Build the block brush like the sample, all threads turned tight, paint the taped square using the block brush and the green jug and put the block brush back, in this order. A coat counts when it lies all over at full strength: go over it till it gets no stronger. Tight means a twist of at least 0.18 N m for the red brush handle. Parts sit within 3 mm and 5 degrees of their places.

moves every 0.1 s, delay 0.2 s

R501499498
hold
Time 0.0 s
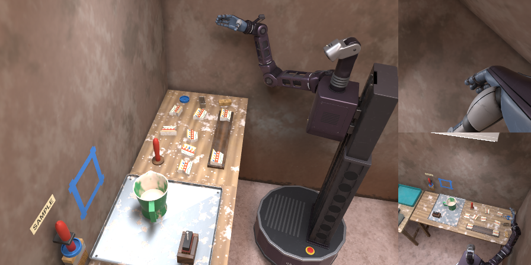C542 R533653604443485419425468558080t513490603i518589604m503590605r489590602l476588586e599730613

Ri501500500r500491501l500498501
Rm501500500r500464495l502480506
Ri502500500m502500500r502446473l505455497
Rr502456456l506448473
Rl504466460
hold
Rl500500487
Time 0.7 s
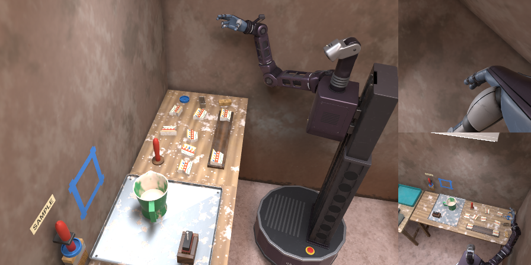C542 R533653604443485419425468558080t513490603i520589604m505590605r491537578l480544583e599730613

Rr500500498l501500498
R497502497502500499500r500500498l500500498
R493507495505501498500
R485514492509502496500r500500498
R478522488513503494500
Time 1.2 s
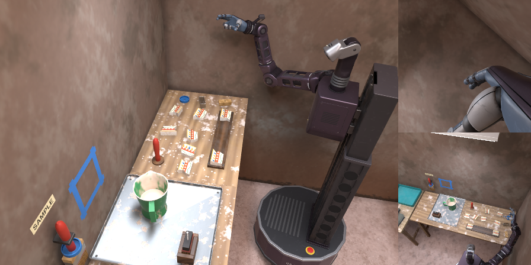C542 R533653604443485419425468558080t513489603i520589604m505590605r491533558l482532552e599730613

R473527486516503492500
R471531486518503492500r500500499
R471532487519503492500
R472534488519503492500
R473535490519503491500r500501499
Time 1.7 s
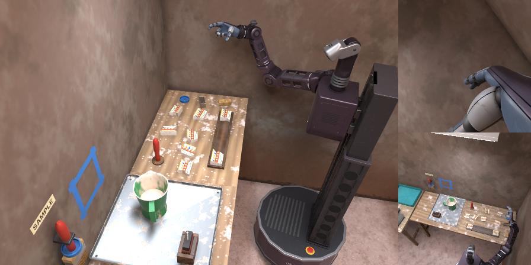C542 R522664599440508421424463554080t513489603i520589604m505590605r491533557l482532550e598729613

R476535492519502491500
R478536493519502491500
R480537494519501492500
R481537496520501492500
R483537497520500492500
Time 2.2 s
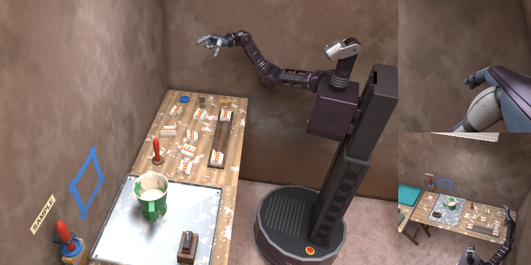C542 R509683596440541431420459544080t513489603i520589604m505590605r491534555l482532550e597727612

R485536499519500492500
R487537500519500492500
R489537503519500492500
R491537504520499491500
R493536506519499491500
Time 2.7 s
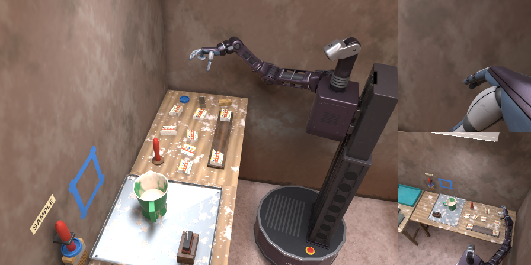C542 R500703596448570450414458530080t513489603i520589604m505590605r491534555l482532550e595725610

R494534507519498491500
R496534508519498491500
R497533509519498491500
R498533511519498491500
R500532513519497491500
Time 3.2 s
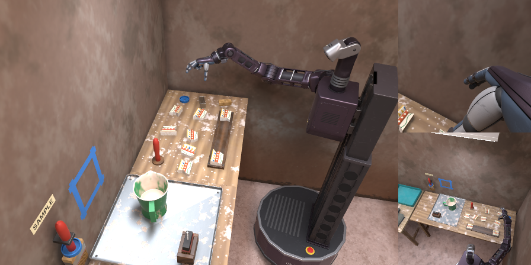C542 R497720600460587472408463516080t513489603i520589604m505590605r491534555l482532550e594724610

R501531514519497491500
R503529516518497491500
R504528517518497490500
R505527518518496490500
R506526519518496490500
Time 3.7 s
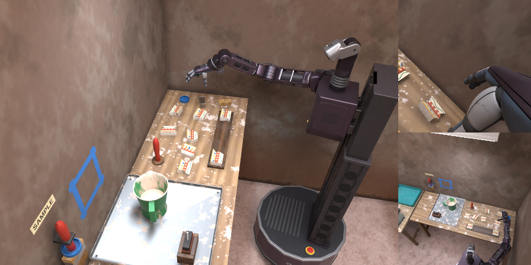C542 R498736608474597499403475502080t513489603i520589604m505590605r491534555l482532550e593724609

R507525520518496490500
R508529520517497490500
R508535519516497491500
R506536513511498493500
R503533507506499496500
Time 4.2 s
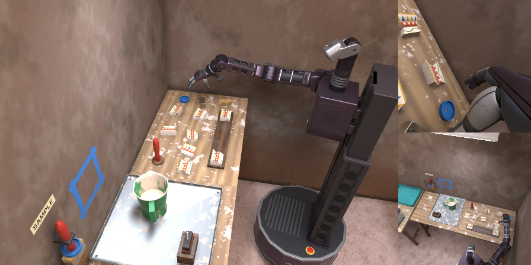C542 R501749618490596527401492491080t513489603i520589604m505590605r491534555l482532550e593723609

R501522501
R501511499501500500500
hold
hold
hold
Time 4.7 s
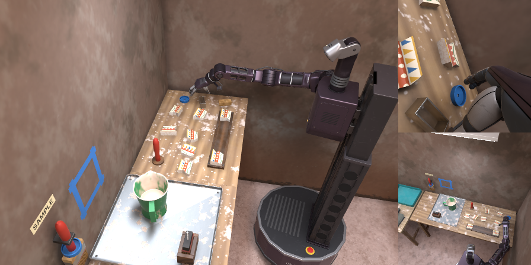C542 R502763623496593536401500488080t513489603i520589604m505590605r491534555l482532550e593728607

hold
hold
R501499498
R501498498
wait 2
R500499498
hold
R501501499t500506501i500492501m500493500
R505509503500498500500t500512501i500485501m500488500
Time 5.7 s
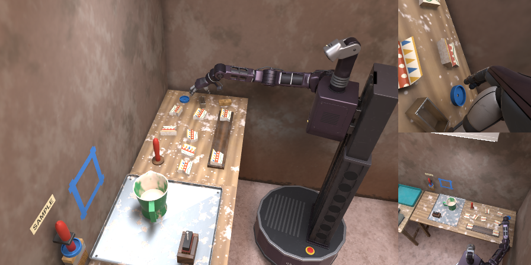C542 R503762623496593537401500489080t513489603i520589604m505590605r491534555l482532550e594728607

R508519506500497500500t500513501m500488500
R509529507500497500500t500512500i500491500m500488500
R508532505500498500500t500505500i500499500m500497500
R505530502t500513500i500494500m500493500r500500498l501501498
R502523500t500506500i500498500m500498500r500499500l501500500
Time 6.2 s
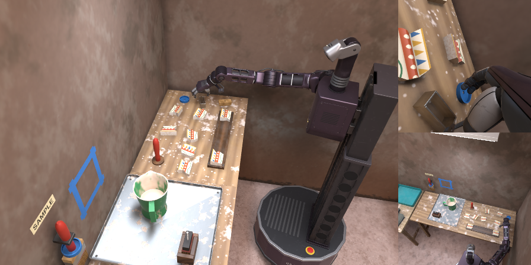C542 R505769625495593536401500486060t513503605i520574605m505576605r491534555l482532550e596731609

R500513498t500513499i500494500m500494499r500500499l500500498
Rt500496500i500501500m500500499r500500501l500500501
Rm500501500
hold
Rt500501500i500499500m500499501
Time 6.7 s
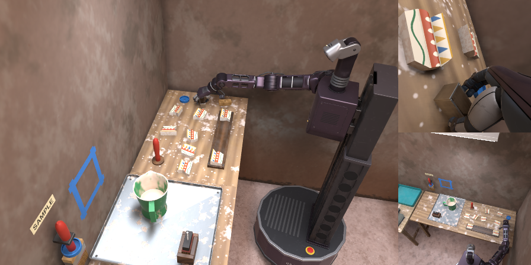C542 R506779625494593536401500485042t513515604i520569605m505570605r492534554l482533549e597735607

Rt500512500i500488500m500488500
hold
Rt500511500i500488500m500488500
Rt500502499i500498499m500498499
Rt501509498i499495499m500496499r500500499l500500499
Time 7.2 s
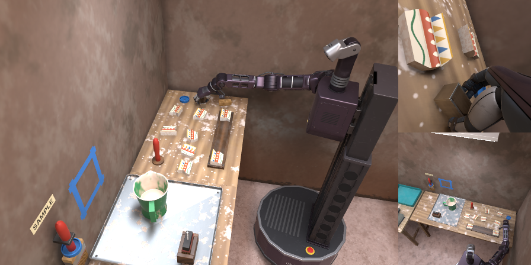C542 R506779625494593536401500485030t513518605i520561606m505561605r492534555l482533550e597735607

Rt502518495i499492498m500493497r500500497l500500498
R501499499t502522493i499489497m500491497l501500498
Rl501500498
R501492499t501521494i499487497m499489497r500500498l501501498
R501481499r500500498
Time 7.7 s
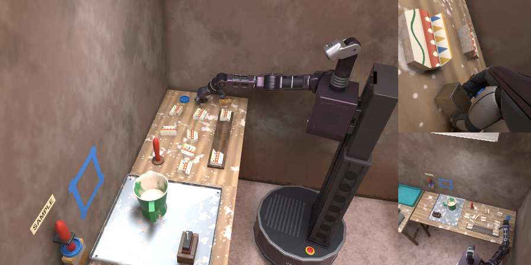C542 R506778625494593536401500485026t513521604i520559605m505559605r492534553l482533548e597735607

R500467499r500500498l500500498
R501457498e499482510
R501451498500499500500t502522493i498489497r500500498l500500498e498477511
R502449498
R502447497500498500500
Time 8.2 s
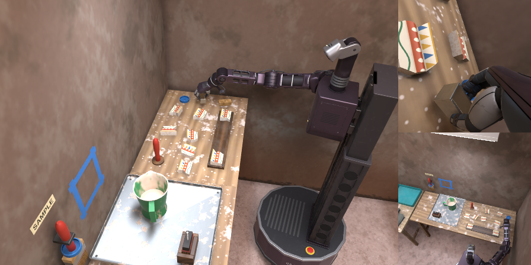C542 R506768625494593536401500485026t512520604i520558605m505559605r492534551l482533546e597731610

R502447497500497500500i499489497r500501498l500501498
R503446496500496500500
R504446495500495500500
R506445493500493500500e499465507
R507444491500491500500e503456510
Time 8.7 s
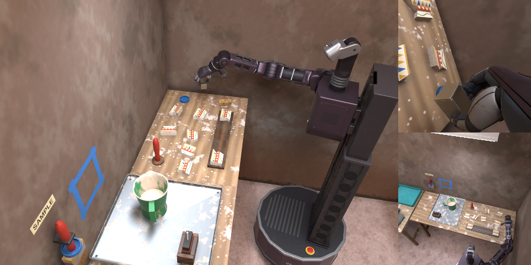C542 R506743624493593536402500481026t512520604i519558605m505559605r492535548l482534543e596720613

R510442490501488499500r500501499l500501500
R513443488500485499500e509455507
R513442485500483500500e510452505
R514442486500483500500e509452501
R514442485500482500500e507455495
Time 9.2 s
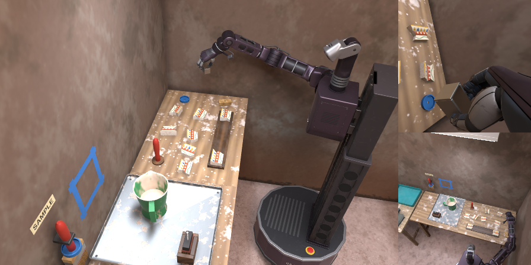C542 R510717620487593535407500464026t512520604i519558605m505559605r492535547l482535543e597701617

R514443485499482500500e505455490
R513448485499482500500e504459486
R513457486500481500500e502466485
R510475489500483500500e502479490
R506496494500488500500e503492499
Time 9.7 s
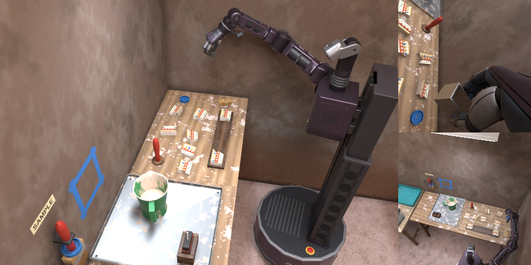C542 R516690614477593529421500439025t512520604i519558605m505559605r492536547l482535543e601679614

R502507497500493500500e503501504
R501507499500497500500
hold
hold
hold
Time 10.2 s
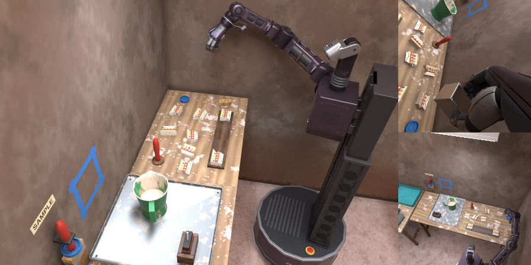C542 R518686611472593525434500425025t512520604i519558605m505559605r492536547l481535543e602674613

B500501501
B502504506
R500499498 B506511516
B510520529
B513529540
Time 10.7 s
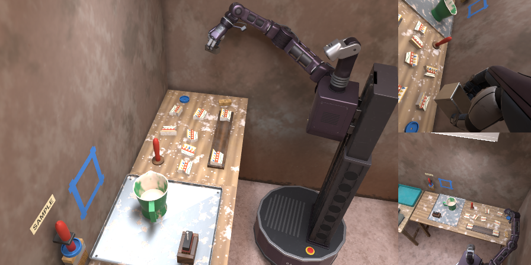C542 R517686609472593524434500425025t512520604i519558605m505559605r492536547l481535543e599675611

B516536550
B519542559
B521547567
B522552573
B523555577
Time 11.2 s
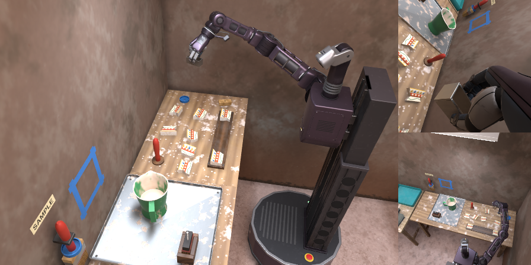C542 R493686576469593520446500416025t512520604i519558605m505559605r492536547l482535543e575675591

B524558581
B525558582
B525559583
B524557580
B523554576
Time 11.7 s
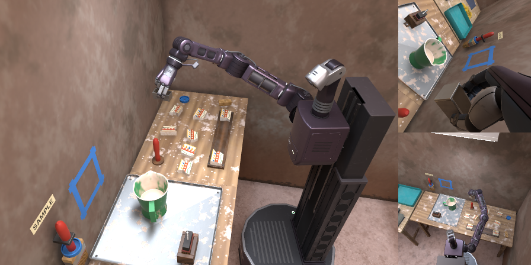C542 R463686506465593511472500404025t512520604i519558605m505559605r492536547l482535543e538675543

B522551571
B520545564
B517540556
B515533546
B511525535
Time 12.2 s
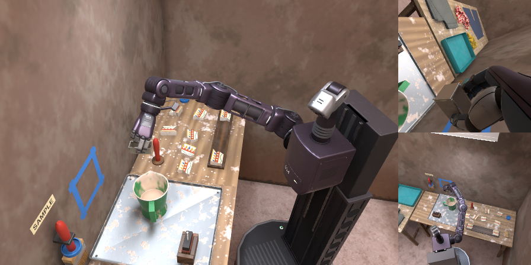C542 R453686428463593500500500400025t512520604i519558605m505559605r492536547l482535543e513675481

B508516525
B504508513
hold
hold
hold
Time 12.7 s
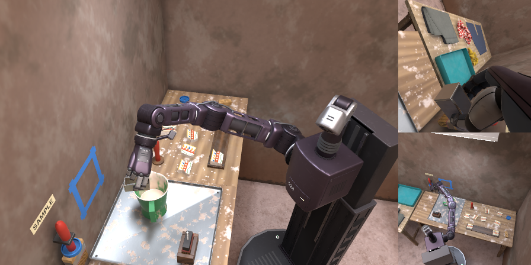C542 R455686401463593497510500400025t512520604i519558605m505559605r492536547l481535543e510675465

hold
hold
hold
hold
R502500500
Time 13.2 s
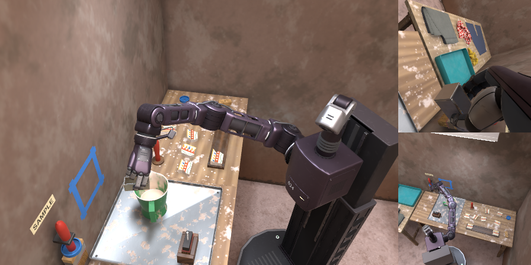C542 R455686402463593496510500400025t512520604i519558605m505559605r492536547l482535543e510675465

R505504499500497500500
R509509499500493500500
R514516499500488500500e497506515
R518522499500484500500e498505519
R520526498500481500500e499505519
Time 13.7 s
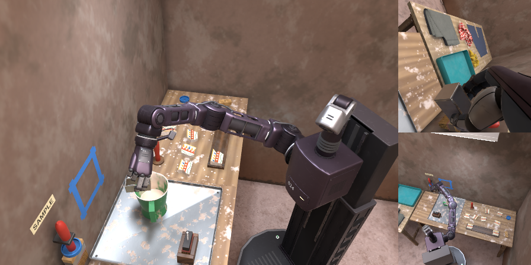C542 R456688402463593495513500401025t512520604i519558605m505559605r492536547l481535543e510676466

R521527498500480500500e497510515
R522528498500480500500e496514513
R522528498500480500500
R522528498500480499500
R521527498500480499500
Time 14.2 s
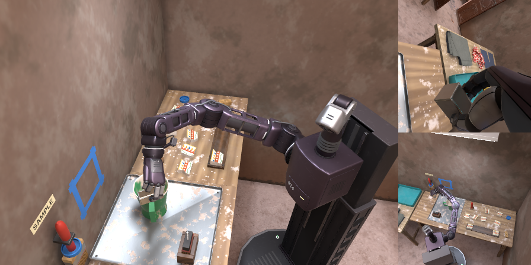C542 R465700401466593485542500409025t512520604i519558605m505559605r492536547l481535543e509680474

R521527498500480500500e497512504
R521528498500480500500e498509503
R522528498500480500500
R521528497500480500500
R521528497500480500500t501521493m500490496
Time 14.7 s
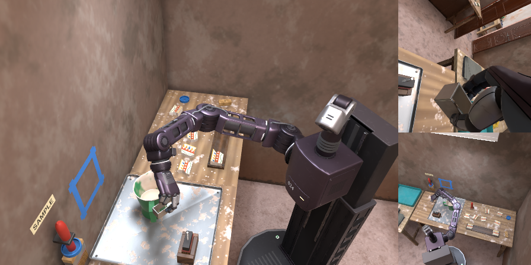C542 R475714400473593474570500428025t512520604i519558605m505559605r492536547l482535543e507687477

R520527497501480500500e498508494
R520528498501480500500e498506493
R519528498500480500500e498509493
R516530499500481499500e498512492
R511530499500482500500e498507488
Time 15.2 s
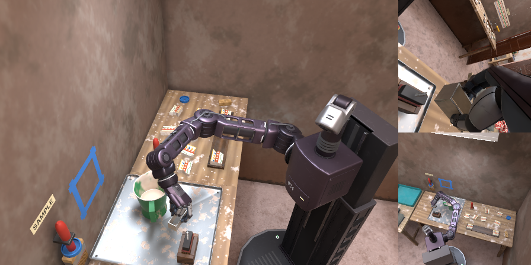C542 R484727398483593467589501455025t512520604i519558605m505559605r492536547l481535543e506692475

R507525499501486500500e499501487
R504518499500490500500e500498490
R501509500500495500500
R501503500
hold
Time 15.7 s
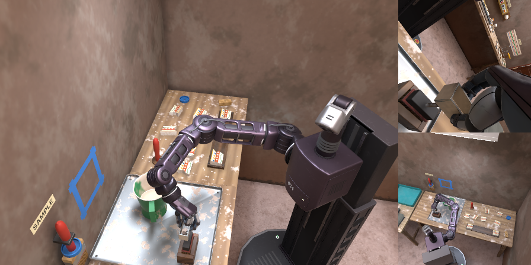C542 R489741398493593464598500481025t512520604i519558605m505559605r492536547l481535543e505695470

hold
hold
R502503502500499498500e500498499
R503509504500499496500e500499499
R502520503500499496500e499506497
R501529501e499513498
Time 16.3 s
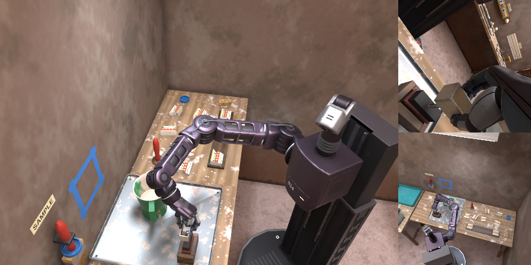C542 R490742398495593464598498482025t512520604i519558605m505559605r492536547l481535543e505695470

R501531500e498516497
R501527499e499514498
R502521500e499510498
R502516500
R501514500
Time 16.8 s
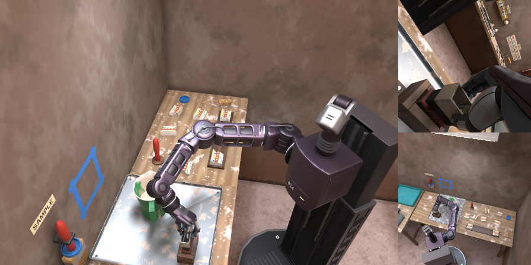C542 R490755399498593464598495483025t512520604i519558605m505559605r492536547l482535543e504701468

R501512499t503521494
R501508499
hold
hold
R500500501500500500500
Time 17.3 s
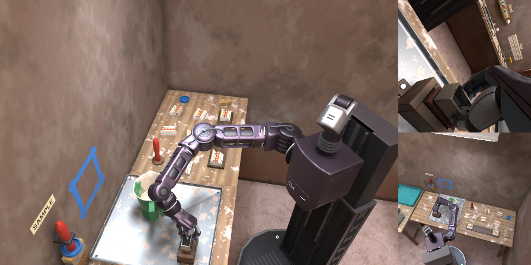C542 R490759399498593463598496483026t512520604i519558605m505558605r492536545l481535543e504703468

R501494501499501501500
R501488500
R502484499
R502488499500500501500
hold
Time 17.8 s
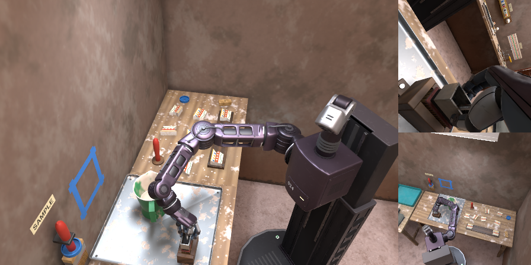C542 R490755399497592462598496482026t512520604i519558605m505558605r492536546l481535543e504701470

hold
hold
R502500500500500502500
R502500500501500504500
R502503500
R501506500501500502500
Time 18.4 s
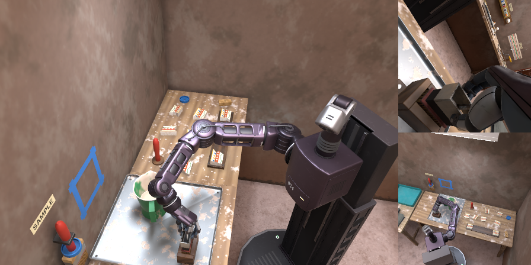C542 R490754399494592462598498482026t512520604i519558605m505558605r492536546l481535543e504700471

R501510500
R501511500
R501511500e500504499
R501510499e500503498
R501507500e500502499
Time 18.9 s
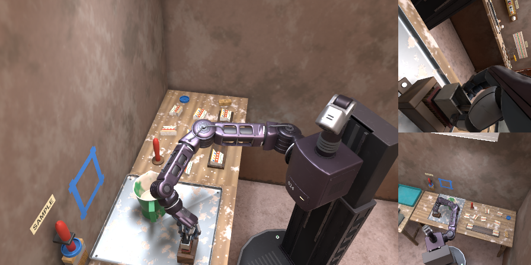C542 R490758399492593463598501482026t512520604i519558605m505558605r492536546l481535543e504701470

Re500503500
hold
hold
hold
R500499500501500499500
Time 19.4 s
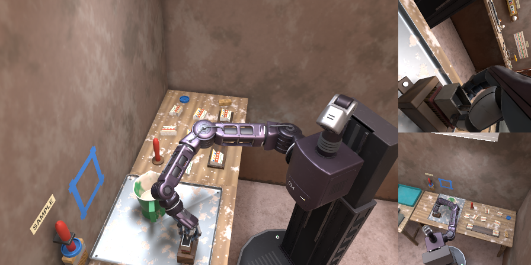C542 R490759399492592463598501482026t512520604i519558605m505558605r492536545l481535543e504701470

R500493499501500498500
R500487499
R501483498500500498500
R502487499
hold
hold
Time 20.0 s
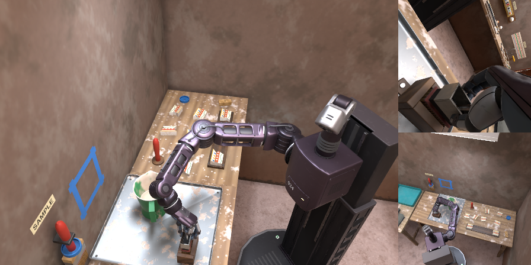C542 R490755399494593463598499482026t512520604i519558605m505558605r492536546l481535543e504700470

hold
hold
hold
hold
hold
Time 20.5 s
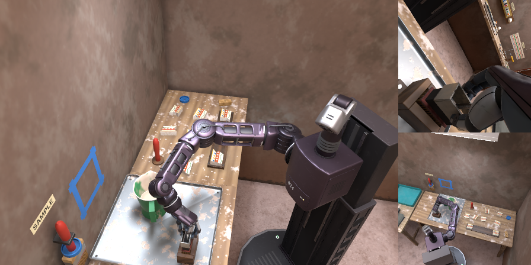C542 R490754399495593463598499482026t512520604i519558605m505558605r492536546l481535543e504700470

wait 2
R502501500500501502500
R503503500500501503500
R502508500500500503500
R502512500e500502499
R501514500501500501500
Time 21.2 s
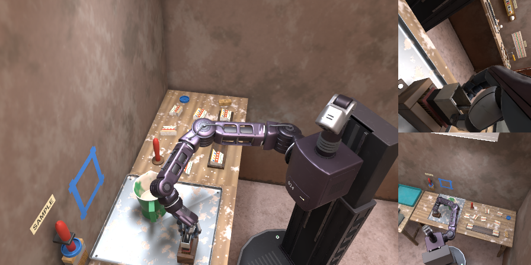C542 R490755399492593463598501481026t512520604i519558605m505558605r492536546l481535543e504700471

R501513500
R501509500
R501506500500500500500
hold
hold
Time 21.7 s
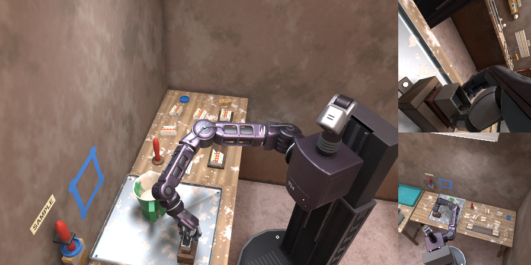C542 R491759399491593464598503481026t513520604i519558605m505558605r492536545l481536543e504701470

R500499500500499498500
R500492499499498497500
R500486498499498497500
R501483498499498498500t501522493
R502488499499499499500
R502495499
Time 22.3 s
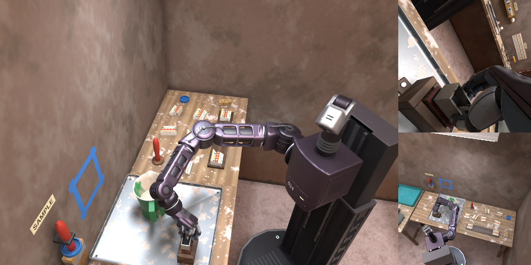C542 R490757399494593463599499483026t513520604i519558605m505558605r492536546l481535543e504701469

hold
hold
hold
R501499500501500501500
R501501501502501502500
R501505501
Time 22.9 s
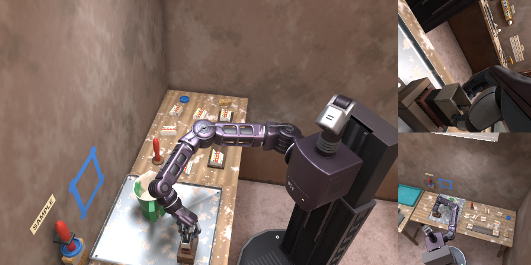C542 R490754398495592462599498484026t512520604i519558605m505558605r492536546l481535543e504700469

R501509501
R501511500
R501510500
R501506500
R501502500
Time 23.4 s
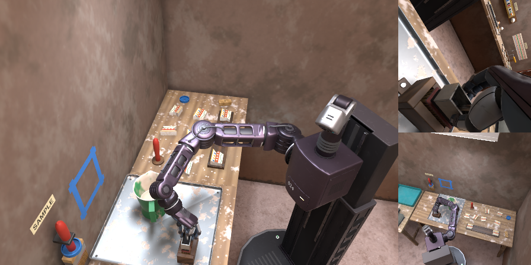C542 R490757399494593463599500483026t512520604i519558605m505558605r492536546l481535543e504701469

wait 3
Rt502517496i500492498m500493498
Rt500506499i500497499m500497499
Rt500499500i500501500m500501500
Rt500497500i499503500m500503500
Rt500495500i500505500m500505500
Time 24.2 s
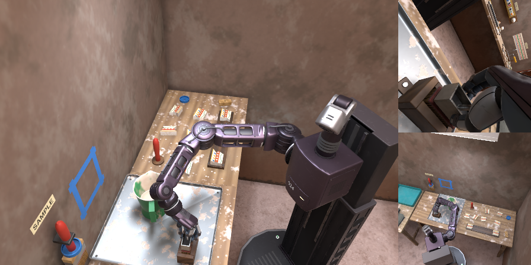C542 R490758399494593463599500483026t512519604i520558605m505558605r492536546l481535543e504702469

Rt500493500i500507500m500507500r500499502l501498502
Rt500495500i500504500m500504500r500498506l500499502
Rt501498500i500502500l500499503
Rr500499509l500499502
Rr499500508l501498503
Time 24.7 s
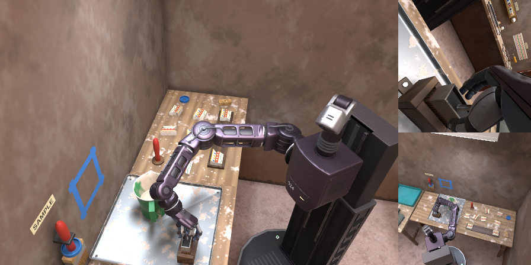C542 R490758399494593463599500483040t512512605i519565605m505566605r492535548l482534544e504702469

Rr499501508l501499503
Rr499501507l501499502
Rr500501506l500500502
hold
R501504499
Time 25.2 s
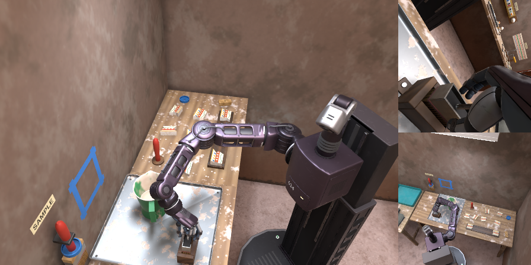C542 R490758399494593463599500483040t513512605i519565605m505566605r491534556l482533549e504702470

hold
Rt500488500i500512500m500512500r500501503
Rt500477499i500521500m500524500
hold
hold
Ri500505499r501500502
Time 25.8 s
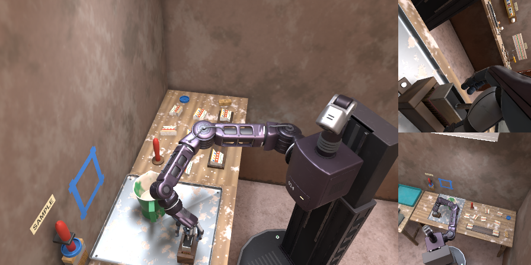C542 R490757399494593463599500483072t513497605i520581606m505582606r491534557l482532550e504702470

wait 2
Rr500500502
hold
Rr500500502
hold
Rr499500502
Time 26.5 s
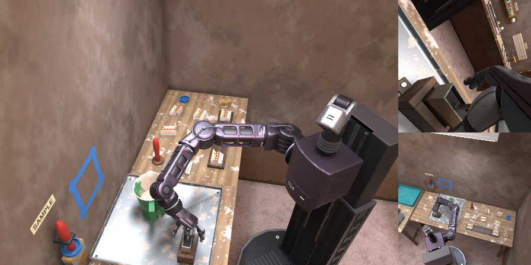C542 R490758399494593463599500483080t513490603i520588605m505589605r492533556l482533550e504702470

hold
Rr499500502
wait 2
R501496500r500501502e500494499
R501485500e501488501
R500471503500502500500e502482508
R499460510500505500500r500500499e503478516
R496459522500509500500
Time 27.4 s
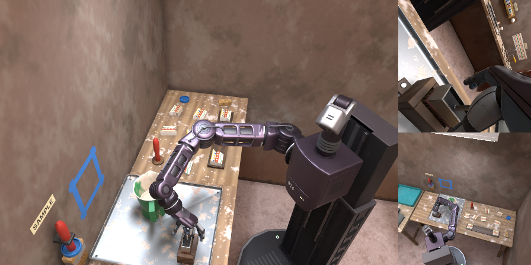C542 R490756399494593463599500483080t513489603i520588605m505589605r491534557l482533550e504700469

R492466534500514500500
R489476543500518500500
R488485548500520500500e514492552
R488492548500521500500e516494549
R489496547500521500500
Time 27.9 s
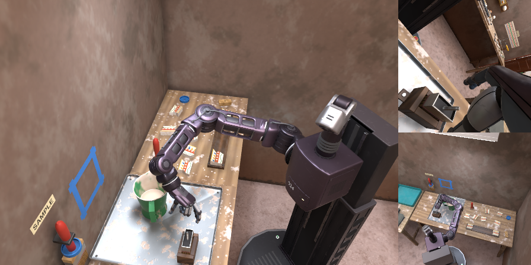C542 R486739413486593465593500463080t513489603i520588605m505589605r491534556l482533550e509691490

R488498547501521500500
R488498547501520500500
R488498548500520500500
R488498547500520500500
R488498547500521500500e524504532
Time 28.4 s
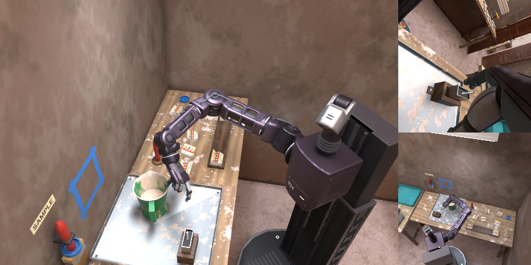C542 R480737434476593472577500436080t513489603i520588605m505589605r491534556l482533550e516691507

R488498547500521500500
R488498548500521500500
R487498548501520500500
R486498548501520500500
R487498548501521500500
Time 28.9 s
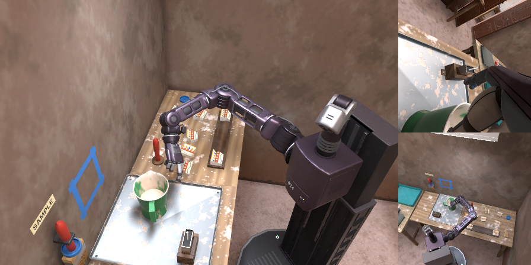C542 R474736458468593481551500414080t513489603i520588605m505589605r491534556l482533550e528695522

R487498549500521500500
R487497548500521500500
R486498548500521500500
R486498547501521500500
R487498547501521500500
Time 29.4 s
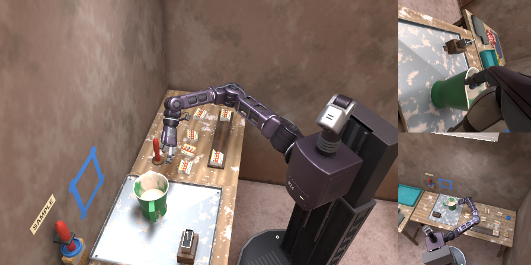C542 R466736484464593494515499401080t513489603i520588605m505589605r491534556l482533550e538701532

R487497546501521501500
R487498546500521501500
R486498546500521500500
R486499546500521500500
R487501545501521500500
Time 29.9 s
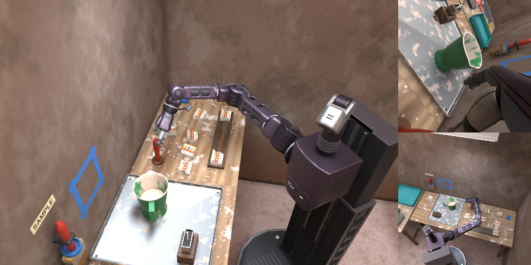C542 R460735505463593506484500401080t513489603i520588605m505589605r491534556l482533550e542703534

R488507542501521500500
R488514540501521500500
R489524535501521501500
R491535529501520501500
R494544521501519500500
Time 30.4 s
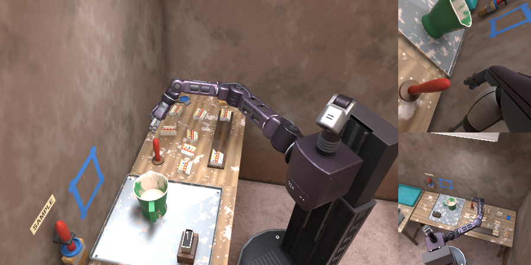C542 R454737527468593518451500413080t513489603i520588605m505589605r491534556l482533550e542703534

R496550513500517500500
R498547506500514500500
R500537501500510501500
R501522498
R501510498
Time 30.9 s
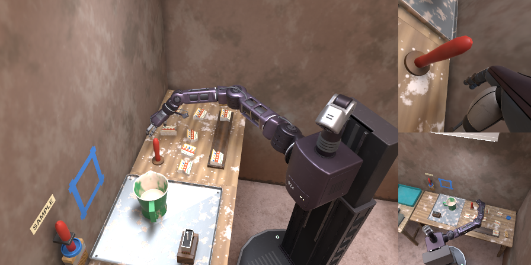C542 R450760538475593527426500433080t513490603i520588605m505589605r491534556l482533550e541706534

hold
R501499499
hold
hold
hold
R501499499500501500500 B500499497
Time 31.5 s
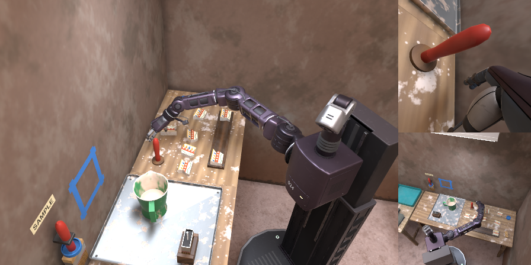C542 R450764538475593528424499434080t513490603i520588605m505589605r491534556l482533550e541706534

B499498488
R501499499 B499497474
B498495459
B498493447
B497491437
B497491430
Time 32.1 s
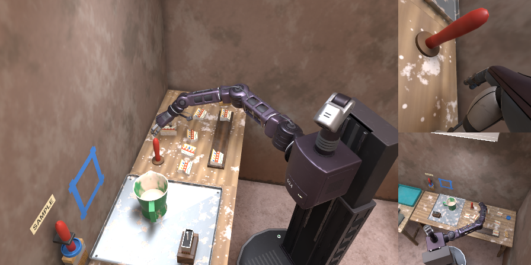C542 R457764550477593530420500440080t513490603i520588605m505589605r491534556l482533550e548706540

B496490424
B496490422
B496490422
B496490426
B497491433
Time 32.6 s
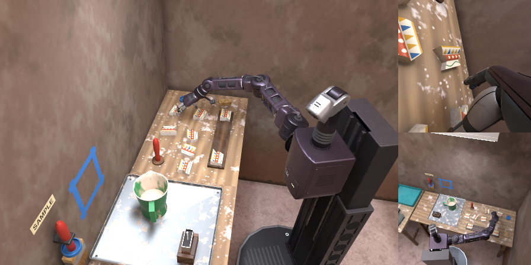C542 R490764591486593534407499463080t513490603i520588605m505589605r491534556l482533550e575706559

B497492440
B498494451
B498495463
B499497477
B500499491
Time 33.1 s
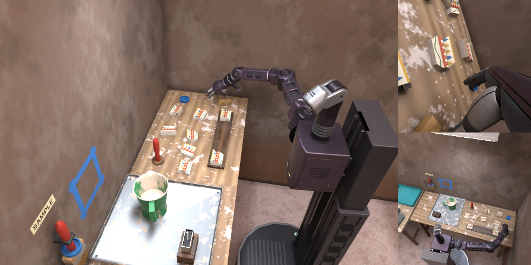C542 R529764621494593537401499485080t513490603i520588605m505589605r491534556l482533550e604706569

hold
hold
hold
hold
R503508499
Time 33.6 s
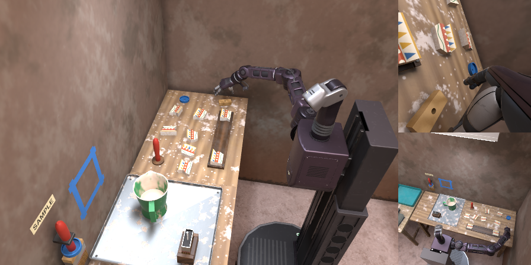C542 R536764625495593537401499489080t513490603i520588605m505589605r491534556l482533550e609706570

R505517500499500499500
R506527500
R504530500
R503528499
R501521499
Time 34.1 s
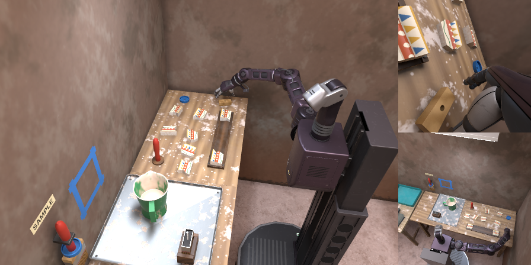C542 R538770625496593536401500489080t513490603i520588605m505589605r491534556l482533550e608707570

R501511499500500500500
R500504498
hold
hold
hold
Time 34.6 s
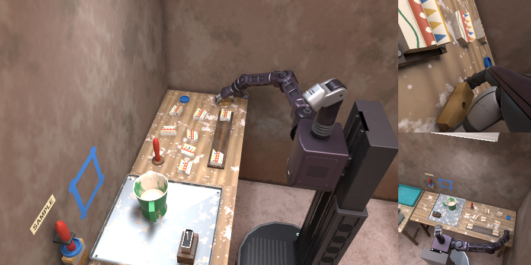C542 R539779625496593536401500489080t513490603i520588605m505589605r491534556l482533550e604709570

hold
hold
R500498498
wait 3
Rt500511501i500488500m500487500
hold
Rt500507501m500488500
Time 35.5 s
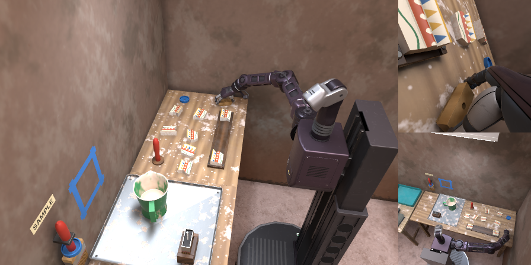C542 R539779625496593536401500489080t513490603i520588605m505589605r491534556l482533550e604709570

Rt500501500i500501500m500499500
Rt500511502i500497501m500497500r500500498
Rt500521502i500493502m500493500l501500498
Rt501527500i499488501m500488499r500500497
Rt501524500i499487501
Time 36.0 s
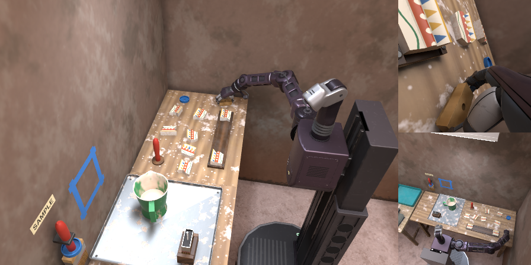C542 R539779625496593536401500489070t513497605i520580605m505580605r491534555l482533550e604709570

R499493498m500487499r500500498l501500498
R499481497r500500498
R497472487500498500500r500500498l500500498
R495470470500496500500
R492474455500494500500t500523500r500500498l500500498
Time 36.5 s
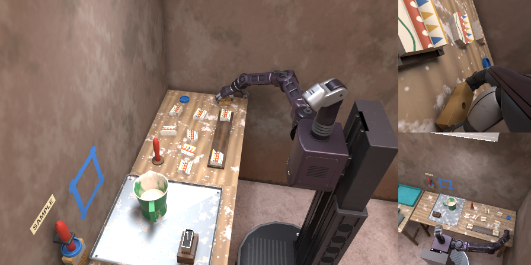C542 R538775625496593536401500489068t513499605i520579606m505579605r492534552l483533547e608708570

R490478447500493500500
R489484443500492500500
R488487440500491500500t501523500i499486501m500492500r500501498l500501499
R488490439500491500500
R488491438499491500500
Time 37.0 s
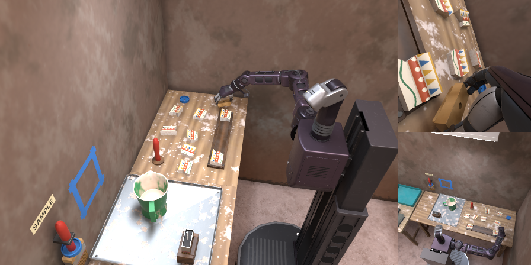C542 R534765606493593536402500480066t512500605i520580606m505576605r492533550l482533545e618707569

R487491438499491500500
R487491437499491500500r500501499l500501499
R487491438500491500500
R487491438500490500500
R487491439500491500500
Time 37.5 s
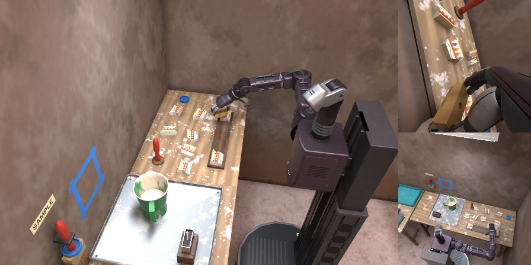C542 R528760574487593534407500464066t513500605i520580606m505576605r492535548l482534543e619707569

R487491438499491500500
R487491437499491499500t502523500r500501499l500501500
R488491438499491499500
R488491438500491500500
R488491438500491500500
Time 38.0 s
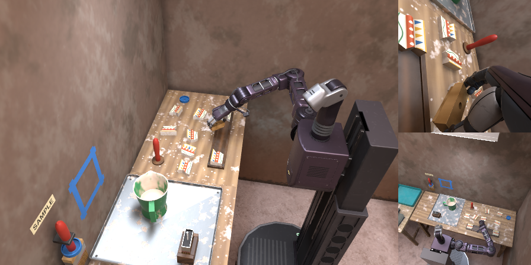C542 R522756547483593532412500452066t513500605i520580606m505576605r492535548l482535543e610706570

R487490438500491500500
R487491439500491500500
R487491439500491500500e448482486
R488491438500491500500e444480481
R488490439500491500500e446481477
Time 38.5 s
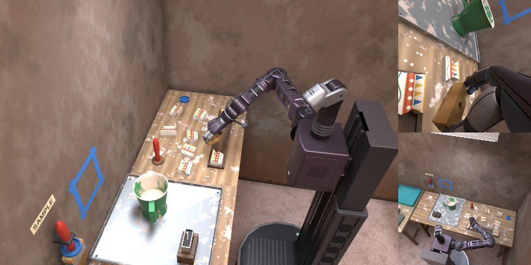C542 R516752518479593529420501440066t513500605i520580606m505576605r492536547l481535543e589704569

R489491439499491500500
R488490439499491500500
R488490438500491500500
R488491437500491500500
R488491438500491501500e458491457
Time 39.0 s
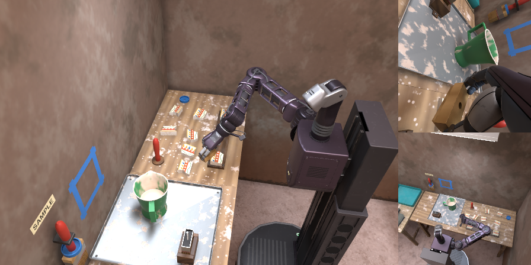C542 R510747489475593525430500429066t513500605i520580606m505576605r492536547l481535543e562697557

R488490439500491501500e462490453
R488490439500491501500e467491454
R488491439499491500500e471494451
R488491438499491500500e475494451
R488490439500491500500
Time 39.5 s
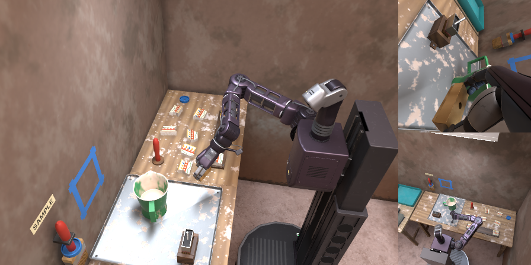C542 R504743460471593522441501419066t513500605i520580606m505576605r492536547l481535543e542693535

R488490438500491501500
R489490439500491501500
R489491439499491501500
R488492439499490500500
R488494439500489500500e496503444
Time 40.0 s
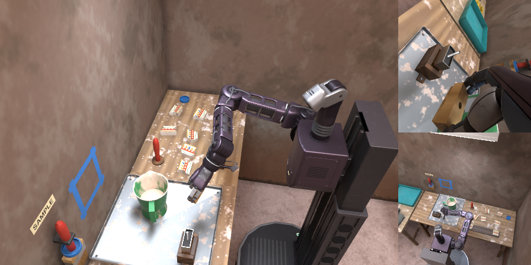C542 R497739430469593517454501411066t513500605i520580606m505576605r492536547l481535543e531691510

R488497442500488501500e500503447
R489502446499487501500
R492508460499487501500
R496514479499488501500
R499513495500492501500
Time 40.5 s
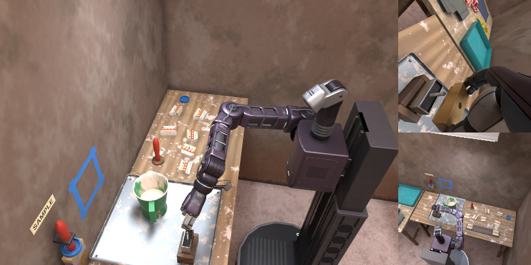C542 R492737402466593511471501404066t513500605i520580606m505576605r492536547l481535543e530693484

R500507501
hold
R501500500
R501500500
hold
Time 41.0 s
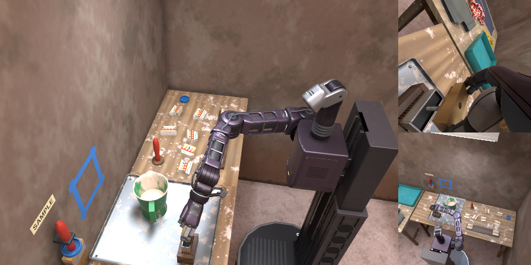C542 R490741396465593507482501402066t513500605i520580606m505576605r492536547l481535543e530697479

hold
R501500501
hold
R501500501
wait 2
R502500501499500502500
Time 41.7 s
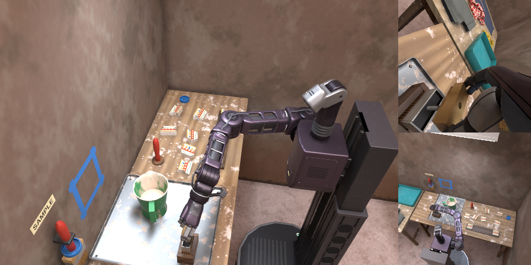C542 R490742397465593507482501402066t513500605i520580606m505576605r492536547l481535543e530698480

R503500502499500505500
R503500503498501508500e498503509
R504500502497501509500e498507511
R504501502497501508500e498509510
R503500502498501507500
hold
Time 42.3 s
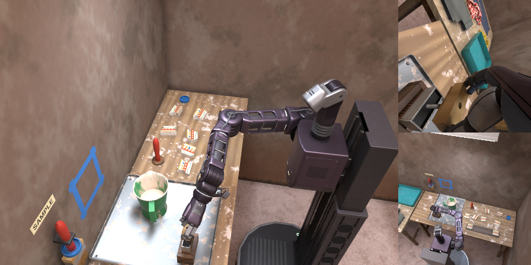C542 R491742398456590505481496402066t513500605i520580606m505576605r492536547l481535543e529699484

hold
hold
R499501499500498501500
R498501499500497501500
R498502499501497501500
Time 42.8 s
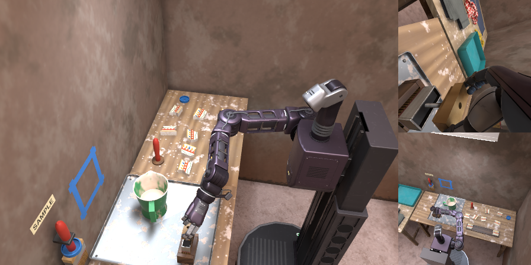C542 R491742398451587504480493402066t513500605i520580606m505576605r492536547l481535543e529700485

R499503499501498500500
R500504499
R500506499500499500500
R501510500e499514502
R501514500e500520502
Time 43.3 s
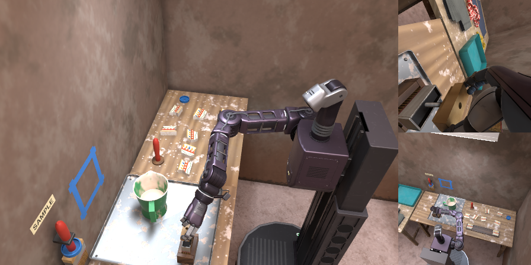C542 R490743398451587503484494401066t513500605i520580606m505576605r492536547l481535543e529701484

R501517500t501522500i498486500m501492500e500521500
R501516500
R501510500
hold
hold
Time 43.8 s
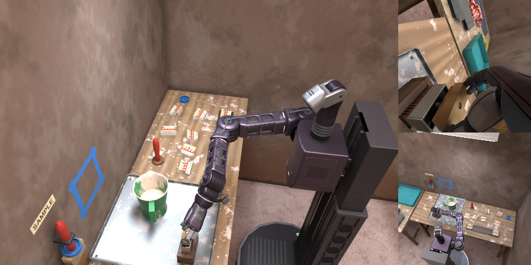C542 R490749398451587502485494401066t513500605i520580605m506576606r492536547l481535543e529708485

hold
R502500499500501501500
R502501499500502502500
R502503499
R501505500
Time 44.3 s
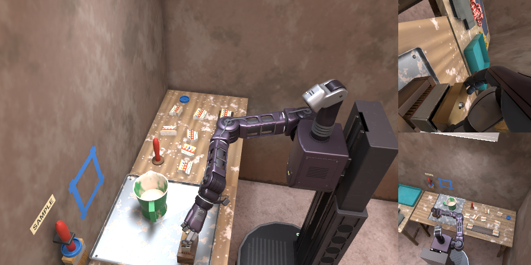C542 R490751398450587503484494401066t513500605i520580605m506576606r492536547l481535543e529709485

R501507500
R501507500e501510500
hold
hold
hold
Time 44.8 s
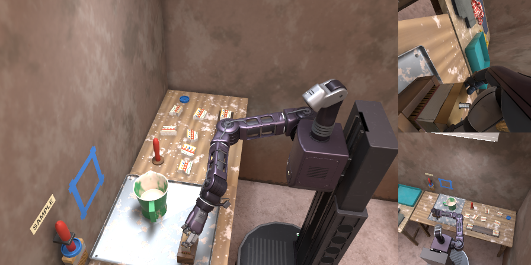C542 R491753398449586503483494402066t513500605i520580605m506576606r492536547l481535543e529711485

Rt501517501i499490501m500494500
Rt500506501i499497501m500498500
Rt500499500i500501500m500501500
Rt500497500i500503500m500503500
Rt500495500i500505500m500506500
Rt500492498i500506499m500515499r500500503l501498502
Ri500506499m500516499r500499503l500499502
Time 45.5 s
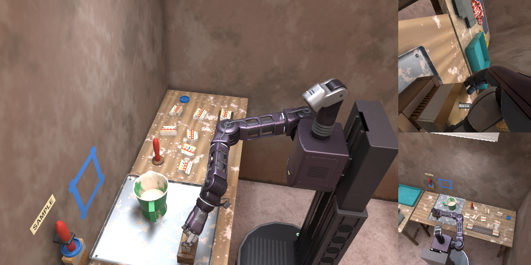C542 R491754398449586503483494402069t513498605i520582605m505577606r492536547l481535543e529712485

Ri500503499m500509499r500498506l500499504
Ri500503499m500501500l500499502
Rm500497500r500500503l501498503
Rr500500502l501499503
Rr500500502l500500503
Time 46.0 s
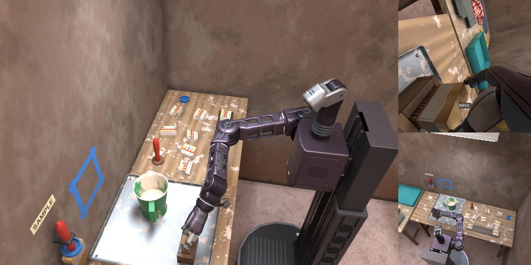C542 R491754398449586503483494402080t513490603i520589604m505592605r492534552l482534546e529712485

Rl500500502
Rl500500501
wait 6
R501497500
R501487500
R501475502
R501465510500502500500
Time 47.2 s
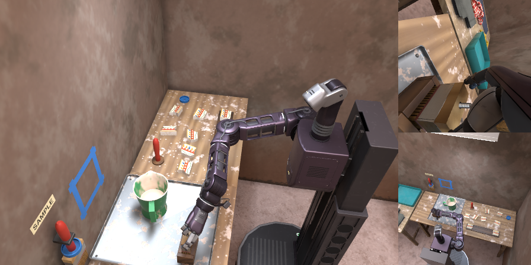C542 R491753398449586503483494402080t513490603i520589604m505590605r492534555l482533550e529712485

R501462522500505500500
R501468537500507499500
R502477548500509499500
R502489555500511498500e503490547
R502497558500512498500
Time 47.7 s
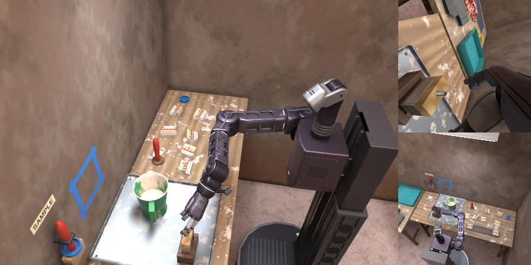C542 R491739405450586506478494403080t513490603i520589604m505590605r492534555l482533550e528704492

R502502560500512498500
R502505561500512498500
R502507561500512498500
R502507561500512498500
R502506561501512498500e521503546
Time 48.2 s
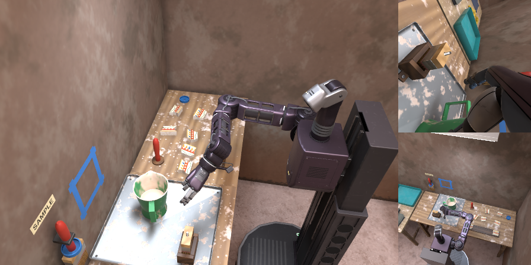C542 R491737436454588515458494409080t513490603i520589604m505590605r492534555l482533550e533703520

R502506561501512498500e524502545
R502506560500512498500e526502541
R502507560500513498500e529502541
R502506560500513499500e531501539
R501506560500512499500
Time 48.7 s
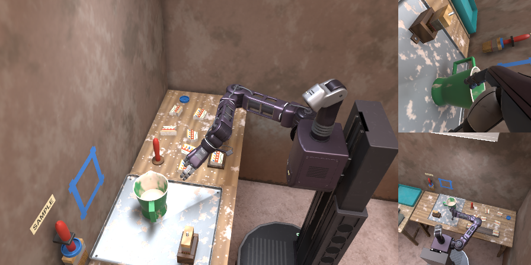C542 R492740463460589522443495418080t513490603i520589604m505590605r492534555l482533550e542705537

R501506559500512498500
R501506560500512498500
R502505560500512498500
R502506561500512499500
R502505560500512499500
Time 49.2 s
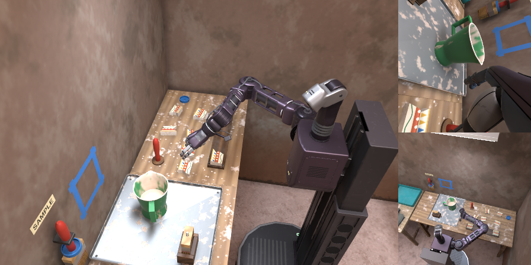C542 R493743493467590529427496431080t513490603i520589604m505590605r492534555l482533550e558706554

R501506561499512499500
R501506560499512499500e533498516
R501506560499512499500
R501505560500512499500
R501505560500512499500
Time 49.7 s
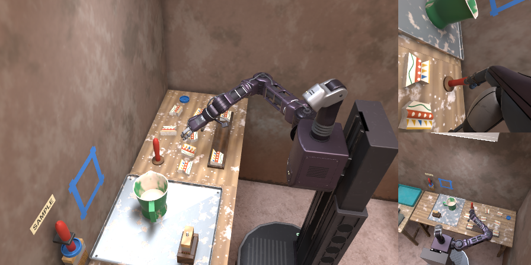C542 R494747526476591534414496449080t513490603i520589604m505590605r492534555l482533550e578707565

R501506560499512499500
R502506561499512499500
R502506561499512499500
R501505561500512499500
R501505561499512499500
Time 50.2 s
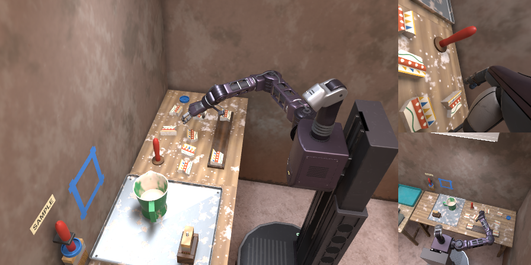C542 R494749552484592536406497465080t513490603i520589604m505590605r492534555l482533550e586707568

R501506560499513499500e500497501
R502508560499513499500e495498499
R501508559500514499500
R501514552499516499500
R500518541499517499500
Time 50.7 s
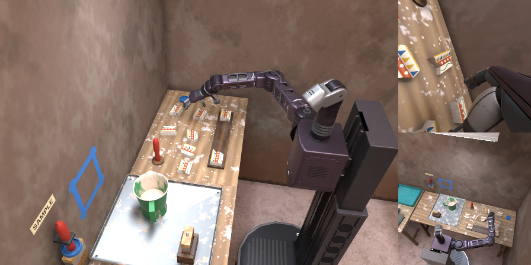C542 R495753582493593536401499485080t513490603i520589604m505590605r492534555l482533550e587707568

R500519524499514500500
R499515509500511500500
R500509499
R500503498
hold
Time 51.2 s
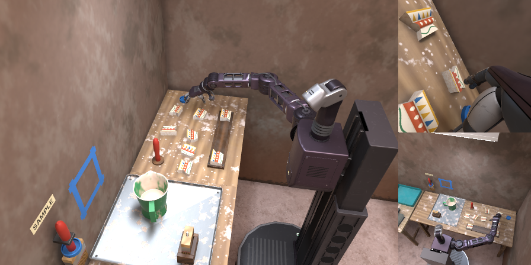C542 R496761600503594534400500508080t513490603i520589604m505590605r492534555l482533550e581710566

hold
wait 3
R501499497
hold
hold
R500499499
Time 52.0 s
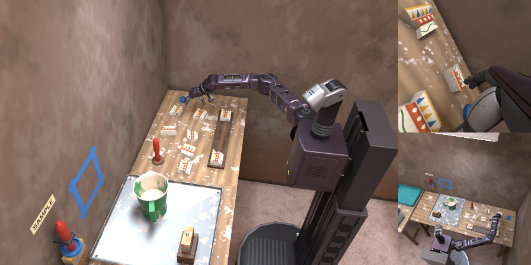C542 R496762599504594534401500510080t513490603i520589604m505590605r492534555l482533550e581710566

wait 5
B500499501
B499493503
B498483507
B497473512
B496463517
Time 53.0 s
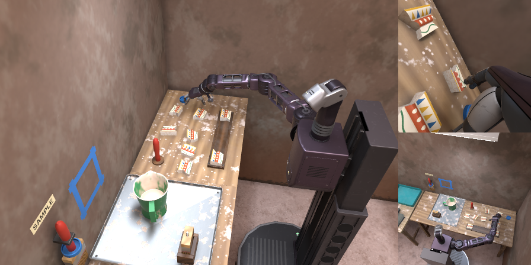C542 R495761599504594534401500510080t513490603i520589604m505590605r492534555l482533550e581710567

B496454521
B495449523
B495445525
B495442526
B495442526
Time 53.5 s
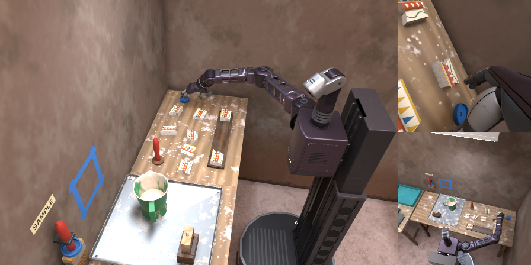C542 R491762612501594534400500504080t513490603i520589604m505590605r492534555l482533550e579710584

B495445526
B495449524
B496455521
B496463517
B497473512
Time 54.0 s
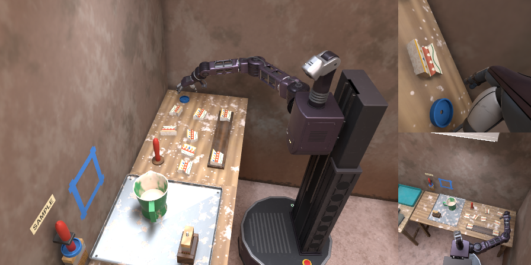C542 R483762628498594534400500495080t513490603i520589604m505590605r492534555l482533550e573710608

B498483507
hold
hold
hold
hold
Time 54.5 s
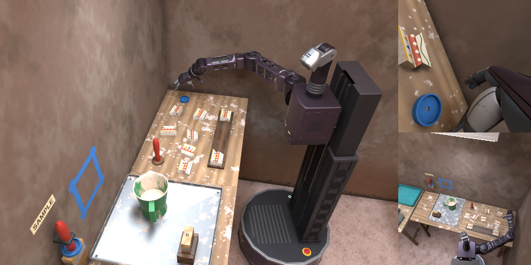C542 R480762635497594534400500491080t513490603i520589604m505590605r492534555l482533550e570710619

hold
hold
hold
hold
hold
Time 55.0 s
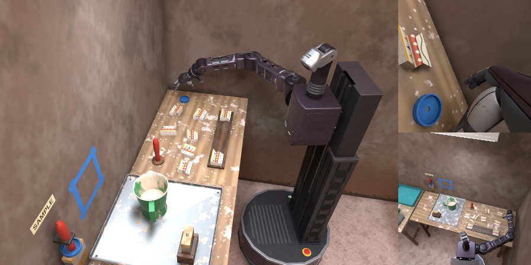C542 R480762634497594534400500491080t513490603i520589604m505590605r492534555l482533550e570710619

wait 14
R501507500t500505502i500497501m500495501
R500516502499500500500t500506501i500495501m500494500
R500525503t500505501
R500529503498500500500t500506501i500499500m500499500
R500530501t500511502i500495501m500496501r500500499l500500499
R501529500t500499500i500499500m500499500r500500501l501500500
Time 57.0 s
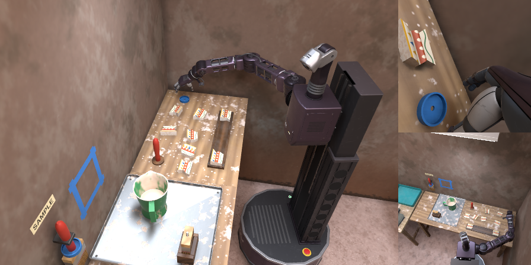C542 R480767635497594533400500491077t513495604i520584605m505584605r492534555l482533550e569712618

R501524499t500497500
R501518499t500494499r500500501l500500501
R501509499
hold
R501500499
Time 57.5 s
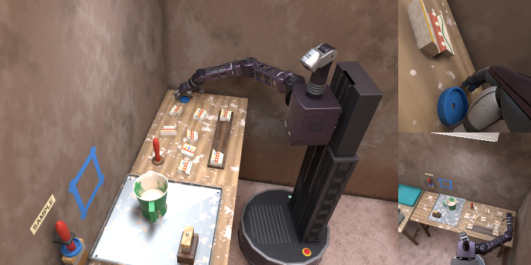C542 R480780636497595532400500491074t513496605i520583605m505583605r492534556l483533550e567718616

hold
hold
Rt500511500i500488500m500488500
hold
Rt500510500i500489500m500488500
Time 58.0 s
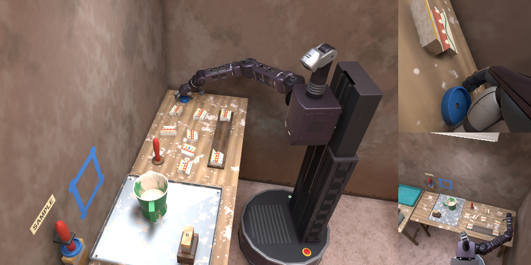C542 R480781636497595532400500491075t513495605i520583605m505583605r492534556l482533550e567718615

Rt500509499m500495500
Rt500498500i500495500m500501500
Rt500499500i501500500m500499500
Rt500507500i500496500m500495499r500500499l500500499
Rt501518499i499492500m500491499r500500497l501500498
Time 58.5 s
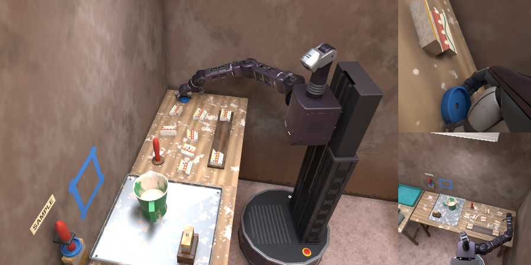C542 R479781636497595532400500491055t513505605i520572605m505572605r492534556l482533550e567718616

Rt501525497i499488499m500488498
Rt501522497l501500498
R501493499t501523497i499487499m500487498r500500498l501500498
R501482498r500500498
R502472491500497500500r500500498l500500498
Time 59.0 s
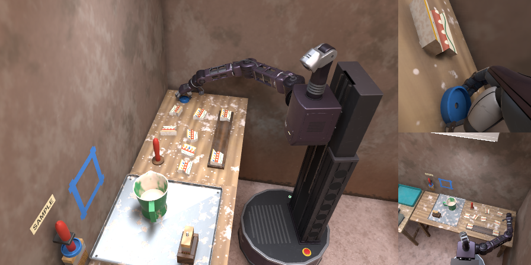C542 R480781636497595532400500491051t513507605i520571605m505571605r492534553l483533548e567718616

R506468477500491500500r500500498l500500498
R510470465500485500500
R512475456500481500500t500523497r500500498l500500498
R513481453500480500500e516489509
R513484452500479500500
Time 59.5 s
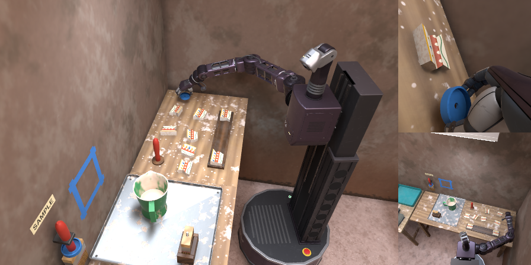C542 R482769627493595532403500478051t513507605i520571605m505570605r492534550l483533545e573713620

R513487452500479499500r499501498l500501499
R513489451499479499500
R513490451499479500500
R513492451499479500500
R513494452500479500500
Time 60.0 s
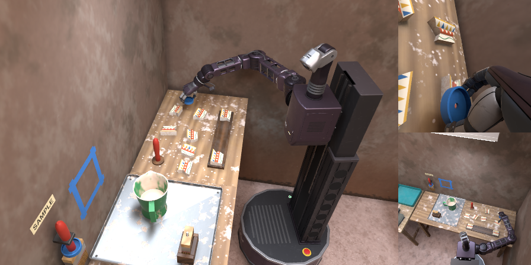C542 R487763607484594528414500449051t513507605i520571605m505570605r492535548l482533543e577710622

R512495452500480499500
R512497451500480500500
R513498452499479500500
R513501451499479500500e488499494
R513502453500479499500
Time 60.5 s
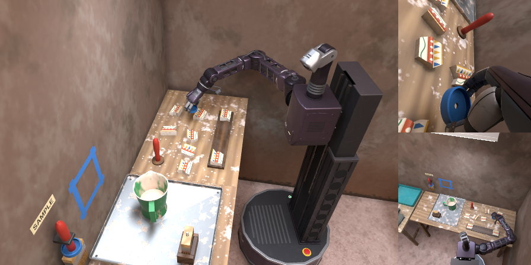C542 R492760584475594521436500424051t513507605i520571605m505570605r491535548l482534543e576710622

R512504453500480500500
R513506453500479500500
R512507453499479500500
R512507453500479500500
R511508456500480500500
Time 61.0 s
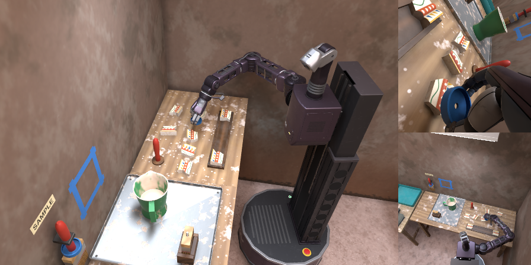C542 R498761561469595511465500406051t513507605i520571605m505570605r491535548l482534543e569711618

R511509458500480500500
R509512464500480499500
R507516472500480500500e484510485
R505518483499482500500e488509488
R503516492499487500500
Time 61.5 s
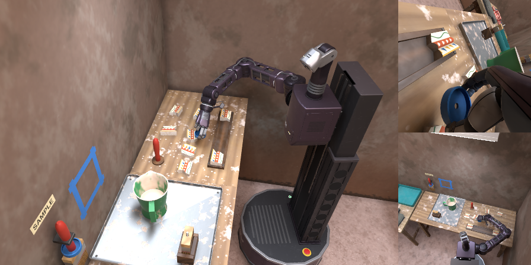C542 R503765540468595501499500400051t513507605i520571605m505570605r491535548l482534543e560715611

R502511498500492500500
R501506499
R500502500500499500500
hold
hold
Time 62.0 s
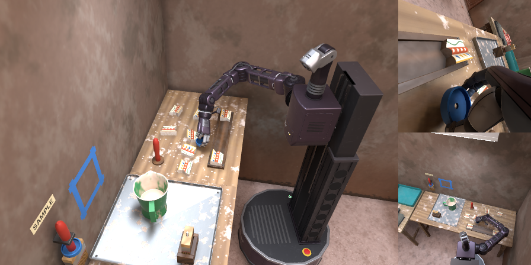C542 R504772536468595494519500402051t513507605i520571605m505570605r491535548l482534543e556718607

R501498499
R501495499e500496500
R501490499e500490500
R501483499e500483500
R501477499e501478501
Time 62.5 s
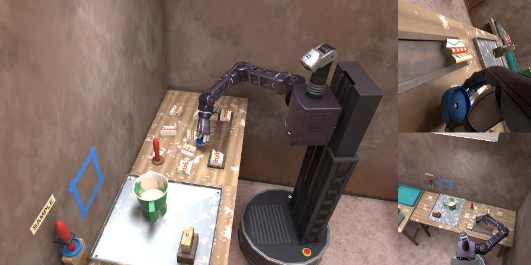C542 R504771536469595493519499402051t513507605i520571605m505570605r491535548l482534543e556717607

R501471499e501475501
R501470500e501473501
R501471499e500473501
R500477499e500477500
R500477499e500478500
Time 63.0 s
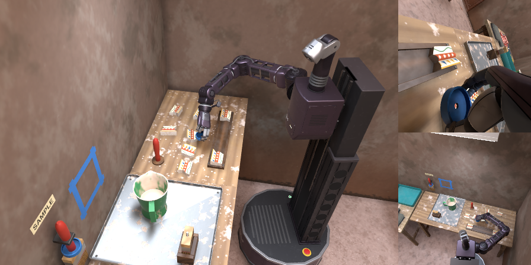C542 R504759536468595493519499402051t513507605i520571605m505570605r491535548l482534543e556705607

R501478499e501478500
R501475499e501476501
R501477499e501477500
R501475499e500476500
R501476499e500476500
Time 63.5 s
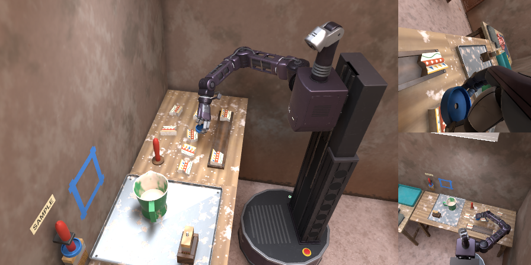C542 R504749536468595493519499402051t513507605i520571605m505570605r491535548l482534543e556696607

R501477499e500477500
R501477499e500477500
R501480499e500478500
R501485499e500482500
Re500490500
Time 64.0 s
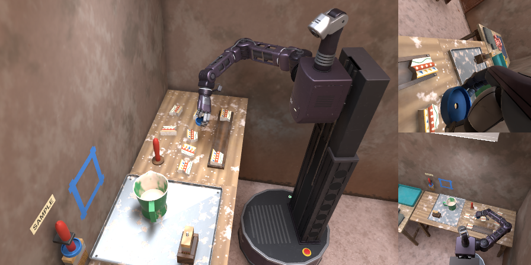C542 R504737536468595493519499402051t513507605i520571605m505570605r491535548l482534543e556683607

hold
R500499499
hold
hold
hold
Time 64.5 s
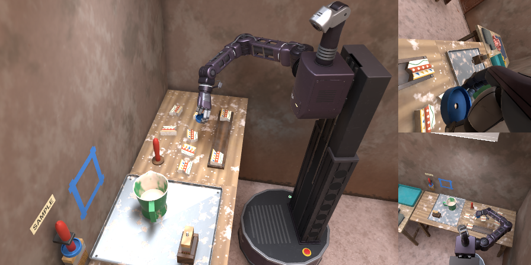C542 R504734536469595493519499402051t513507605i520571605m505570605r491535548l482534543e556680607

B501502501
B504508506
R501499499 B508518514
B512529523
B516539530
B520548536
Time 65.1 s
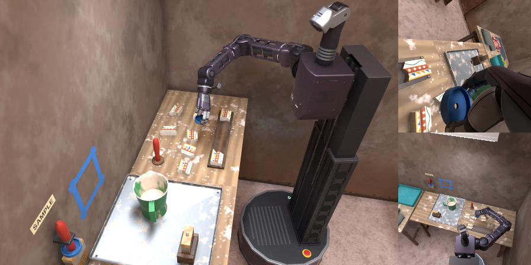C542 R502734531468595492521499402051t513507605i520571605m505570605r491535548l482534543e553680603

B522554541
B524560546
B525562547
B526565549
B525565550
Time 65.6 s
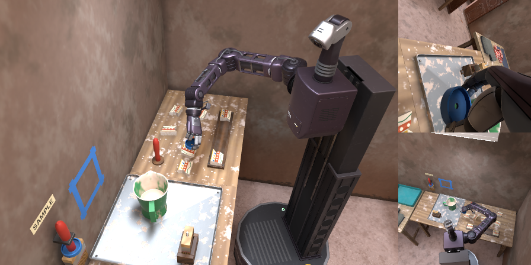C542 R491734482470595488535499406051t513507605i520571605m505570605r491535548l482534543e528680556

B524562548
B523558544
B522553540
B519545535
B515537529
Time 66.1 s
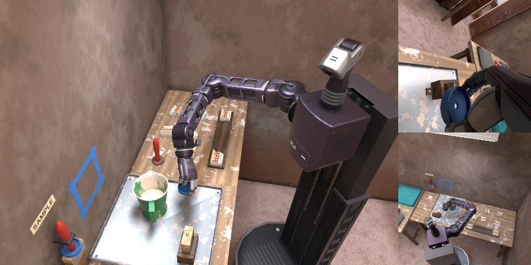C542 R488734430472595484549500413051t513507605i520571605m505570605r491535548l482534543e515680515

B511528522
B507518513
B504507506
hold
hold
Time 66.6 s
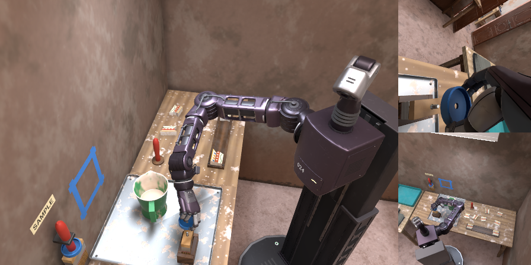C542 R490734399474595481558500418051t513507605i520571605m505570605r491535548l482534543e509680486

hold
hold
hold
hold
hold
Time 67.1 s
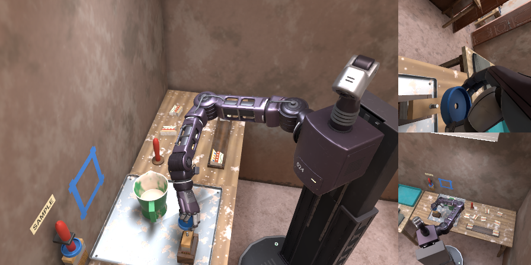C542 R490734399474595481558499418051t513507605i520571605m505570605r491535548l482534543e508680485

hold
hold
hold
R502505497
R502512496
R502517497
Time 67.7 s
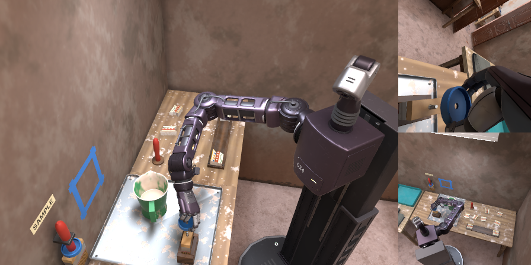C542 R490734399474595481558499418051t513507605i520571605m505570605r491535548l482534543e508680485

R501517498
R501512499
hold
hold
hold
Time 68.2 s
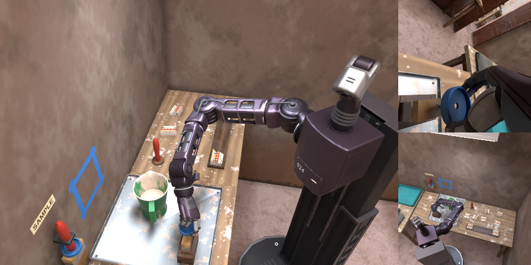C542 R490741398474595481558499418051t513507605i520571605m505570605r491535548l482534543e508684484

R501502500
R501506500
R501508499
R501508499500500499500
R501507499
R501506500
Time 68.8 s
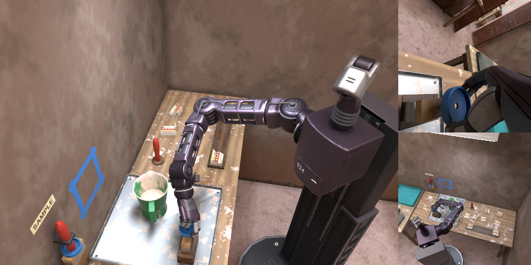C542 R490743398474595481558499418051t513507605i520571605m505570605r491535548l482534543e508685483

R501506500
R501506500
R501504499
hold
hold
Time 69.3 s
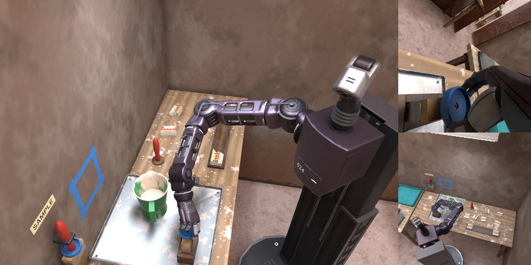C542 R490746398475595481558499418051t513507605i520571605m505570605r491535548l482534543e509687483

Rt502523496i500488499m499488497r500501499l500501500
hold
R502501499
R502505499
R502509500
R501510500
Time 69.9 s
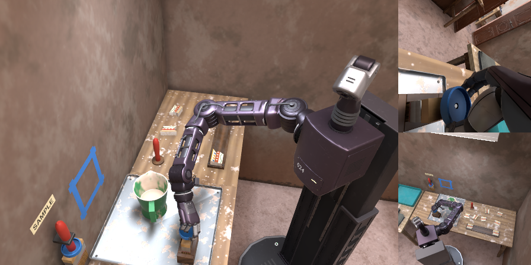C542 R490747398475595481558499418051t513507604i520571605m504570605r491535547l482535543e509687483

R501508500
R501504499500500501500
hold
hold
R501499500
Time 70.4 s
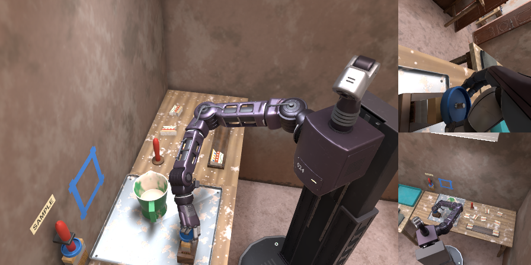C542 R490751398475595481558499418051t513507604i520571605m504570605r491536547l482535543e509689482

hold
hold
R501499500
hold
hold
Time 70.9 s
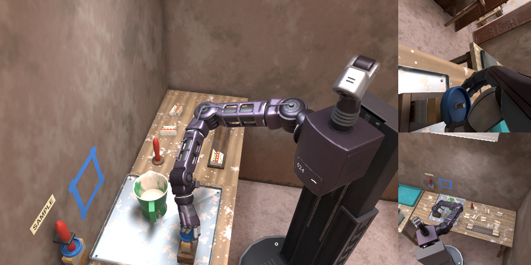C542 R490751398474595481558499418051t513507604i520571605m504570605r491536547l482535543e509689482

Rt500512499i499494500m500494499
Rt499500500i500499500m500499500
Rt500498500i500502500m500502500
Rt500496500i500504500m500504500
Rt500491500i500511500m500511500r500500501l500500501
Rt500489500i500511500m500512500r500497503l500499503
Rt500493500i500507500m501508500r500499505
Rt500498500r500499503l501499505
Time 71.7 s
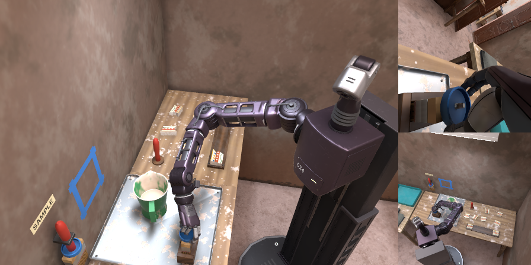C542 R490751398474595481558499418061t513502604i520576606m504575605r491536547l482535543e509689482

R501499500t500501500r500500502
Rr500501503l501499503
R501493500
R501482500r500500503l500500501
R499474507500504499500e500484511
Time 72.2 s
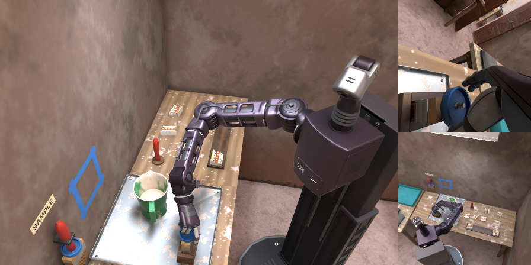C542 R490751398474595481558499418075t513495604i520583606m505583605r492534552l482533549e509689482

R495472518501510498500e504481521
R491477530502516498500e508481528
R489484535502519498500e512484531
R488490537502520497500
R488493537502521497500
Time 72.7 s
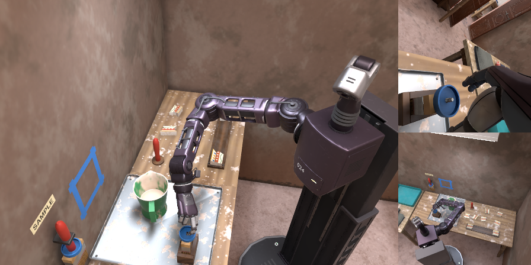C542 R487740406474596486545499411075t513495604i520583606m505583605r492534555l482533550e511681492

R488496536502521497500
R488496536502521497500
R488496536503520497500
R488496537503520497500
R488496536502520498500
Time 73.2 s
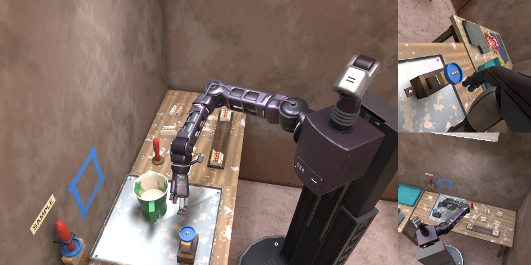C542 R482737422475597496516500401075t513495604i520583606m505583605r492534555l482533550e517677502

R487496537502521498500
R488496537502521497500
R487497537502521497500
R487497537501520497500
R487497538501520497500
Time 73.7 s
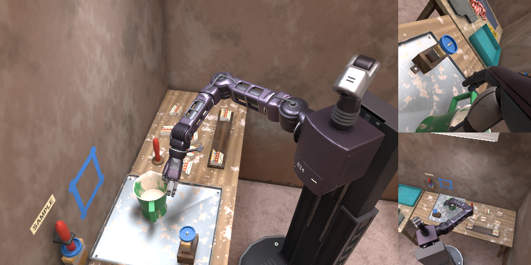C542 R475736443482598508478504402075t513495604i520583606m505583605r492534555l482533550e526674513

R487496539501520497500
R487496539501521497500
R487496538500521497500
R487496538500521497500
R487496538500521497500
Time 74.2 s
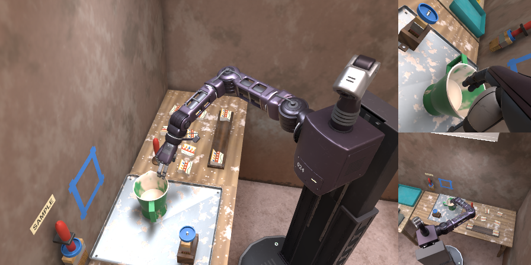C542 R469734460490599514450507414075t513495604i520583606m505583605r492534555l482533550e531672517

R487496537500520497500
R487496537499520497500
R487496537499520497500
R487497537499521497500
R487497537499521497500
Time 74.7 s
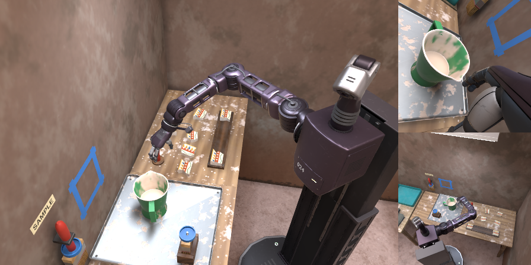C542 R462733480501599514422510438075t513495604i520583606m505583605r492534555l482533550e536670521

R487496537499521497500
R487496537500520497500
R488497536500520498500
R488498536499521497500
R489499534499521497500
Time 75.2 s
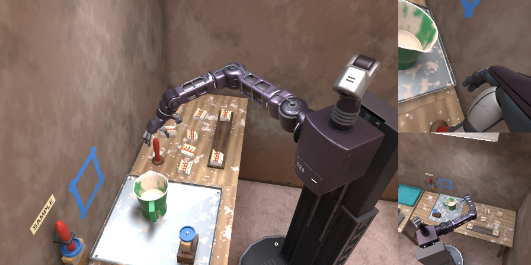C542 R457731497510599510408513464075t513495604i520583606m505583605r492534555l482533550e536670521

R489501531499521497500
R492506523499520498500
R495512514498520499500
R499515506498517499500
R500513502499514499500
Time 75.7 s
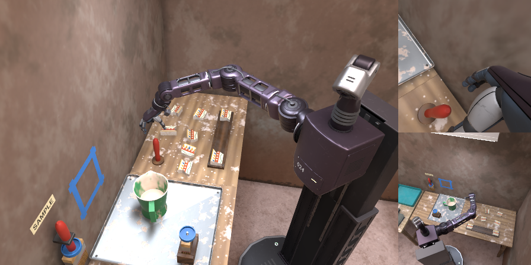C542 R452732512518598503402518497075t513495604i520583606m505583605r492534555l482533550e532671518

R501509500499509500500
hold
R501501498500501500500
hold
hold
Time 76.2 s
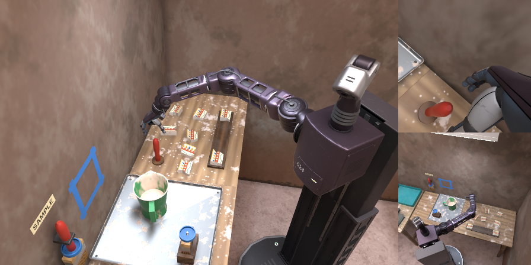C542 R451737514518598496403519517075t513495604i520583606m505583605r492534555l482533550e531673517

hold
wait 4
R501510498t500512500i500489500m500488500
R501522498
R501533499t500511500i500490500
R501536499i499499500m500498500
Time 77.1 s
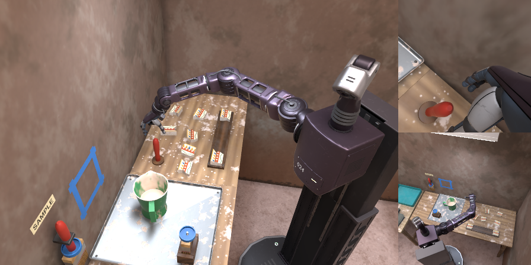C542 R451740514519598497403519517064t513501605i520577606m505577605r492534555l482533550e530674516

R501532499i500498500m500499500
R501525499t500508500i500497500m500496500
R501514499t499500500i500498500m500499500
Rt500499500
hold
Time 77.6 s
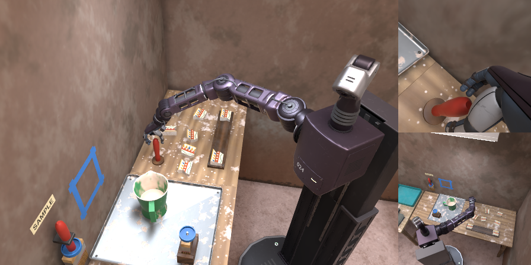C542 R451754514519598496403519517049t513509605i520571606m505571605r492534555l482533550e527679513

hold
hold
Rt500511500i500489500m500488500
hold
Rt500511500i500488500m500488500
Rt500510500i500493500
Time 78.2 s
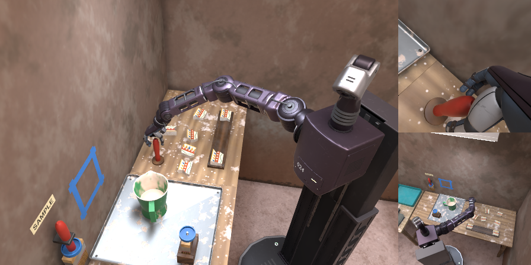C542 R451755513519598497403519517045t513510605i520568606m505568605r492534555l482533550e527680512

Rt500504500i500493500m500495500
Rt500504499i500496499m500497499
Rt501512496i499493497m500493497r500500498l500500498
Rt502522492i498490496m499491495
R501493499t502522493m499490496r500500497l501500498
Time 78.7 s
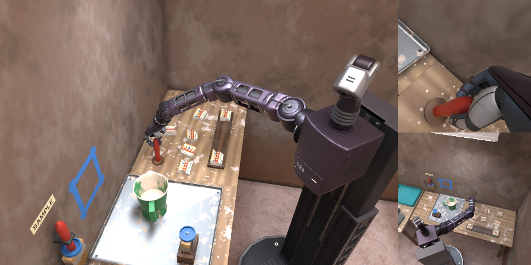C542 R451755513519598497403519517025t513519605i520556606m505557606r492534555l482533550e527680512

R501481498t502523493i498488497m499489496l501501498
R504468491500497500500t502521493m500488496r500500498
R508460479500493500500r500500498l500500498
R512458468500489500500r500500498l500500498
R514459460500487500500
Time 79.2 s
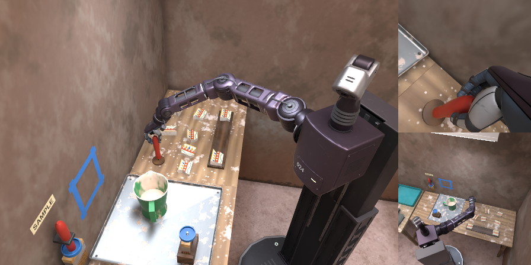C542 R451750513519598497403519516022t513521604i520556606m504557605r492534552l482534547e528677514

R515462455500485500500i499488496r500500498l500500498
R516463452500484500500
R517464449499483499500
R518464448499482499500r500501499l500501499
R518466447499481499500
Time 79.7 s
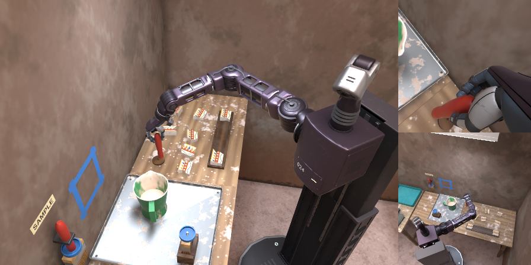C542 R458729492518598502402518492022t513521604i520555605m505557605r492534549l482534544e534670520

R518469446500481500500
R519472444500481500500
R519474442500481499500r500501499l500501499
R520478441500480499500e480498485
R520482440500480499500e478497481
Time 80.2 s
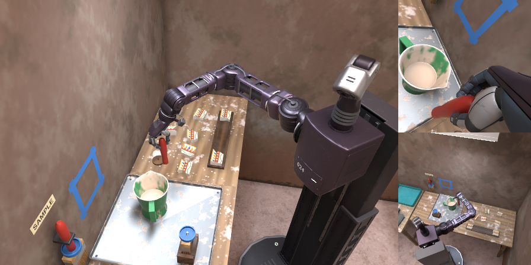C542 R466715470517598507408518466022t513521604i520555605m505557605r492535548l482535543e532669518

R520487441499480500500
R521491440499479499500
R521496440499479500500e475500471
R522501439500479500500e474496467
R522505439500479500500
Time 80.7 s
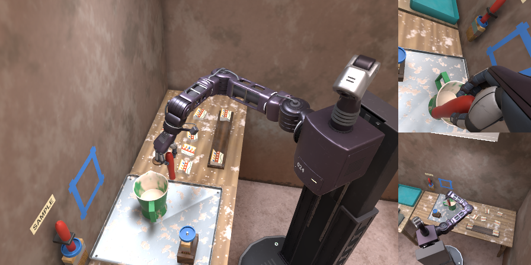C542 R475707442515598512424519438022t513521604i520555605m505557605r492535547l482535542e521669508

R522508439500479500500e476498462
R521510440500479500500e478498460
R520511443500479500500e480499457
R518514450499479500500e485504463
R515518460499479500500
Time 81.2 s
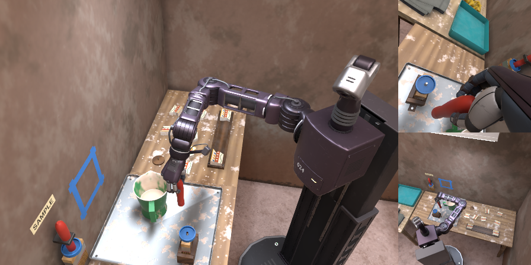C542 R485710413509598517451520415022t513521604i520555605m505557605r492535547l482535542e509668490

R511519474499482500500
R506518488500486500500
R503513497500491500500
hold
hold
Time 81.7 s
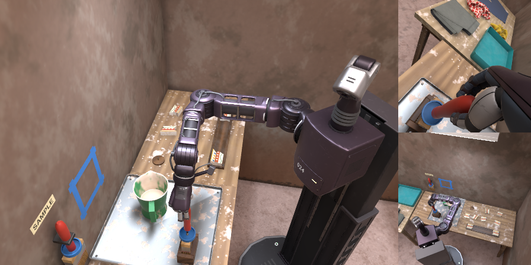C542 R490718397504598519479519404022t513521604i520555605m505557605r492535547l482535542e504671476

hold
R500502500498500500500
R500504501497500500500
R500506501
R501506501
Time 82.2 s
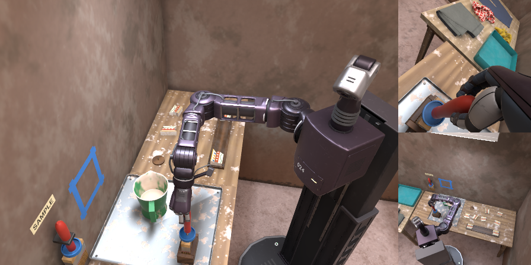C542 R490720397504598518483518403022t513521604i520555605m505557605r492535547l482535542e504673477

R501507500
R501506499
hold
hold
R501502500
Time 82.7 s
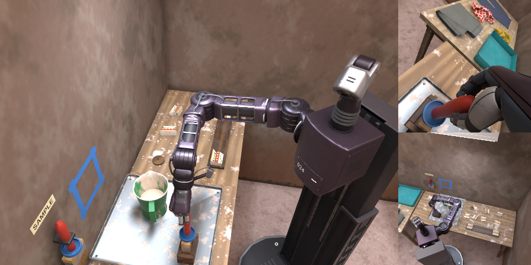C542 R490723397503599516483517403022t513521604i520555605m505556605r492535547l482535542e505674478

hold
hold
R501498500
R501495500
hold
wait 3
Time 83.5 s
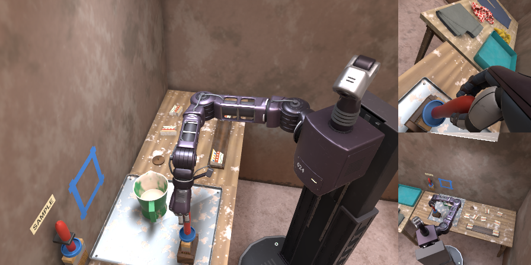C542 R490722397504599516483517403022t513521604i520555605m505556605r492535547l482535542e505674478

hold
R501499500498500501500
R501499501497500501500
R502501501
R502503500
R502505499
R501505499
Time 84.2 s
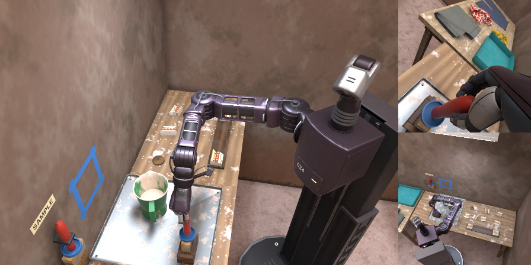C542 R490722397503599514483514402022t513521604i520555605m505556605r492535547l482535542e505674479

R501504499
hold
hold
hold
hold
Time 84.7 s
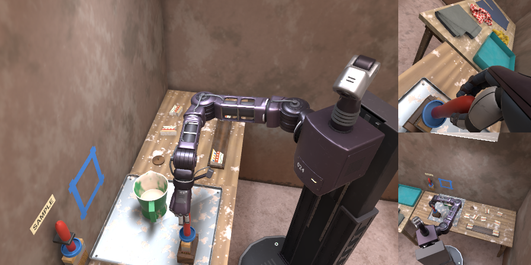C542 R490724397503599514483514402022t513521604i520555605m505556605r492535547l482535542e505675479

hold
R502499500
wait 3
R501502499
R501505499
R501507499
R501506499
R501506499
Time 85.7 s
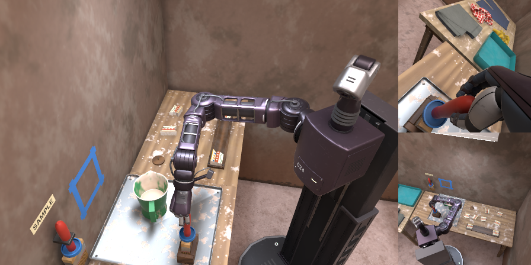C542 R490725397503599514483514402022t513521604i520555605m505556605r492535547l482535542e505676479

hold
hold
hold
R500505500501511500500
R499505500501524500500
R499505500501540500500
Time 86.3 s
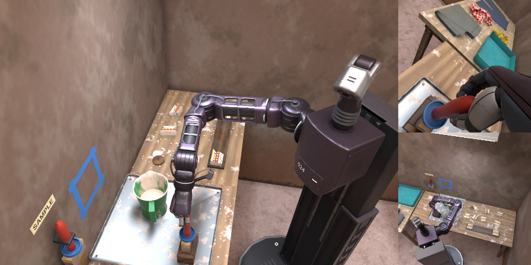C542 R490726397502599513483514402022t513520604i520554605m505555605r492535547l482535542e505676479

R499505501501551499500e499502496
R499505501500558499500e495491486
R499505501500561500500e492477477
R499504502501560500500e491468469
R500503502501560500500
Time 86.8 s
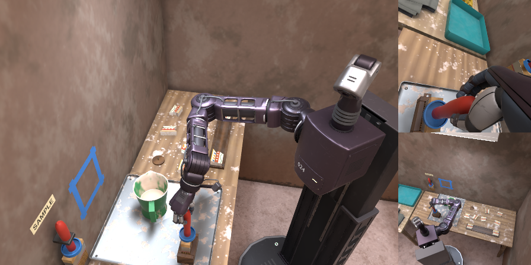C542 R490726397511599509428514432022t512520604i520554605m505556605r492535547l482535542e505675477

R500502502501560500500e498446450
R500501503501561500500t504523493i498491497r499501500e504442444
R500500504501561500500e509449445
R501500503501561500500e513462448
R502500503501561500500e516468449
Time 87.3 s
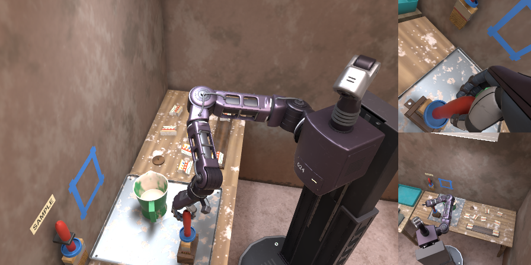C542 R489726397514599496404515522022t512520604i520553605m505556605r492536547l482535542e503654457

R502500502501559501500e518475453
R502500501501551501500e513488466
R502500500500540500500
R502500500500524500500
hold
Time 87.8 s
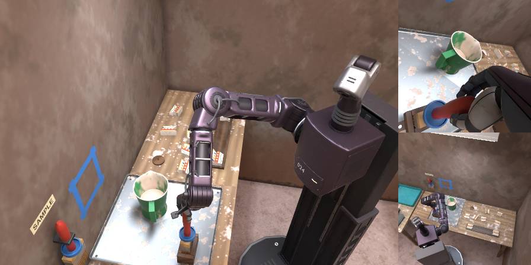C542 R490726398505599487463514592022t513520604i520554605m505555605r491536547l481536542e509640436

hold
hold
Rt502512497i499495499m500494498
R501500500t499500500i500499500m500499500
Rt500498500i500502500m500502500
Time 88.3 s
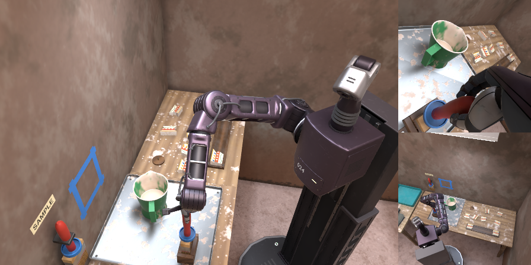C542 R490726398502599486483514598022t513520604i520554605m505556605r491536547l481536542e509642434

Rt500496500i500504500m500505500
Rt500492500i500511500m500511500r500500501l500500501
Rt500492500i500511500r500498505l501498503
Rt500496500r500499503l500499503
Ri500503500m500502500r500498505l501498505
Rt500501500r500499504l500499502
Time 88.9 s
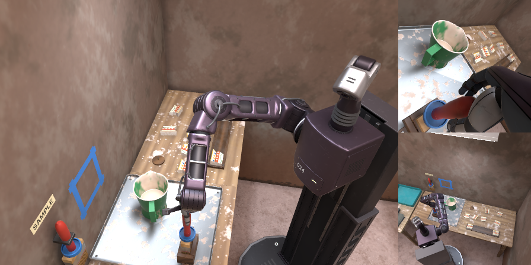C542 R490726398502599486483514597043t512511604i520566605m505566605r491535551l482534545e509642434

Rt500501500l500500501
R501499500500494500500l500500501
R501500499499483500500r500500501
R501500499499468499500
R501499498499453499500r500500501l500500501e501488514
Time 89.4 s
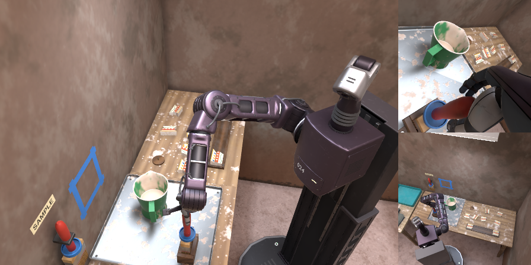C542 R489726398503599486478514597042t512512604i520567605m505567605r491534554l482533548e509642434

R500498498498444499500l500500501
R501499498498440498500e496494530
R501499498499439498500l501500501e490507542
R502499497499439498500e487519549
R501499497499439498500e487530554
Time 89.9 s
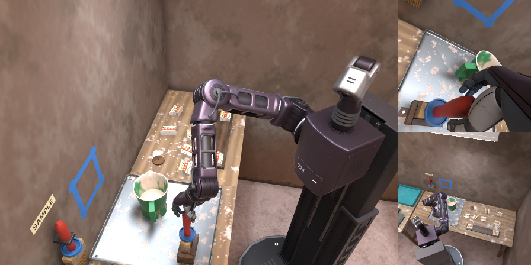C542 R490726398516598491415518549042t513512604i520567605m505567605r491534555l481533549e509638442

R501499497500439498500e491531550
R501500498501440498500
R502500497501439498500
R502499497501439498500
R502499498501441499500
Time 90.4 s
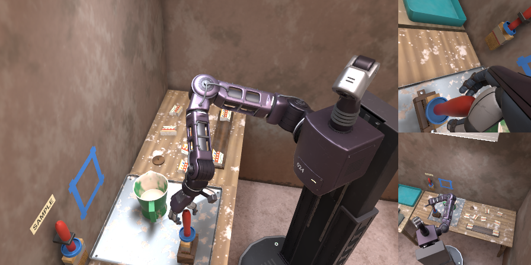C542 R490726397519598510414522454042t513512604i520567605m505567605r491534556l482533550e504649464

R502500499501441499500
R503500499502440500500e496523503
R503500499502438500500
R504500500502437500500
R504500500502437501500
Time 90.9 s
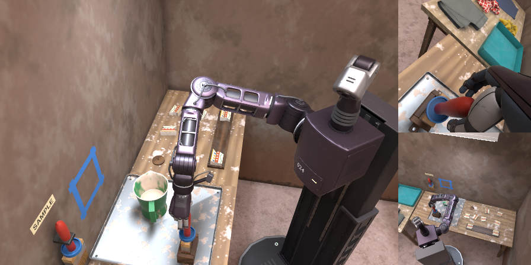C542 R490725397500597525500525403042t513512604i520567605m505567605r491534556l482533550e503657470

R504500501502438501500e497508480
R503499501502438502500e498502477
R503499501501438502500e499492473
R503500501501439502500e501482470
R502500502501439502500e503475468
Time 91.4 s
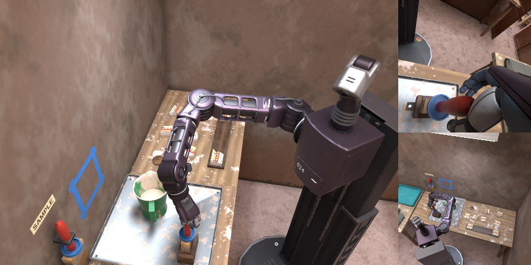C542 R490726397478596517577528442042t513512604i520567605m505567605r491534556l482533550e502661463

R501499502500439503500e505475473
R501499503500438503500e505481478
R500499503499438503500e506480482
R499500503499439502500e505484487
R499499502499443501500
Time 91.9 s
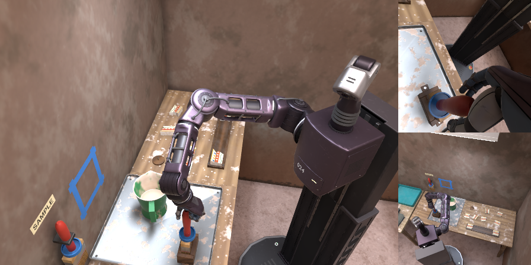C542 R490726398471595488588532535042t513512604i520567605m505567605r491534556l482533550e503652450

R500500501499452501500
R500500500499466501500e501497501
R500500500500482501500
R501499499
hold
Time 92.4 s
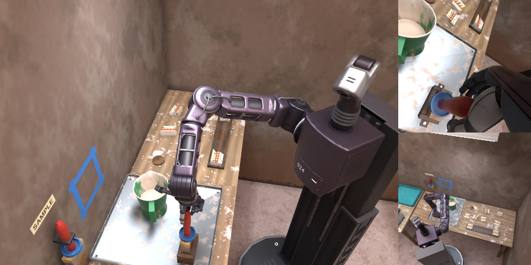C542 R490726398487594468536534587042t513512604i520567605m505567605r491534556l482533550e505647447

hold
Rt500505500i500495500m500496500
Rt500512500i500488500m500488500
Rt500512500i500488500
Rt500503500i500497500m500497500
Rt501506498i499499499m500499498r500500499
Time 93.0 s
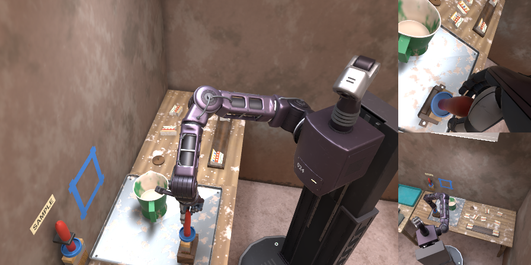C542 R490726398487594469535534587034t513516604i520562605m505563605r491534556l482533550e505647447

Rt501515495i499496498m500495497r500500497l500500498
R502499499500501500500t502521493i499491497m500491496
R502499499500511500500t501518495
R503499499499524500500t501519495i499489498m500488497r500500498l501500498
R503499499499542500500r500500498e499501502
R504499498499555500500t503519494r500500498l501501498
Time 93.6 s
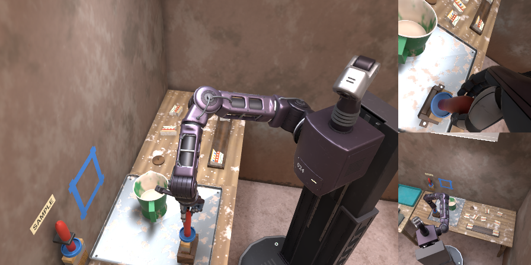C542 R490726398483594471547534581025t512522604i520557605m505560605r491534553l482533547e505648447

R503499496500564500500i498491497r500500498l500500498e500499504
R503500496500566500500e500498507
R502499496500567501500t504520494r500500498l500500498e498502513
R502499496500567501500e496509522
R500500497500566501500e496511525
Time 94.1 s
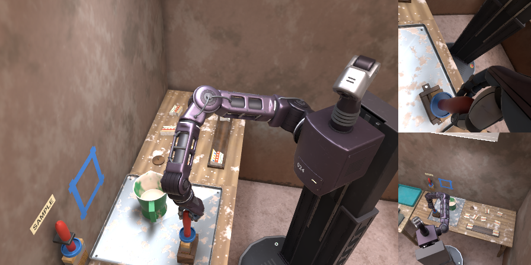C542 R490726397466594499594534503024t512521604i520557605m506560605r492533550l482533545e504648449

R500500497500567501500m499488496r500501499l500501499e498507524
R499499497500566501500
R499499497500566500500e501498519
R498499498500566500500e501498517
R498500499500566500500m500489496r500501499e501499515
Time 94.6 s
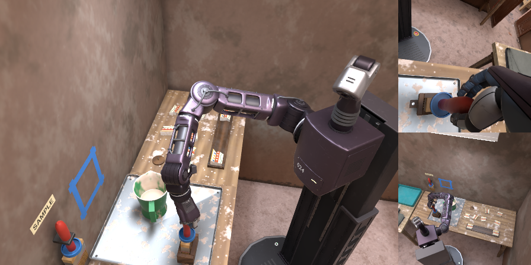C542 R490726397480594528555534424024t513521604i520557605m505559605r492534548l482535543e503651458

R498499499500567501500t502517495i499493498m500491497e501499511
R499499499500567500500e500502507
R498499500500567500500t502513497i499494499m500492498r500501499
R498499501500567500500
R499499502501567500500
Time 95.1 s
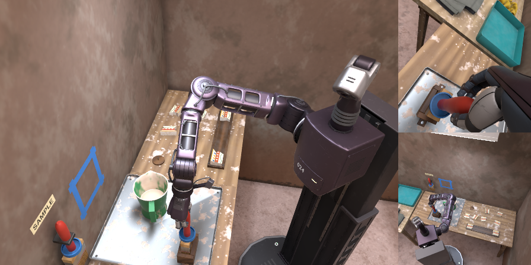C542 R490726397516594530458534416024t512521604i520557605m505559605r492535547l482535543e504650464

R500499502501567500500m500492497
R500499503500567500500
R501499503500567501500
R502499503500568500500
R503499502500567500500e502494477
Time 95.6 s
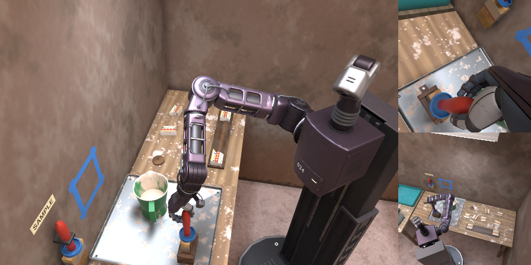C542 R489726398534594496407534510025t512521604i520557605m505559605r492536547l482535543e504647459

R503499502500567500500e504490475
R504499502501565500500e506486474
R504499501500557500500t503515496e505490480
R503499501500547500500e503495486
R502499500500529500500
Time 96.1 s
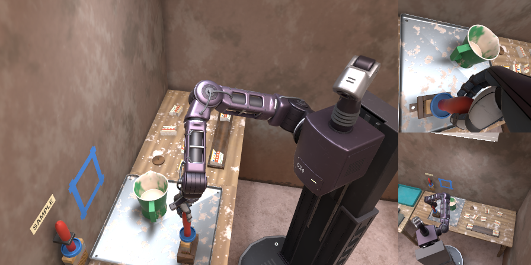C542 R490726398516594470456534583025t512521604i520557605m505559605r492536547l482535543e505644450

R502499500500513500500t502515496
Rt502514496
hold
hold
Rt501508498i499497499m500496499
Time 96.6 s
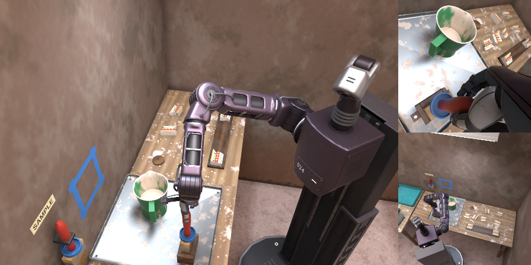C542 R490726398505594466487534593025t513521604i520557605m505559605r492536547l482535543e506643446

Rt500501500i500499500m500499500
Rt500498500i500502500m500502500
Rt500496500i500504500m500504500
Rt500492500i500509500m500508500r500500501l500500501
R501499500t500492500r500499503l500499503
Rt500495500i500505500m500503500
Ri500501500r500499505l500499504
R501499499500495500500
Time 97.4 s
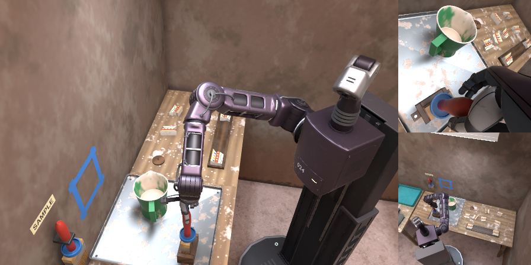C542 R490726398505594466486534593040t513513604i520566605m505567605r492536548l482534544e506643446

R501499499500484500500r500500503l500500503
R500500499500470500500r500500502
R499500499500454500500
R499500498500444500500t500501500r500500502e499499513
R499499497500439500500r500499502l501499501
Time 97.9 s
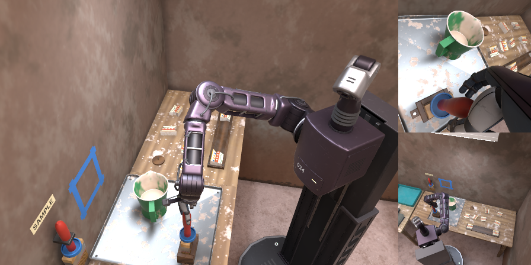C542 R489726398514594468463534586043t513511604i520567605m505567605r492535554l482534549e506643448

R500499496500438500500
R501499496500439500500e496510523
R501499496500439500500e495517526
R501499497500439500500e496518526
R502500497500439500500
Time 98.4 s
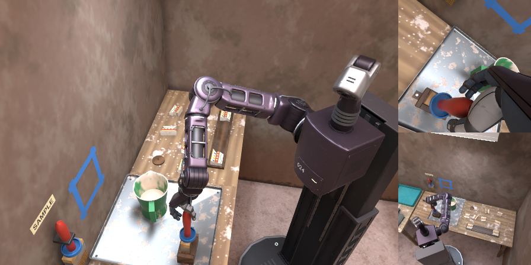C542 R489726397534594492409535524042t513512604i520567605m505567605r492534556l482533550e505644455

R503499497500438500500
R504499497500439500500e499508512
R504500498499439500500e499509509
R504500498499438500500
R504500499500438500500
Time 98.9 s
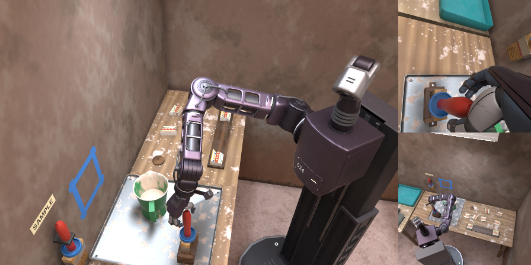C542 R490725397525594524432535436042t513512604i520567605m505567605r492534556l482533550e504651464

R504499500500438501500
R505499500500438500500e497515494
R505500501500437500500e498511492
R504500501500438500500e498507487
R503500502500438500500e499505487
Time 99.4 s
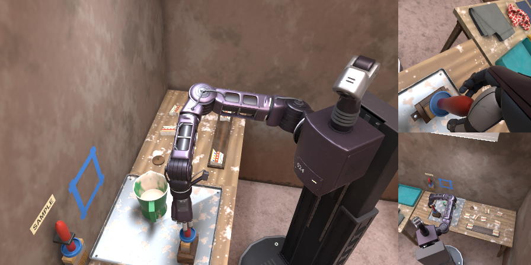C542 R490725397493594534519534408042t513512604i520567605m505567605r492534556l482533550e503658465

R503499502500438500500e500495482
R503500503500438500500e501486477
R502499502500438501500e503479477
R501499502500438501500e504479477
R500499503500439500500e505480479
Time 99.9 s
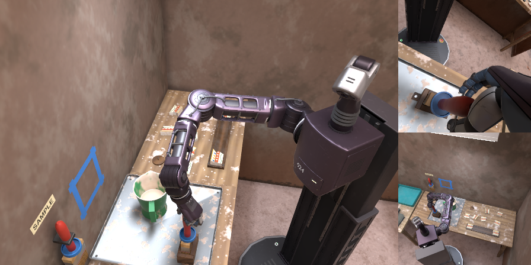C542 R490726398468594511589534468042t513512604i520567605m505567605r492534556l482533550e502658457

R499499503500438500500e504486483
R499499502500438500500e505485486
R499499502500442500500
R499499501501451500500e503492495
R500500500500465500500
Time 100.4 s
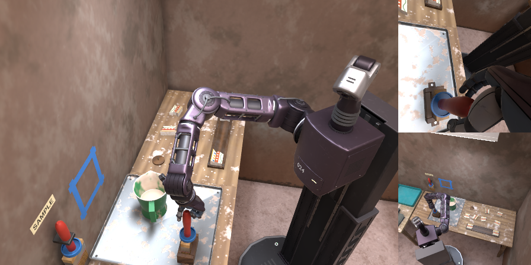C542 R490726398473594478573534559042t513512604i520567605m505567605r492534556l482533550e504649448

R501500500500481500500
hold
R501499499
hold
hold
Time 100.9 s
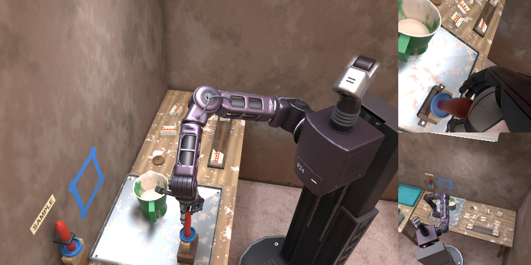C542 R490726398488594468535534587042t513512604i520567605m505567605r492534556l482533550e505648447

Rt500505500i500495500m500495500
Rt500512500i500488500m500488500
Rt500512500i500488500m500488500
Rt500502500i500499500m500499500
Rt501508498i499498499m500497498r500500498l500500499
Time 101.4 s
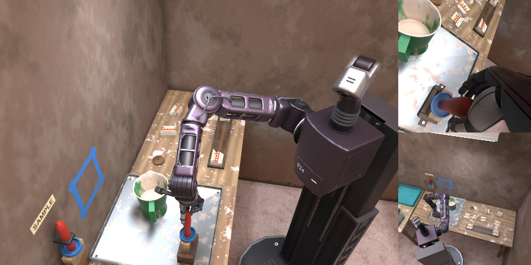C542 R490726398488594468535534587028t513519605i520559606m505560606r492534556l482533550e505648447

Rt501518495i499495498m500493497l500500498
R502500500500502501500t502521493i499490497m500490496r500500497
R502499500500511501500l501500498
R503499499500524500500t501521493i498489497m499487495r500500498l501501498
R503499498500542500500m499487496r500500498e500500500
R504500497500555500500t502520494r500500498l500500498
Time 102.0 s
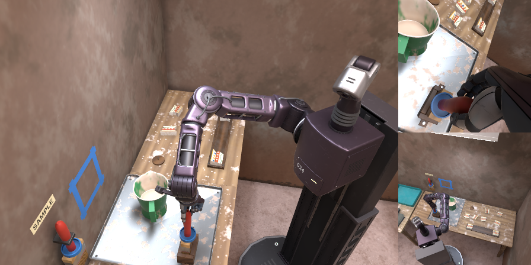C542 R490726398486594469539534586024t513522604i520557605m505560605r492534553l482533548e505648447

R503499497500564501500r500500498l500500498e500498504
R503499496499566501500
R502499496499567501500i499491498r500500498l500500498
R502500496499567500500e496509521
R500500496500567500500e496511524
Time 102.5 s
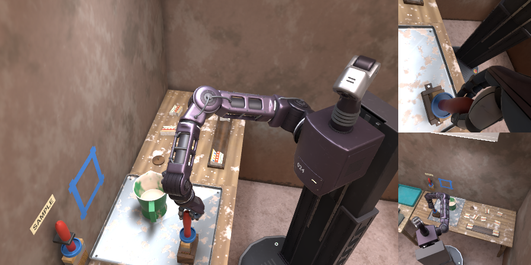C542 R490726398467594491591534525024t512521604i520557605m505560605r492533550l482533545e504648448

R499500497500567500500r499501499l500501499e497508524
R499500497500567501500e500500520
R499500497500566501500e501498519
R498500498501566501500e501499517
R498499499500567500500t503521493r500501499l500501500e501498514
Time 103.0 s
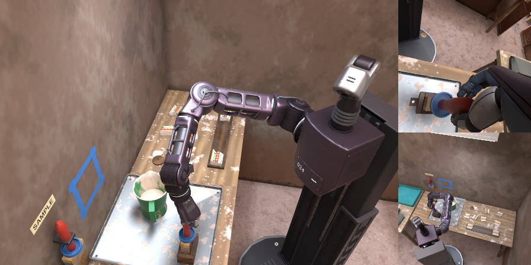C542 R490726397477594525563534430024t512521604i520556605m505560605r492534548l482534543e503651458

R498500500500567500500e501499510
R498500500500566500500e501499507
R498499501501566500500t503515496i499494498m500490497r500501499
R499499501500567500500t503514496
R499499501500568500500
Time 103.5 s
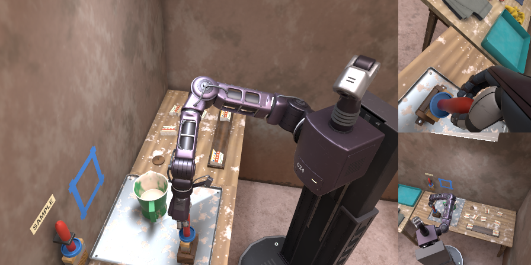C542 R490726397512594532467534412024t512521604i520556605m505559605r491535547l482535543e504650464

R500499502500567500500t502514496
R500499503501567500500
R501499503501567500500
R502499503500567500500e502493478
R502499503500567500500
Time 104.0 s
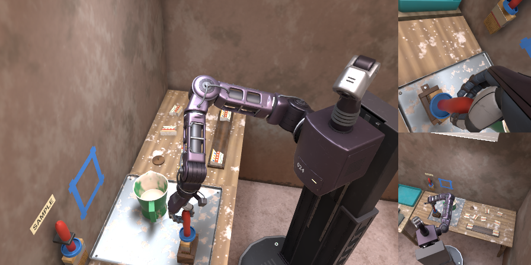C542 R489726397534594504407534490024t513521604i520557605m505559605r491536547l482535543e504647460

R503499502500567500500e503493478
R504499502500565500500t501516496e504492477
R504499501500558500500e505490480
R504499500500547500500
R503499500500529500500
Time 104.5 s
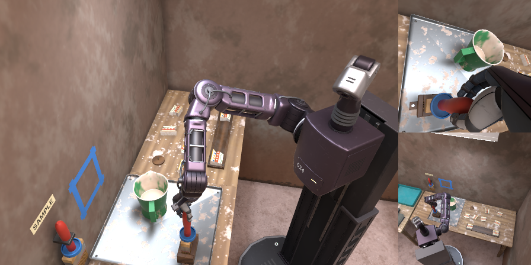C542 R489726398519594471448534578024t513521604i520557605m505559605r491536547l482535543e505644450

hold
hold
hold
Rt501509498i499496499m500494498
Rt500501500i500499500m500499500
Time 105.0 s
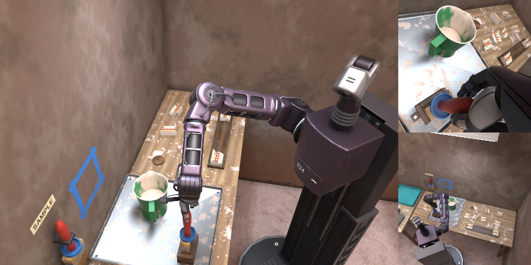C542 R490726398505594466487534593024t512521604i520557605m505559605r491536547l482535543e506643446

Rt500498500i500502500m500502500
Rt500496500i500504500m500504500
Rt500492500i500508500m500508500r500500501l500500501
Rt500492500i500508500r500499503l500498502
Rt500495500i500505500m500503500l501498503
Rr500499505l501498505
R501499499500495500500
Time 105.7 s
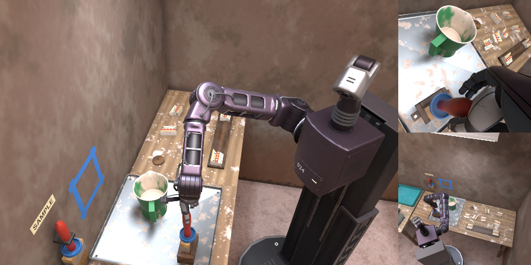C542 R490726398505594466487534593041t512512605i520565605m505567606r492535549l482534544e506643446

R500499499500484500500r500500503
R500499499500470500500t500501500r500500502
R499500499500455500500r500500502l500500501
R499500498500444500500l500500501e500497513
R499500497500439500500l500500501
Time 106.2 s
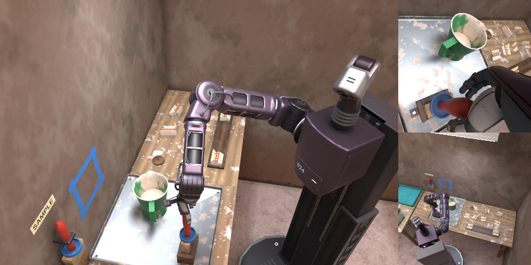C542 R489726398514594469463534586042t512512605i520566605m505567605r492534554l482533549e506643447

R500499496500438501500r500499501e497505520
R501499496500438500500e495512525
R501499497500439500500e495517527
R501500497500439500500
R502500496500438500500
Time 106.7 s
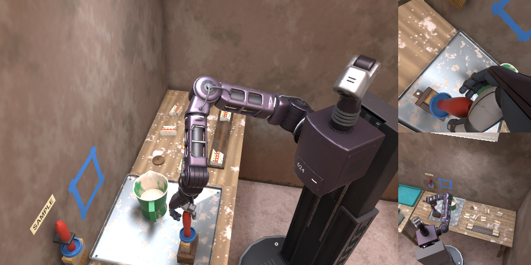C542 R489726397534594495407534515042t512512605i520566605m505567605r492534556l482533550e505645456

R503499496500438500500
R504499497500439500500
R504499498500438500500e499509510
R505500499500438500500e498512505
R504500499500438500500e498512502
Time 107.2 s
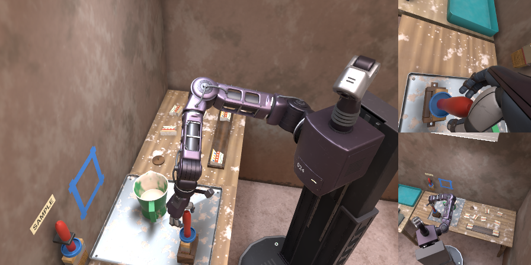C542 R490726397523594526438535429042t512512605i520566605m505567605r492533556l482533550e504651464

R504500499500438500500
R504500500500438500500
R505499501500438500500
R504499502500437500500e498507487
R504499502500438500500e499503486
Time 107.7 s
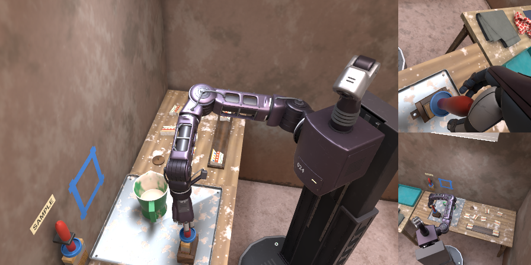C542 R490726397490594533528535410042t512512605i520566605m505567605r492533556l482533550e503658464

R503500501500438500500e499499481
R503500502500439500500e501488479
R501499503500438500500e503477476
R501499503500438500500e505475477
R500499503500438500500e505480479
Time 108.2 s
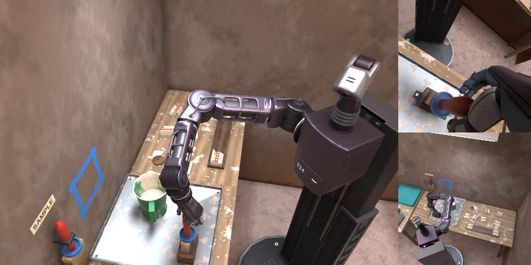C542 R490726398466594505593534486042t512512605i520566605m505567605r492533556l482533550e502656455

R500500503500438500500e504487485
R499499502500438500500e505485487
R499499501500443500500e504488490
R499499501500451500500
R500500500500464500500
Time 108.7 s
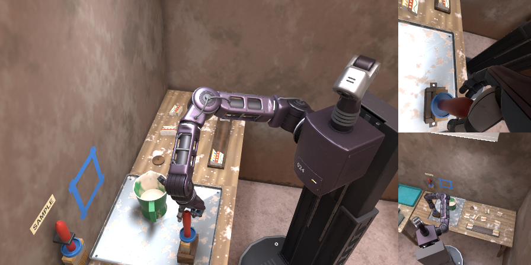C542 R490726398478594474562534571042t512512605i520566605m505567605r492533556l482533550e505648447

R500500500500481500500e501497499
hold
hold
R502499499
Rt500505500i500496500m501495500
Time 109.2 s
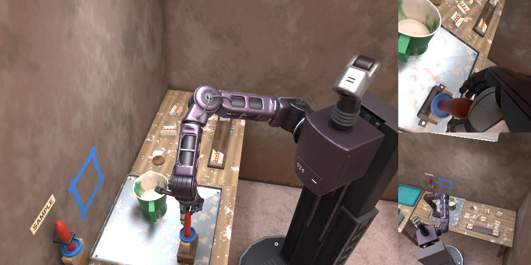C542 R490726398488594468535534587042t512512605i520566605m505567605r492533556l482533550e505647447

Rt500512500i500488500m501488500
Rt500512500m500488500
Rt500502499i500499500m500498499
Rt501509498i499500500m499497498r500500499l500500499
Rt502518494i499496498m500493496r500500497l501500498
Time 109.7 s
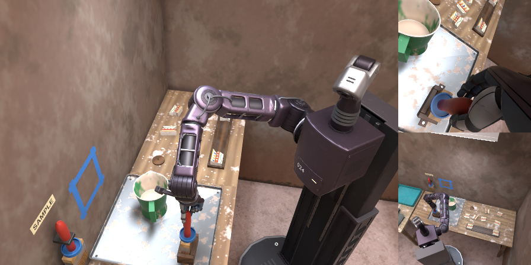C542 R490726398488594468536534587028t512518605i520558605m505559606r492533556l482533550e505647447

R501499500500501501500t502521493i499492497m500490496
R502499499500511501500t502519494l501500498
R503499499500524500500t502520494i499490498m499487496r500500498l501500498
R503500498500542500500t502517495i499491498m499487496r500500498
R503500498499556500500t501513497i499494499m499489497r500500498l500500498e499501503
R503499497499564501500m500490497r500500498l500500498
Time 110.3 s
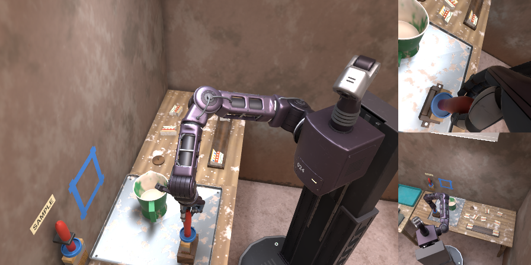C542 R490726398481594472553534578024t512522604i520557605m505560605r492533552l483533547e505647446

R503499496500566501500t502515496r500500498e500497507
R502499496500566501500t502514496r500500498l500501498e498503513
R502499496500566500500r500501498e496509520
R501500496499567500500e496511525
R500500497500567500500l500501499e497509523
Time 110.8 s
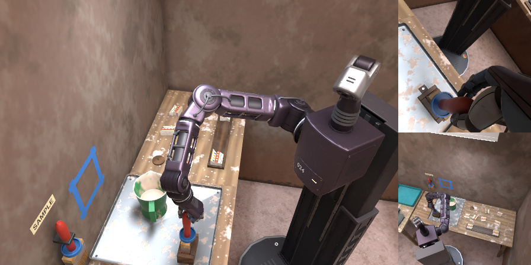C542 R490726398466594503594534494025t512521604i520557605m505560605r492533549l482533544e504648449

R499499497500566501500t501517496i499494499m500490497r500501499e500501522
R499499497500567501500t501515496i499495499e501497519
R498499498500567501500m500491497l500501500e502495517
R498500499500566500500t502514496r499501499e501499513
R498500499500567500500e501499511
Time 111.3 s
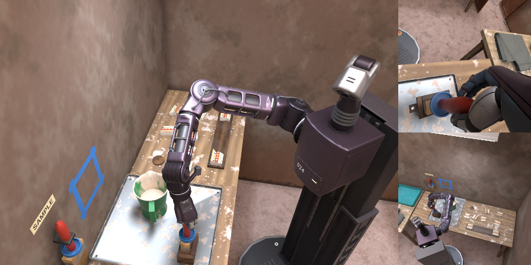C542 R490726397486594531537534414025t512521604i520557605m505560605r492535548l482534543e503651460

R498499500500567500500e500501506
R498499501500567500500r500501500
R499499501500567500500
R500499501500568500500e500499493
R500499502501568500500
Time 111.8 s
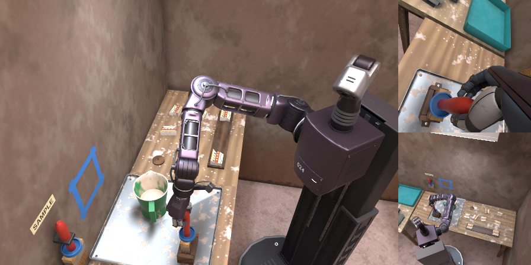C542 R489726397522594526440534427025t512521604i520557605m505560605r491536547l482535543e504650464

R500499503500568500500
R501499503500566500500e501492481
R502499502500566500500
R503499502500567500500e503489476
R503499502500568500500e504489475
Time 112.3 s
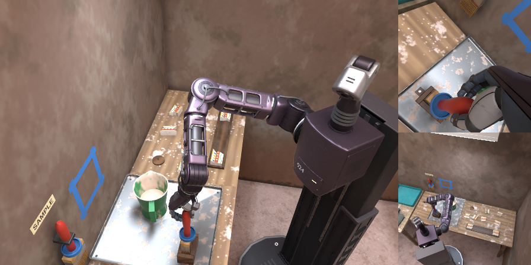C542 R489726398533594492408534520025t512521604i520557605m505560605r491536547l482535543e504649459

R504499502500566500500e506485474
R504499501500557500500e505490479
R504499501500547500500e503496487
R502499501500529500500
hold
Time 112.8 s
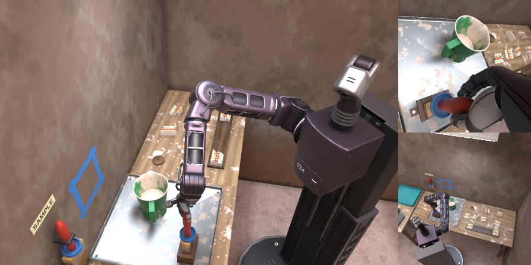C542 R490726398510594467471534589025t512521604i520557605m505560605r491536547l482535543e506643448

hold
R502499499
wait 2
Rt501511497i499496499m500492498
Rt500504499i500498499m500497499
Rt500499500i500501500m500501500
Rt500497500i500503500m500503500
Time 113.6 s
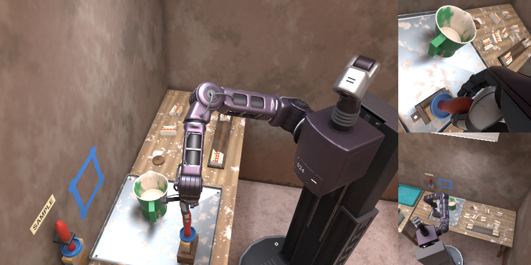C542 R490726398504594466487534593026t512520604i520557605m505560605r491536547l482535543e506643446

Rt500495500i500505500m500505500
Rt501492500i500508500m500507500r500500502l500500502
Rt501494500m500504500r500500503l500498504
Rr500499503l500499503
R501499499500499500500t500499500r500497504l501498504
R501499499500490500500r500498504l501499503
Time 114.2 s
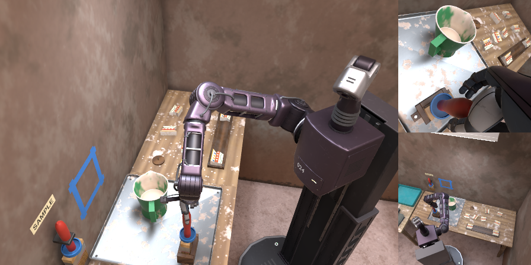C542 R490726398504594466487534593041t512512604i520566605m505567605r492536550l482534546e506643446

R500500499500478500500
R500500499500461500500
R499500498500448500500i500500501r500500502l500500501e500496511
R499499497500441500500
R500499497500439500500
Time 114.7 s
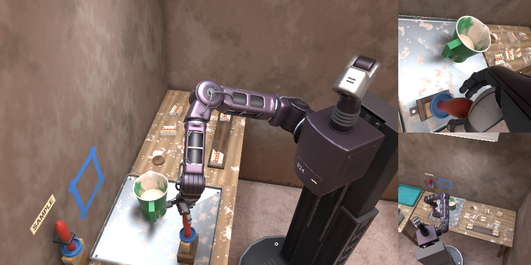C542 R489726398516594470456534583042t512512604i520566605m505567605r492534554l482533549e506643448

R501500497500438500500e496510523
R501500497500438500500e494518526
R501500496500438500500
R502499496500439500500
R503499496500439501500
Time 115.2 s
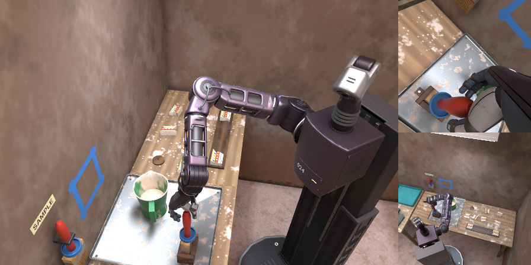C542 R489726397535594498406535506042t512512604i520566606m505567605r492534555l482533550e505646457

R503499497500438500500
R503500498500439500500
R504500498500438500500
R504499498499438500500e498513503
R505499499500438500500e498513500
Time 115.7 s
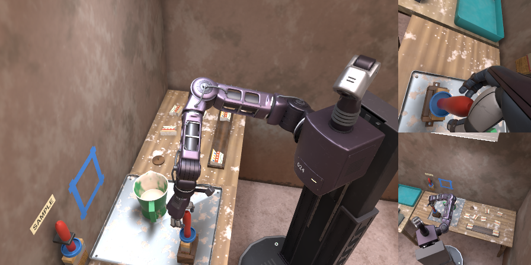C542 R490726397520594528445535424042t512512604i520566606m505567605r492534555l482533550e503652464

R505500500500438500500e498513498
R505500501500437500500e497516493
R504500501500437500500e498512491
R503500502500438500500e498508486
R503499502500438500500
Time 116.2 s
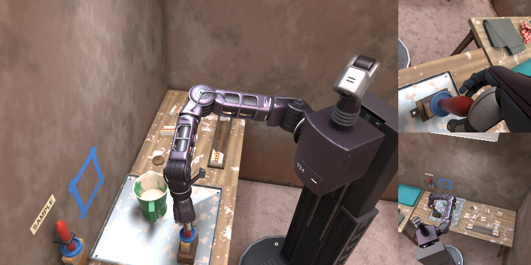C542 R490726397487594532537534414042t512512604i520566606m505567605r492534555l482533550e502658464

R503499502500437500500e500494481
R503500502500438500500e502480475
R501499503500438501500e504473475
R501499503500438501500e505477479
R500499503500438500500e505482481
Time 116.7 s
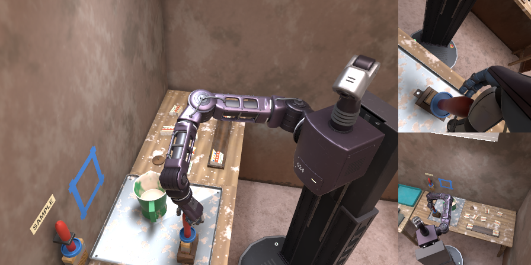C542 R490726398467594505593534486042t512512604i520566606m505567605r492534555l482533550e502658456

R499499503500438500500e504487485
R498499502500439500500e505485487
R499500501500446500500
R500499500501457500500
R500499500500474500500
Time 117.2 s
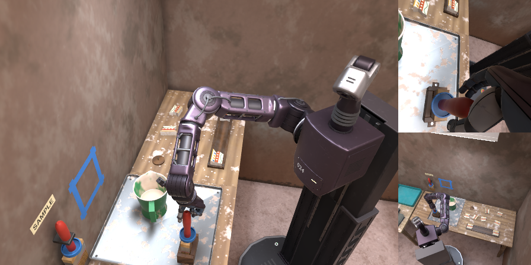C542 R490726398478594474561534571042t512512604i520566606m505567605r492534555l482533550e504649448

R501499500500488500500
hold
hold
hold
Rt500511500i500489500m500489500
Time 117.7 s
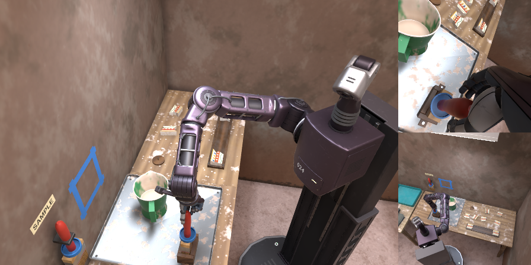C542 R490726398487594468535534587042t512512604i520566606m505567605r492534555l482533550e505648447

Rt500512500i500488500m500488500
Rt500512500i500491500m500488500
Rt500499500m500499500
Rt501508498i499496498m500497498r500500499
Rt502517495i499492497m499493496r500500498l500500498
R501500499t502523493i498489497m499490496l501500498
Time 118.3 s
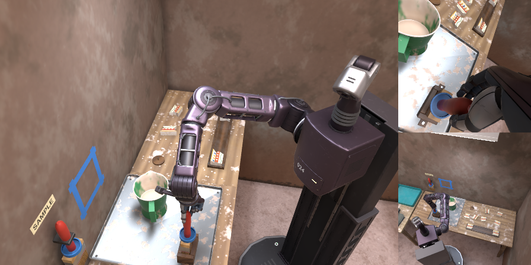C542 R490726398487594468536534587027t512518605i520557606m505558606r492534555l482533550e505648447

Rr500500497
R502499499500505501500t502522493i498489497m500488496l501501498e501497498
R502500499500517501500t502519494i499490497m500489496r500500498
R503500499499533500500t503520494m500488496r500500498l500500498e500499500
R503500498499549500500t503521493i499489497r500500498l500500498
R503499497499560500500t503519495i498491498m500489497r500500498e499501504
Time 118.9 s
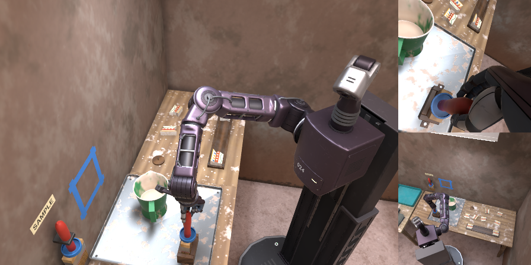C542 R490726398483594471547534582024t512520604i520555605m505558605r492534552l483534547e505648446

R503500496500565501500t503515496i498493498m500491497r500500498l500500498
R502500496500566501500t503516496m500490497r500501498
R502500496500567501500l500501499e497505518
R500500496499566501500t502519495i499491498m500489497l500501499e496510524
R500500497499567501500t503521493i499490497m500488496r500501499e497508525
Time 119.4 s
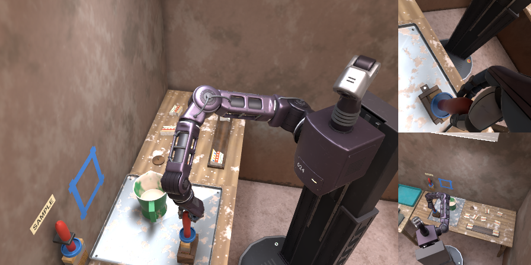C542 R490726398466594499594534505025t512520604i520556605m505558605r492534549l482533544e504648449

R499500497500567500500t502519495i499491498m500490497l500501499e499504522
R499500497500567500500t503522493i498491497m499489496e500501519
R498500497500566500500i498490497m499488496r499501499e501499518
R498500498500567501500e501498515
R498500499501566501500t503520494i498492497m500489496e501499513
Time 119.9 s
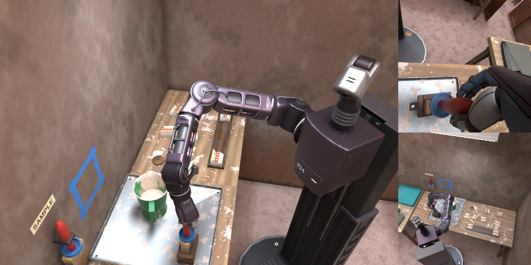C542 R490726397487594531537534414024t512520604i520555605m505558605r492535547l482535543e503651460

R498500500501567500500t502516496i498494498m500491497e501498507
R498499501500567500500e501498505
R498499501500566500500t503517495i499493498
R499499502500567500500t503516496
R499500502501567500500e499500491
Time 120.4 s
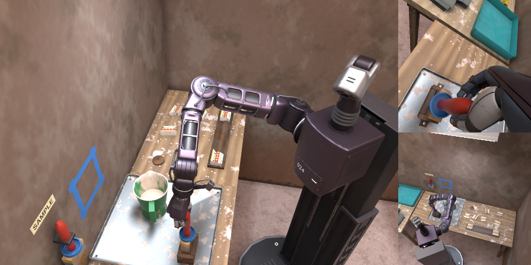C542 R490726397519594528449534421025t512520604i520556605m505558605r491536547l482535543e504650464

R500499502501567500500
R501499502500567500500e499500484
R502499503500567500500t502516496e501494480
R502499503500567500500e502493479
R503499503500567500500e504488475
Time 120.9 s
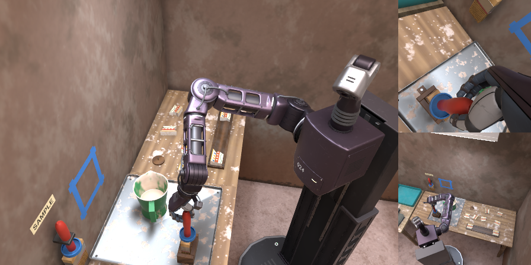C542 R489726397534594496406534509025t513520604i520556605m505558605r491536547l482535543e504649460

R504499502500566500500e505487475
R504499501500562500500e506486476
R503499501500554500500e504493482
R503499500500538500500
R502499500500520500500
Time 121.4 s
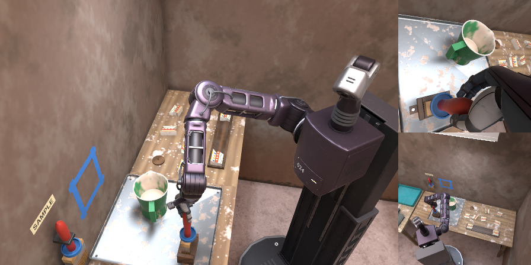C542 R490726398513594469463534586025t512520604i520556605m505558605r491536547l482535543e505644449

Rt504518495i498492498m499489496
Rt505520494i498491498m499488496
Rt505522493i498490497m499487495
Rt505520493m500488496
Rt505517496i499496500m500489497
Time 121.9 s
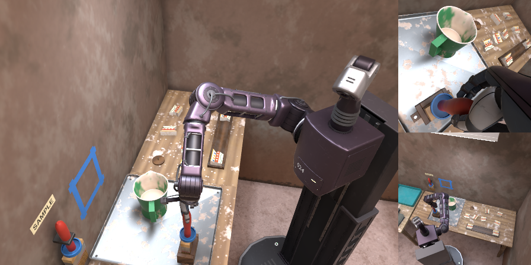C542 R489726398505594467486534593024t511520604i520555605m505559605r491536547l482535543e506644446

Rt503504501i500509503m500499500r501496508l501498502
Rt502487502i500520502m499514501r500499533l503494518
Rt500474500i498528499m498524500r498530554l501506540
Rt500473499i498524497m498524501r496552547l496538545
Ri498515497r498552523l492558526
Rt501491498m499510499l495543506
Rr501513498l498520496
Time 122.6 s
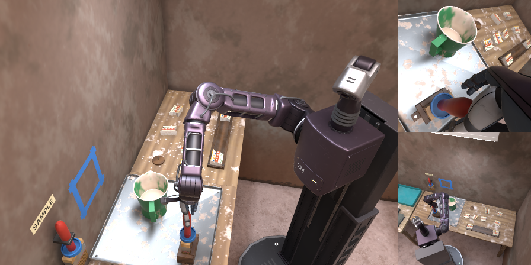C542 R490726398505594466486534593069t512499606i519583606m504579607r489556600l482539582e506644446

R502499500500499500500t500505501i500496501m500499499r501498499l500495502
R501499500500493502500t500511501i500486501m500490499r500490499
R501500499500484504500t500514501i500486501
R501500499499473508500t500511500i500489500m500489500r500495500
R501500500497465510500t500502500i500501500m500499500r500497500l500501500e502490510
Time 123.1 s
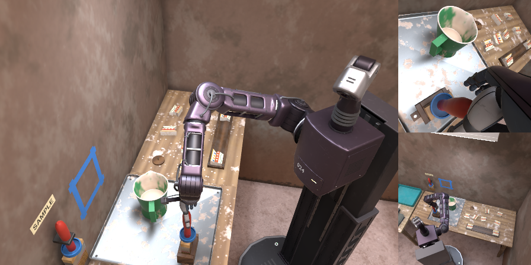C542 R490726398506594466483534593075t513496605i518583606m503584606r490581602l477577591e506643447

R502500500495461512500t500515499i500493500m500494500r500496500l500499500e500494520
R502500500493461512500t500501500i500500499m500499500e496507532
R502501500491462512500t501517498i499491499m500494499e492524545
R501501501489464512500t500495500i500501500m500498500e493533552
R501501501487466511500i500501500m500498500e497539556
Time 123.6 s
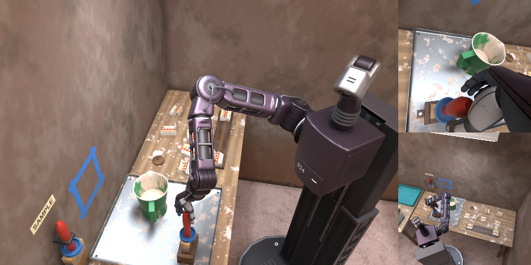C542 R490726398509593465433532567048t513512605i518571606m503574605r489573602l477574592e506642454

R500501501485468510500t499491500e503537555
R499501501483470509500
R499502501481471507500
R500502501480473505500
R499503501480475503500
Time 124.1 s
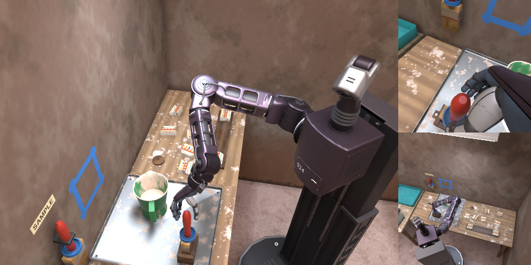C542 R490727398516586452404525513051t513507605i518571605m503572605r489572602l477573592e505658478

R500504499479477501500
R500505497478478499500
R502506494477480497500
R503506491478482495500
R507507488478483493500
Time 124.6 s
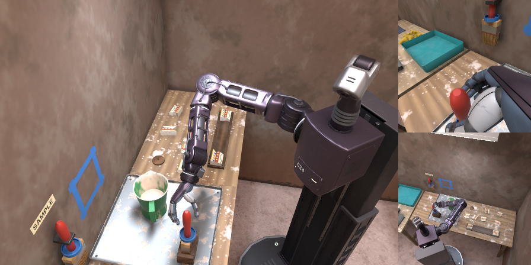C542 R490728398536568436408517465052t512507604i518571605m503572605r489572602l477573592e510665492

R510505487478485492500
R512503487478486491500e497532488
R513500488479487489500
R513498490480488488500
R512495491480490487500
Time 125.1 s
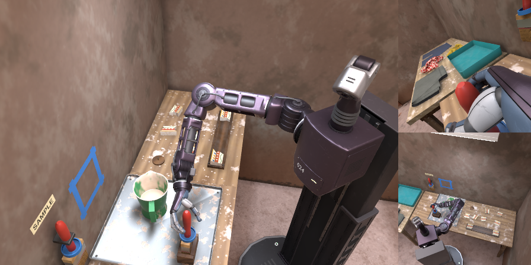C542 R494730392561538430423508437052t512507604i518571605m503572605r489572602l477573592e507671484

R509495494483492488500
R506495498486494490500
R503496499491497494500
R502498500496499497500
hold
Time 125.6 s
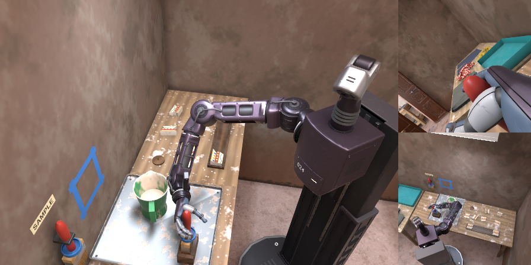C542 R499727389576504435435501424052t512507604i518571605m503572605r489572602l477573592e506683477

hold
hold
Rt502511500i500488500m500488500r500488500l498495501
Rt502523501i501492502m499492503r498490502l498484502
Rt504531496i501483498m500484496r499483497l499484502
Rt506537485i501483496m501484494r500484495l501484500
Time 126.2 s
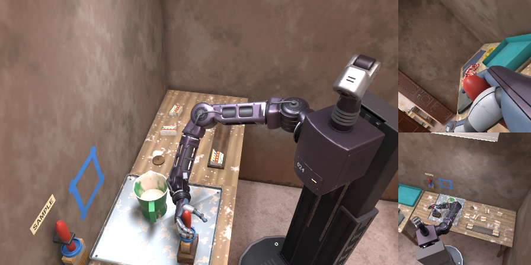C542 R499727389576500435435500424036t514516605i518564606m503564606r489564603l475568593e506684476

Rt506537479i500483496m501484494r502484495l504485498
Rt505531473i499484493m501486492r502486493l504486497
Rt505526469i498485493m500486491r502486492l504486496
Rt505523468i498484494m500487490r502487491l505487494
Rt505520467i497484494m500489490r502488490l505488494
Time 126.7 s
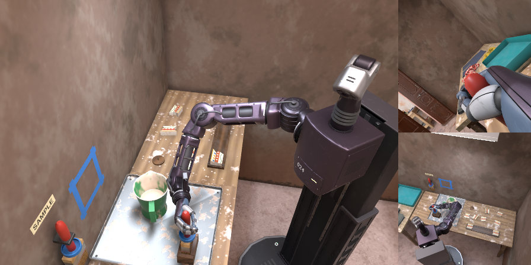C542 R499727389576500435435500424000t519552592i520554604m504544598r490543595l478546592e506684476

Rt504517472i498484494m499490489r502489489l505488493
Ri497484494m501491488r501490489l505489492
hold
hold
Rt502510493i499491500m500499493r500498492l502498496
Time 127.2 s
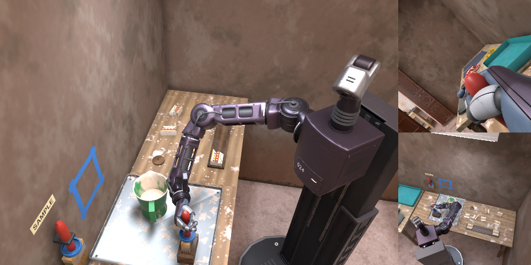C542 R499727389577499436436498423000t519559581i519556603m505526579r492524579l482532584e506685476

Rt503513490i499484494m500498491r501496490l505492491
Rt503513490i499484494r501497490l505491490
Ri499484494m500499492r501498491l505491491
Rt503515486i498484494m500500494r500499491l504494494
Rt503515485m500501494r500499491
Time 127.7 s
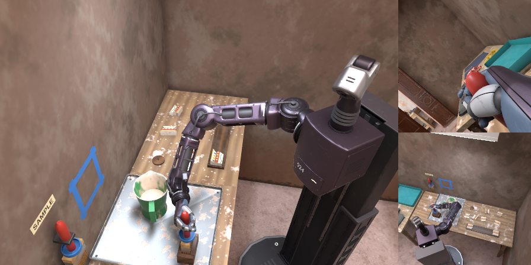C542 R498727389577499436436496423000t519558585i519556603m505524571r493521568l483530580e506685476

Rm500501494r499500492l504496497
Rt503516484i499484494r499501493
Rm500501494r499502495
hold
hold
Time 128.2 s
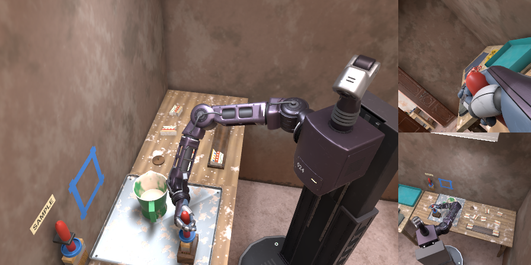C542 R499726389577499436436496423000t519558584i520555603m504526568r492522558l482530580e506685476

R501501500504504498500
R500501499504509498500
R499501498504515498500
R498500498504519497500
R497501498503522497500
R496500498503523497500
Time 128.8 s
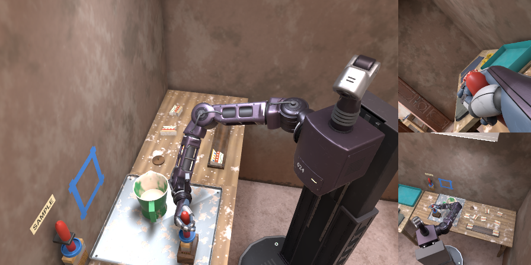C542 R497726388568499427427496432000t520558584i521555602m504526567r492523558l482530580e508687481

R497501498503523497500
R497501498503522497500e515518519
R497500499503523497500
R496500500503523497500
R496500500503523496500e510514507
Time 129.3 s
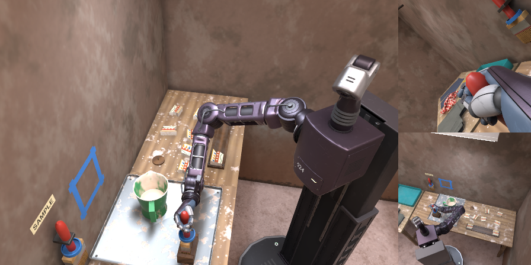C542 R494726386543498410410496457000t520558584i521556602m504526567r492523557l482530580e513694488

R496501500502522496500
R496501500502523496500
R496501501503523496500
R496501502503524495500
R496502502502524495500
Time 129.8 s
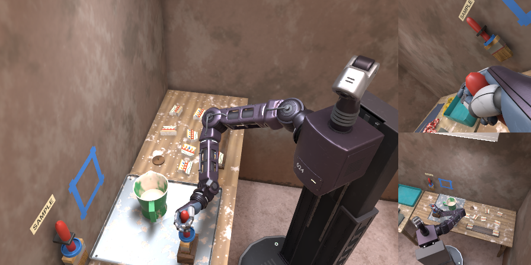C542 R490726385510497401401496490000t519558584i521556602m504526567r492523557l482530580e517702489

R496502502502524495500i497485494m501501494
R497502502502523495500
R498501502502520495500
R500501502501517495500i498485494m501501493
R501501502501511495500
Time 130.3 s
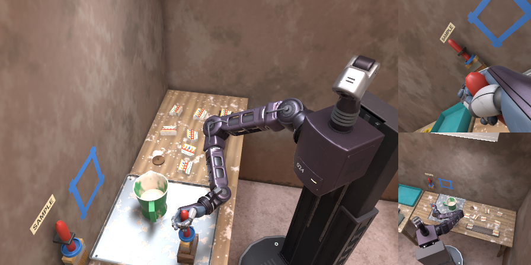C542 R486726386475498403403496525000t519558584i520556602m504527567r492523557l483531580e518708483

Ri498485494
hold
hold
Rt501508493i499492497m500500496r500500499l502498498e503503500
R504501500500502495500t501500500i500500501m500499500r500500501l499500500
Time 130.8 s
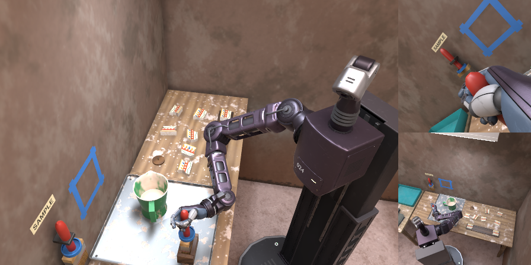C542 R484726386463498407407496537000t519559584i520556601m504527566r492523557l483531580e519710480

Rt500498501i500502501m500501501r500501501l499501501e505505503
R503501500500500496500t499497502i500503501m500503502r499502501l499502501
R503500500500499497500t496483511i500511502m501511514r499508514l500510505
R503499499500497499500t493466517i499510502m501522527r499527534l497534511
R503500499500495501500t492451517i498508502m500528530r499544539l494540508
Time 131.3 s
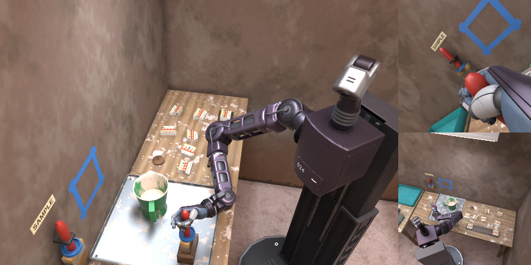C542 R485726386465498407407497535000t520553587i520561603m504530571r491525563l481537583e520712481

R503499498500492503500t493451509i498504501m499527522l496536500
R504498498499487505500t497478503m499518510r499520510l499512498
R506498497498484507500t500497500m499514505r499507501l501498500
R506499498498484507500m500509503r499503500
R506500498499487506500i500501500m500506502l500498500
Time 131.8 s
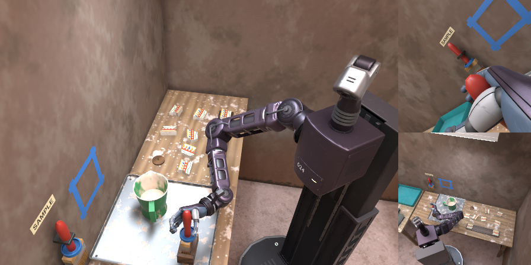C542 R487726386478496403403493523051t512503604i518570605m503562603r490567602l476575592e520710484

R504500499500491504500m500503501r500502500l500502499
hold
R501499499500499500500m500501500
hold
Rr500501501
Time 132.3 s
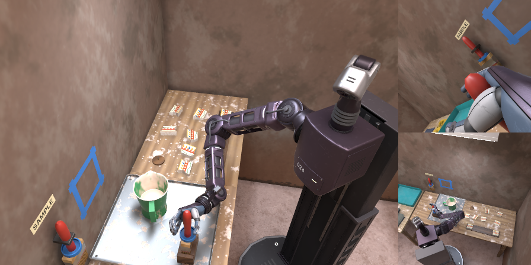C542 R489726385494493400401486507050t513508604i518570605m503570605r489570602l478569593e520708486

Ri500488500m500488500r500489501l495503499
Ri501492502m499491502r498488501l497490502
Ri501483497m500484495r499483497l499484502
Ri500483496m501484494r500484495l501484501
Ri500483495m501484493r502484494l504485499
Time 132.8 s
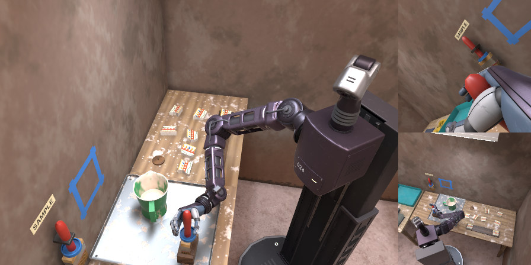C542 R489726385493493400401487507041t513508604i518562606m503562606r488561603l475564594e520708486

Ri499485493m501486492r502486493l505486497
Ri498485492m500487491r502486492l506486496
Ri498486491m500488490r502487491l505488496
Ri498488490m500489489r502488490l504490495
Ri498493492m500490488r502489489
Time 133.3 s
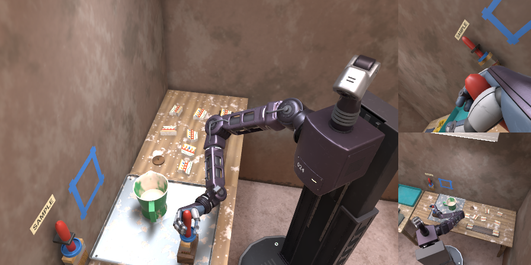C542 R489726385493493400401487507014t513508604i517534595m504536592r491535591l481539591e520708486

Ri500496494m501491488r501491488
Ri500498495m500493488r501492488l502497497
Ri500498495m500496490r501494489l502497497
Rt500503500i500500496m500502496r500501496l499506501
Ri500499495m500500494r500499493l501501499
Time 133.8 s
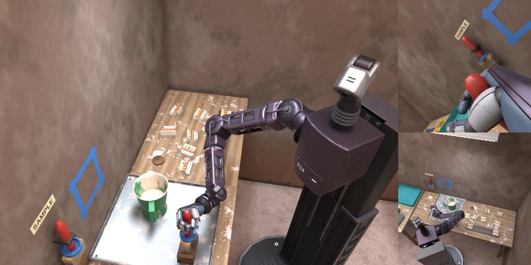C542 R489726385493493400401487507004t513508604i516526585m504524575r493522575l483531586e520708486

Ri500499495m500501494r500500493l503497496
Ri500499494m500500493r500499492l504493493
Ri500500495m500502495r500501494l503495494
Ri500500495m500502495r500502495l502497495
Ri500500495m500502495r500502496l502497495
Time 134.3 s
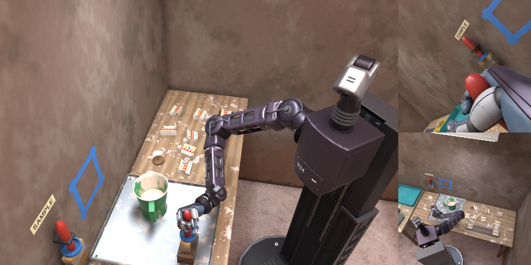C542 R489726385493493400401487507001t513511604i516525576m504525565r493521564l485528581e520708486

Ri500501495m500502495r499503496l502497495
Ri500501495m501502495r499503496l502498495
Ri500501495m501502495r499503497l502498495
Ri500501495m501502495r499503497l502497494
Ri500502496l502497493
Ri500502496l501497493
hold
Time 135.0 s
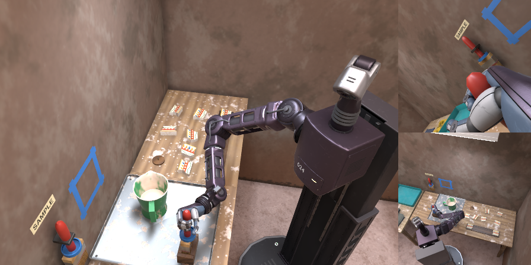C542 R489726385493493400401487508003t513511604i516526566m505527561r493524558l485524574e520708486

hold
Rt494501500i501502496l502502497
R500500501
hold
hold
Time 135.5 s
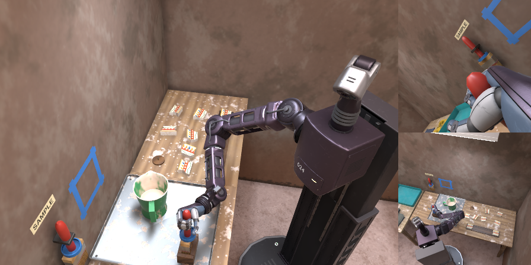C542 R489726385493493400401487508004t510512604i516529562m505527561r492524558l485522566e520708486

hold
R501491499l502501499
R501480498
R501470497
R501466497
R500461499
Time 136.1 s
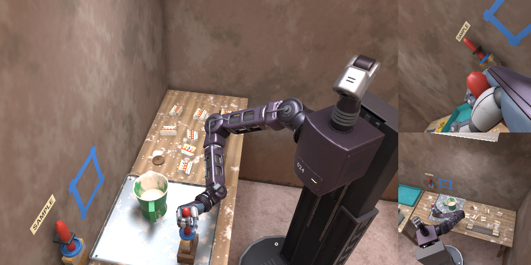C542 R489721385493493400401487508003t507512604i517529562m505527561r492524558l486523565e520707487

R499456500
R497450503
R495446507
R489447515
R482454524
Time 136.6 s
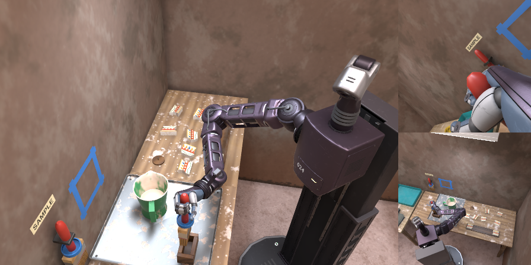C542 R487701386493493400401487508003t507512604i517529562m505528561r492524558l486524565e517699491

R475465534
R470476540
R466486544
R465492545e518484526
R465497545e517488522
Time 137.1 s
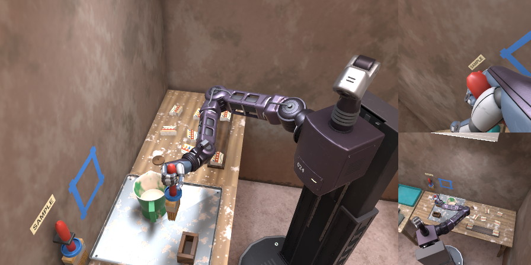C542 R475683402494493400401487507003t507512604i517529562m505528561r492524558l486524565e521683505

R465499545e515493517
R466501545e513497513
R468501543e509496509
R474500535e505494506
R481500525
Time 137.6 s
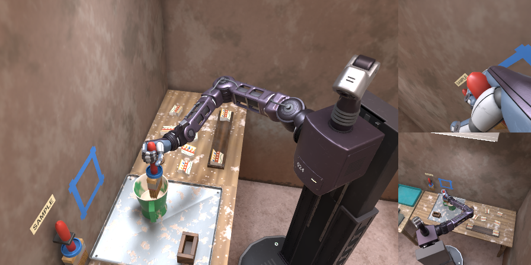C542 R459683422494493400401486507003t507512604i517529562m505528561r492524558l486524565e527680512

R490499513
hold
hold
hold
hold
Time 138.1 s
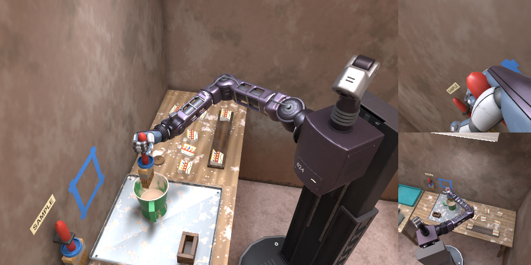C542 R452683431493493400401487507003t507512604i517529562m505528561r492524558l486524565e528678514

hold
R502499498
R502498497
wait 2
R502499499
hold
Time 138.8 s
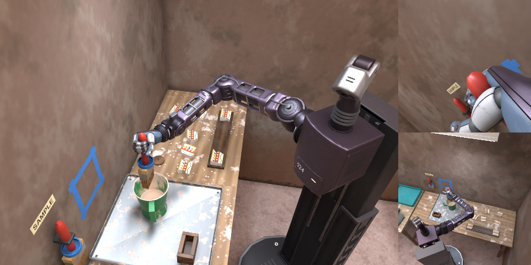C542 R452683431493493400401487507003t507512604i517529562m505528561r492524558l486524565e528678514

R502501499
R503510500501500500500
R503522501
R503535501502500499500
R502544500
R502548500
R502547499
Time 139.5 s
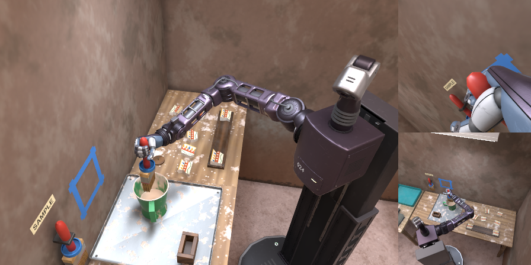C542 R453691431493494400401487507003t507512604i517529562m505528561r492524558l486524565e528680513

R502541499
R502534499
R502527499
R501521499
R501513499
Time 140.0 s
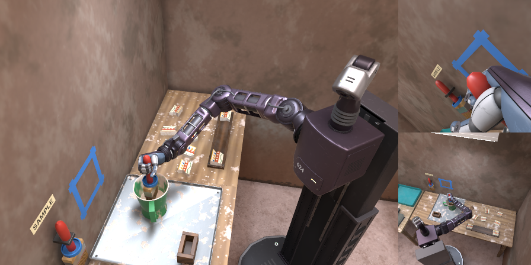C542 R453713431493494400401487507003t507512604i517529562m505528561r492524558l486524565e525691508

hold
hold
hold
R501487500
R501473499
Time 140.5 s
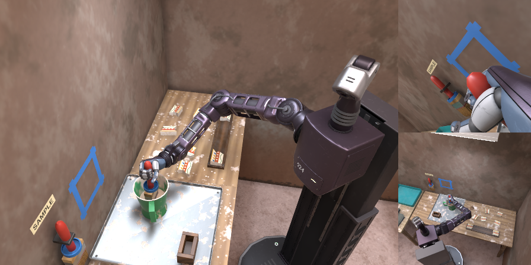C542 R453718431493494400401487507003t507512604i517529562m505528561r492524558l486524565e525692506

R501458499
R502449499
R502444499
R502443498500500501500
R504449492501499505500
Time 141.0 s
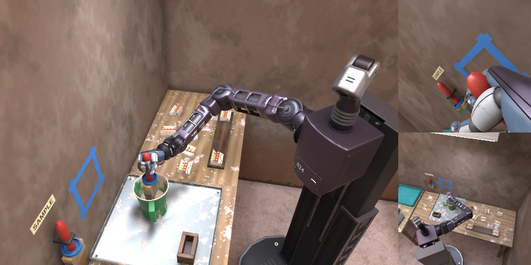C542 R453705431493495400401488507003t507512604i517529562m505528561r492524558l486524565e527686510

R506459484503499511500e497489500
R508473476504498516500e492498493
R509486472505498519500
R509497471505498521500
R508502471504498521500
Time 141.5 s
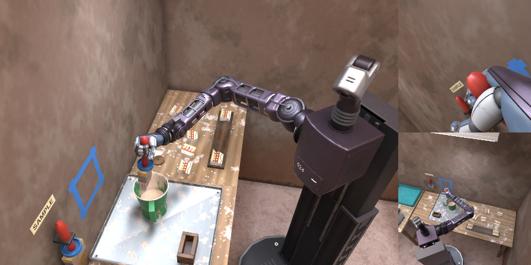C542 R455683426495497400403476506003t507512604i517529562m505528561r492524558l486524565e527680512

R508507471504498521500
R507511472505498521500
R506515472505499521500
R504518473505499521500
R502522473505498521500
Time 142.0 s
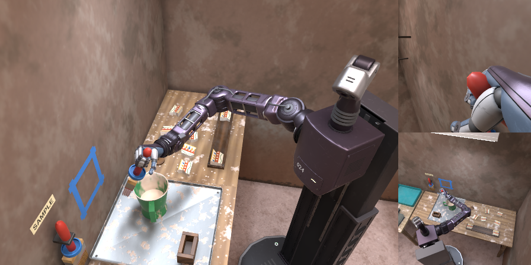C542 R458685413498503400417444500003t507512604i517529562m505528561r492524558l486524565e521687504

R500525474505498521500
R499528475505498521500
R498528477505499520500
R499524482504499516500
R500516487503499511500
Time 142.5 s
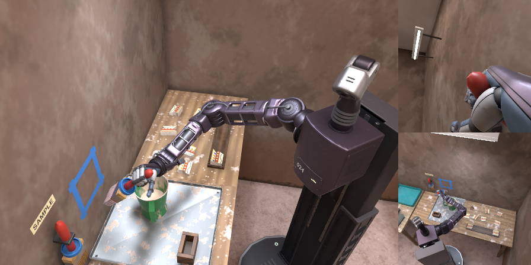C542 R458696401499509400440420493003t507512604i517529562m505528561r492524558l486524565e515695491

R501508493502500506500
hold
hold
R501498500501500501500
R501499500
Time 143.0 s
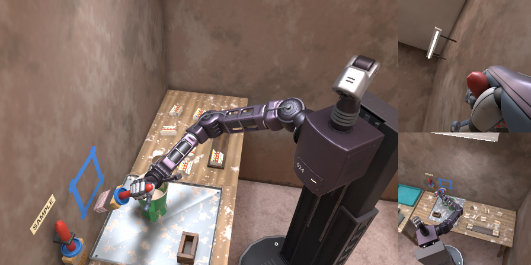C542 R457704395498513401454412490003t507512604i517529562m505528561r492524558l486524565e513699482

hold
hold
hold
R502498500
hold
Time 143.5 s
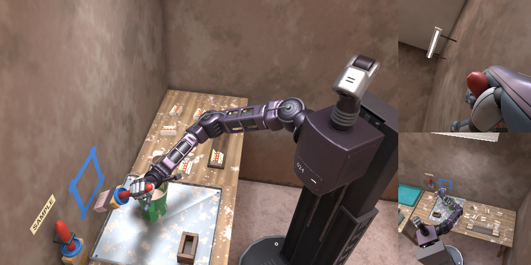C542 R457704395498513401454412489003t507512604i517529562m505528561r492524558l486524565e513699482

R502498501
hold
hold
hold
R495498500499501503500
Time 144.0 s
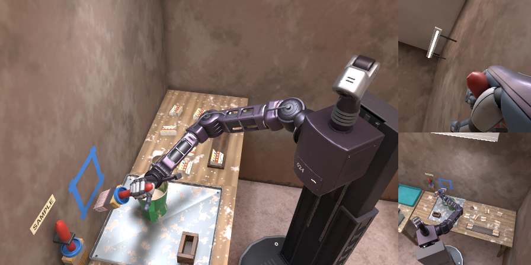C542 R457704395498513401454412489003t507512604i517529562m505528561r492524558l486524565e513699482

R489498500497502504500
R486498500497501504500
R487496500
R492485501
R496472501
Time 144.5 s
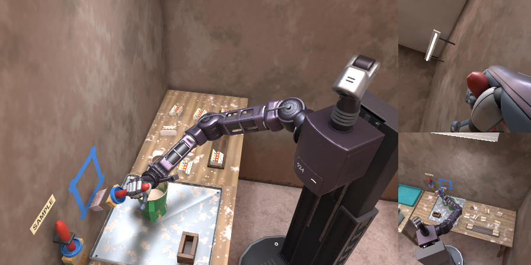C542 R453704396496510401456410493003t507512604i517529562m505528561r492524559l486524565e512700478

R500457501t495500499
R501448501e495474516
R501443500
R501445500
R502454499
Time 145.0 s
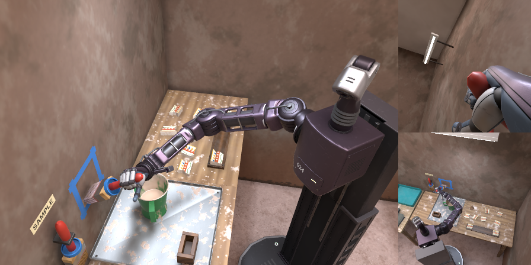C542 R450690396496509400456410493003t503512604i517529562m505528561r493524559l486524565e510693481

R502467500
R502492500
R501517500
R501540499
R501550499
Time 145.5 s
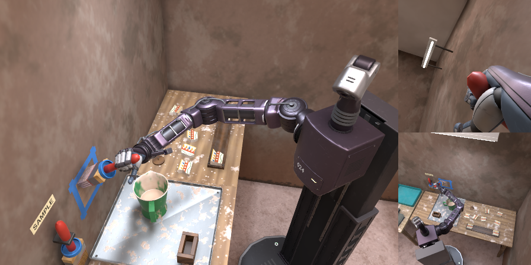C542 R450672396496509400457410493003t502512603i517529562m505528561r493524559l486524565e509685485

R501554499
R501554500
R501546500
R501533500
R501507499
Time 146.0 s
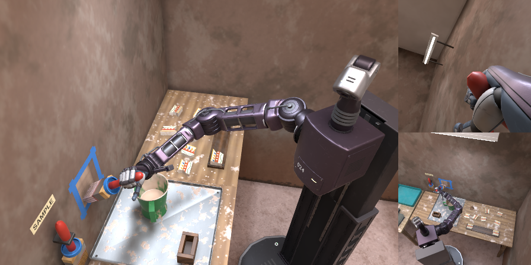C542 R450694396496509400457410493003t502512603i517529562m505528561r493524559l486524565e510695480

R501481499e498489507
R501458500e496479515
R502448500e496475517
R502443500e497474516
R502446500e497475513
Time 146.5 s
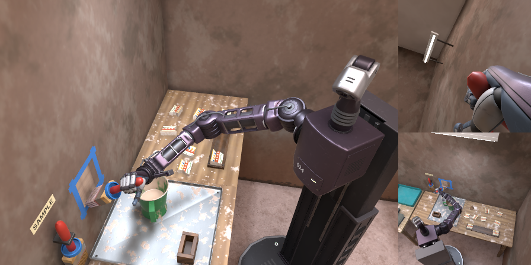C542 R450695396496509400456410493003t502512603i517529562m505528561r493524559l486524565e510695479

R502453500e497479509
R502467500e498485506
R501491500e500497501
R501517499e501507497
R501540499e502517492
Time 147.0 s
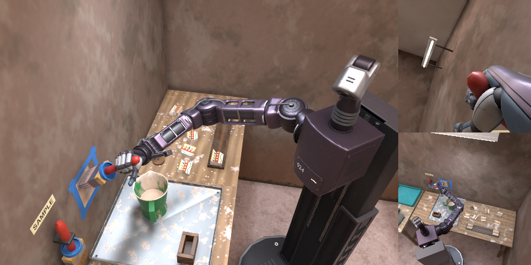C542 R450673396496509401456410493003t502512603i517529562m505528561r493524559l486524565e509685485

R501550499e502521489
R501555500e503524486
R501553499e503523483
R501545499e502519483
R501533499e502514486
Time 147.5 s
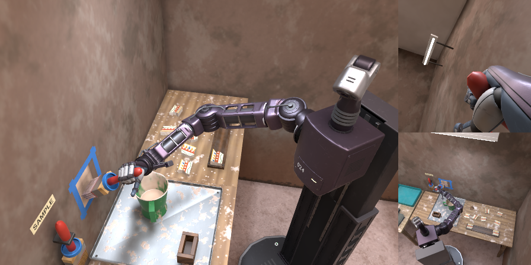C542 R450689396496509400457410493003t502512603i517529562m505528561r493524559l486524565e510693481

R501507500e500503497
R501481500e499491507
R501459500e497481515
R502448500e497477517
R502444500e497475516
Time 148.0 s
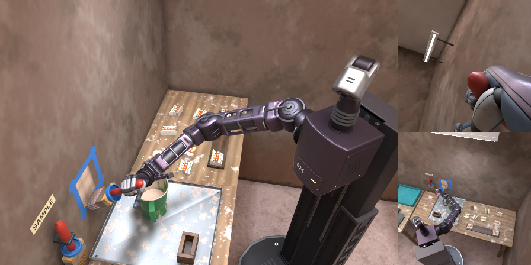C542 R450699396496509400456410493003t502512603i517529562m505528561r493524559l486524565e511697477

R502445500e497475513
R502453500e497479509
R502463501e499483508
R504479511e503489513
R506490523e507492520
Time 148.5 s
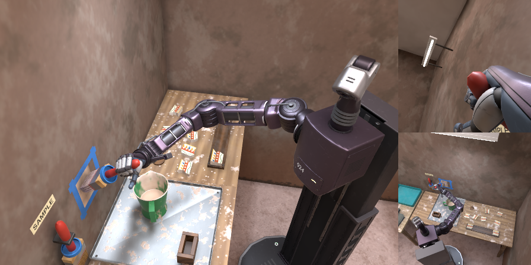C542 R450675396496509401456410493003t502512603i517529562m505528561r493524559l486524565e509686484

R507498531e511494525
R507499531
R505500520
R503500508
hold
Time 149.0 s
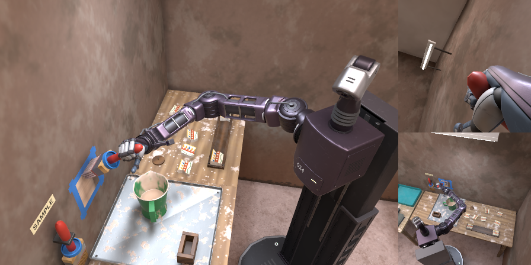C542 R452670406496509400456410493003t502512603i517529562m505528561r493524559l486524565e512683493

hold
hold
hold
hold
hold
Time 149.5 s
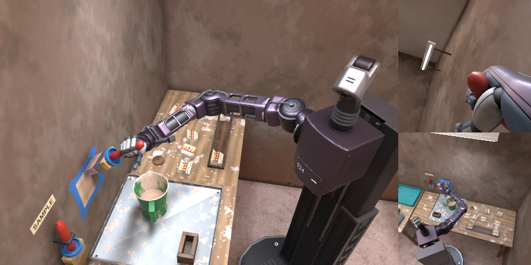C542 R452670408496509400457410493003t502512603i517529562m505528561r493524559l486524565e513682494

R504515499503498504500
R506531499505496506500
R505546499
R502552499
R501555499
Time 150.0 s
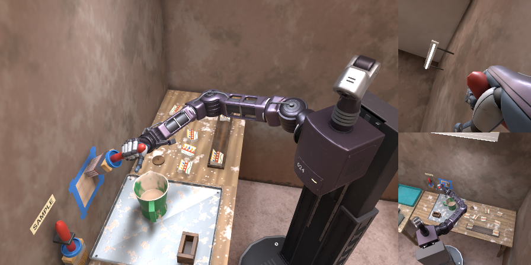C542 R453675409498512401459409490003t502512603i517529562m505528561r493524559l486524565e513684494

R501553499
R501546500
R501534500
R501507499
R501481499
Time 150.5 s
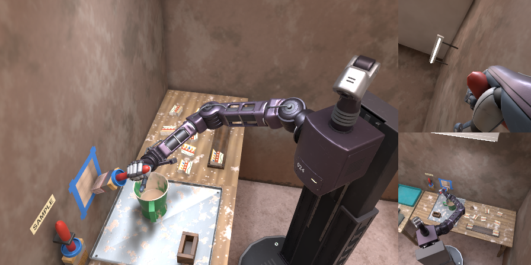C542 R454700408499513401460409489003t502512603i517529562m505528562r493524559l486524565e513694488

R501458500e498478513
R502448500e497472515
R502444500
R502446500501500502500
R501453500
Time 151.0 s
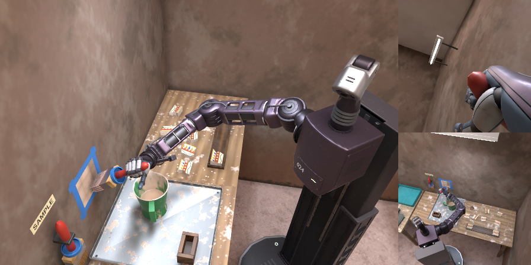C542 R453691408499513401460409489003t502512603i517529562m505528562r493524559l486524565e513690490

R502466500
R501492499
R501517499
R501540499
R500551500
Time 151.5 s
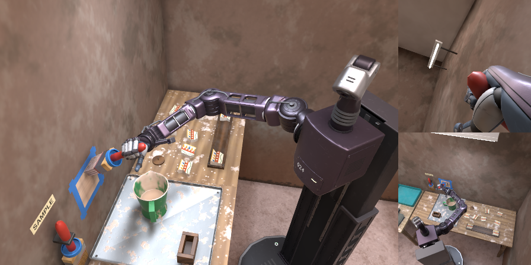C542 R454673409499513401461409488003t502512603i517529562m505528562r493524559l486524565e513682494

R500555500
R500555499
R500547499
R500535500
R501509500
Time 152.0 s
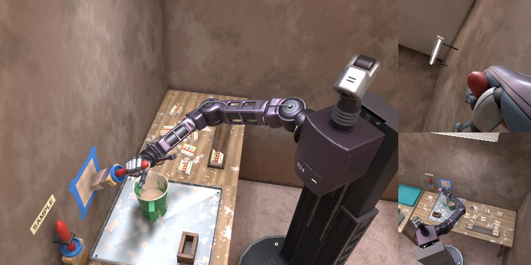C542 R454695409499513401461409489003t502512603i517529562m505528562r493524559l486524565e513692489

R501483500
R501460500e498479513
R502448500e498473516
R502443500
R502445500
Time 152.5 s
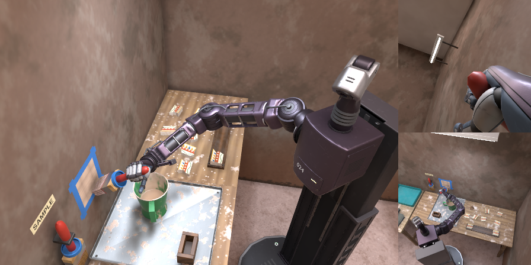C542 R453694409499513401461409489003t502512603i517529562m505528562r493524559l486524565e513690490

R502454500
R502467499
R501492499
R501517499
R501540500
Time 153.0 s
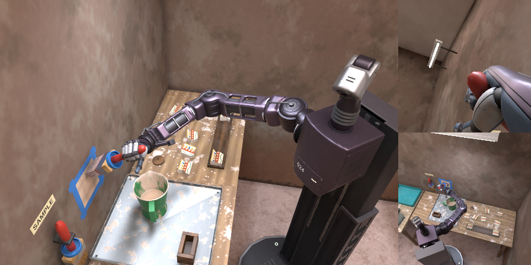C542 R453674409499513401461409488003t502512603i517529562m505528562r493524559l486524565e513682494

R500551500
R500555500
R500554499
R501546499
R501535499
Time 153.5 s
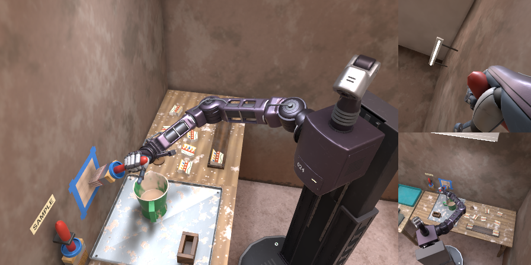C542 R453690409499513401461409489003t502512603i517529562m505528562r493524559l486524565e513690490

R501521500
R501509500
hold
hold
hold
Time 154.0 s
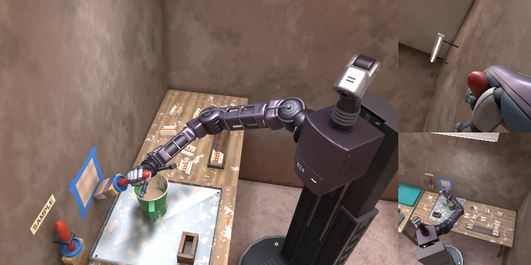C542 R453705409499513401461409489003t502512603i517529562m505528562r493524559l486524565e513697485

R512497498e502495510
R523493495500500500500
R532485492499499494500
R533478490497499488500
R531473488495498483500
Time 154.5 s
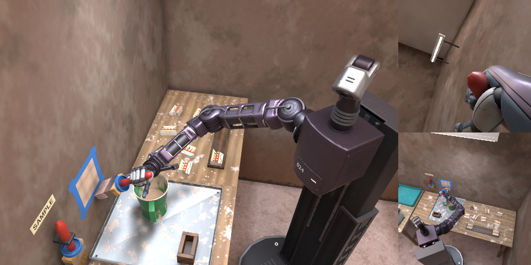C542 R458704407499513401460409489003t502512603i517529562m505528562r493524559l486524565e515696491

R528472488495498481500
R526475488495498480500
R525480489495499481500
R522486490494499481500
R520492490494499481500
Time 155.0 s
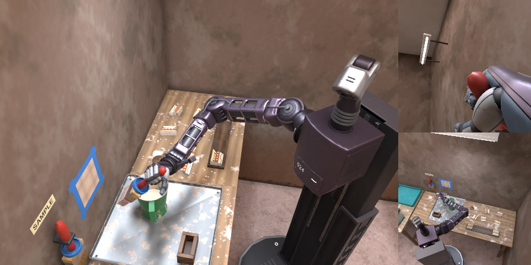C542 R471692402504504400434425494003t502512603i517529562m505528562r493524559l486524565e520694500

R518499489495498480500e504506502
R518505488495498480500e503507500
R520513487495499480500
R523521486494499481500
R526530484495499481500
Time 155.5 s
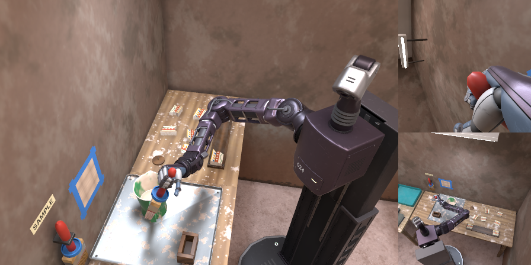C542 R479690398506494400415447499003t502512603i517529562m505528562r493524559l486524565e522697501

R525535483495499483500
R521532486497499487500
R515523490498499491500
R509512495
hold
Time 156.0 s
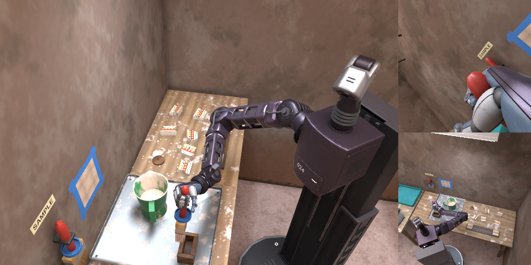C542 R490703391504483402403475501003t502512603i517529562m505528562r493524559l486524565e525707496

hold
R501499499
hold
hold
hold
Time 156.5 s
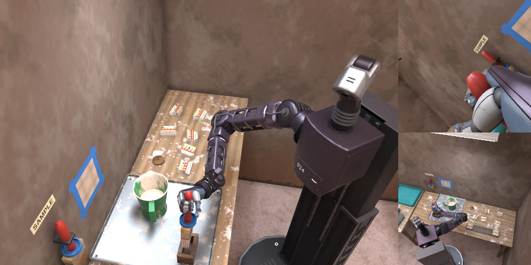C542 R492706390504482402402479500003t502512603i517529562m505528562r493524559l486524565e526709495

R500500499
hold
hold
hold
R501506499500498499500
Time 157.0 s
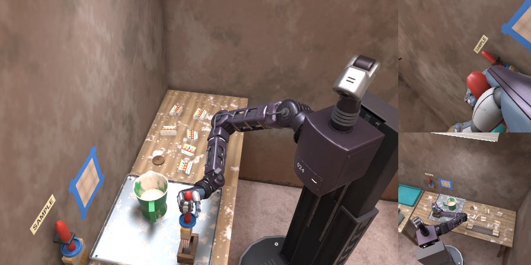C542 R492707390504482402402478500003t502512603i517529562m505528562r493524559l486524565e526709495

R501513498499496498500
R501517498
R501514499
R502509503
R502506506
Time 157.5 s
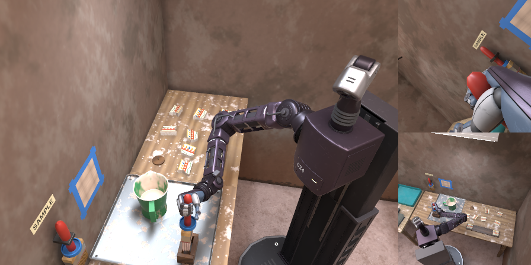C542 R492711390507481402402480497003t502512603i517529562m505528562r492524559l486524565e527711494

R501507502503500500500
R500511493505500499500
R499517485508500499500e496503489
R498522482509500499500
R498523486
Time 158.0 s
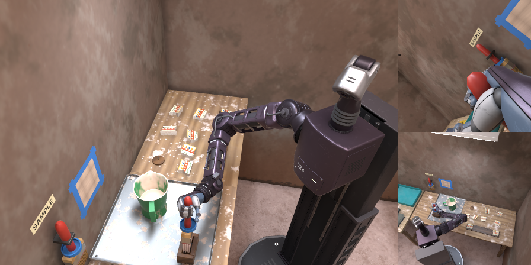C542 R492715390507483402402481497003t502512603i517529562m505528562r492524559l486524565e528711494

R499521491504500500500
R500513496
R501505498
hold
hold
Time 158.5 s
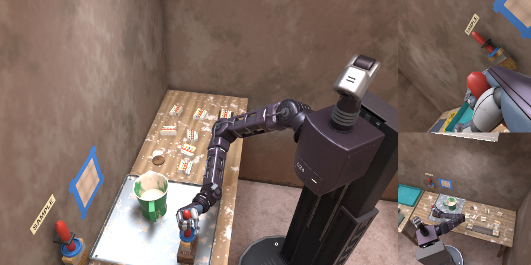C542 R491725385506492401402483495003t502512603i517529562m505528562r492524559l486524565e527715489

Rt498501499i500500498m500500497r500501499l501500500
Rt499500500i500499500m500500499r500500501l500501500
Rt500497500i500501501m500501501r500501501l499501501
Rt501495501i500502502m500502501r499502500l499502502
Rt503488501i501508516m499508513r498510515l497510512
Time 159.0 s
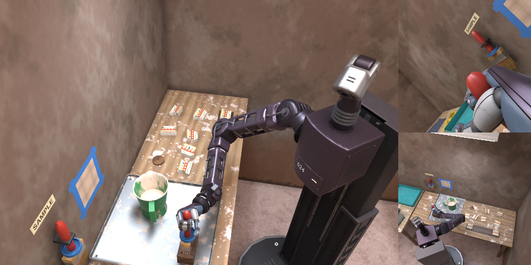C542 R491726384506492401402483495003t501513603i517529563m505528562r493524560l485524566e527715489

Rt506481500i501528539m499545538r496545540l496531526
R501500499t504484499i501555537m499567536r498569536l496552521
Rt506489499i500543525m499547525r498555523l497549509
Rt506495499i500529504m499520504r500522503l496532496
Ri500511499m500504501r500505500l498515495
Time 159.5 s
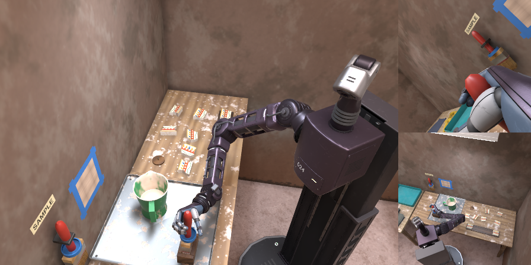C542 R491726385506492401402482495051t506495604i518554602m504563601r490560600l481552591e527715489

Ri500508498m500504500l498507497
Rl499504498
Rt501499500m500502500r500502499
Ri500502499
R500499500m500501500l500502499
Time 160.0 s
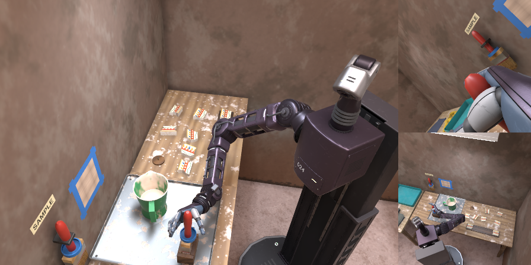C542 R491726385506492401402482495080t512490603i518587605m503588605r489589603l477587586e527715489

R500500508i500501500
R500501518
R499503530
R499503538
R500501543
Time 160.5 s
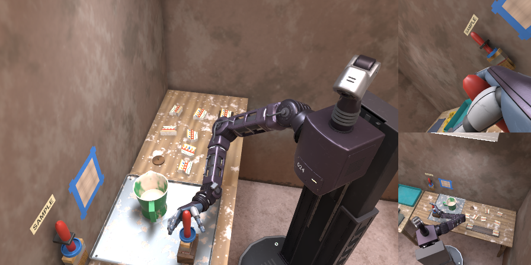C542 R490726388506492401402482495080t513489603i518590604m503590605r489590602l477588586e527713491

R502496543
R509487540
R515477535
R516475527
R513480519
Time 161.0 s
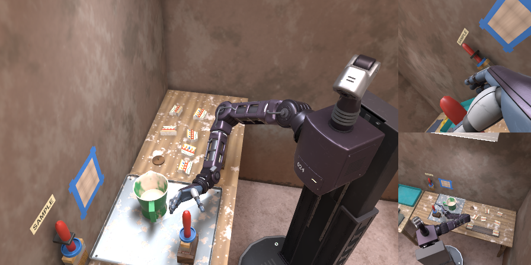C542 R491725407506492401402482495080t513489603i518589604m503590605r489590602l477588586e531703505

R508489509
hold
R501499499
hold
hold
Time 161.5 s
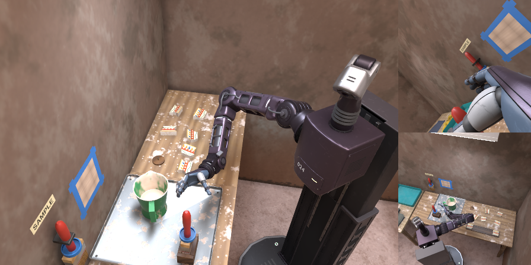C542 R496717416506492401402482495080t513489603i518589604m503590605r489590602l477588586e534694514

hold
hold
hold
hold
hold
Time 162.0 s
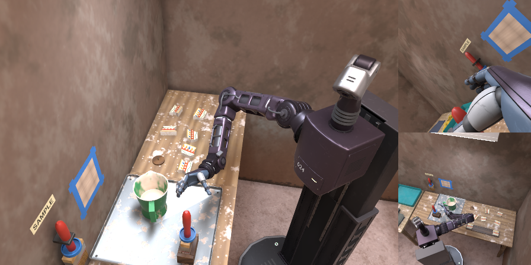C542 R496717416507492401402482495080t513489603i518589604m503590605r489590602l477588586e534694514

hold
hold
hold
hold
hold
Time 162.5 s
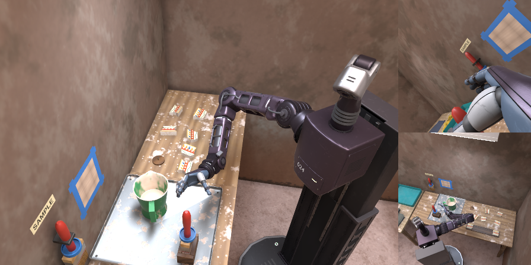C542 R496717416507492401402482495080t513489603i518589604m503590605r489590602l477588586e534694514

hold
hold
hold
hold
hold
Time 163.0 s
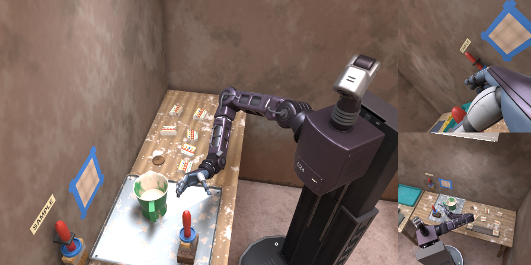C542 R496717416507492401402482495080t513489603i518589604m503590605r489590602l477588586e534694514

done
